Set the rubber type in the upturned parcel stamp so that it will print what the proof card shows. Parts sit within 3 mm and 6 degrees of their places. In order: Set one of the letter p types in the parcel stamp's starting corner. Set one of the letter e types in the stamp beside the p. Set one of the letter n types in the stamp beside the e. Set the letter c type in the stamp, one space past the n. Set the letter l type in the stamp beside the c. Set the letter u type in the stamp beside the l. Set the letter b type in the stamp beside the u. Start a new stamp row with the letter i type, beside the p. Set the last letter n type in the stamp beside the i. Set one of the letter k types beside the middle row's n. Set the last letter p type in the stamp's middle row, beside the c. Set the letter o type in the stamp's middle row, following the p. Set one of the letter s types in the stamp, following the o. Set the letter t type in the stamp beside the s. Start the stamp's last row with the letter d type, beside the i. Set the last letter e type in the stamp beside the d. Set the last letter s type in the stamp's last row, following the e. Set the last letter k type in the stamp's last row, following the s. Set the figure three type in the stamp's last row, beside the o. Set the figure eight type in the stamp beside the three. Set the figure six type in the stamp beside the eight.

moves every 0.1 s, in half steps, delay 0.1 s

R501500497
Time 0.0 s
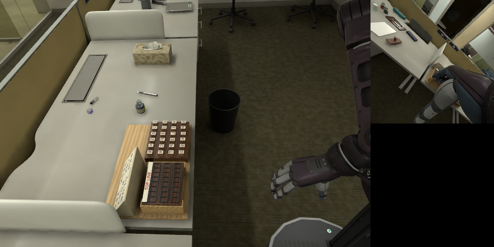C546 R555630316500600500400500507081t513490603i518589604m503590605r489590602l476588586e588561377

B503497501
B511489503
R498500501 B522479507
B532469510
B539461512
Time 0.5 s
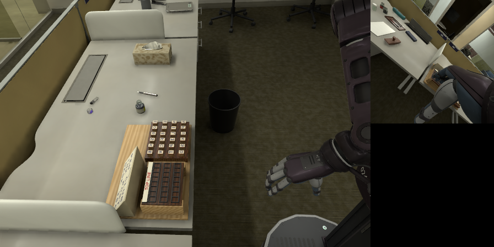C546 R551630320500600500400500506081t513490603i518589604m503590605r489590602l476588586e584561381

B543457514
B544456514
B542458513
B537463511
B529472509
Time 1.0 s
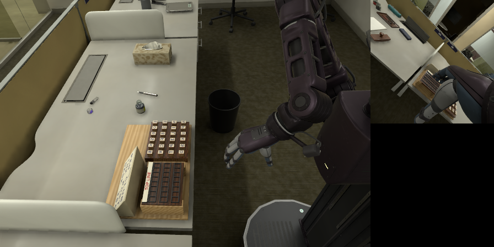C546 R530630340500600500400500501081t513490603i518589604m503590605r489590602l476588586e562561401

B518483506
hold
hold
hold
hold
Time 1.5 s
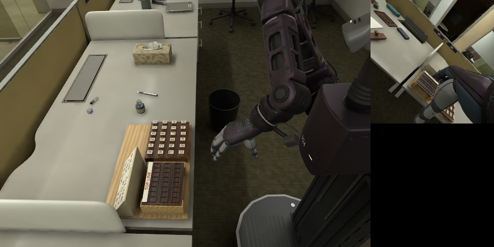C546 R525630344500600500400500500081t513490603i518589604m503590605r489590602l476588586e553561407

hold
hold
hold
hold
hold
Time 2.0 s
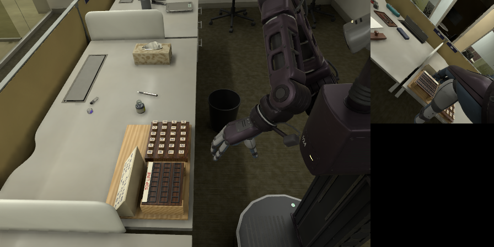C546 R524630344500600500400500500081t513490603i518589604m503590605r489590602l476588586e553561408

Ri499500500m500493500r500498500
Ri497500500m500474495r500479500l501492504
Ri496500500m501455478r501454487l503466504
Ri496500500m502457461r502450465l506448486
Rm501475464r502468455l505457464
Rm501492480r501490469l503479463
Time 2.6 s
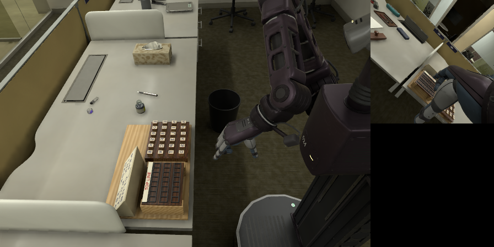C546 R524630344500600500400500500064t513490603i514589604m504544584r490544589l479553589e553561408

Rm500499493r501499486l501497479
Rr500500496
R498500501t500506501i500490501l500501496
R490504512t500512501i500484501
R480508526t500515501i500485501
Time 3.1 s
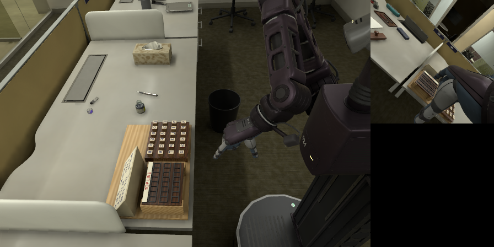C546 R524630344500600500400500500060t513490603i513588604m505537563r492534556l483532552e553561408

R467512546t500512500i500487500
R457516560t500512500i500487500
R442524576t500513500i500488500
R434530590500502500500t500512500i500495500e484534580
R429534594t500502500i500499500e488538582
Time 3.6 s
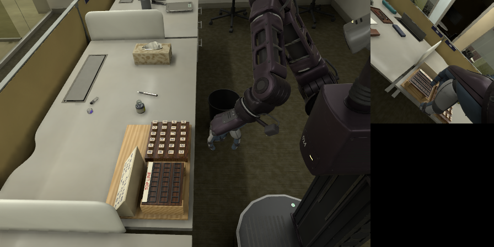C546 R516634356500600500400500500026t513511605i513563605m505537563r492534556l482533550e549565419

R430536596t500502499i500494499m501500498r500500499l500500499e490542581
R430540596501502502500t500503500i500498500m501500500l501500500e491550579
R431546593t500504500i500497500m500500499e492552572
R434552590t500506499i500496499m500500498r500500498l500500498e487568572
R434556587501502502500t500502500i500498500m499500500r500500501l499500500e484576571
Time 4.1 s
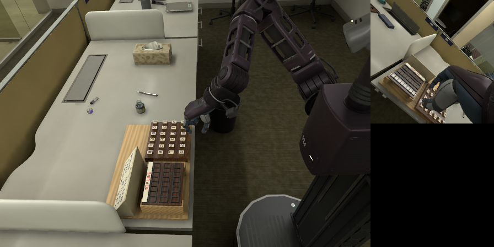C546 R499643379500600499400500501017t513519604i513559605m506537562r492534555l483533550e547576438

R436564586t500499500i500502500m500500501r500500501l500500501e483590569
R437572584501504502500t500498501e487586558
R442582576e487590549
R449590568e488586538
R459600557
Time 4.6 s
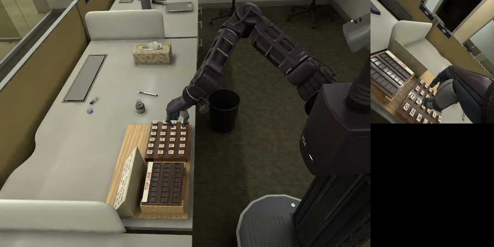C546 R483659399500600500400500503016t513519605i513559605m505537562r492534556l482533550e543596453

R467604546500502500500e487578518
R478600531e485576510
R487588518
R495568507
R498552501
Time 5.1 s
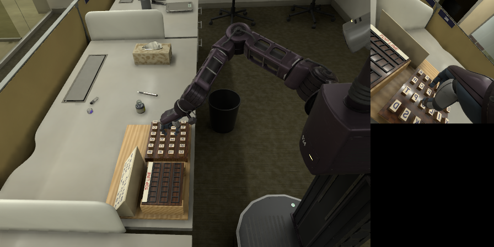C546 R476683410501600500400501504016t513519605i513559605m505537562r492534556l482533550e540613458

R502534499
R502524499
R501514497
R501508497
hold
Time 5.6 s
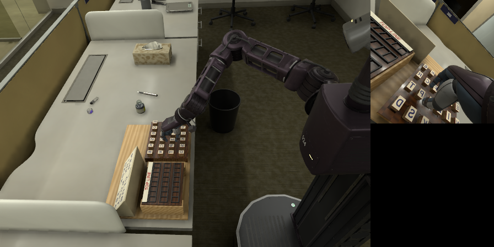C546 R476692410500600500400500504016t513519605i513559605m505537562r492534556l482533550e539619457

hold
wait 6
R503496496
hold
hold
hold
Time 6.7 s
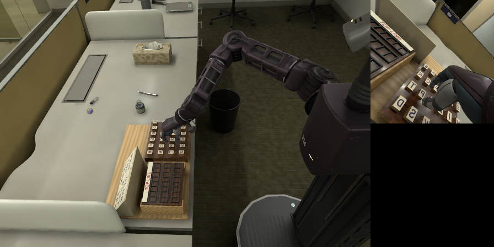C546 R476692410500600500400500504016t513519605i513559605m505537562r492534556l482533550e539619457

R501510493
R501520488
R501526488
R501522493t500504499i500497500
R501518497t500506499r500500499l500500499
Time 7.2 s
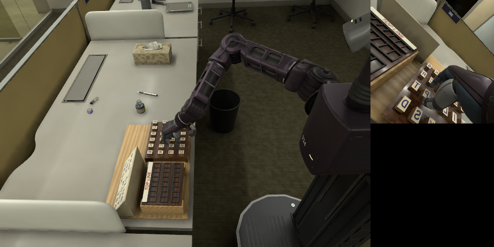C546 R476695409500600500400500504016t513519605i513559605m505537562r492534556l482533550e537621456

R502514499t500506500r500499500l500499500
R502510499i500496500r500499500l500499500
R502506499t500502500r500500501l500500501
Ri500498500r500501500
Rt500504499i500498499r500501499l500501499
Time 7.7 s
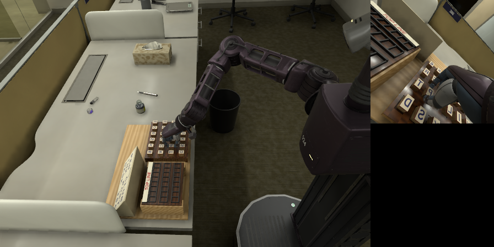C546 R476698409500600500400500504009t513525605i513555605m505537562r492533556l482532550e537623455

Rt500506499i500496499m500500497r500500497l501500498
R502498499t500507499i500495499l501500498
R502486499t500506499r500500498l501500498
R501470497i501494499m500500497r500500498l500500498
R497450486r500500498l500500498
R491438473m500500497r500500498
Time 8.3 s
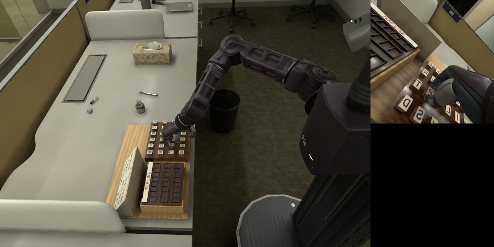C546 R476696409500600500400500504007t513526605i513555605m505537559r492534553l482533548e537622456

R483436453
R475442438e470462455
R471454425r500501499l500501499
R468464420
R467478418
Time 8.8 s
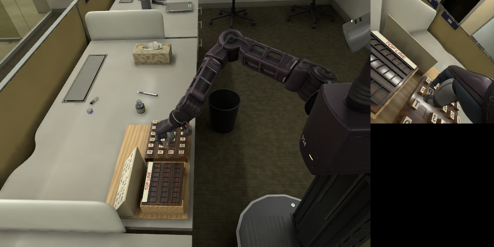C546 R471683398500600500400500504007t513526605i513555605m505537556r492534551l482533546e532614448

R469490421
R477506438
R484516456
R493522477
R500520491
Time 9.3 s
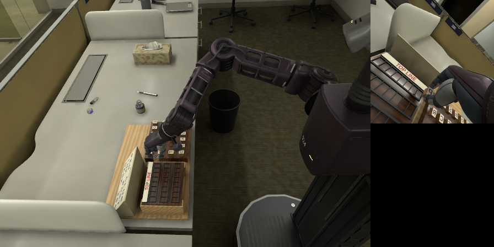C546 R464682382501600500400501504007t513526605i513555605m505537556r492534550l482534545e524614434

R501514497501500502500
R504508498
hold
hold
hold
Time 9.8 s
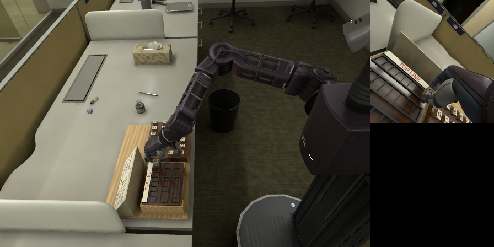C546 R464685381500600500400500504007t513526605i513555605m505537556r492534550l482534545e524616433

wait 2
R502504499
R502510499
R502514499
R501512497t501504499i501496499
R501510497t500501500i500499500
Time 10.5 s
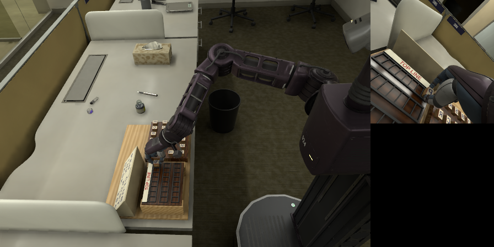C546 R464687381500600500400500504007t513526605i513555605m505537556r492534550l482534545e523617433

R502506499t500499500i500501500
Rt500497500i500503500
R502500499t500495500i500505500
hold
Rt500496500i500501500m500500503r500500502l500500501
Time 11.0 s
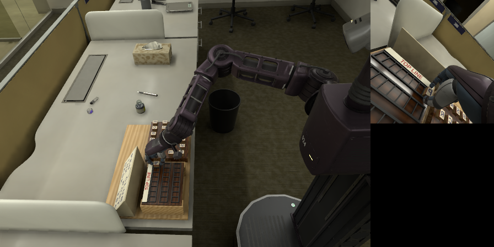C546 R464688381500600500400500504013t513522605i513559606m505537556r492534550l482534545e523618432

Rm500500505l500500502
R502490499m500500505l500500502
R502476499r500500502
R503466514m500500502l500500501
R505466540r500500502l500500501
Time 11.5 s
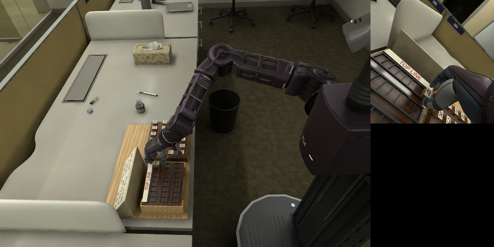C546 R464686381500600500400500504016t513520605i513560606m505537561r492534553l482534547e523617433

R505474572l500500501
R505484598r500500502l500500501
R507492611e547490575
R509500614l501499502
R508504613l501499501
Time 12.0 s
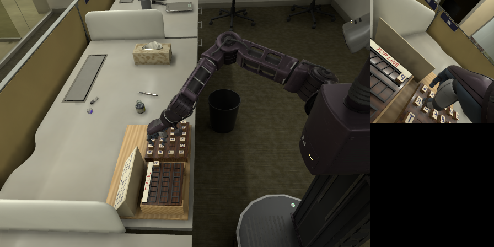C546 R465682401500600500400500504016t513520605i513560606m505537562r492534555l482534549e531614446

R506508614
R506512614
R506516614
R507522606e543528545
R505526594e536530536
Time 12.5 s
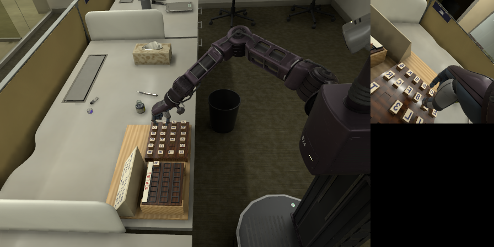C546 R466684429500600500400500504016t513520605i513560606m505537562r492534555l482533550e543616460

R506532573
R505534549
R504530525
R503526510
R501518502
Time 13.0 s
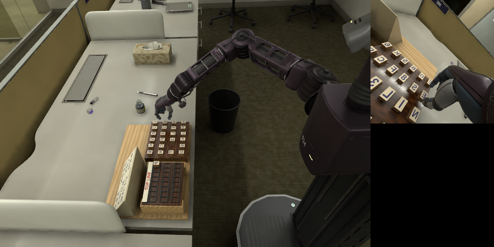C546 R467692442500600500400500504016t513520605i513560606m505537562r492534555l482533550e548622466

R501512497
R501506497
hold
hold
hold
R501506497
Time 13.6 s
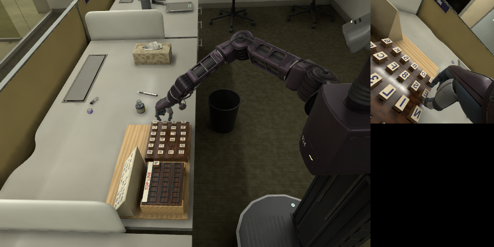C546 R467694443500600500400500504016t513520605i513560606m505537562r492534555l482533550e548623465

R501514497t500502500i499498500
R501518497t500506499i500494499m500500499r500500499
R501516497t500506500i500495500m500500501r500499500
R501510497t500505500i500495500m500500501
R502504499t500503499i500497499m499500500
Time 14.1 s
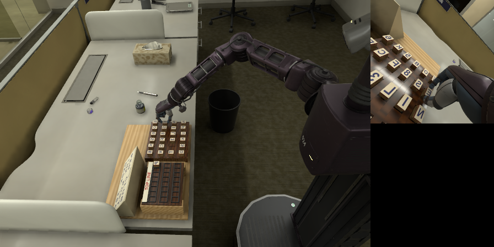C546 R467698442500600500400500504009t513524605i513555605m506536562r492534555l482533550e547625465

Rt501504498i501495498m500500497r500500498l500500498
R502500499
Rt500507499i500494499m500500497r500500497l500500498
R501496497m500500497l500500498
R501486497r500500498
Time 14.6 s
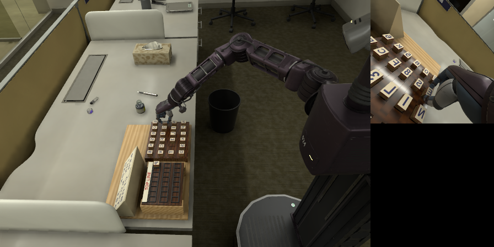C546 R467698442500600500400500504008t513525604i513554605m505537559r492533553l482533548e547625465

R503470496i501494499m500500498r500500498l500501498
R501452484
R501440466
R498438438m500500499r499501499
R497442414
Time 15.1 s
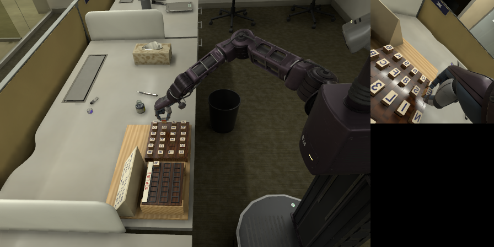C546 R467689439500600500400500504007t512525605i513554606m505537557r492533551l482534545e547622465

R498454398e465470466
R497464392
R497472387
R497478387
R496484386
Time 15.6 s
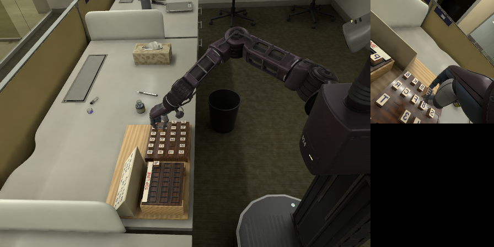C546 R465680415500600500400500504007t512525605i513554606m505537556r491534550l482534545e540616457

R497490387
R496496386
R497500387
R498508395e459500424
R498514409
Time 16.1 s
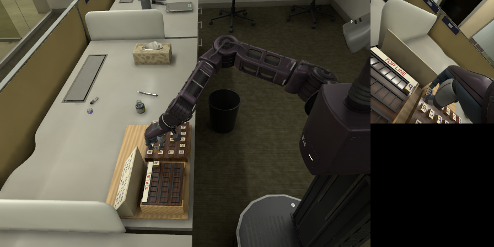C546 R464679391500600500400500504007t512526605i513554606m505537556r491534550l482534545e528615441

R500522433
R499528458
R502528481
R501524493
R502516499
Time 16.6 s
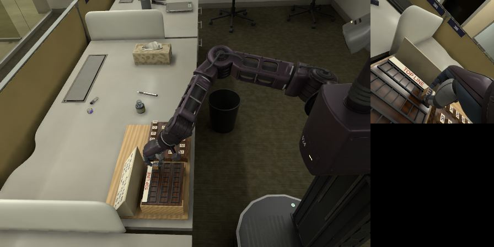C546 R463684377500600500400500504007t512526605i513554606m505537556r491534550l482534545e522617430

R502508499
hold
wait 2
R503500496
R503504496
R503510496t501504499i501495499
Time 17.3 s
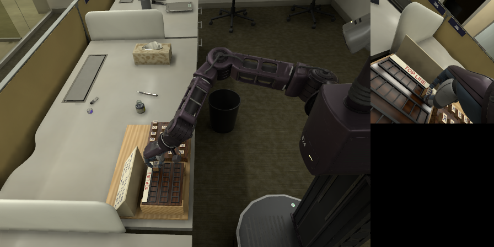C546 R464686377500600500400500504007t512526605i513554606m505537556r491534550l482534545e522619430

R502510499t500501500i500498500
R502508499t500499500i500501500
Rt500497500i500503500
Rt500495500i500505500
Rt500495500m500500502r500500502l500500501
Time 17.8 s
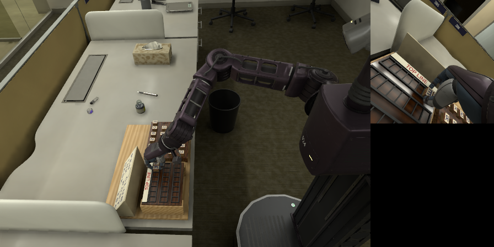C546 R464688377500600500400500504011t512523605i513556606m505537556r491534550l482534545e522620429

Rm500500505
Rt500499500l500500501
R501490497i500499500m500500504r500500502l500500501
R502476499l500500501
R505466513r500500502l500500501
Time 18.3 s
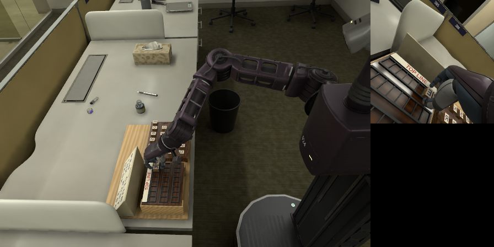C546 R463687376500600500400500504016t512519605i513560606m505536561r491534553l482534547e522620429

R512466541r500500502l500500501
R516474571l500500501
R521484590l500500501
R522492596r500500501
R523498598
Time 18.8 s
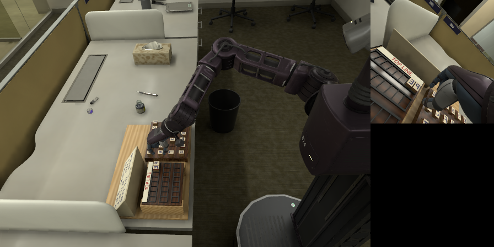C546 R466682390500600500400500504016t512520605i513559606m505536562r491534555l481534548e527616440

R522502601l501500501
R521504599e555496568
R522508601
R523508598l500499500
R523512598
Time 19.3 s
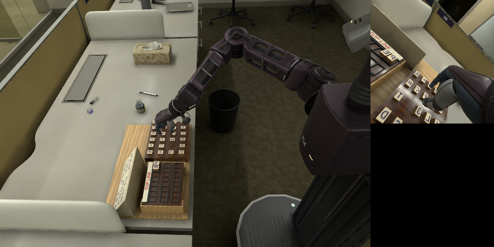C546 R471683414500600500400500504016t512520605i513559606m505536562r491534556l482534549e539616457

R522516596l500499500
R521522595l500500501
R519526587
R516530571
R512532550
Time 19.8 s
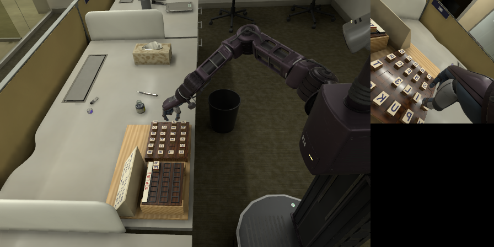C546 R476687437500600500400500504016t512520605i513559606m505536562r491534556l482533550e553620469

R507532528
R503526510
R501518502
R501510497
hold
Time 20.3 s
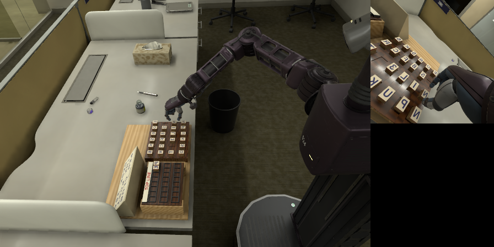C546 R477694442500600500400500504016t512520605i513559606m505536562r491534556l482533550e555623471

R501502497
hold
hold
hold
R501506497
R499514498t501502499i500497499
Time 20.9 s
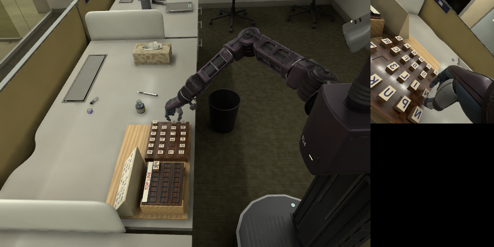C546 R477695442500600500400500504016t512520605i513559606m505536562r491534556l482533550e555623470

R500518500t501507499i501492498m500500499r500500499l501500499
R502516499t500505500i500494500m500500501r501500500l501500500
R501510497r501500500
R501506497t500499500i500501500
Rt501504499i501495498m500500498r499500499l500500499
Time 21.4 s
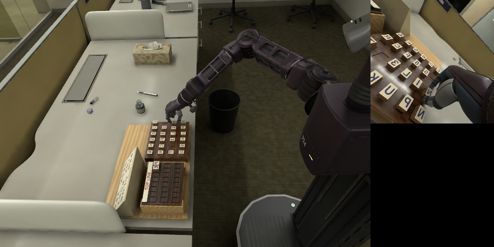C546 R477698442500600500400500504009t513524605i513554606m506536562r492534555l482533550e554625470

Rr499500497l500500498
Rt500506499i500494499m500500497
R502496499i500495499m500500497l500500498
R502484499r500500498l500500498
R502470495m500500497r500500498
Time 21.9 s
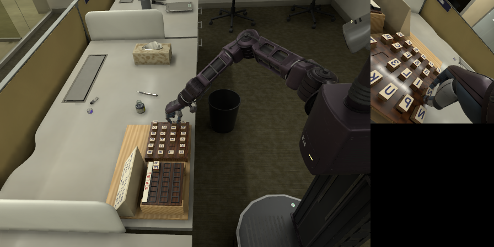C546 R477698442500600500400500504008t513524604i513553605m506537559r491534553l482533548e554625470

R498452483l500500498
R496440466
R490436440
R484438412m500501499r500501499l500501499
R480448391
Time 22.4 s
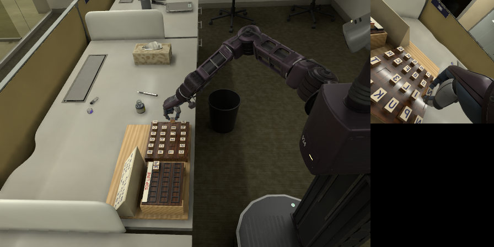C546 R476686435500600500400500504008t513524604i513553605m506537556r492534551l482533545e554621469

R478460381e437470447
R478470377
R478476372
R479484374
R479492374
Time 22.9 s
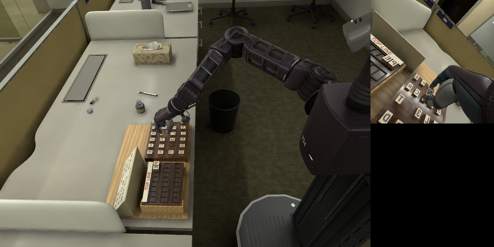C546 R471678410500600500400500504009t513524604i513553605m506538556r492534550l482534545e539615456

R479498374
R479504376
R481510388
R484518407
R490526436e477512442
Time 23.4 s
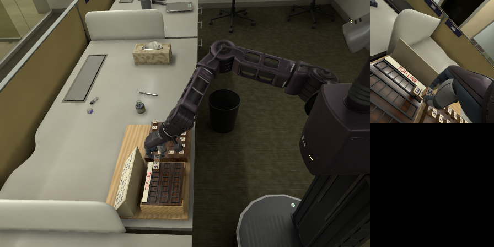C546 R465679379500600500400500504009t513524604i513553605m506538556r492534550l482534545e525615435

R495530460
R498528483
R501522493
R502516499
R502508499
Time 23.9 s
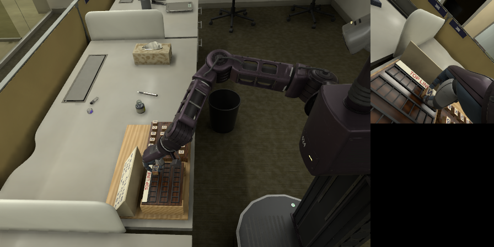C546 R463685372500600500400500504009t513524604i513553605m506538556r492534550l482534545e521619426

hold
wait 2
R501502497
R499504498
R499506498
R502508499t500504499i500496499
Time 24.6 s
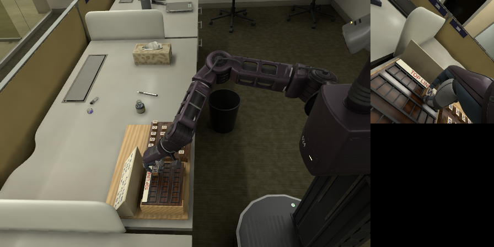C546 R463687372500600500400500504009t513524604i513553605m506538556r492534550l482534545e521620426

R504508498t500501500i500499500
R504508498t500499500i500501500
Rt500497500i500503500
R501500497t500495500i500504500
Rt500496500
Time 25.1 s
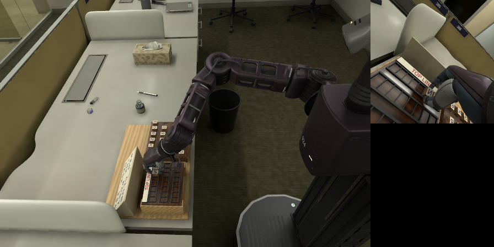C546 R463689372500600500400500504011t512523605i513555605m506538556r492534550l482534545e521621426

Rt500498500i500503500m500500502r500500502l500500501
Rm500499504
R502490499m500500505l501498503
R502476499m500499504r500500502l501498503
R503464514l500499503
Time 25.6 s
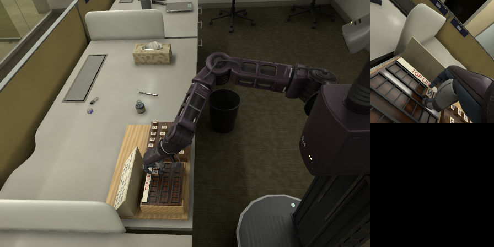C546 R463688372500600500400500504016t512519605i513559605m506537559r492534552l482534546e521621426

R504464538r500500502
R506474569m499500501r500500502l500500501
R507488593l501500501
R509502605
R508512608
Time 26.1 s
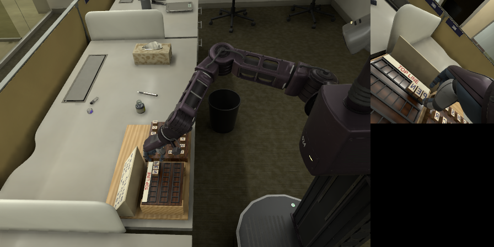C546 R464682383500600500400500504016t512519605i513559605m505536562r492534555l482533549e525617435

R508522599
R507532589
R506538569
R505540545
R504536521500498500500
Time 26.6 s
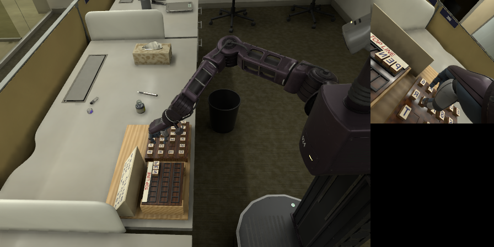C546 R465688406500600500400500504016t512519605i513559605m505536562r492534555l482533550e533620451

R502530508
R501520502
R502512499
hold
hold
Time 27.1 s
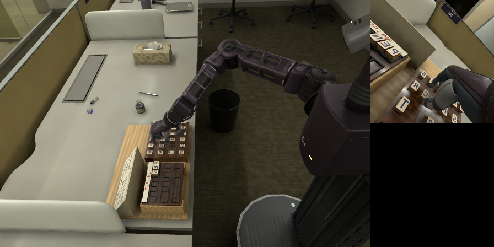C546 R465694409500600500400500503016t512519605i513559605m505536562r492534555l482533550e534624452

hold
R501508497500502500500
R503516496t500501500i500498500
R503518496t500506499i500495499m500500499
R501514497t500505500i500495500m500500501e495504494
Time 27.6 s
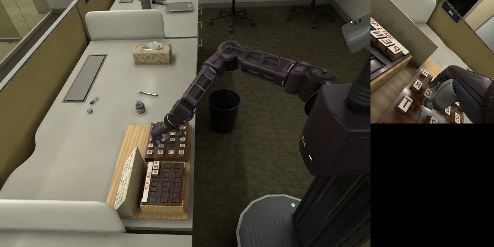C546 R465697409500600500400500504015t512520605i513558605m505536562r492534555l482533550e534625452

R502510499t500505500i500496500m500500501
R502506499t500503500i500496500
Ri500497499m500501500
Rt501505498i501495498m500500498r500500498l500500498
Rm500500497
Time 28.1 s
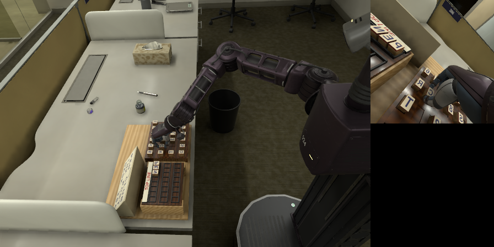C546 R465699409500600500400500504009t512524605i513554605m505536562r492534555l482533550e533626451

R502496499t501506499i501494499r500500498
R501484497m500500497r500500498l500500498
R500470496r500500498
R501452484m500500497r500500498
R501440466
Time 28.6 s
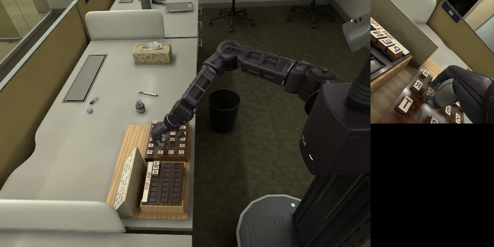C546 R465695409500600500400500504008t513525605i513554605m505536558r492534552l482533547e533625451

R500436437r500501498l500501499
R498442411
R497452392
R496464386
R497476383e461482414
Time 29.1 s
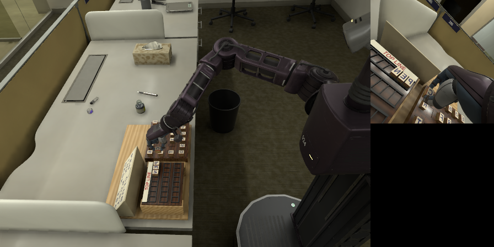C546 R464682391500600500400500504008t513525605i513554605m505536556r492535550l482534545e529618443

R495486384
R497494392
R497504405
R499516431
R500524455
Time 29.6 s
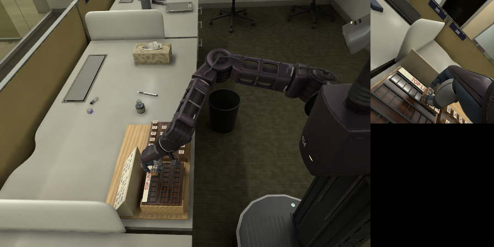C546 R463681366500600500400500504008t513525605i513554605m505536556r492535550l482534545e521617423

R502526477
R503522492
R502514499
R502508499
hold
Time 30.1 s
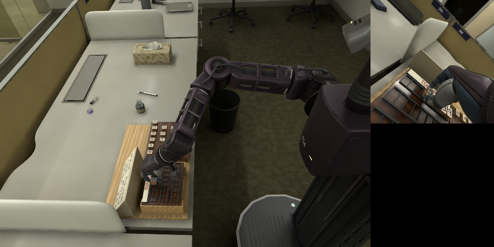C546 R463686362500600500400500504008t513525605i513554605m505536556r492535550l482534545e519620418

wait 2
R502502499
R500504500
R500508500
R501508497t500504499i500496499
R503510496t500502500i500499500
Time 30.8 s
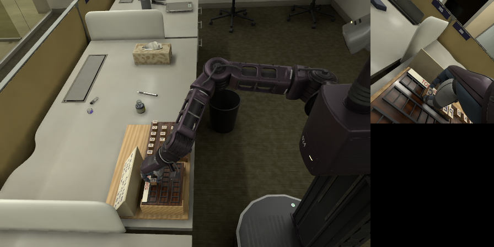C546 R463687362500600500400500504008t513525605i513554605m505536556r492535550l482534545e519621418

Rt500499500i500501500
R502504499t500497500i500503500
Rt500495500i500504500
hold
Rm500500502r500500502l500500501
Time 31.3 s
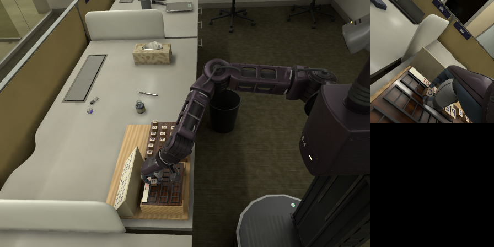C546 R463689362500600500400500504011t513523605i513556605m505536556r492535550l482534545e519622417

Rm500500504r500500503l500499503
R504490498m500500505l500499503
R504476498l500499503
R505466513i499500500r500500502
R509466540
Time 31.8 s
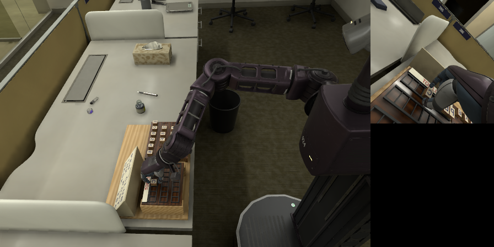C546 R463688362500600500400500504016t513519605i513559606m505536561r492535552l482533548e519621418

R517474574
R524484600m500500501r500499501
R527492614
R528500621
R527504619r500499501
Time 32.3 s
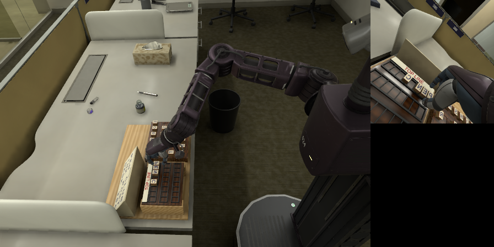C546 R467682380500600500400500504016t513519605i512559606m505536562r492534555l482532550e524617434

R529508618
R528512616e560502584
R527518619
R525522611
R522526596
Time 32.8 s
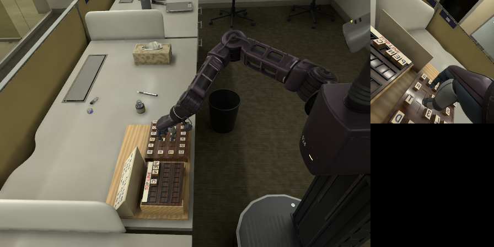C546 R473684408500600499400500504016t513519605i512559606m505536562r492533555l482532550e538617456

R519530573
R511532548
R507532528
R503526510
R503518501
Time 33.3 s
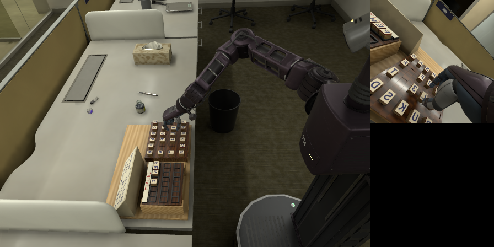C546 R476692425500600499400500504016t513519605i512559606m505536562r492533556l482532550e547622465

R501512497
hold
hold
hold
R502508499
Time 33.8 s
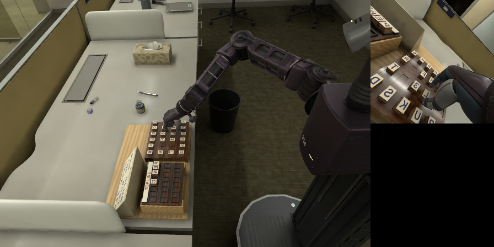C546 R476695425500600500400500504016t513519605i512559606m505536562r492533556l482532550e547623465

R502516499t500502500i500498500
R502520499t501507499i501493499m500501499r500501499l501501500
R501516497t500506500i500494500m500501500r500501500
R501510497t500503500i500497500
R501506497t500503499i500496499
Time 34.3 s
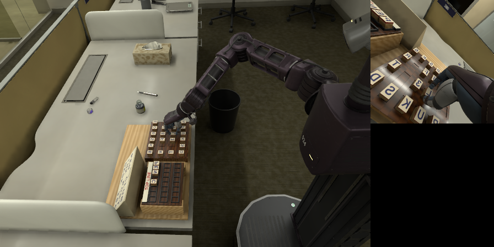C546 R476698425500600499400500504009t513524605i513554606m505537562r492534555l482533550e547625465

Rt500505498i501494498m500500497r500500497l500500498
Rt500507498i501493498
Rl500500498
R502496499m500500497r500500498l500500498
R502486499r500500498
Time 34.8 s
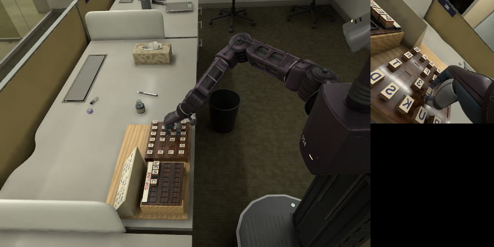C546 R476699425500600500400500504008t513524604i513553605m505537559r492534553l482533547e546625464

R501470497m500500497r500500498l500500498
R499452485e498470496
R495438469e490466489
R489434438t501506499r499501499l500501500
R483438414
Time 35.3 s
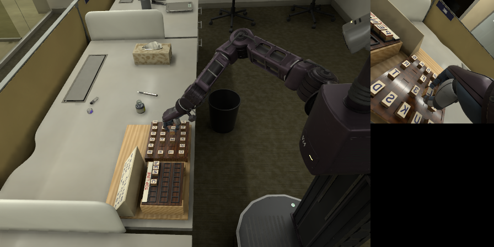C546 R476689422500600500400500504008t513524604i513553605m505537556r492534550l482533545e546621464

R480448394
R478458386
R478470381
R480478380e440482414
R480484380
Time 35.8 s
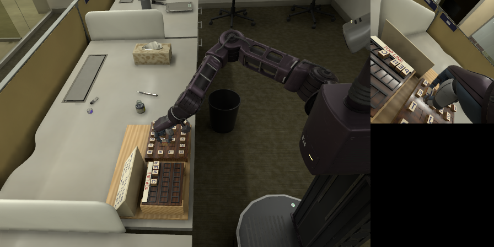C546 R471680400500600500400500504008t513524604i513553605m505537556r491535550l482534545e534615451

R478488381
R477496379
R478504381
R482512395
R485518409
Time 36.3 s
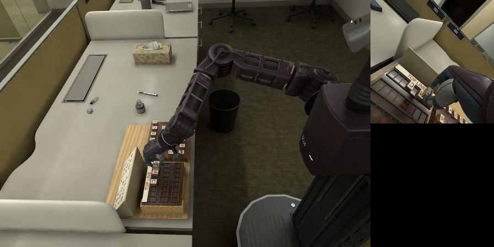C546 R465678369501600500400501504008t513524604i513553605m505537556r491535550l482534545e522614427

R491526437
R493530461
R498528483
R501524493
R504516498
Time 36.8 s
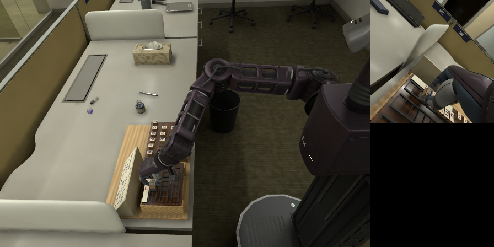C546 R463684358500600500400500504008t513524604i513553605m505537556r491535550l482534545e518620414

R502508499
hold
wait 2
R502502499
R502506499
R502510499
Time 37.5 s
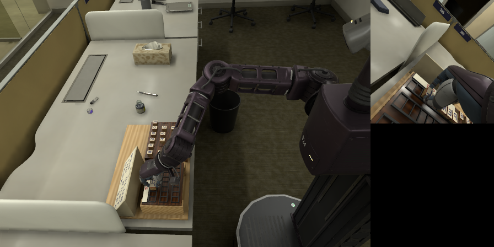C546 R463686358500600500400500504008t513524604i513553605m505537556r491535550l482534545e518621414

R502510499t501505499i501496499
R502508499t500502500i500499500
R502506499t500499500i500501500
Rt500497500i500503500
Rt500496500i500504500
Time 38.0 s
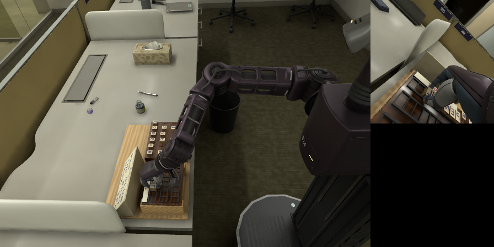C546 R463689358500600500400500504009t513524605i513554605m505537556r491535550l482534545e518622414

hold
Rm500500502r500500502l500500501
Ri500501500m500500505r500498503l500500502
R501490497
R501476497m500500502r500499503
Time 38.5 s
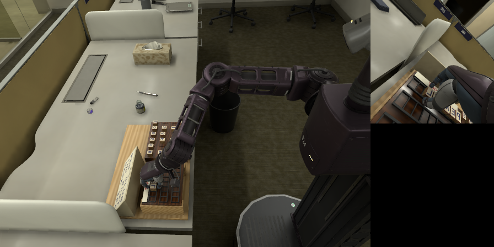C546 R463689358500600500400500504015t513520605i513558605m505537558r491534551l482534546e518623413

R506466512m500500502l500500501
R518468540l500500501
R528476569r500500501l500500501
R535484590m500500501
R538492602r500501501
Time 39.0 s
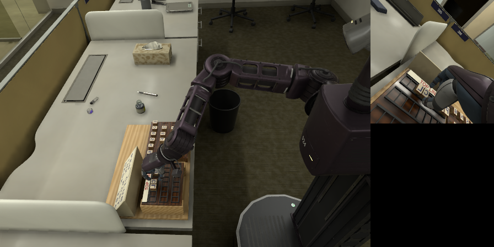C546 R465683364500600500400500504015t513520605i513559605m505537561r491533554l481534548e520618421

R540498605
R541502607e547488597
R541502607
R542506604
R541508603
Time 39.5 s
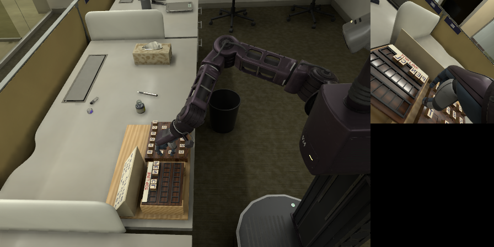C546 R474682389500600499400500504015t513520605i513559605m505537562r491534555l481534548e530615444

R540514605
R539516603
R537520595
R533524587
R526528570
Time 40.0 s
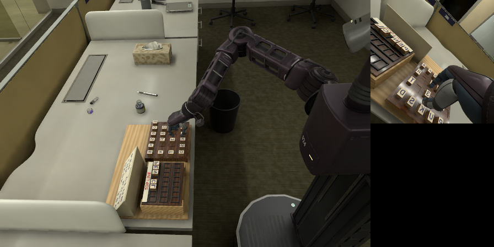C546 R483686414500600499400500504015t513520605i513559605m505537562r491534555l481534548e546618464

R520532548e531512522
R512532528
R505526511
R503520501
R501512497
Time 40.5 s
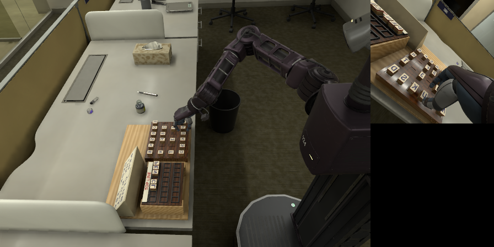C546 R487693425500600500400500504015t513520605i513559605m505537562r491534555l481534548e554621469

hold
hold
hold
R500508500
R500516500t500501500i500499500l501499502
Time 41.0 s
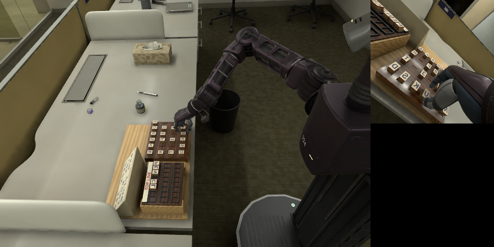C546 R487695425500600500400500504015t513520605i513559605m505537562r491534555l481534548e553622469

R499520498t500506499i500495499m500500499r500500499l501499501
R501516497t500505500i500495500m500500501r500499500l501499501
R501510497t500505500i500496500m500500501
R502506499t500499500i499500500
Rt500503499i500496499m500500499r500500499
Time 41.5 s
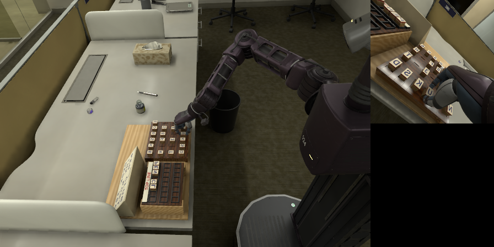C546 R487698425500600500400500504009t513524605i513555605m505536562r491533555l482533550e552624469

Rt500504498m500500497r500500498l500500498
Rt500506499i501494499r500500497
R501496497i501495499m500500497
R501486497m500500497r500500498l500500498
R500470496r500500498
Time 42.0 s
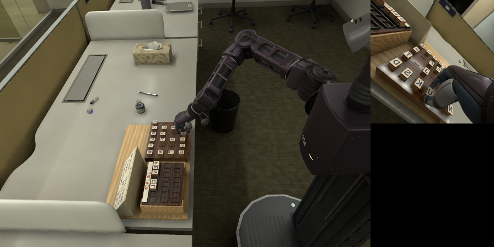C546 R487699425500600500400500504008t513525604i513554605m506537560r491533553l482533548e552624469

R497452486m500500498l501501498
R492438471
R483434444
R474438421m500500499r500501499l500500499
R469448404
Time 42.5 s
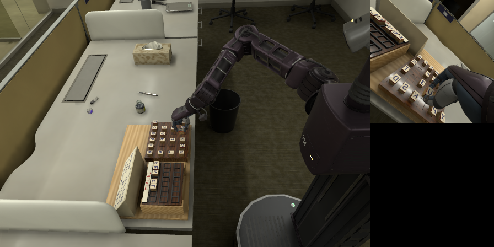C546 R485686418500600500400500504008t513525604i513554605m506537557r492533551l482534546e551619467

R466458398
R466468394
R465476392
R466484389
R464486390
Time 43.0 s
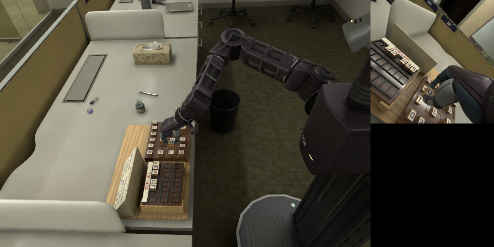C546 R476678394500600500400500504008t513525604i513554605m506537556r492534550l482534545e535614452

R464490390
R464496390
R467502391t501505499r500501499
R467506391
R470514401
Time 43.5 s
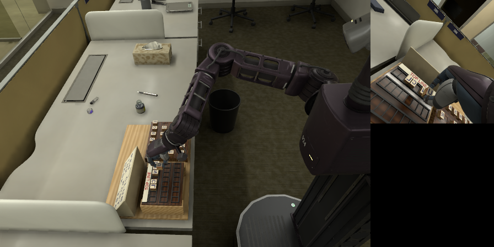C546 R468677369501600500400501504008t513525604i513554605m506537556r492534550l482534545e522615429

R473522415
R482530442
R491530464
R496530484
R499524494
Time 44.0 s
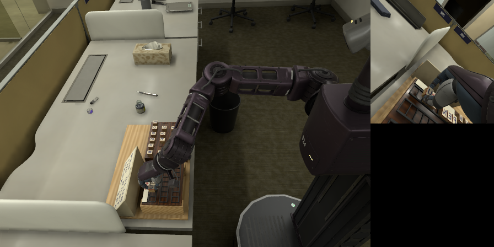C546 R462683353500600500400500504008t513525604i513554605m506537556r492535549l482534545e518620411

R502516499
R502508499
hold
R502500499
hold
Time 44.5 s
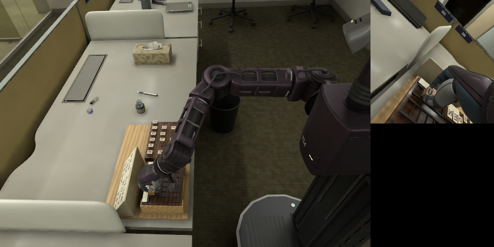C546 R462686353500600500400500504008t513525604i513554605m506537556r492535549l482534545e518623410

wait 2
R502500499
R502504499
R502508499
R502510499t501504499i500496499
R504510498t500501500i500499500
R504508498t500499500i500501500
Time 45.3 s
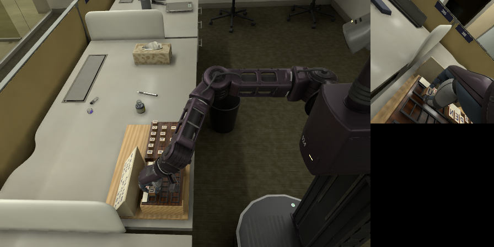C546 R462688353500600500400500504008t513525605i513554605m506537556r492535549l482534545e518623410

Rt500497500i500503500
R502500499t500496500i500504500
hold
Rm500500503r500500502l500500501
Ri500501500m500500505
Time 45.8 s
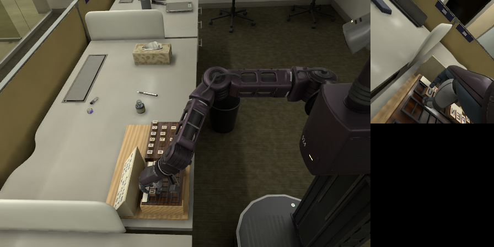C546 R462689353500600500400500504014t513521605i513558606m506537556r492535549l482534545e518624410

R502490499
R502476499r500500502l500500501
R500466513m500500502l500500501e503472514
R498468541l500500501
R493474575r500500502l500500501
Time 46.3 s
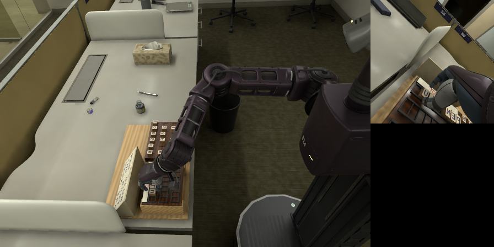C546 R462685354500600500400500504015t513520605i513559606m506537561r492535552l482534546e518622410

R492484598l500500501
R490492613l500500501
R491498615r500500501l500500501
R491500615l500500501
R490502613r500499501l501499502
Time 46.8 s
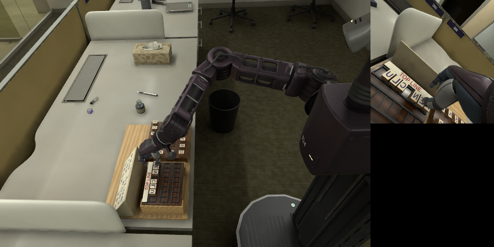C546 R460682376500600499400500504015t513520605i513559606m506536562r492535554l482534548e522618429

R491506615
R490510617
R491514615
R490516613
R491520606
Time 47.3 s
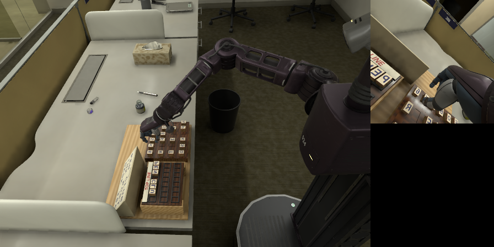C546 R457684407500600499400500504015t513520605i513559606m506536562r492534555l482533550e530620446

R493524596
R494528572
R496530549e511512512
R498530528
R501524511
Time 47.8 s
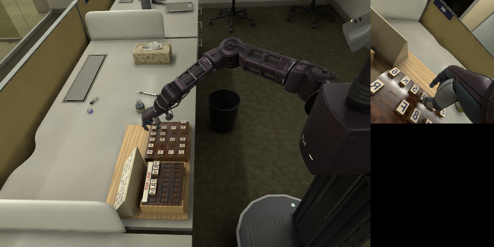C546 R455691425500600499400500504015t513520605i513559606m506536562r492534555l482533550e535624454

R501518502
R501510497
R501506497
hold
hold
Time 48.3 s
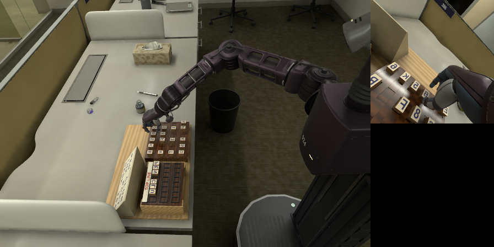C546 R455695426500600500400500504015t513520605i513559606m506536562r492534555l482533550e535626453

hold
R504506498
R504514498t500501500i500499500
R504518498t500506499i500494499m500500499r500500499
R501514497t500505500i500495500m499500500r499500500
R501510497t500505500i500495500r500500501
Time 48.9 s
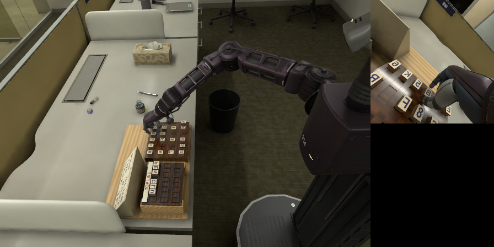C546 R455697426500600500400500504011t513523604i513556605m506536562r492534555l482533550e535627453

Rt500501500i500499500m500500501r500500501
R502502499t500504498i501495498m500500499r500500498l500500499
Rm500500497l500500498
Rt500506499i500494499
R504496498m500500497r500500498l501500498
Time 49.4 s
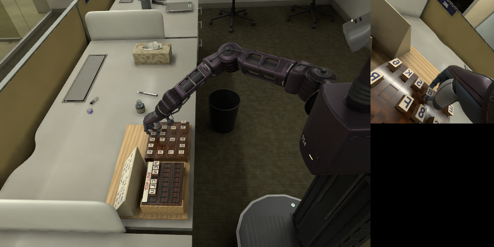C546 R455699426500600500400500504008t513524604i513554605m505536560r492534554l482533548e535628453

R504484498m500500497r500500498l501500498
R503470496r500500498
R501452484
R505440466
R506436436m500501499r500501498l500501499
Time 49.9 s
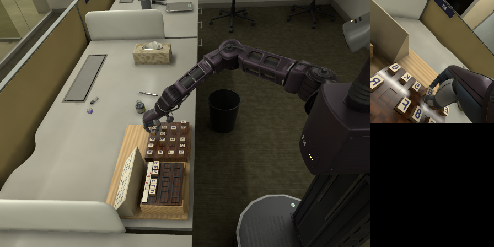C546 R456693425500600499400500504008t513525605i513554605m505536557r492533552l483533546e535625453

R509440412
R510452396
R511462389e468474451
R512470386e467474443
R513476384
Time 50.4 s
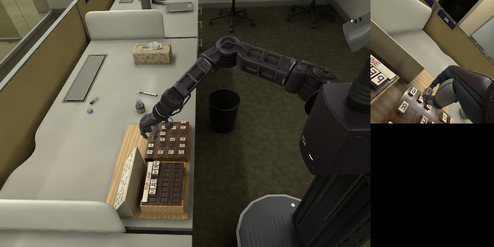C546 R457681403500600500400500504008t513525605i513554605m505537556r492534550l482534545e531619447

R513482384
R512486382
R511492385
R512494382
R514500381
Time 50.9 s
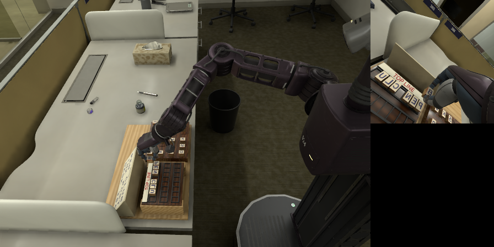C546 R460677376500600500400500504008t513525605i513554605m505537556r492534550l482534545e523615431

R512506386
R512512395
R510518410
R509526435
R506530459
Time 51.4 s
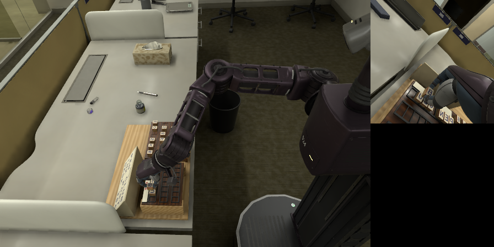C546 R462680352500600500400500504008t513525605i513554605m505537556r492534550l482534545e518618410

R503530480
R501522493
R502514499
R502508499
hold
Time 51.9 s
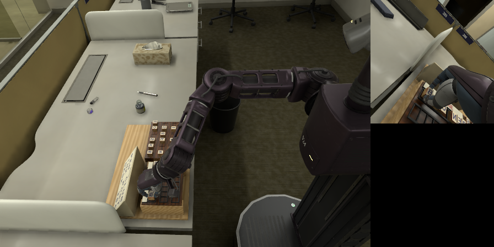C546 R462686348500600500400500504008t513525605i513554605m505537556r492534550l482534545e518622405

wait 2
R502500499
R502504499
R502508499
R502510499t500504499i501496499
R502508499t500501500i500498500
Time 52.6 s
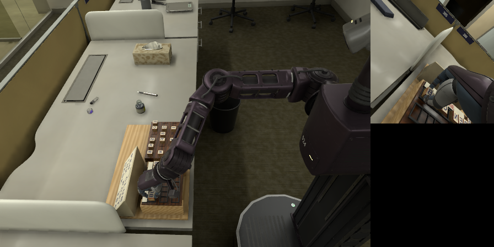C546 R462687348500600500400500504008t513525605i513554605m505537556r492534550l482534545e517623405

R502506499t500499500i500501500
R502504499t500497500i500503500
Rt500495500i500505500
hold
Rm500499502r500500502l500500501
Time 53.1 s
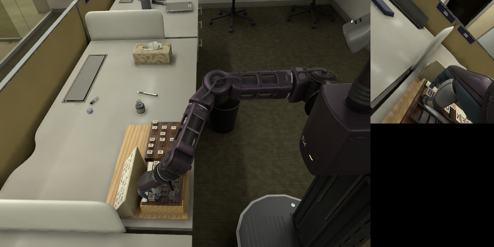C546 R462689348500600500400500504013t513522605i513557606m505537556r492534550l482534545e517624405

Rm500499503r500499502
R502490499m500500505r500499503
R502476499m500500504l500500501
R505466513r500500502l500500501
R509466540m500500502r500500502l500500501
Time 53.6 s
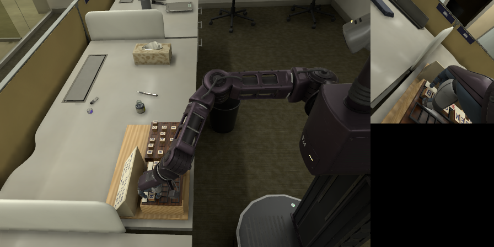C546 R462687348500600500400500504016t513519605i513560606m505537560r492533553l482534546e517623405

R513474574l500500501
R518484601r500501502l501499503
R520492613
R522498619l500499502
R522500619e536488603
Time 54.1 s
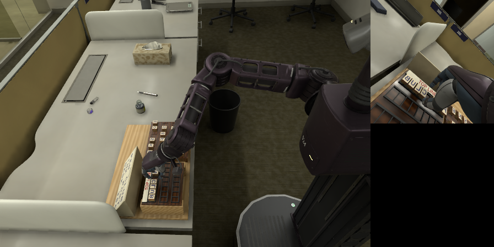C546 R465682366500600499400500504016t513519605i513560606m505536562r492534556l482533550e520618422

R523502616e543488597
R521504617502500499500
R522506614
R520508615
R521510617
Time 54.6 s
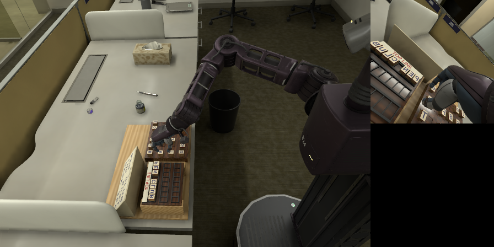C546 R470683394500600500400500504016t513519605i513560606m505536562r492534556l482533550e531616446

R521512617
R521516617
R520520606
R518524596e551508543
R514528576e538510530
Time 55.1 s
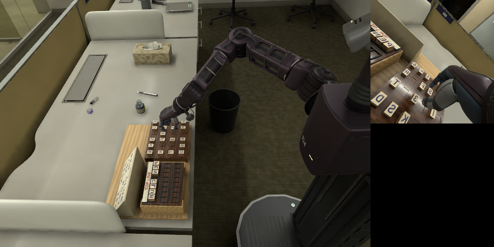C546 R475686421500600500400500504016t513519605i513560606m505536562r492534556l482533550e546619463

R510530551
R506530529
R504524512
R501518502
R501510497
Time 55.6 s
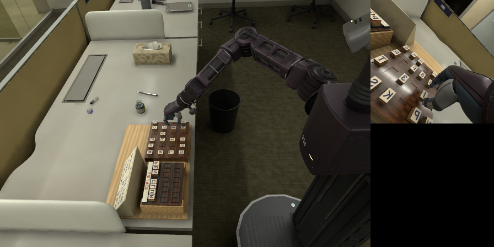C546 R477693433500600500400500504016t513519605i513560606m505536562r492534556l482533550e551622468

R501506497
R501500497
hold
hold
R501506497
R501516497t500501500i500497500
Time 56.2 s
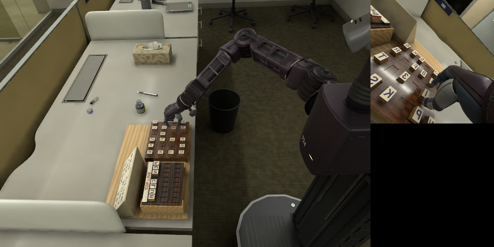C546 R477695434500600500400500504016t513519605i513560606m505536562r492534556l482533550e551622468

R501520497t500506499i500493499m500500499r500500499l500500499
R501516497t500506500m500500501l501500500
R501508497t500505500i500495500
R502504499t500499500i500499500m500500501
R502502499t501503499i501495499m500500499l500500499
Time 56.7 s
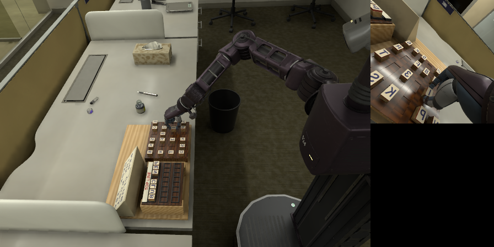C546 R477698433500600500400500504009t513524605i513554605m505536563r492534555l482533550e550624467

Rt500505498i501494498m500500497r500500497l500500498
Rt501507498i501494498
R501498497m500500497l500500498
R501486497t500506499m500500497r500500498l500500498
R502470495r500500498
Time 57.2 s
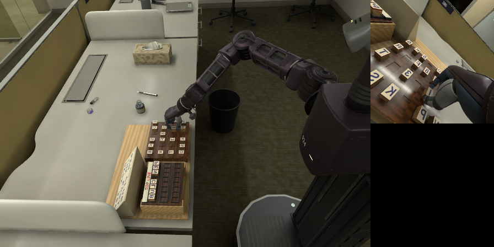C546 R477699433500600500400500504008t513524604i513553605m505537560r492534552l482533548e550624467

R502450486m500500497l500501498
R500438469
R498438443r500501499
R496444421
R495454406e455472460
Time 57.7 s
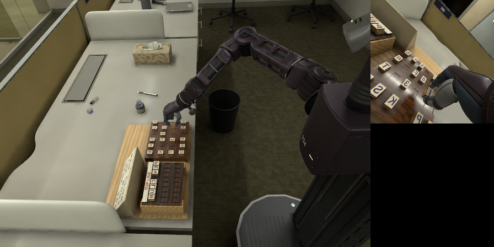C546 R476689430500600500400500504008t513524604i513553605m506537556r492534551l482533545e550620467

R493464398e448472450
R494472395
R493480394
R496488394
R494494395
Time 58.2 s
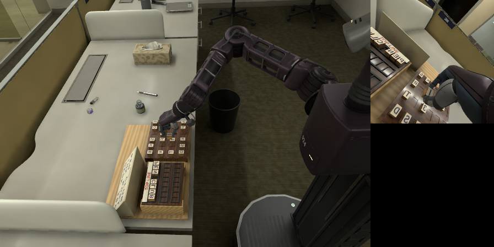C546 R475680405500600500400500504008t513524604i513553605m506537556r492535550l482534545e538614455

R497502401
R495508411
R498520434
R499528458
R501528479
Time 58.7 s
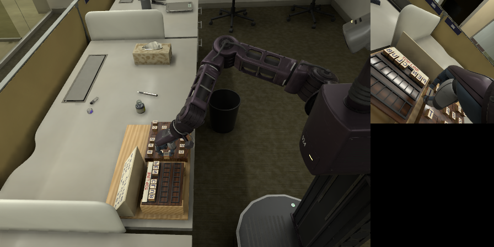C546 R473680385500600500400500504008t513524604i513553605m506537556r492535550l482534545e527615440

R503522492
R503514496
R502508499
Re500498500
hold
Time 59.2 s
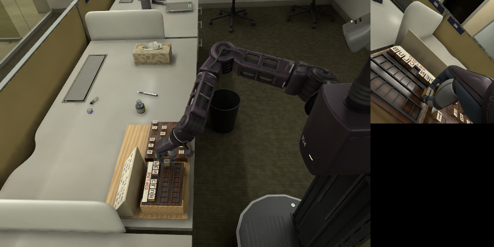C546 R473686381500600500400500504008t513524604i513553605m506537556r492535550l482534545e525618437

Rt501506499i500495499
hold
hold
R501502497500502500500
R501504497500504500500
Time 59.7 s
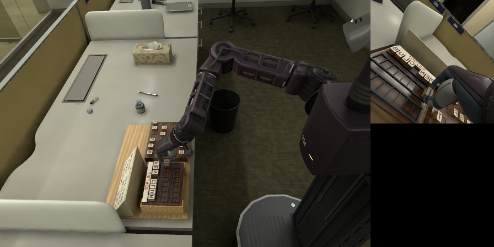C546 R473686381500600500400500504008t513525604i513553605m506537556r492535550l482534545e525618437

R501508497
R502510499t501504499i501495499
R502510499t500501500i500498500
R502508499t500499500i500502500
R501504497t500497500i500503500
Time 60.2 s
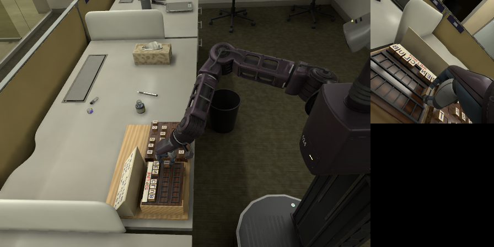C546 R473688381500600500400500506008t513524605i513554606m506537556r492535550l482534545e525619437

Rt500496500i500505500
hold
Rm500500502r500500502l500500501
Rm500500504r500499502
Rr500499502l500500501
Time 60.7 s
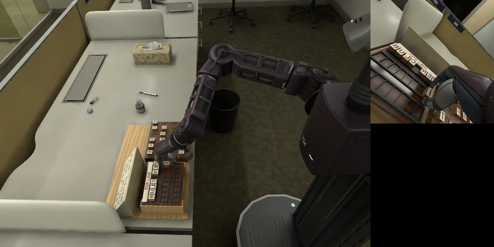C546 R473689381500600500400500506015t513520605i513558606m506536556r492535550l482534545e525620437

Rr500500502l500500501
R502496499l500500501
R502486499i500501500r500500501l500500501
R502478499
R501472497m500500501r500500501l500499502
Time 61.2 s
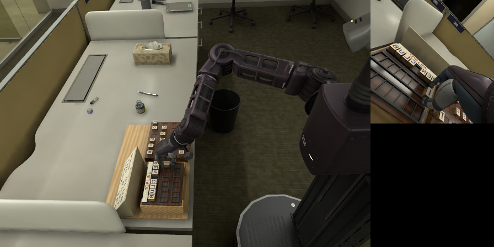C546 R473688381500600500400500506016t513520605i513559606m506536560r492534553l482534547e525619437

R501474497m500500502r500500502
R504482498500498500500
R504490498500496500500m500500502l501500501
hold
hold
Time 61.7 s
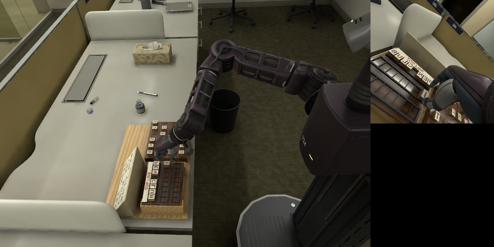C546 R473684381500600500400500505016t513520605i513560606m506536562r492534555l482533549e526617438

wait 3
R502484499
R504470503
R509464527
R517472556
R521484590
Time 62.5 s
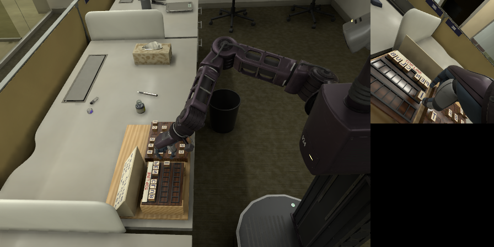C546 R474679382500600500400500504016t513520605i513560606m506536562r492534555l483533550e527614440

R526494608e561494585
R528502616e572498589
R529508615
R529514615
R530520617
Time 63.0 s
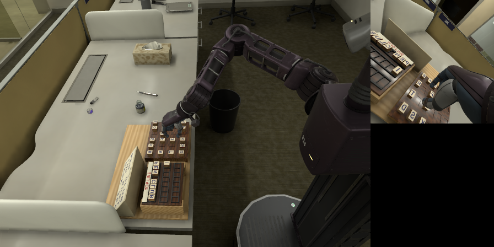C546 R479678407500600500400500504016t513520605i513560606m506536562r492534555l483533550e541613459

R529526615
R528532612
R525538597
R519540578
R515542551
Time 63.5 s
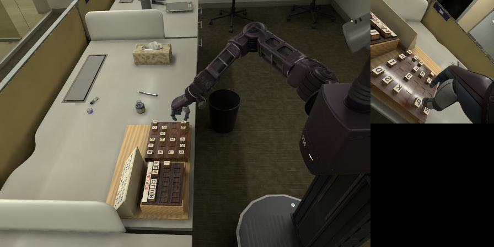C546 R485684432500600499400500504016t513520605i513560606m506536562r492534555l483533550e560620473

R508540529
R505534513
R502524504
R500514500
R501508497
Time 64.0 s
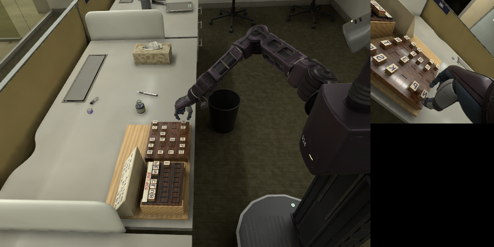C546 R488694442500600500400500504016t513520605i513560606m506536562r492534555l483533550e564624475

hold
hold
hold
R501508497
R500516496t500501500i500498500
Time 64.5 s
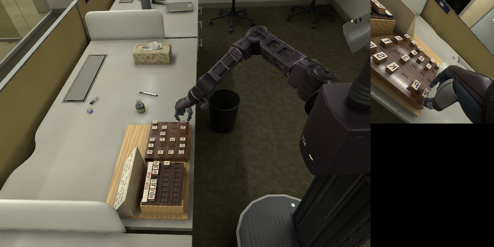C546 R488695442500600500400500504016t513520605i513560606m506536562r492534555l483533550e563624475

R498520496t500506499i500494499m500500499r500500499
R499514498t500505500i500495500m499500500r499500500
R502510499t500505500i500495500
R502504499t500501500i500498500m500500501
Rt500503499i500496499m500500499
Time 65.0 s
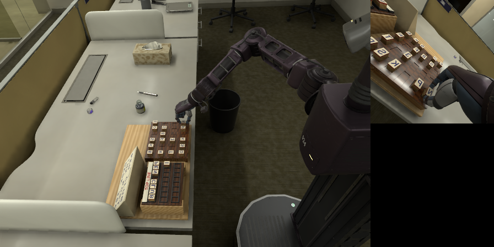C546 R487698442500600500400500504009t513524605i513555606m505536562r491534555l482533550e562625474

R499500498t500505498i501495498m500500498r500500497l500500498
Rt500507498i501494498m500500497
R501498497t500506499m500500497
R502486499m500500497r500500498l500500498
R501470497m500500497r500500498
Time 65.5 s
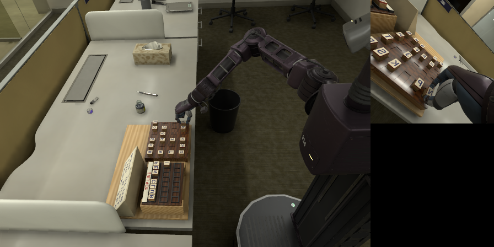C546 R487699441500600500400500504008t513525604i513554605m505536559r491534552l482533548e562626474

R497450486
R495440469m500501498r500501498l501501499
R490434440
R484438416
R479448396
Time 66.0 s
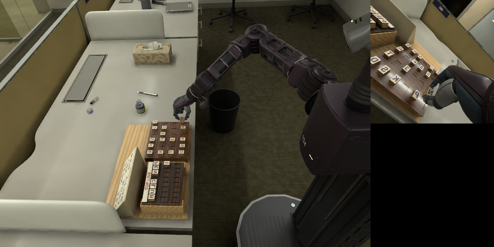C546 R486686435500600500400500504008t513525604i513554605m505537556r491535550l482534546e562622474

R476460391
R476470387
R476478387e423478436
R477484384e423480427
R477490384e426484421
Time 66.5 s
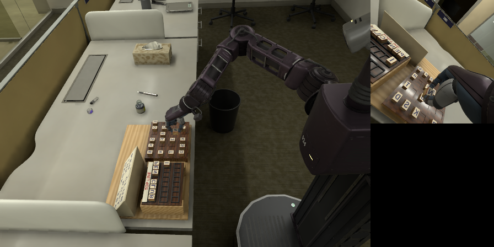C546 R480678409500600500400500504008t513525604i513554605m505537556r492535550l482534545e545617463

R476496382
R476502387
R479510396
R483518410
R488526437t501506498i500495499l500500499
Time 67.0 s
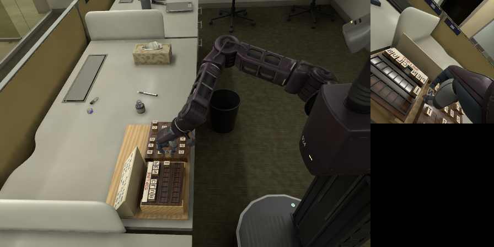C546 R475678385501600500400501504008t513525604i513554605m505537556r492535550l482534545e529615443

R493532461
R498530483
R501524493
R504514498
R504508498
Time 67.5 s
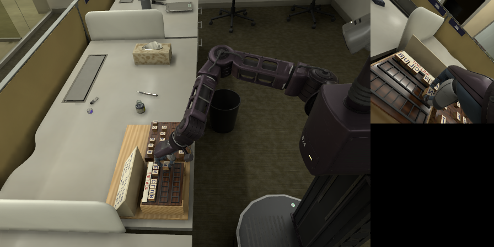C546 R473685376500600500400500504008t513525604i513554605m505537556r492535550l482534545e524620434

hold
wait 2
R502502499
R502506499
R502510499
R501510497t501503499i501495499
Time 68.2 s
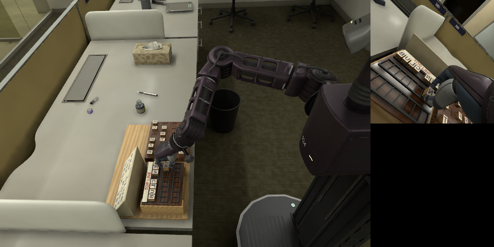C546 R473687376500600500400500504008t513525604i513554605m505537556r492535550l482534545e524621434

R501510497t500501500i500498500
R501508497t500499500i500501500
Rt500497500i500504500
Rt500497500
hold
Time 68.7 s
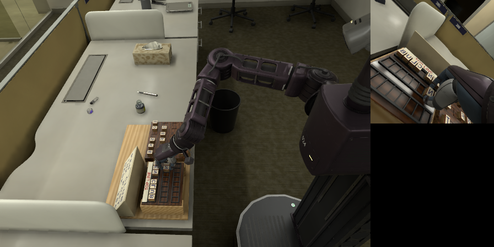C546 R473689376500600500400500504010t513523604i513556605m505537556r492535550l482534545e524622434

Ri500502500m500500502r500500502l500500501
Rt500499500m500499503r500499502l500499502
R502490499r500499502
R502476499m500500502r500500502
R495464512t500499500l500500501
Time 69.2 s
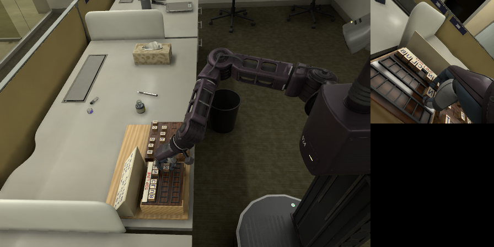C546 R473689376500600500400500504014t513521604i513559605m505536558r492534551l482533546e524622434

R481464534m500500502r500500502l500500501
R466474562m500500502l500500502
R454488586m500500502r500500502
R448500596t500499501m500500502
R446512601l501500501e522506538
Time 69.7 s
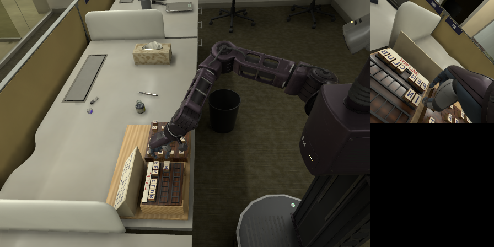C546 R467682386500600500400500504015t513520604i513559605m505536561r492534554l482533548e527619440

R451522592r500500501l501500501
R456530581
R466536562l500500501
R480538539
R492534520
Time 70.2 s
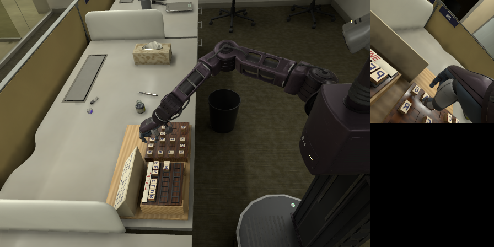C546 R456688407501600500400501504016t513519605i513559605m505536562r492534555l482533550e530623446

R498528505
R500518500
R501510497
R501504497
hold
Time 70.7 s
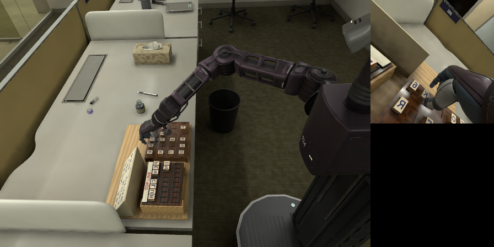C546 R454694410500600500400500504016t513519605i513559605m505536562r492534555l482533550e530626446

hold
hold
R504506498
R504514498t500502500i500498500
R504520498t500507499i500495499r500500499l500500499
R501516497i500495500r500499500l501500500
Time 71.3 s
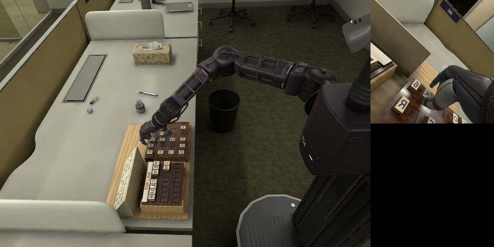C546 R454696410500600500400500504015t513520605i513559605m505536562r492534555l482533550e530627446

R501510497t500505500i500496500
R502504499t500499500i500496500
R502502499t500502499i500497499
Rt500506498i500496498m500500498r500500498l500500498
Ri501497499m500500497
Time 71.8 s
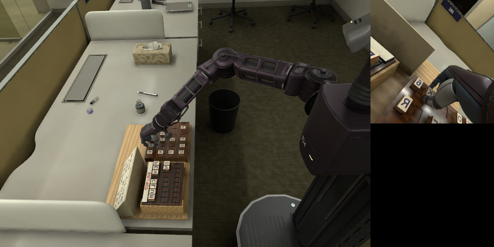C546 R454699410500600500400500504009t513524605i513554605m505536562r492533556l483533550e529629445

R502496499t501507499i501496499r500500497l500500498
R502484499m500500497l500500498
R503470496i500495499r500500498
R506450486t500505499m500500498r500501498l500501498
R514440470
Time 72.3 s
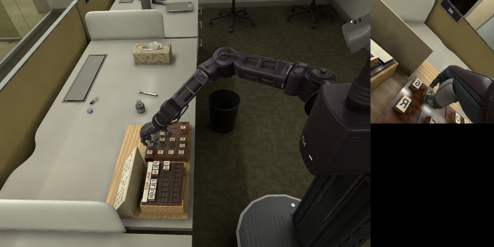C546 R454696410500600500400500504007t513526604i513555605m505537558r492533552l482533547e530627446

R525438447
R535444428
R541454414m500501499r500501499l500500499
R544464410
R546476405e479478459
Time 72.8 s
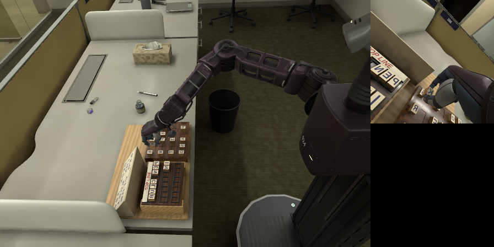C546 R460683398500600500400500504007t513526604i513555605m505537557r492534551l482534545e529620444

R546484405e480478456
R544494410
R540504419
R531514437
R519524459
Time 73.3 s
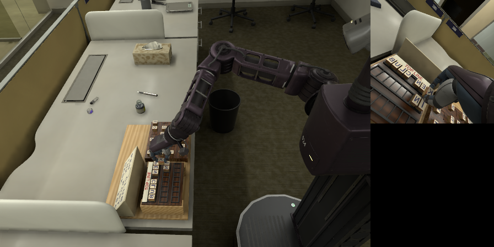C546 R470680377500600500400500504008t513526604i513555605m505537556r492535550l482534545e524616434

R511526481
R505524493
R504516498
R502508499
hold
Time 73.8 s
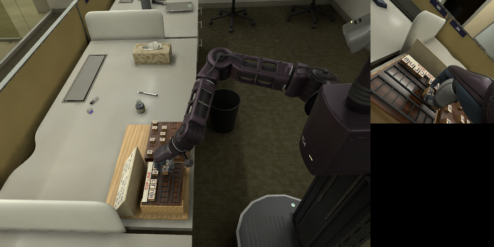C546 R473686372500600500400500504008t513526604i513555605m505537556r492535550l482534545e522620430

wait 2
R503500496
R504502495
hold
R503504496
R502506499
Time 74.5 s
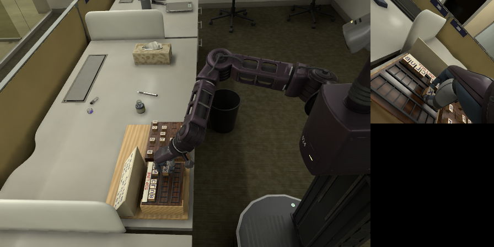C546 R473687371500600500400500504008t513526604i513555605m505537556r492535550l482534545e522620430

R502510499t500504499i501496499
R502508499t500501500i500499500
R501506497t500499500i500501500
R501504497t500497500i500503500
Rt500496500i500504500
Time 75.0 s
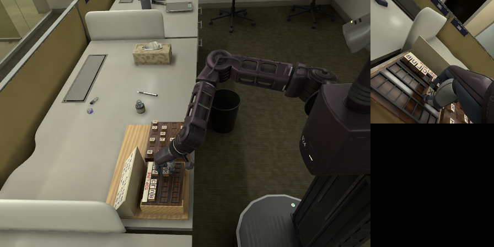C546 R473689371500600500400500504009t513525605i513556605m505537556r492535550l482534545e522621430

Ri500503500
Rt500497500i500501500m500499502r500500502l500500501
Rm500499504r500499504
R502492499l500500501
R502476499t500499500l500500501
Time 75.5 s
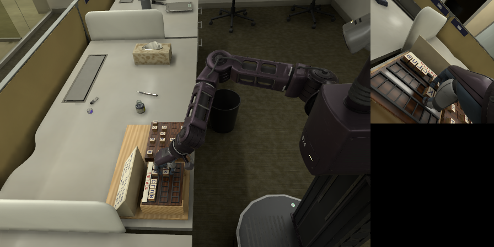C546 R473689371500600500400500504014t512521605i513559605m505536558r492534552l482534546e522622430

R505464511m500500502r500500502l500500501
R511464535l500500501
R518474567m500500502l500500501
R524484596l500500501
R528492612l501499503
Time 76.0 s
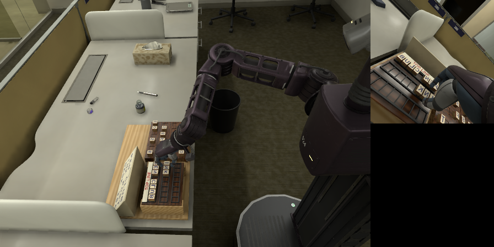C546 R474683378500600500400500504015t512520604i513559605m506536561r492534555l482534547e525618436

R529498618
R528504616
R528508616e574506584
R528512616e577506576
R528516616
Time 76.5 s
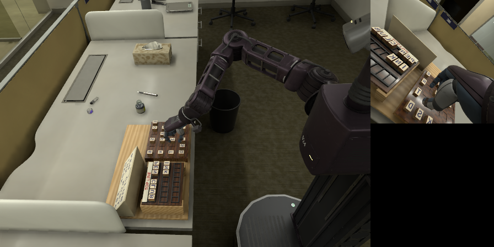C546 R480683405500600500400500504015t512520604i513559605m506536562r492534555l482533550e540618458

R527522610
R524526596
R520530575
R513532552
R507532528
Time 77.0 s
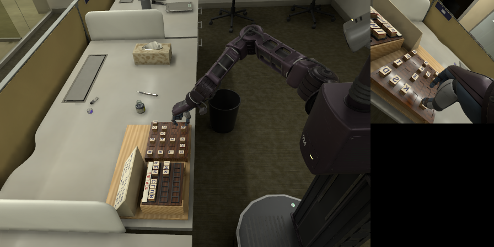C546 R486688430500600499400500504015t512520604i513559605m506536562r492534555l482533550e557622472

R503528510
R501520502
R501512497
hold
hold
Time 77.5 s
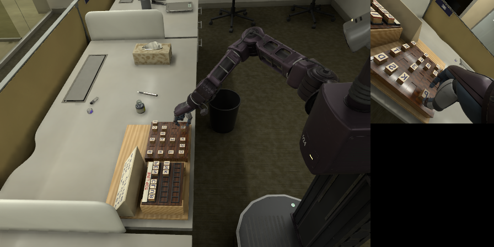C546 R487694433500600500400500504015t512520604i513559605m506536562r492534555l482533550e559624473

hold
R502508499
R502518499t500501500i500499500
R500520500t500505499i500495499r500500499l500500499
R499516498t500505500i500496500r499500500l500500501
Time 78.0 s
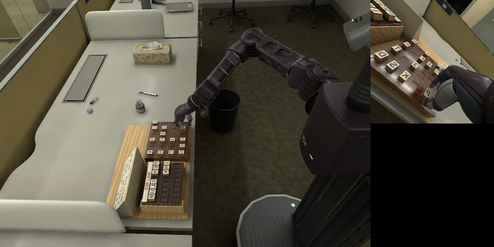C546 R487697434500600500400500504014t512520604i513558605m506536562r492534555l482533550e558625472

R501510497t500504500i500496500l500500501
Rt500503500i500497500r500500501
Rt500501500i500499500
Rt501504499i501496499m500500498r500500498l500500498
Rm500500497
R499498498t501506499i501494499l501500498
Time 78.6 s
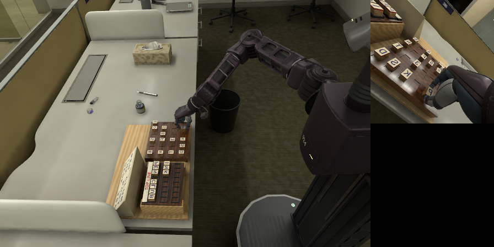C546 R487699434500600500400500504008t513525604i513554605m506536561r492534555l482533550e558626472

R499486498t500505499m500500497r500500498l501500498
R500470496r500500498
R500452487m500500498r500500498l500500498
R496438471m500501498r500500498e496472497
R490434445e473468482
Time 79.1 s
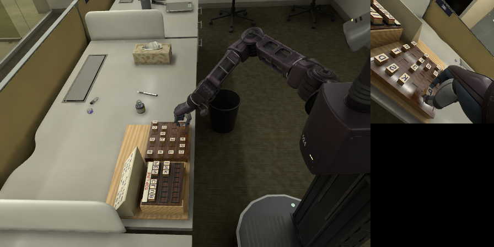C546 R487693432500600500400500504008t513525604i513554605m506536557r492534552l482533547e559624472

R485438422e456466471
R481450406r500501499l500501499e440472457
R480458398e433476449
R480470394e429480440
R480476391e431480434
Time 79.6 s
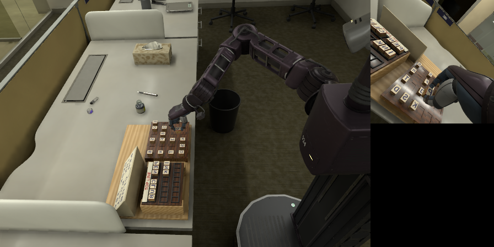C546 R483681416500600500400500504008t513525604i513554605m506537556r492534550l482534545e548617465

R481482393
R480486391
R480492394
R479496392
R480500394
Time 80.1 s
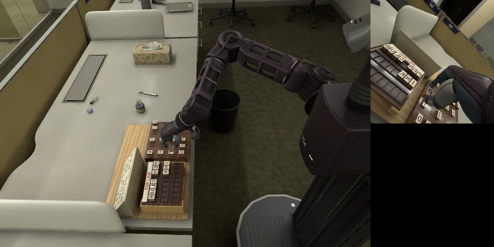C546 R478677388501600500400501504008t513525604i513554605m506537556r492534550l482534545e532614448

R480506391
R483516401
R485522413
R492528439
R494532462
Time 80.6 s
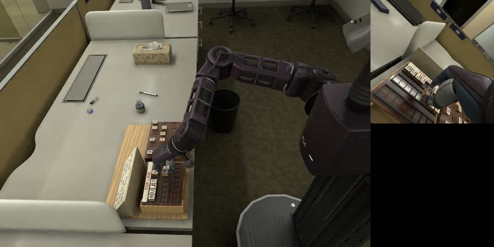C546 R473680365501600500400501504008t513525604i513554605m506537556r492534550l482534545e522616427

R498530483
R501524493
R504514498
R502508499
hold
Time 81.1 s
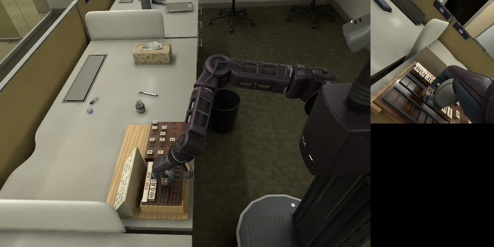C546 R472686362500600500400500504008t513525604i513554605m506537556r492534550l482534545e520621422

hold
hold
R502502499
R502504499
R502508499t501505499r500501499
R502510499t501504499i500496499
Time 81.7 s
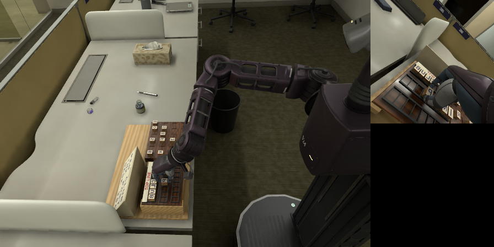C546 R472687362500600500400500504008t513525604i513554605m506537556r492534550l482534545e520621422

R502510499t500501500i500499500r499500500e499502498
R502508499t500499500i500502500r500499501e499496494
Rt500497500i500504500e499496494
Rt500496500i500505500
hold
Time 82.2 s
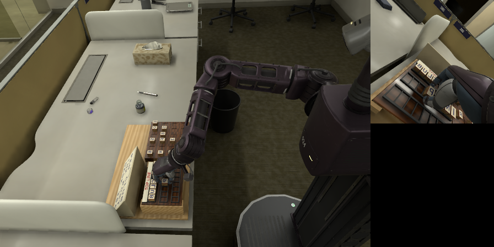C546 R472689362500600500400500504012t513522605i513556605m506537556r492534550l482534545e520621421

Rm500500503r500500502l500500501
R502500499m500499504l500500502
Rl500500502
Rr500500502
Rl500500501
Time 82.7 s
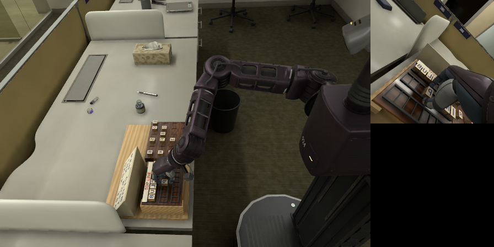C546 R472689362500600500400500504015t513520605i513559605m506536560r492534553l482534547e520621421

R501494497
R501486497i499501500
R501476497m500500501
R504472498m500500502r500500501l501500501
R504476498l501499502
R504484498i500499500r500500501
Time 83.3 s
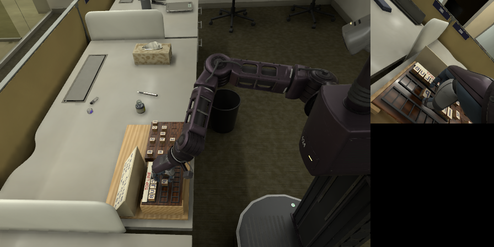C546 R472686362500600500400500504016t513520605i513560605m506536560r492534554l482534548e520619422

R502492499m500500501r500500501
R502496499
hold
hold
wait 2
R501484497
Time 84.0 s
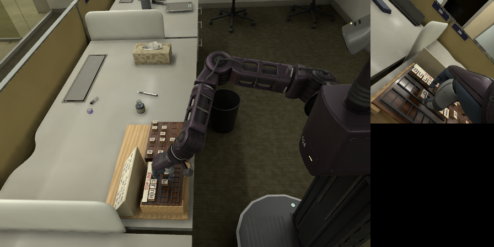C546 R472683362500600500400500504015t513520605i513559605m506536562r492534555l482533550e520618422

R501470502
R496464527
R491472556
R482482588
R477492608
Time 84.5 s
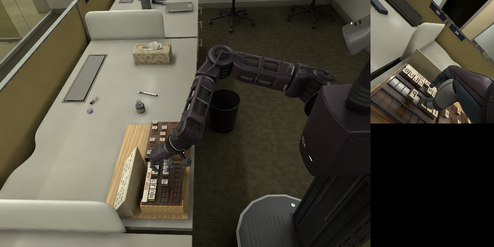C546 R471678369500600500400500504015t513520605i513559605m506536562r492534555l482533550e522615426

R475500618
R476504620
R476508616
R476510616
R476516616e533510553
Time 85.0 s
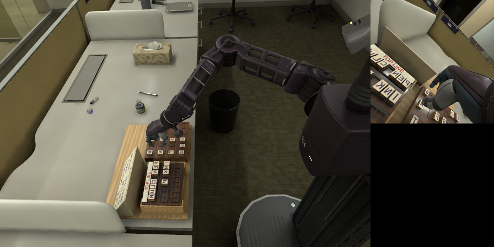C546 R465678397500600500400500504015t513520605i513559605m506536562r492534555l482533550e530616445

R475520618
R476524616
R477530610
R479532596
R483536581
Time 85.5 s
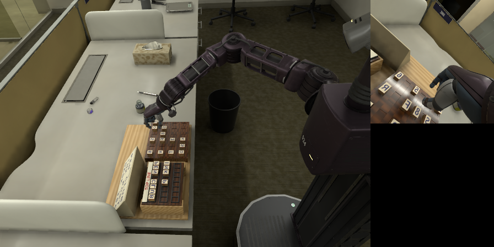C546 R459683422500600499400500504015t513520605i513559605m506536562r492534555l482533550e537620456

R488538556
R495538534
R498532514
R499524503
R501514497
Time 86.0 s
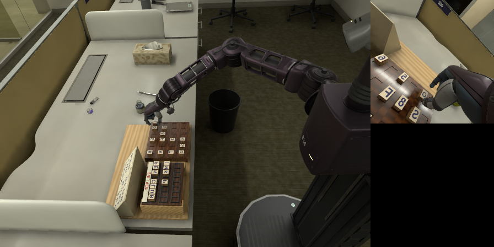C546 R456693435500600500400500504015t513520605i513559605m506536562r492534555l482533550e539625457

R503508496
hold
hold
hold
R501506497
R502514499t500501500i500499500
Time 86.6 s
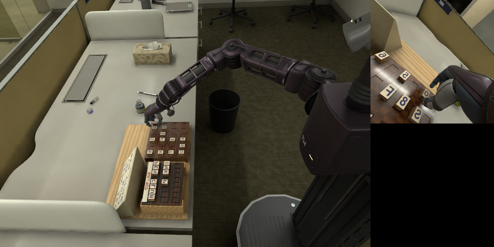C546 R456695435500600500400500504015t513520605i513559605m506536562r492534555l482533550e538627457

R502518499t501506499i501495499m500500499r500500499
R502514499t500505500i500495500m499500501r500500501
R501508497t500505500i500495500
R501504497r500500501
Rt500503499i500497499m500501499r500500499
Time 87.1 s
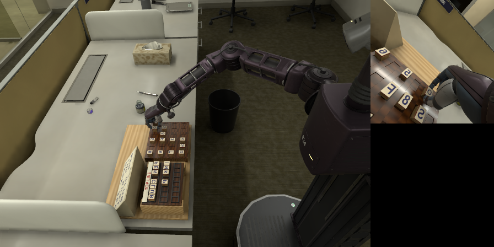C546 R456698435500600500400500504009t513524605i513555605m505536562r492534556l482533550e538628456

Rt501504498i501496498m500500498r500500497l500500498
R504500498t500507498i501494498m500500497
R504498498i501494499m500500497r500500497
R504486498l501500498
R503470496m500500497r500500498
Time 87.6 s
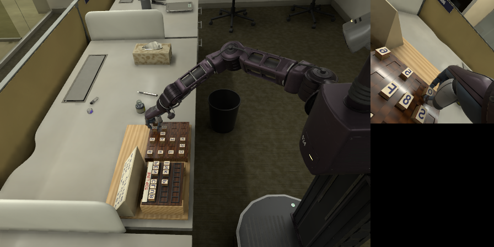C546 R456699435500600500400500504007t513525604i513554605m505536560r492534553l482533548e538629456

R503450485i500493498r500500498l500501498
R508438467
R513436437e497460495
R519442414t501506499m500501499r500501499l500501499
R522452397
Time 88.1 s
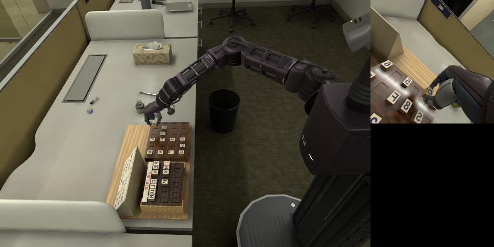C546 R457688429500600500400500504007t513525604i513554605m505536557r492534550l482534546e538623457

R524462389
R525470386
R524476384
R525482386
R526488384
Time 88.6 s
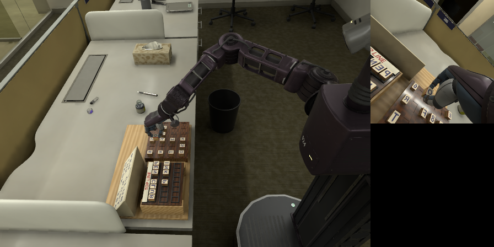C546 R462679404500600500400500504008t513525605i513554605m505537556r492535550l482534545e533617449

R526492384
R526496384e463492427
R526500384e465494423
R525504386e468494415
R523512396e473506420
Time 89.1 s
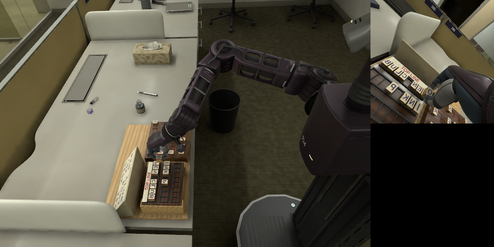C546 R468678377500600500400500504008t513525605i513554605m505537556r492535550l482534545e524615433

R520518411
R515526436
R509530460
R506528481
R504522491
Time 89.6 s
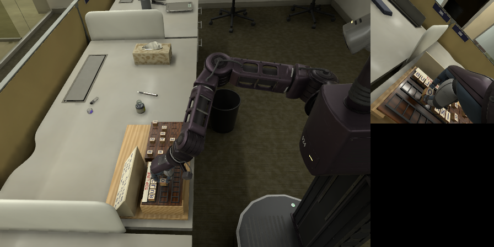C546 R472683358500600500400500504008t513525605i513554605m505537556r492535550l482534545e519618418

R502514499
R502510499
hold
hold
hold
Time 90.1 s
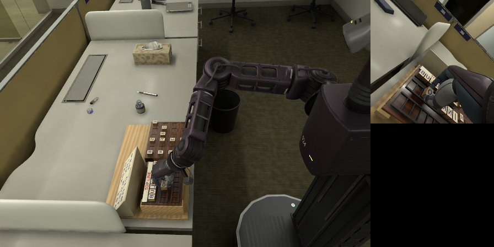C546 R472686357500600500400500504008t513525605i513554605m505537556r492535550l482534545e519620417

R502500499
R502504499
R500508500
R502510499t500505499i500496499
R501510497t500502500i500499500
R501510497t500499500i500501500
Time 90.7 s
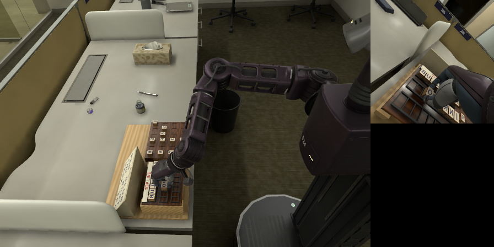C546 R472688358500600500400500504008t513525605i513554605m505537556r492535550l482534545e519621417

Rt500497500i500503500
R502500499t500496500i500504500
hold
Rt500497500m500500502r500500502l500500501
Ri500501500m500499503l500500502
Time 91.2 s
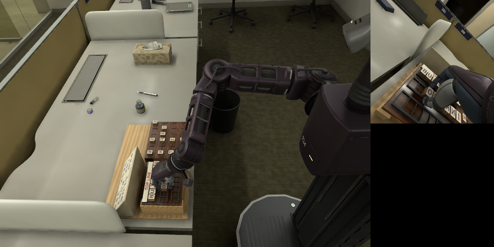C546 R472689357500600500400500504014t513521605i513558605m505537556r492535550l482534545e519622417

R502494499t500499500m500499503l500500502
R502478499m500499503r500500502
R506466508m500500502l500500501
R513464534m500500502l500500501
R519472564m500500502r500500502l500500501
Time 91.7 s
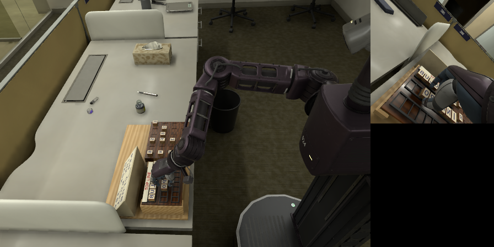C546 R472685358500600500400500504016t512519605i513559605m505536560r492535553l482534547e519620418

R527484594
R532494612m500501501r500499502l501498502
R536502619m500501501
R537508621l500500501
R536516619l500500501
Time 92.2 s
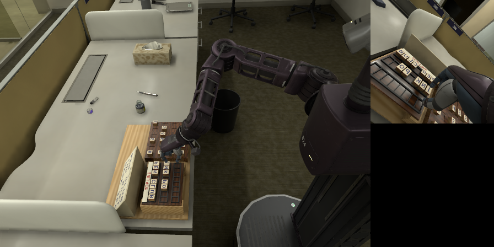C546 R479683382500600499400500504016t512519605i513559605m505537562r492534555l482533550e526617439

R534522611e566506590
R529528597
R525530575
R516534550
R510534529
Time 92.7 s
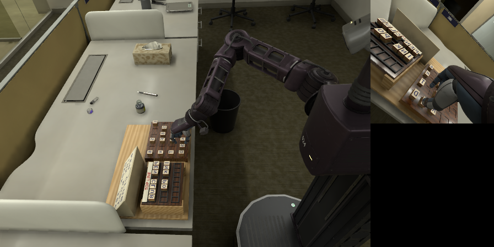C546 R486689406500600499400500504016t512519605i513559605m505537562r492534555l482533550e541619459

R504530512
R501522502
R501514497
hold
hold
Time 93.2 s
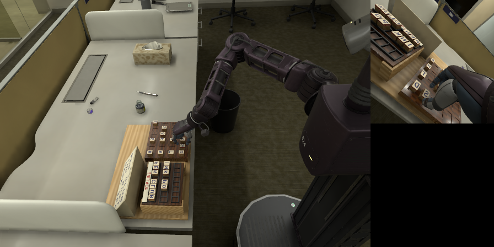C546 R486694408500600500400500504016t512519605i513559605m505537562r492534555l482533550e542623461

R500500500
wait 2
R502508499
R502516499t500502500i500499500
R501518497t500506499i500495499m500500499r500500499l500500499
R501516497t500506500i500495500m500500501r499500500l500500499
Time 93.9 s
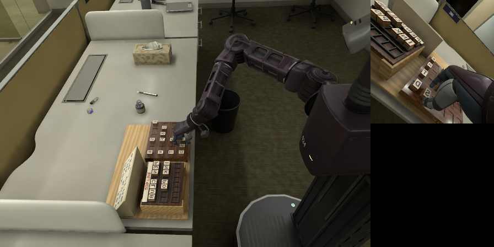C546 R486697409500600500400500504015t513520605i513559605m505537562r492534555l482533550e542624461

R501510497t500505500i500496500m500500501l501500500
Ri500497500m500500501r500500501l500500501
R502502499t500503499m500500499r500500499l500500499
Rt501504498i501495498m500500497r500500498l500500498
Rt501507498i501493498
R502498499m500500497r500500498l501500498
R501486497t500507499m500500497r500500498l501500498
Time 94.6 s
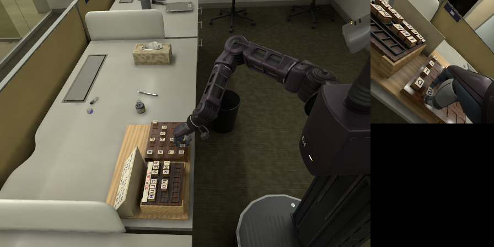C546 R486699409500600500400500504008t513525604i513554605m505537560r492534554l482533548e542625460

R500470496r500500498
R497450486m500500497r500500498l500500498
R494438470
R487434439e468460464
R481438413e450462442
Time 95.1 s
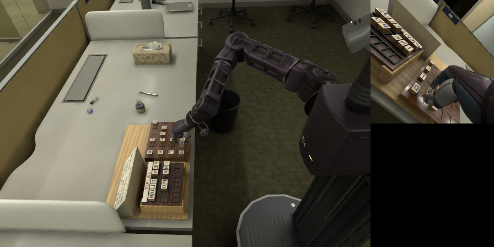C546 R486691406500600500400500504007t513525605i513554605m505537556r492533551l482533546e542621460

R473448395e440464423
R472462388
R472472384r500501499l500501499
R473480381
R472490379
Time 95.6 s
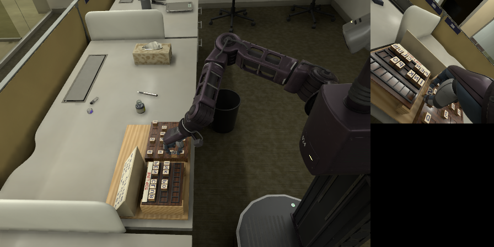C546 R480680383500600500400500504007t512525605i513554605m505537556r492534550l482533545e529614442

R472498384
R476504396
R480512412
R486522437
R493530459
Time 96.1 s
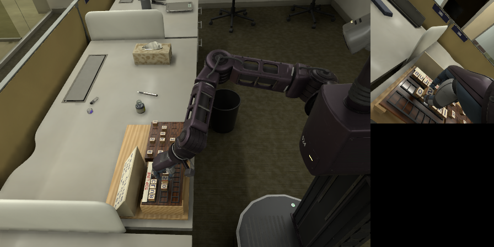C546 R474679360501600500400501504007t512525605i513554605m505537556r492534550l482534545e519616419

R497530481
R501524493
R502516499
R502508499
hold
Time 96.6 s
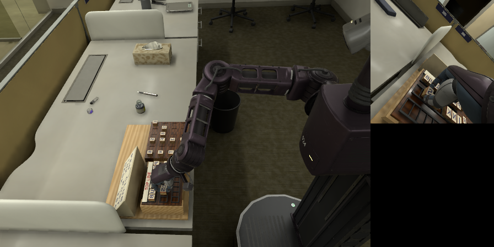C546 R472686353500600500400500504007t512525605i513554605m505537556r492534550l482534545e518621413

hold
hold
R502502499
R502504499
R502508499
R502510499t501505499i501496499r500501500
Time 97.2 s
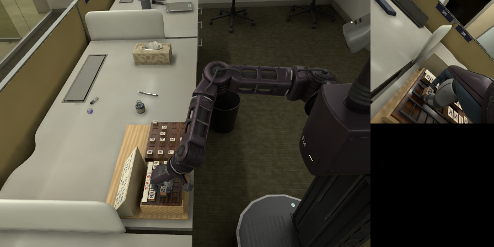C546 R472687353500600500400500504007t512525605i513554605m505537556r492534550l482534545e518621413

R504510498t500502500i500499500r500501500
R502508499t500499500i500501500r500499500
Rt500497500i500503500r500499500
Rt500496500i500504500
hold
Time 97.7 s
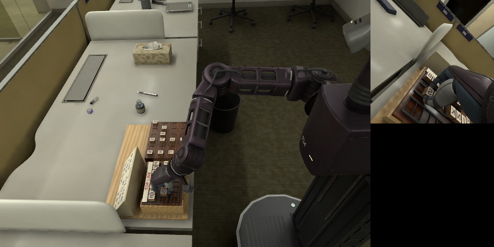C546 R472689353500600500400500504010t513524605i513556605m505537556r492534550l482534545e518622413

Rt500497500i500501500m500500502r500500502l500500501
Rm500500504r500499502
R502494499m500500504r500500502
R502480499i500501500m500500504r500500502l500500501
R503466505m500500502r500500502l500500501
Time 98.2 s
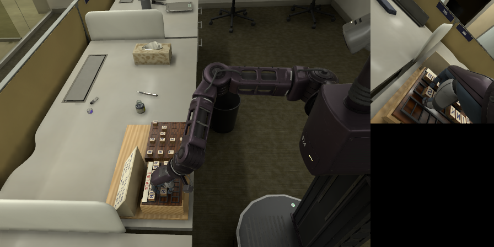C546 R472688353500600500400500504015t513520605i513558605m505537560r492534552l482534546e518622413

R506460529m500500502l500500501
R508466559r500500502l500500501
R509478588l500500501
R508490604l500500501
R509500610r500500501l501499503e533490595
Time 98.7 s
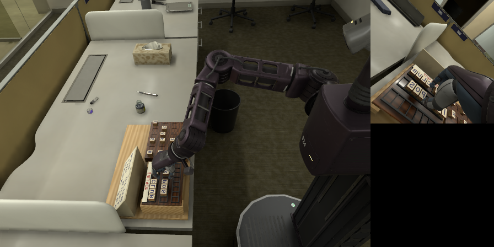C546 R473681365500600500400500504016t513520605i513559605m505536562r492533555l482534547e520617423

R509508610e539496595
R511516609e543500588
R509522605
R508528595
R506536578
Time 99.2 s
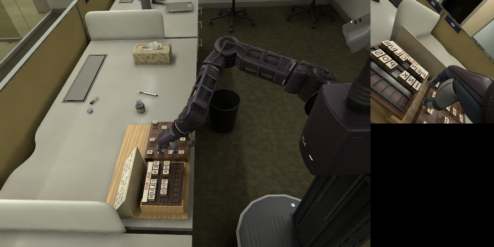C546 R474685391500600500400500504016t513520605i513559605m505536562r492533555l482533550e529617444

R506540551
R504536529
R504532512
R501522502
R501514497
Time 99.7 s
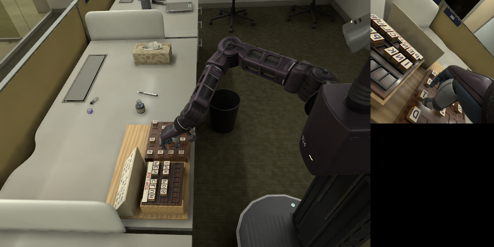C546 R475693401500600500400500504016t513520605i513559605m505536562r492533555l482533550e534622452

R501506497
hold
hold
R502508499
R502516499t500503500i499496500
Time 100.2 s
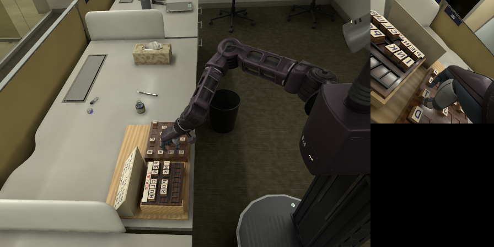C546 R475695401500600500400500504016t513520605i513559605m505536562r492533555l482533550e534623452

R501520497t500506499i500496500r500500499
R501516497t500506500r500501500
R501508497i500495500
R502504499t500503499i500496499
Rt501505498i501494498m500500498r500500498l500500498
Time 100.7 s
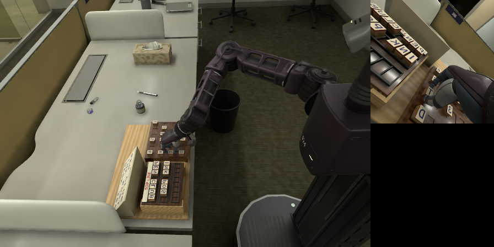C546 R475698401500600500400500504008t513525605i513555606m505536562r492534555l482533550e533625451

Rt501507498i501493498m500500497
Ri501494499r500500498
R502498499m500500497r500500498l500500498
R502486499t500506499r500500498
R501470497m500500497r500500498l500500498
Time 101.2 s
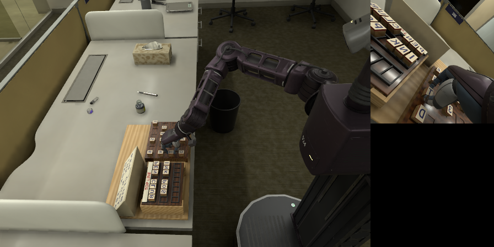C546 R475698401500600500400500504007t513525604i513554605m506537558r492534552l482533547e533625451

R501450488
R501434475t500507498r499501498l500501499
R499426449
R496426426e475452455
R495436402
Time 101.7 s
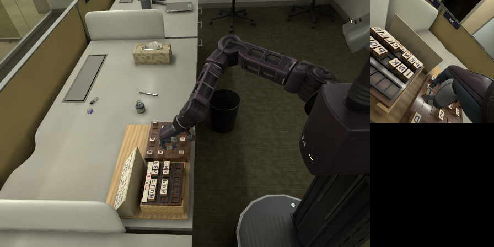C546 R475685395500600500400500504007t512526604i513554605m506537556r491535550l482534545e533619450

R494450391
R496468386
R495478384
R494492382
R495502384t501506499l500500499
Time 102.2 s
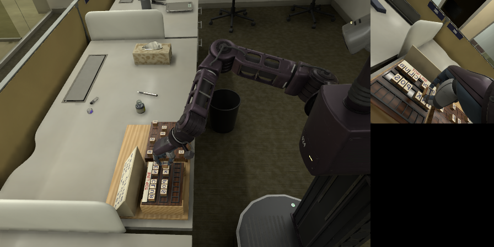C546 R473676369500600500400500504007t512526604i513554605m506537556r491535550l482534545e524613431

R496516394
R498526411
R499536440
R499538467
R500534487
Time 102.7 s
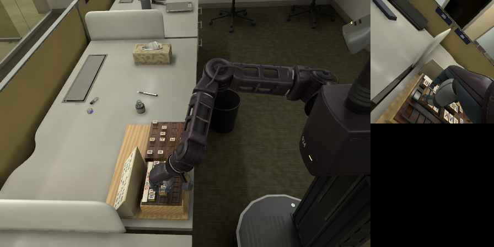C546 R472681349501600500400501504007t512526605i513554605m506537556r491535550l482534545e518617410

R502524495
R504514498
R502508499
hold
hold
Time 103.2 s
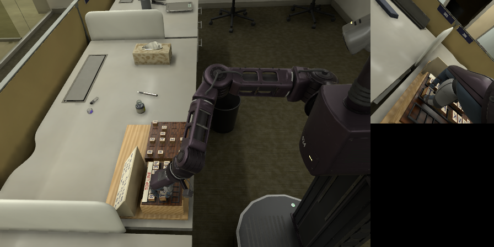C546 R472686348500600500400500504007t512526605i513554605m506537556r491535550l482534545e518621408

hold
R504500498500502500500
R504502498
R504508498500502500500
R502510499t501505499i500495499
R502510499t500502500i500498500
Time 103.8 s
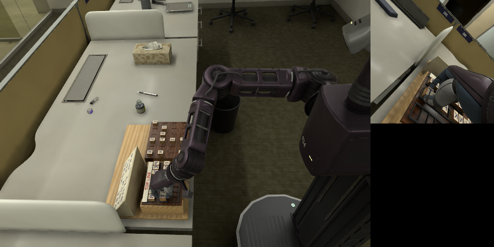C546 R472687348500600500400500505007t513526605i513554605m506537556r491535550l482534545e518621408

R502506499t500499500i500501500
R502504499t500497500i501503500
Rt500495500i500505500
Ri500504500
Rt500497500i500501500m500500503r500500502l500500501
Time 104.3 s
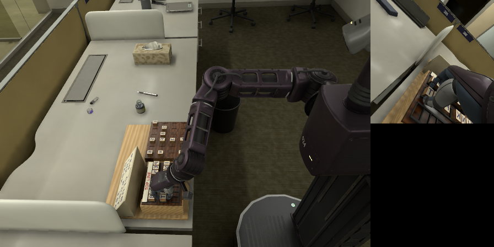C546 R472689348500600500400500505013t512522605i513559606m506537556r491535550l482534545e518622408

Rm500500504r500499504
R502494499m500500505l501498503
R502480499i499500500
R504466507m500500502r500500502l501499502
R510460529l500500501
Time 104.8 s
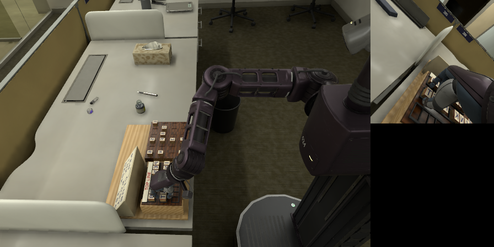C546 R472687348500600500400500505015t512520605i513559606m506536561r491534554l482532547e518622408

R517466556l500500501
R523476580m500500501r500500501l500500501
R526488590
R526498595l500500501
R528502596e530490590
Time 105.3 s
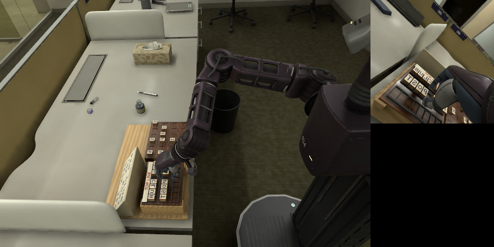C546 R476681364500600499400500505015t512520605i512559606m506536562r491534555l482532549e520616422

R527508598l500501501e535490586
R528510596502498499500e540498587
R526518595e543506581
R526522590
R525530584
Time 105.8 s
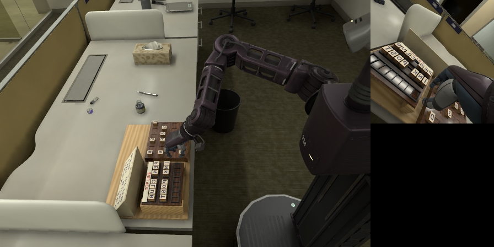C546 R482684387500600500400500504015t512520605i512559606m506536562r491534555l482533550e529615443

R520532571
R515536551
R508536529
R505532511
R502524504
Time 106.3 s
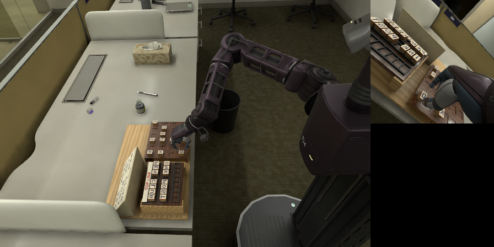C546 R486692400501600500400500504015t512520605i512559606m506536562r491534555l482533550e537620455

R502514499
hold
hold
R501500497
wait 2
R501508497
R501516497t500502500i500498500
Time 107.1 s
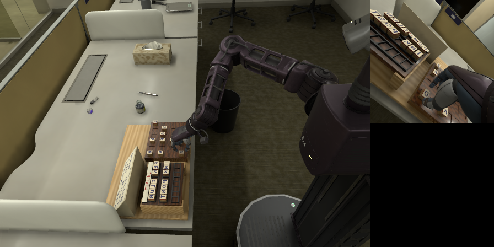C546 R486695401501600500400501504015t512520605i512559606m506536562r491534555l482533550e537622455

R501520497t501507499i501493499m500500499r500500499l501500499
R500516500t500506500i500494500m499500500r501500500l501500500
R500510500t500504499i500496499
Rt500505499i501495499m500500498r500500498l500500498
R501502497m500500497
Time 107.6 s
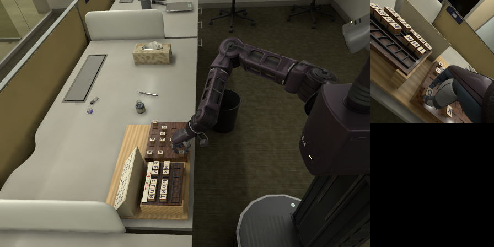C546 R485698401501600500400501504009t513524605i513554606m505536562r492534555l482533550e536624455

Rt501507499i501494499
Rm500500497r500500498l500500498
R502498499r500500498
R502488499t500506498m500500498r500500498l500501498
R501472497
R499450489m500501498r500501498
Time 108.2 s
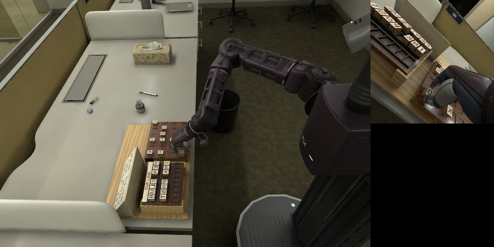C546 R485698401501600500400501504007t513525605i513554606m505536557r492534551l482533546e536624455

R500434478
R498430456e486456478
R494434436e474458462
R491452420e462466443
R490472418
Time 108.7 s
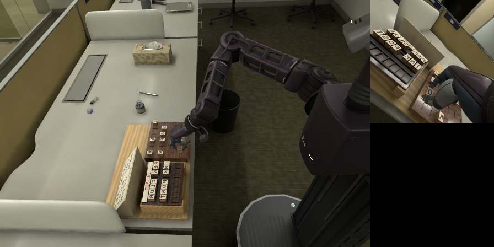C546 R485684394500600500400500504008t513525604i513554606m505537556r492535550l482534545e534616451

R492500437
R496518457
R499526480
R500524491
R501514497
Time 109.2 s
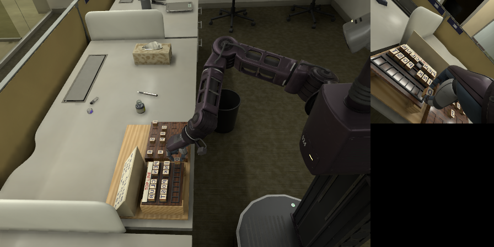C546 R483684381501600500400501504008t513525604i513554606m505537556r492535550l482534545e527616440

R504508498
hold
hold
hold
R502502499501500506500t502506499
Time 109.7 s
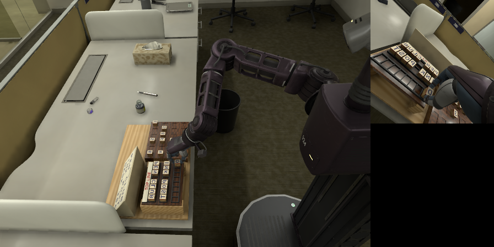C546 R483686381501600500400501504008t513525604i513554606m505537556r492535550l482534545e527617440

R501504497500502509500
R503508496500502509500
R503510496500502504500t500504499i500495499
R502510499t500501500i500498500
R502508499t500499500i500501500
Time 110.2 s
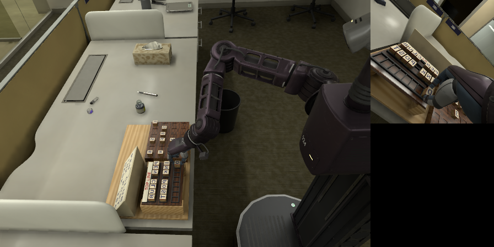C546 R483688381496600500400496505008t514525604i513554606m505537555r492535550l482534545e527619440

Rt500497500i501503500
Rt500495500i500505500
hold
Rm500500503r500500502l500500501
Rm500500504l501499502
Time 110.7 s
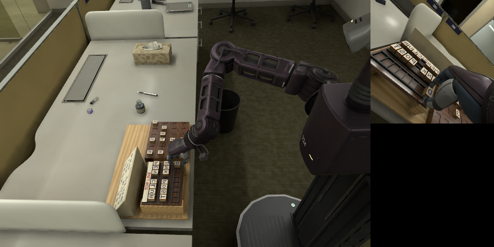C546 R483689381496600500400496505016t513520605i513559606m505537556r492535550l482534545e526619440

R501490497m500500505l500499503
R502476499t499500500m500499503r500500502
R496466513m500500503l500499502
R483466538r500500502l500500501
R473474565l500500501
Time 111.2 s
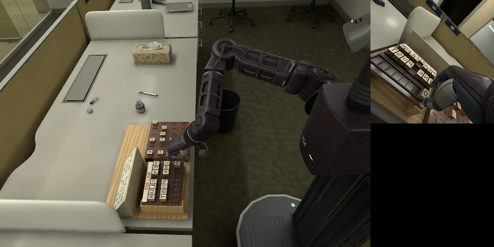C546 R482685382496600500400496505016t513519605i513560606m505537561r492535553l482533549e527617441

R464484583499500498500r500500502
R460494594l501500501
R457498596501500497500e538494548
R460502597r500499501
R459502595501498497500
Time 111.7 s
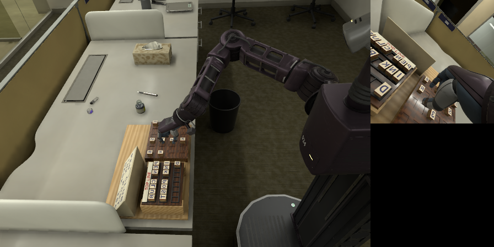C546 R473682403497600500400497505016t512519605i513560606m505537562r492534555l482533550e535616452

R460506597
R459508595
R459514595
R460516594502500499500
R461520591501500497500
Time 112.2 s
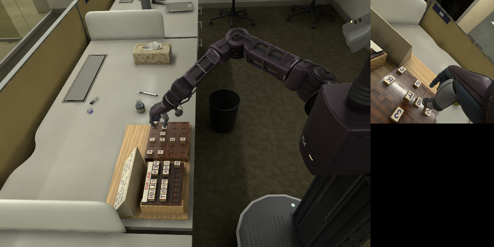C546 R463684426499600500400499504016t512519605i513560606m505537562r492534556l483533550e541617459

R466524583
R472528564
R481532546
R490530525
R496524511
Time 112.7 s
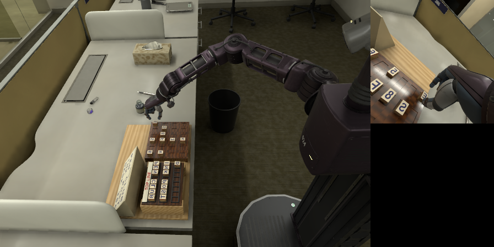C546 R456691442500600500400500504016t512519605i513560606m505537562r492534556l483533550e540623459

R500518500
R501510497
R503506496
hold
hold
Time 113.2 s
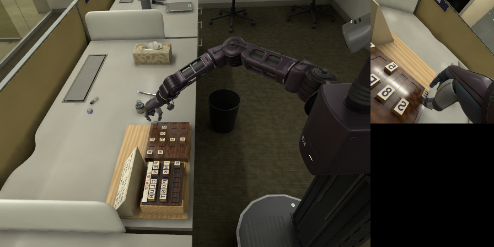C546 R456695443500600500400500504016t512519605i513560606m505537562r492534556l483533550e539625458

hold
R502506499e495498496
R504514498t500502500i500496499
R504516498t500506499i500492498m500500499r500500499l500500499
R504514498t500505500i500494500m500499500r499500500l499500500
R502508499t500505500i500496500l500500501
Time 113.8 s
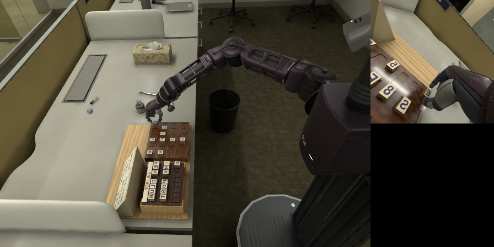C546 R456697443500600500400500504013t513521605i513556605m505537562r492534556l482533550e539625457

R501506497t501500500i500501500m500500501
Rt501504498i501496498m500500499r500500498l501500499
Rm500500497l501500498
Rt500506499i501494499
R504496498i500495499m500500497r500500497l500500498
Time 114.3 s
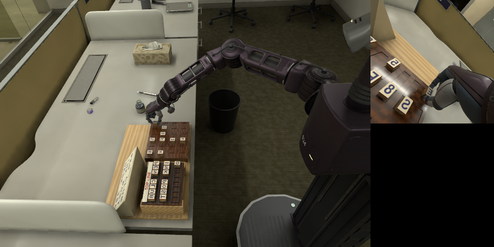C546 R456699443500600500400500504008t513524604i513554605m505536561r491534554l482533549e538626457

R504484498m500500497l500500498
R503470496t500505499l500500498
R506452486
R511438470m500501499r500501498l500501498
R524434441
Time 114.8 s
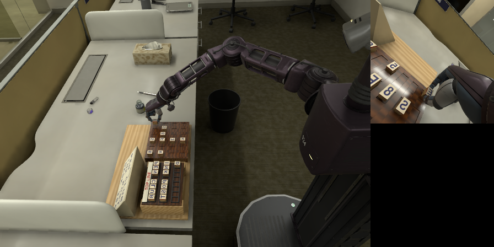C546 R456694442500600500400500505008t513524604i513553605m506536557r491533552l482533547e539624458

R534436417
R542448398
R546458387
R548470379e484472477
R548478379e478474471
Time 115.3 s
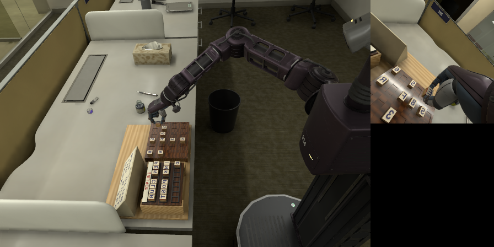C546 R463681423500600500400500505008t513524604i513553605m506537556r491534550l482534545e541616458

R550484378e471476461
R548490379499498498500
R550496378
R547504382
R543512395
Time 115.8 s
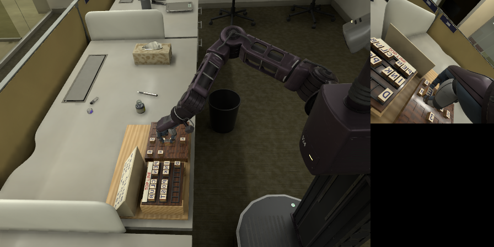C546 R474678398500600500400500504008t513524604i513553605m506537556r491534550l482534545e533611448

R536518412
R526526437
R517530462
R507530483
R504524494
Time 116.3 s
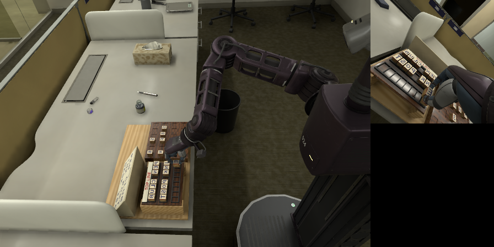C546 R482682376500600500400500504008t513524604i513553605m506537556r491534550l482534545e526613436

R501516497
R502508499
hold
R502500499
hold
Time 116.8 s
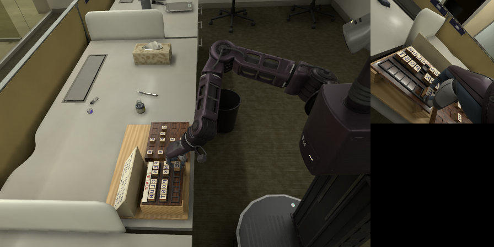C546 R482686376500600500400500504008t513524604i513553605m506537556r491534550l482534545e525616435

hold
R501502497
R501506497
R501510497
R502512499t500504499i501496499r500501500
R502510499t500501500i500499500r500501500
R502506499t500499500i500501500r500499500
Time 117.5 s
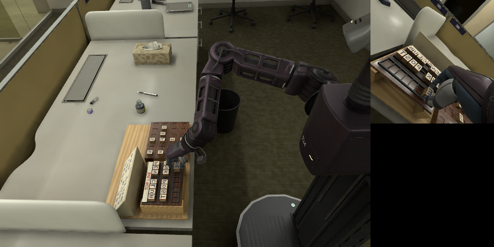C546 R482688376500600500400500504008t513524604i513553605m506537556r491534550l482534545e525617435

Rt500497500i500503500r500499500
Rt500497500i500504500
Ri500503500
Rt500498500m500500502r500500502l500500501
Ri500501500m500499504l500499503
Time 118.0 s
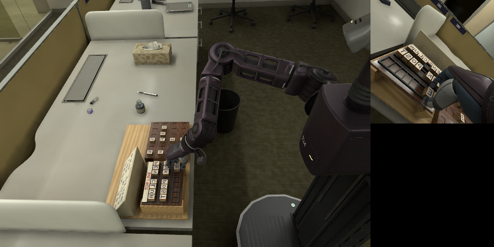C546 R482689376500600500400500504014t512521605i513557605m506537556r492534550l482534545e524618435

R502492499m500500504
R502476499i500501500m500500502r500500502l501499503
R497466513m500500502
R490466539r500500502e520470530
R483476569r500500502l500500501e531480552
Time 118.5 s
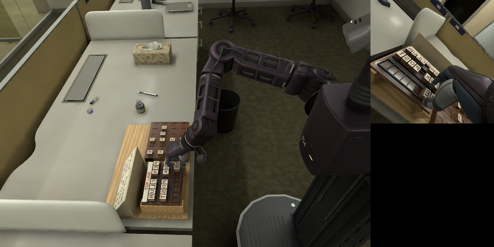C546 R482686376500600500400500504015t512520604i513559605m506537560r492534553l482533548e525616436

R476484593m500500501e541486567
R473492606
R472500608r500500501
R472504608
R472508608501502502500
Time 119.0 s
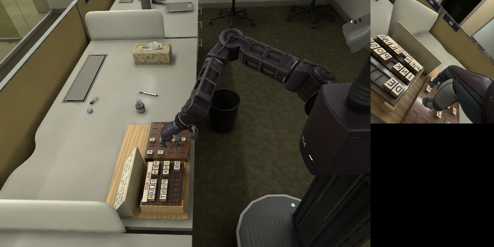C546 R476682398500600500400500504015t512520604i513559605m506536562r492534555l482532550e534613450

R472510608
R473516606
R473522601
R476526590e522530525
R482530570
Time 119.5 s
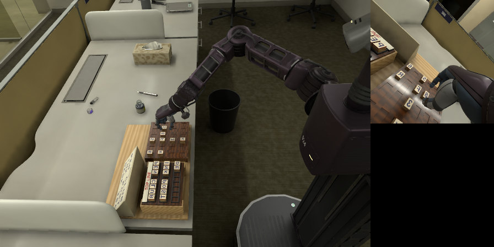C546 R469686423500600500400500504015t512520604i513559605m506537562r492534555l482532550e543617461

R488532547
R495530525
R500526509
R501518502
R501512497
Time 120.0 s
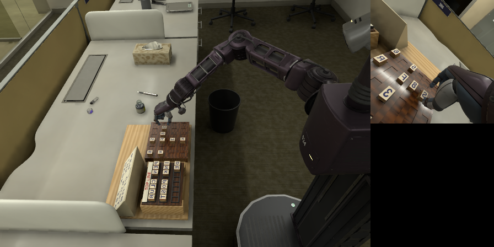C546 R467692434500600500400500504015t512520604i513559605m506537562r492534555l482532550e545622463

R501504497
hold
hold
R501508497
R501516497t500503500i500497500
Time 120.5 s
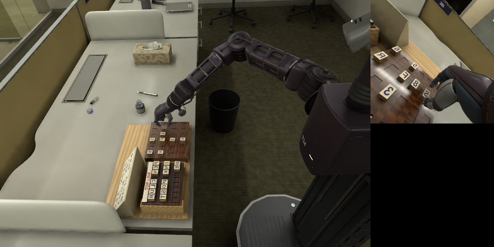C546 R467695434500600500400500504015t512520604i513559605m506537562r492534555l482532550e544623463

R501518497t500505499r500500499
R502514499t500505500i500497500r500501500
R502508499t500504500i500496500r500500501
R501506497i500496500r500500501
R501502497t500500499i500499500
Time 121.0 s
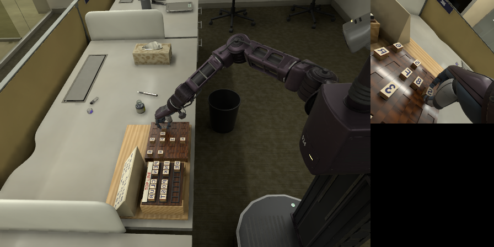C546 R466698434500600500400500504009t513525604i513555605m506537562r492534556l482532550e544625462

Rt501505499i501496499m500500499r500500498l500501499
Rm500500497l501500498
R502496499t500506499i500495499r500500497l501500498
R502486499m500500497l501500498
R503470496i500494499m500500497r500500498l500500498
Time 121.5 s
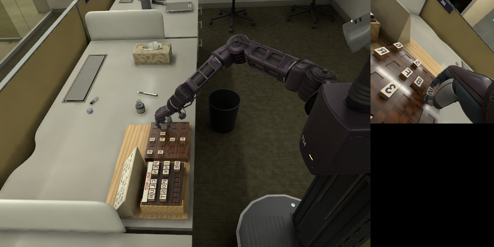C546 R466699434500600500400500504007t513526604i513555605m506537559r492534553l483533548e544625462

R506450486r500500498
R510436470
R514434444
R520440420m500500499r500501498l500501499
R523448401e479468477
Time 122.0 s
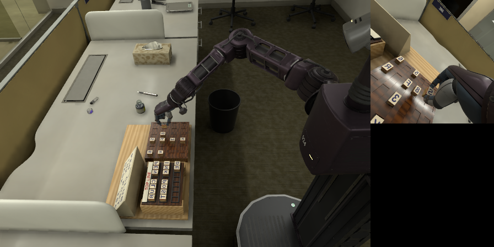C546 R468686428500600500400500505007t512525604i513554606m506537557r492534551l482533546e545620463

R527460394e469470466
R528470392
R530478391
R529484389
R530490386
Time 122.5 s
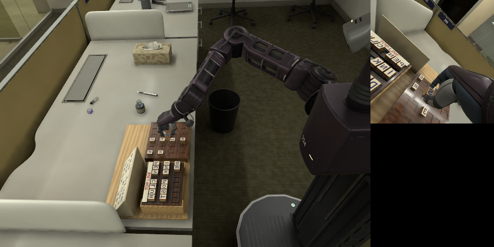C546 R474678403500600500400500505007t512525604i513554606m506537556r492535550l482534545e538614455

R530496386499498498500
R529502389
R527512399e459498429
R523518412
R517526440
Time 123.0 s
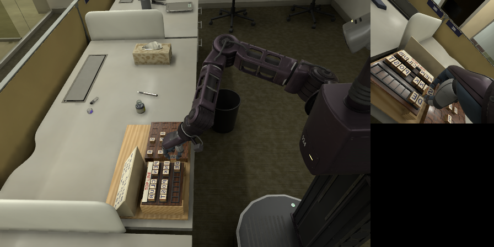C546 R481679378500600500400500504007t512525604i513554606m506537556r492535550l482534545e527613440

R511530461
R507530483
R503524492
R501516497
R502508499
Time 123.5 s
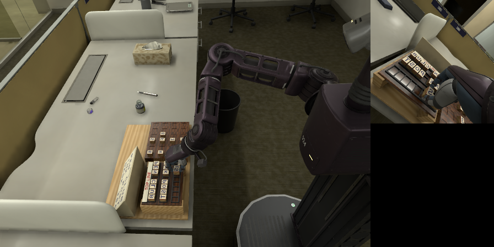C546 R482685371500600500400500504007t512525604i513554606m506537556r492535550l482534545e523617432

hold
R502500499
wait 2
R501502497
R501506497
R501510497
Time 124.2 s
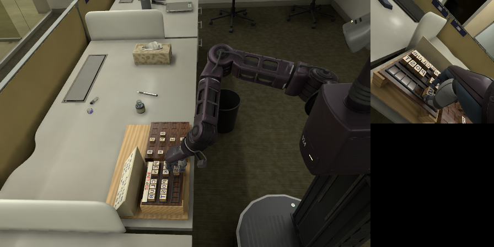C546 R482686371500600500400500504007t512525604i513554606m506537556r492535550l482534545e523617432

R502512499t500504499i501496499
R502510499t500501500i500499500
R502508499t500499500i500502500
Rt500497500i500504500
Rt500496500i500505500
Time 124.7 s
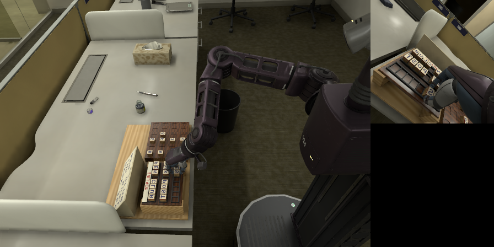C546 R482689371500600500400500504009t512524605i513555606m506537556r492535550l482534545e523619432

hold
Rm500500503r500500502l500500501
hold
R501494497m500500503l500500501
R501480497r500500502l500500501
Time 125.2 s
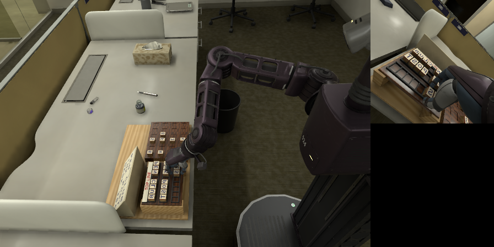C546 R482689371500600500400500504015t512520604i513559606m506537558r492534551l482534546e523619431

R502468508l500500501
R506464535m500500502r500500502l501499502
R508470565t501499500i500499500r500500502l501499502
R510482587m499500502l500499502
R511494597
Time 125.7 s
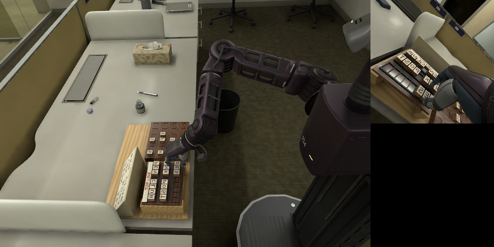C546 R483683377500600500400500504015t512520605i513560606m506536561r492534554l482533548e526615438

R512502599m500500501r500499501l500500501
R512508599m500500501e555504573
R511514597503502501500e558506569
R510520596e559508564
R510528587
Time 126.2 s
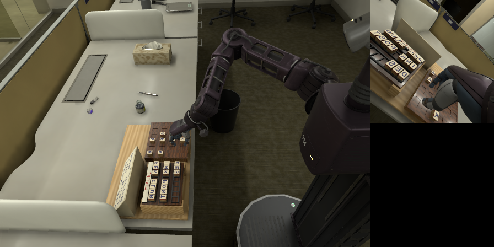C546 R485684401500600500400500504016t513519605i513559606m505536562r492533555l482533549e539616456

R509532574500500500500
R506536551
R504536529
R501530511
R501522502
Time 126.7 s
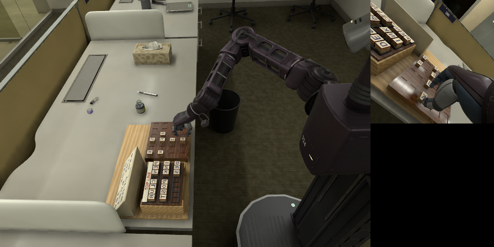C546 R487691416500600500400500504016t513519605i513559606m505536562r492533555l482533550e548620465

R502512499
R502506499
hold
hold
hold
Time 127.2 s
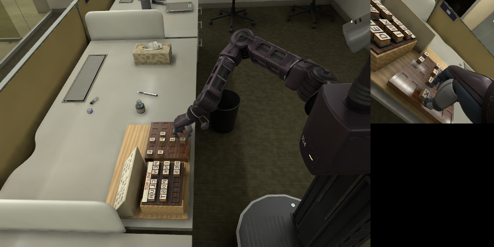C546 R487695417500600500400500504016t513519605i513559606m505536562r492533555l482533550e548622465

R501508497
R501516497t500501500i500498500
R501520497t500505499i500494499m500500499r500500499
R501516497t500505500i500494500m500501500r499500500
Rt500504500i500495500
R502504499t500503500m500500501r500500501
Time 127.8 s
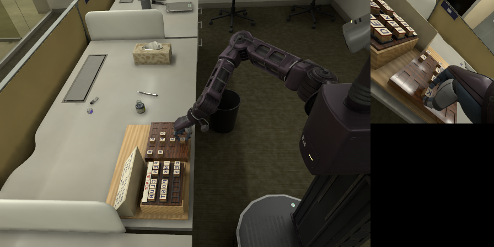C546 R487698417500600500400500504010t513523604i513555605m505536562r492533555l482533550e547624465

R502502499t500501500i500497499
Rt500505499i501493498m500500498r500501498l500500499
Ri501494498m500500497r500500497l500500498
R502498499t500506498i501493498
R502486499m500500497r500500498l501500498
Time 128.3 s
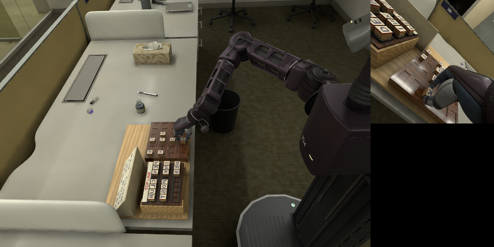C546 R487699417500600500400500504009t513524605i513553605m505537561r492534554l482533549e547624465

R500470496r500500498l501501498
R501452484t500506499m500500497
R499440467
R497438445i501494499m500500498r500501498l500501499
R493442425e459464458
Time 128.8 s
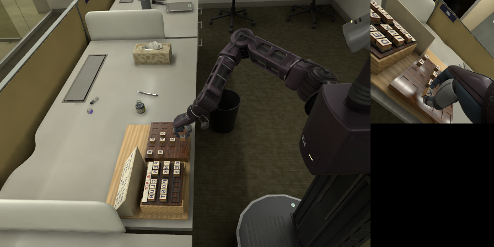C546 R487691415500600500400500504008t513524604i513552605m505537557r492534551l482534546e547621465

R492454410e448466446
R491464403e443472437
R491474399e443480428
R493480398
R493488398
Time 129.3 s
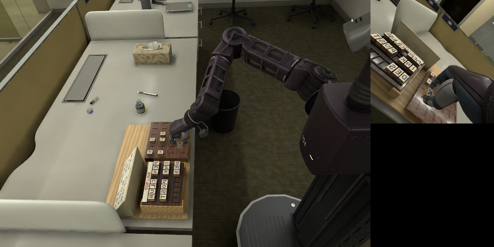C546 R484681395500600500400500504008t513524604i513552606m505537556r492534550l482534545e535613452

R491492399
R493502403
R493510411
R495520433
R499528458
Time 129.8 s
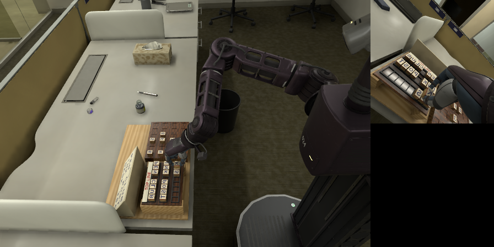C546 R482680372500600500400500504008t513524604i513552606m505537556r492534550l482534545e524613433

R501528479
R503524492
R502514499
R502508499t501507498r500501500
hold
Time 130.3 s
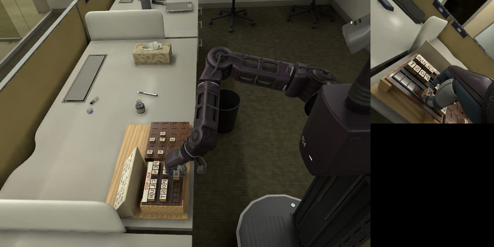C546 R482686366500600500400500504008t513524604i513552606m505537556r492534550l482534545e522617427

hold
hold
R499502498
R499504498500504500500
R499508498
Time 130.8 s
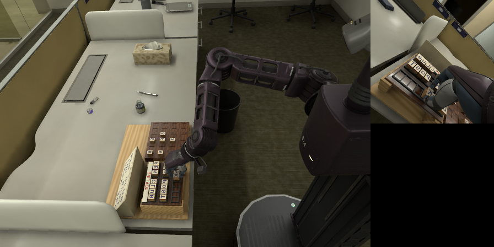C546 R482686366500600500400500504008t513524604i513553606m505537556r492535550l482534545e521618427

R501510497t501504499i500495498
R502510499t500501500i500498500
R502508499t500499500i500501500
Rt500497500i500503500
Rt500495500i500505500
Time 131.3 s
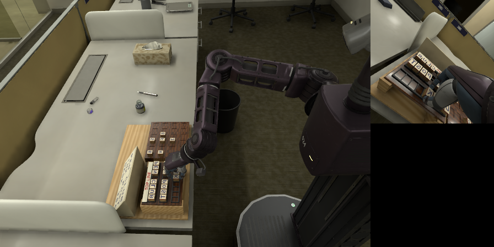C546 R481689366500600500400500506010t513523604i513553606m505537556r492535550l482534545e521619427

R501500497
Rt500499500i500505500m500500502r500500502l500500501
Ri500502500
R503490496m500500505r500500503
R504476498m500500505l500500501
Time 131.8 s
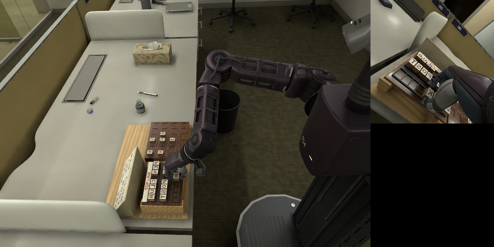C546 R481689366500600500400500506016t513519604i513559606m505537557r492535551l482534546e521620426

R500464513m500500502l500500501
R497464542m500500502r500500502l501498503
R492474573
R492486598500498500500l500499502e538486584
R489498611r500499501l500500501e545494589
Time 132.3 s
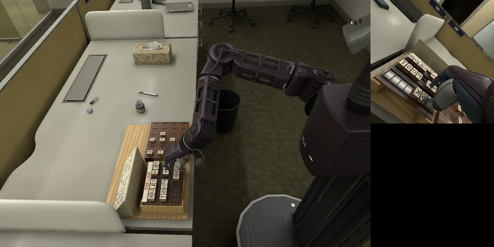C546 R481683373500600500400500506016t513519604i513559606m505537562r492535554l483533549e524616433

R488502618e552500588
R489510615e556504584
R489516615
R489522607500498500500
R491528597
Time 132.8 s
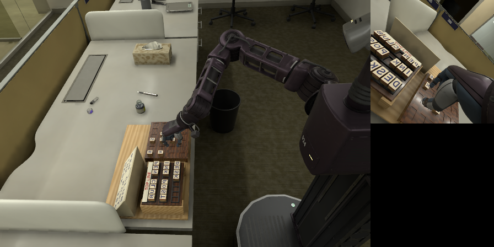C546 R478684400500600500400500505016t513519604i513559606m505537562r492534555l482533550e536616453

R494532572
R497536547
R498534523
R500528509
R501520502
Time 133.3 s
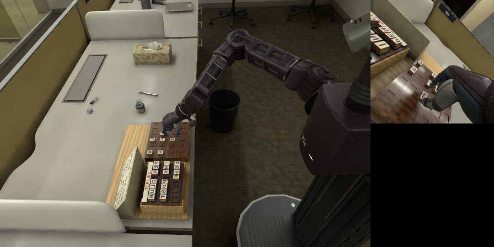C546 R476692417500600500400500504016t513519604i513559606m505537562r492534555l482533550e543620461

R500510500
R501504497
hold
hold
hold
R502508499
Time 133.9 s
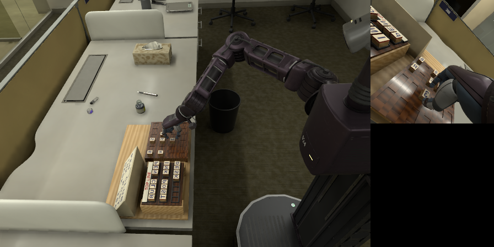C546 R476695417500600500400500504016t513519604i513559606m505537562r492534555l482533550e542622461

R501516497t500501500i500497499
R501520497t500505499i500493498m500500499r500500499
R501516497t500504500i500494500m499500500r500499500
R502510499t500504500
R502504499i500498501m500500501r500500501
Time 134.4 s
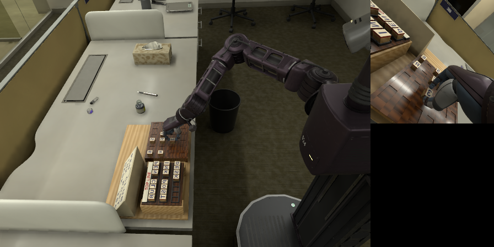C546 R476698417500600500400500504010t513523604i513554605m505537562r492534555l482533550e542624460

Rt499500500i500498499
Rt500504499i501494498m500500499r500501499l500500499
Rt500505499i501494498m500500497r500500497l500500498
Rt501506499
R502486499m500500497r500500498l500500498
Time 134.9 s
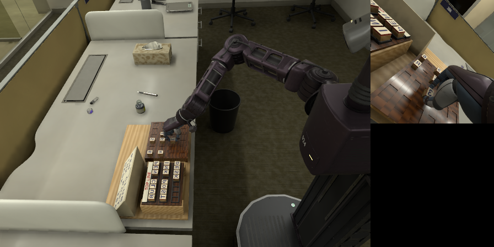C546 R476699417500600500400500504009t513523604i513553605m505537562r492534555l482533549e542624460

R503470496m500500497r500500498l500500498
R502450486r500500498
R503438471m500500498r500500498l500501498e496462493
R506434445
R509438426
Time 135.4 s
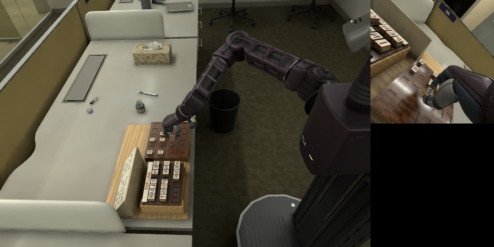C546 R476691415500600499400500504008t513524604i513552605m505537557r492534551l482533546e542620460

R509450408m500500499r499501499
R510460401
R510470396
R511478398
R510484396e456484426
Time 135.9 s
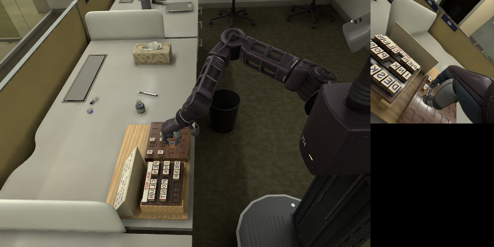C546 R478680395500600500400500504008t513524604i513552605m505537556r491535550l482534545e534614450

R512490395
R511496393
R512502395
R511510402
R509518412e475498416
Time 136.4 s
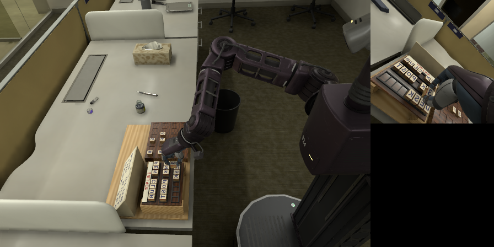C546 R480678373500600500400500504008t513524604i513552605m505537556r491535550l482534545e524612431

R508528436e483496432
R505532462e490502454
R503530483
R502524495
R502514499
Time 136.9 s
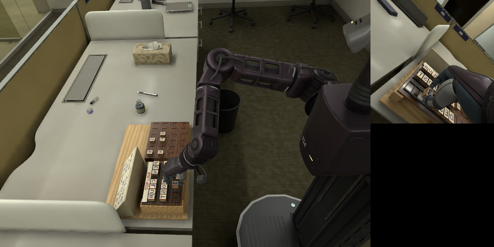C546 R481684357500600500400500504008t513524604i513552605m505537556r491535550l482534545e520613417

R502508499
hold
hold
hold
R502502499500502500500
R502506499500504500500
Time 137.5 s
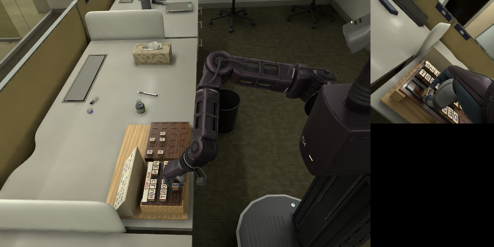C546 R481686357500600500400500504008t513524604i513552605m505537556r491535550l482534545e519614417

R501510497
R501512497t501505499i500497499
R502510499t500502500i500499500
R502506499t500499500i500501500
R502502499t500497500i500503500
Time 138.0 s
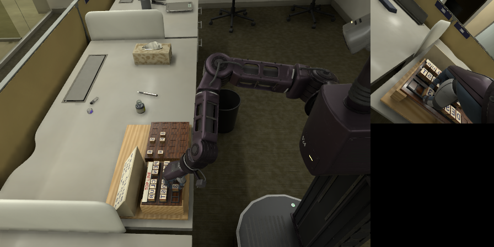C546 R481689357500600500400500506009t513523604i513553605m505537556r491535550l482534545e519616416

Rt500496500i500504500
Ri500503500
Ri500503500m500500502r500500502l500500501
Rm500500505r500500503l500499503
R502490499m500500504
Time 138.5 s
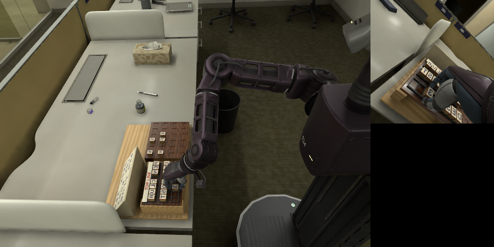C546 R481689357500600500400500506015t513520605i513557605m505537556r491535550l482534545e519616416

R502476499m500500502
R497466513m500500501r500500501l501500501
R491468540m500500502r500500501l501500501
R484476571r500500502l501500501
R480484593l500500501
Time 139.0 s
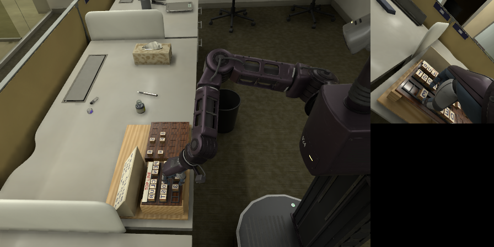C546 R480684360500600500400500506016t513519605i513559605m505536561r491534553l482533548e520613419

R477492604m500500501l500500501
R477496606r500499501l500500501
R477500606
R477504606502498499500e538496570
R476506607
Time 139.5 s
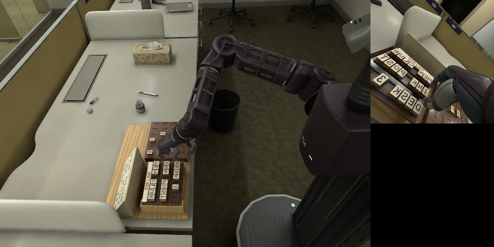C546 R475682384500600499400500506016t513519605i513559605m505536562r491534555l482533550e527612439

R476508607
R477512606501500502500
R477516606
R479520600e533532548
R481524590500498500500e529532539
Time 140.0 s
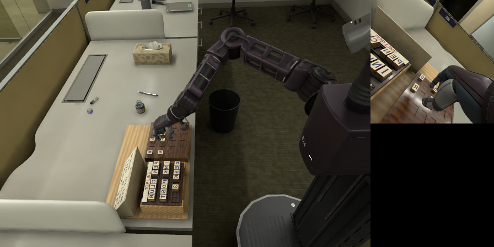C546 R469685409500600500400500505016t513519605i513559605m505536562r491534555l482533550e536614453

R485526573
R489530548
R493528526
R498526510
R501518502
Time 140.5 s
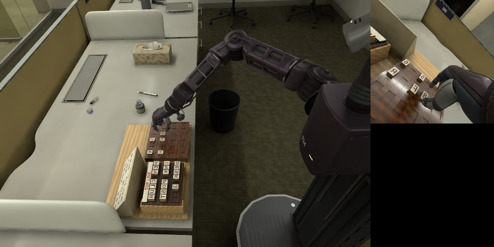C546 R466691425500600499400500504016t513519605i513559605m505536562r491534555l482533550e540620459

R502512499
hold
hold
hold
R503508496
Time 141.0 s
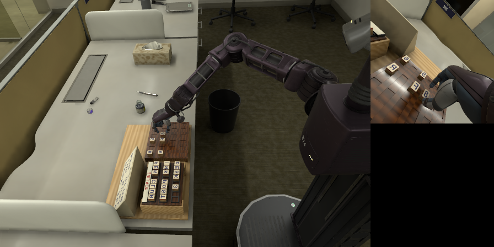C546 R465695426500600500400500504016t513519605i513559605m505536562r491534555l482533550e540621458

R504516498t500501500i500499500
R502520499t500506499i500496499m500500499r500500499l500500499
R502514499t500505500i500496500m500500501r500501500l501500500
R501508497t500505500r500501500
R501504497t500503500i500498500m500500501r500500501l500500501
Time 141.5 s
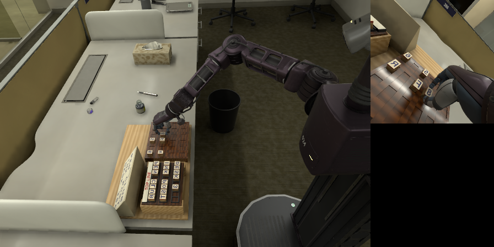C546 R465698426500600500400500504010t513524604i513556605m505536562r491534555l482533550e539623458

R501502497t499500500i499500500
Rt500504499i500496499m500500498r500500499l500500499
Rt500505499m500500497r500500497l501500498
R502496499t501506499i501495499
R502484499m500500497r500500498l501500498
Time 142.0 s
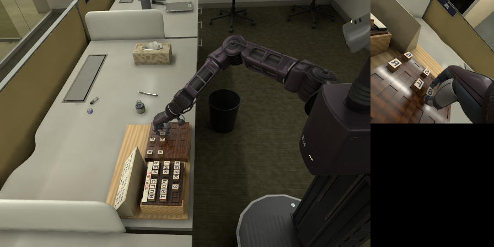C546 R465699426500600500400500504008t513525604i513554605m505536561r492534554l482533549e539624458

R503470496i500495499m500500497r500500498l500500498
R505452484t500505499i500494499r500500498l500500498
R508440467m500500498r500500498
R513436442m500501498r500501498l500501499
R517440419
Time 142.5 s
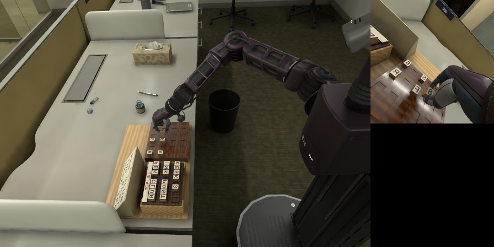C546 R466690422500600500400500504008t513525605i513554605m506536557r492534551l482533546e540620458

R522452401
R523462396e470470459
R524472393
R524478393
R525482391
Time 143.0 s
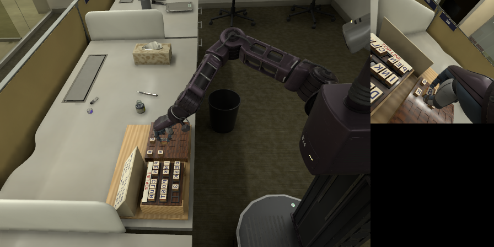C546 R471680402500600500400500504008t513525605i513554605m506537556r492535550l482534546e534613451

R524486389
R526492388
R525496391
R525500391
R523504392
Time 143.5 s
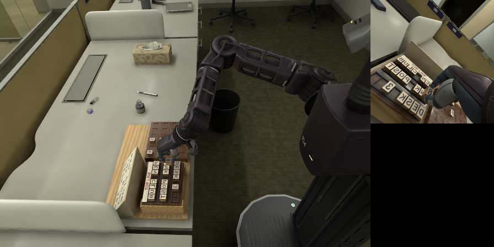C546 R477678374500600500400500504008t513525605i513554605m506537556r492535550l482534546e525611435

R523512399e474504414
R520518411
R516526438
R511530461
R506530481
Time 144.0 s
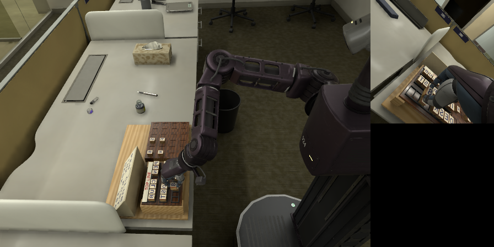C546 R481682353500600500400500504008t513525605i513554605m506537556r492535550l482534546e520613416

R503524492
R502516499
hold
R502502499
hold
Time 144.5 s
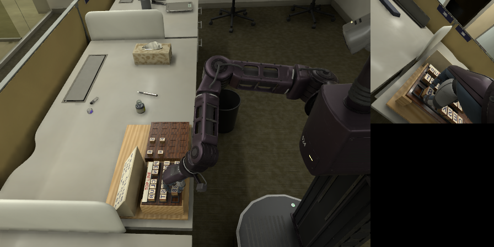C546 R481686352500600500400500504008t513525605i513554605m506537556r492535550l482534546e519617413

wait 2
R502502499
R502506499
R502510499
R504510498t500504499i501496499l500500499
R504510498t500502500i500499500l500500499
R502508499t500499500i500502500l500500501
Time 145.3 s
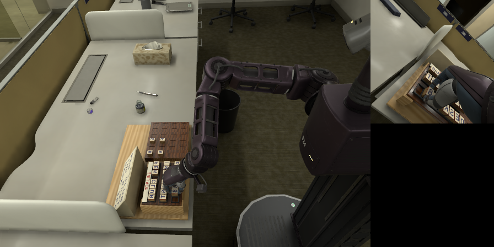C546 R481688352500600500400500504008t513524605i513553605m506537556r492535550l482534545e518618413

Rt500497500i500503500l500500501
R502500499t500495500i500505500
R502500499i500504500
Ri500502500m500500502r500500502l500500501
Rm500499504r500499503l501499502
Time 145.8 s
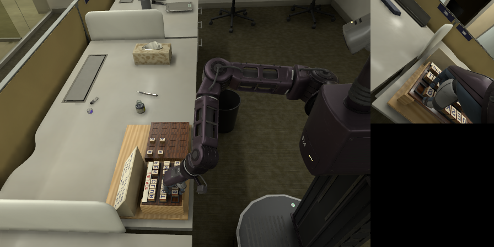C546 R481689352500600500400500504015t512520605i513559605m506537556r492535550l482534546e518618413

R502490499
R502476499m500500502r500500502l500500501
R495464512m500500502l500500501
R483462533r500500502l500500501
R469470558m500500502l500500501
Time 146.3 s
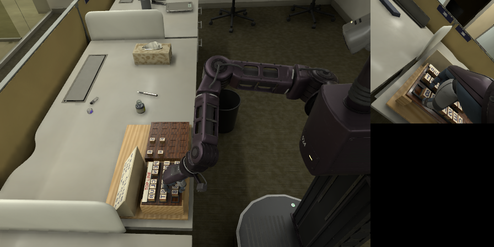C546 R481686353500600500400500504016t512519605i513559605m506537560r492534553l482533548e519616414

R457480578l500500501
R451490590r500500501
R450496591m500500501
R450502591l501500501
R450508591
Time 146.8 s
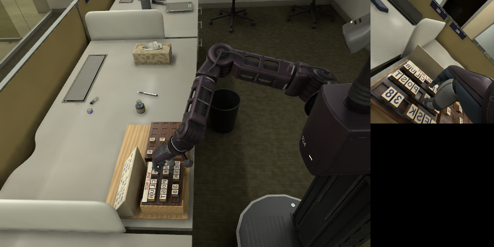C546 R471681371500600500400500504016t512519605i513559605m506536562r492534555l482533549e522614428

R451514590
R451518590
R455524583
R458528577
R468532561e504516512
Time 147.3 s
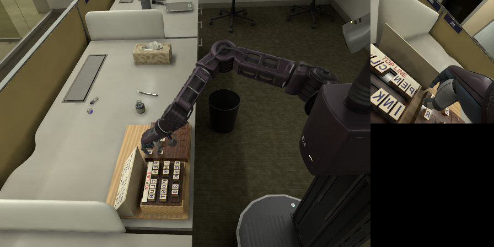C546 R459685392500600500400500504016t512519605i513559605m506536562r492534555l482533550e526618439

R479536542e499516503
R489534522e496518497
R496528506e496522497
R500518500
R501510497
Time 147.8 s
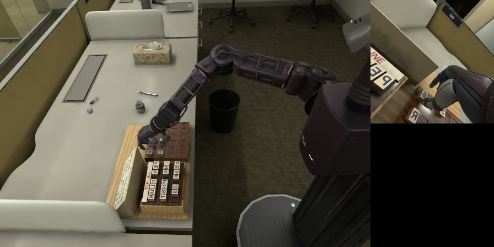C546 R454693402500600500400500504016t512519605i513559605m506536562r492534555l482533550e526622440

hold
hold
hold
R503508496
R503516496t500502500i500499500
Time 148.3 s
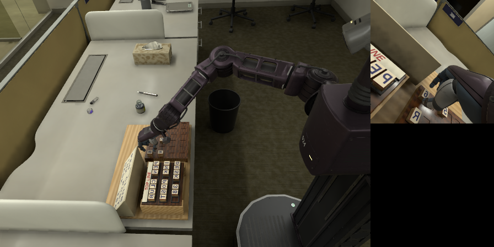C546 R454695402500600500400500504016t512519605i513559605m506536562r492534555l482533550e526623440

R503520496t500507499i500495499m500500499r500500499l500500499
R502514499t500506500i500495500m499500500r499500500l500499500
R502508499t500505500i500496500r499500500l500499500
R502504499t500501500i500497500m500500501
R502502499t500504499i500497499m500501500l500501500
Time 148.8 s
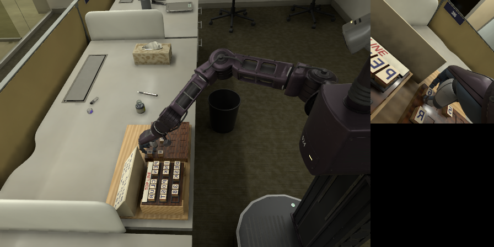C546 R454698401500600500400500504009t513524605i513555605m505536562r491534555l482532550e526626439

Rt501506498i501496499m500500498r501500498l501501498
Rt501507498i501494499m500500497
R502498499r500500497
R502486499t500506499m500500497l500500498
R503470496i500494498r500500498l500500498
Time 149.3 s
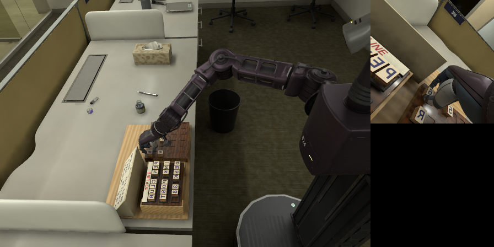C546 R454698402500600500400500504007t513526604i513554606m505536559r492534553l483533548e526626439

R505448488m500500497r500500498l500500498
R512434476
R524430454
R534432435
R541442418r500501499l500501499
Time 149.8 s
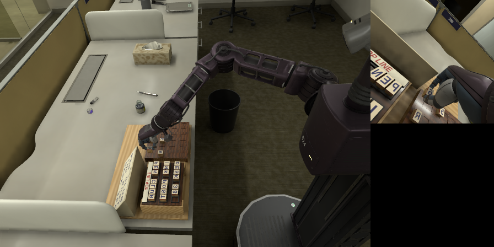C546 R457686396500600500400500504007t512525605i513554605m505536556r492534551l482533546e527619440

R544452410
R549466406
R549476403
R551484402e483480444
R549490401e482480433
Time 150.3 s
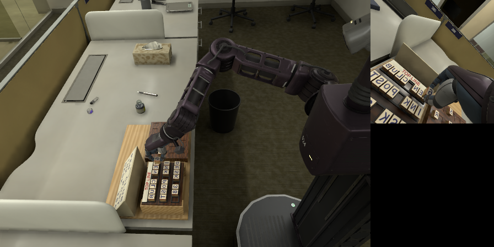C546 R467677375500600500400500504007t512525605i513554605m505536556r492535550l482534545e524612432

R549498401e483488430
R549508403
R547518411
R542526423
R528534445
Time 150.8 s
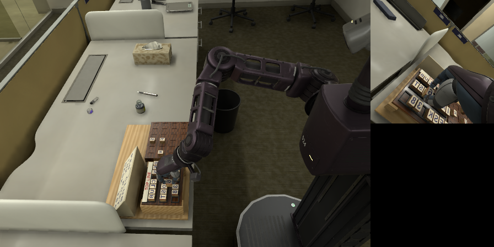C546 R478678353500600500400500504007t512525605i513554605m505536556r492535550l482534545e520610416

R517538467
R507534487
R504524495
R502514499
R502508499
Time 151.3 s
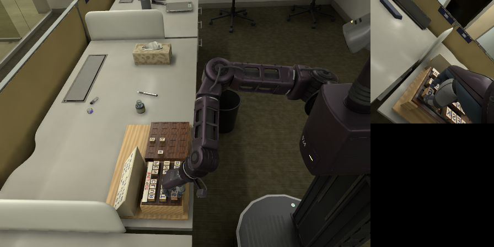C546 R481685347500600500400500504007t512525605i513554605m505536556r492535550l482534545e518615409

hold
hold
hold
R502502499
R504504498
R504508498
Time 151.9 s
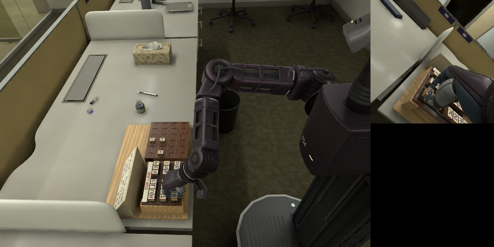C546 R481687347500600500400500504007t512525605i513554605m505536556r492535550l482534545e518616408

R503510496t500505499i501496499
R501510497t500502500i500499500
R502508499t500499500i500501500
R502504499t500497500i500503500
Rt500495500i500504500
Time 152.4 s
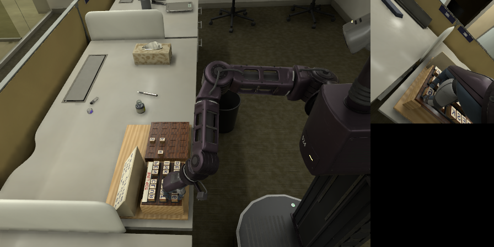C546 R481689347500600500400500504009t512524605i513555605m505536556r492535550l482534545e518618408

hold
Rt500497500i500501500m500500502r500500502l500500501
Rm500500504r500499504l500500502
R502492499i500501500m500500505l500500503
R502478499r500500503l500500501
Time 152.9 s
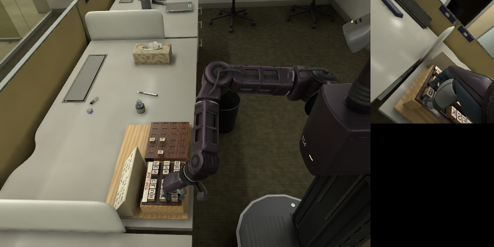C546 R481689347500600500400500504015t512520605i513559605m505536559r492534553l482534546e518618408

R502458499t501491500i500509500r500500502l500500501
R504440498m500500501l500500501
R511422499m500500501
R521408498l501499502e519420502
R537402497e526406498
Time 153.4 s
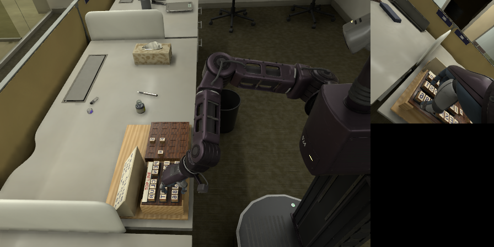C546 R482677347500600500400500504028t513511605i513567605m505536562r492534555l482534548e519612409

R551406494l500499501e534398496
R561418496e535414498
R563436497e538422494
R557460498e532440493
R543482496e522460491
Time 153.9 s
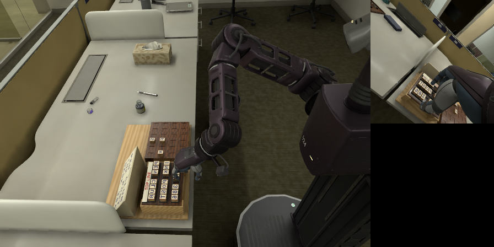C546 R494657347500600500400500504029t513511605i513568605m505536562r492534555l482533550e526590409

R526498498e508486494
R513502498
hold
hold
hold
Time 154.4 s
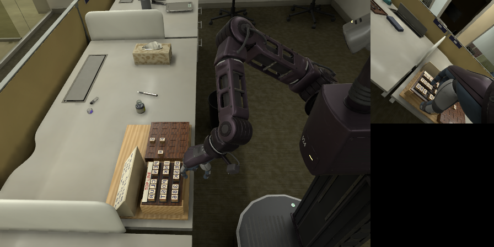C546 R499656347500600500400500504029t513511605i513568605m505536562r492534555l482533550e529585408

hold
hold
hold
hold
hold
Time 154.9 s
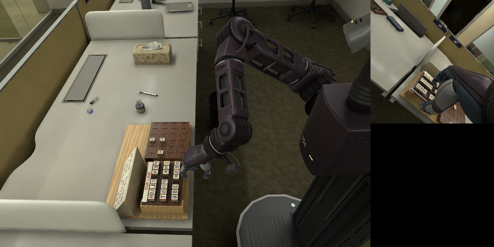C546 R499656347500600500400500504029t513511605i513568605m505536562r492534555l482533550e529585408

done
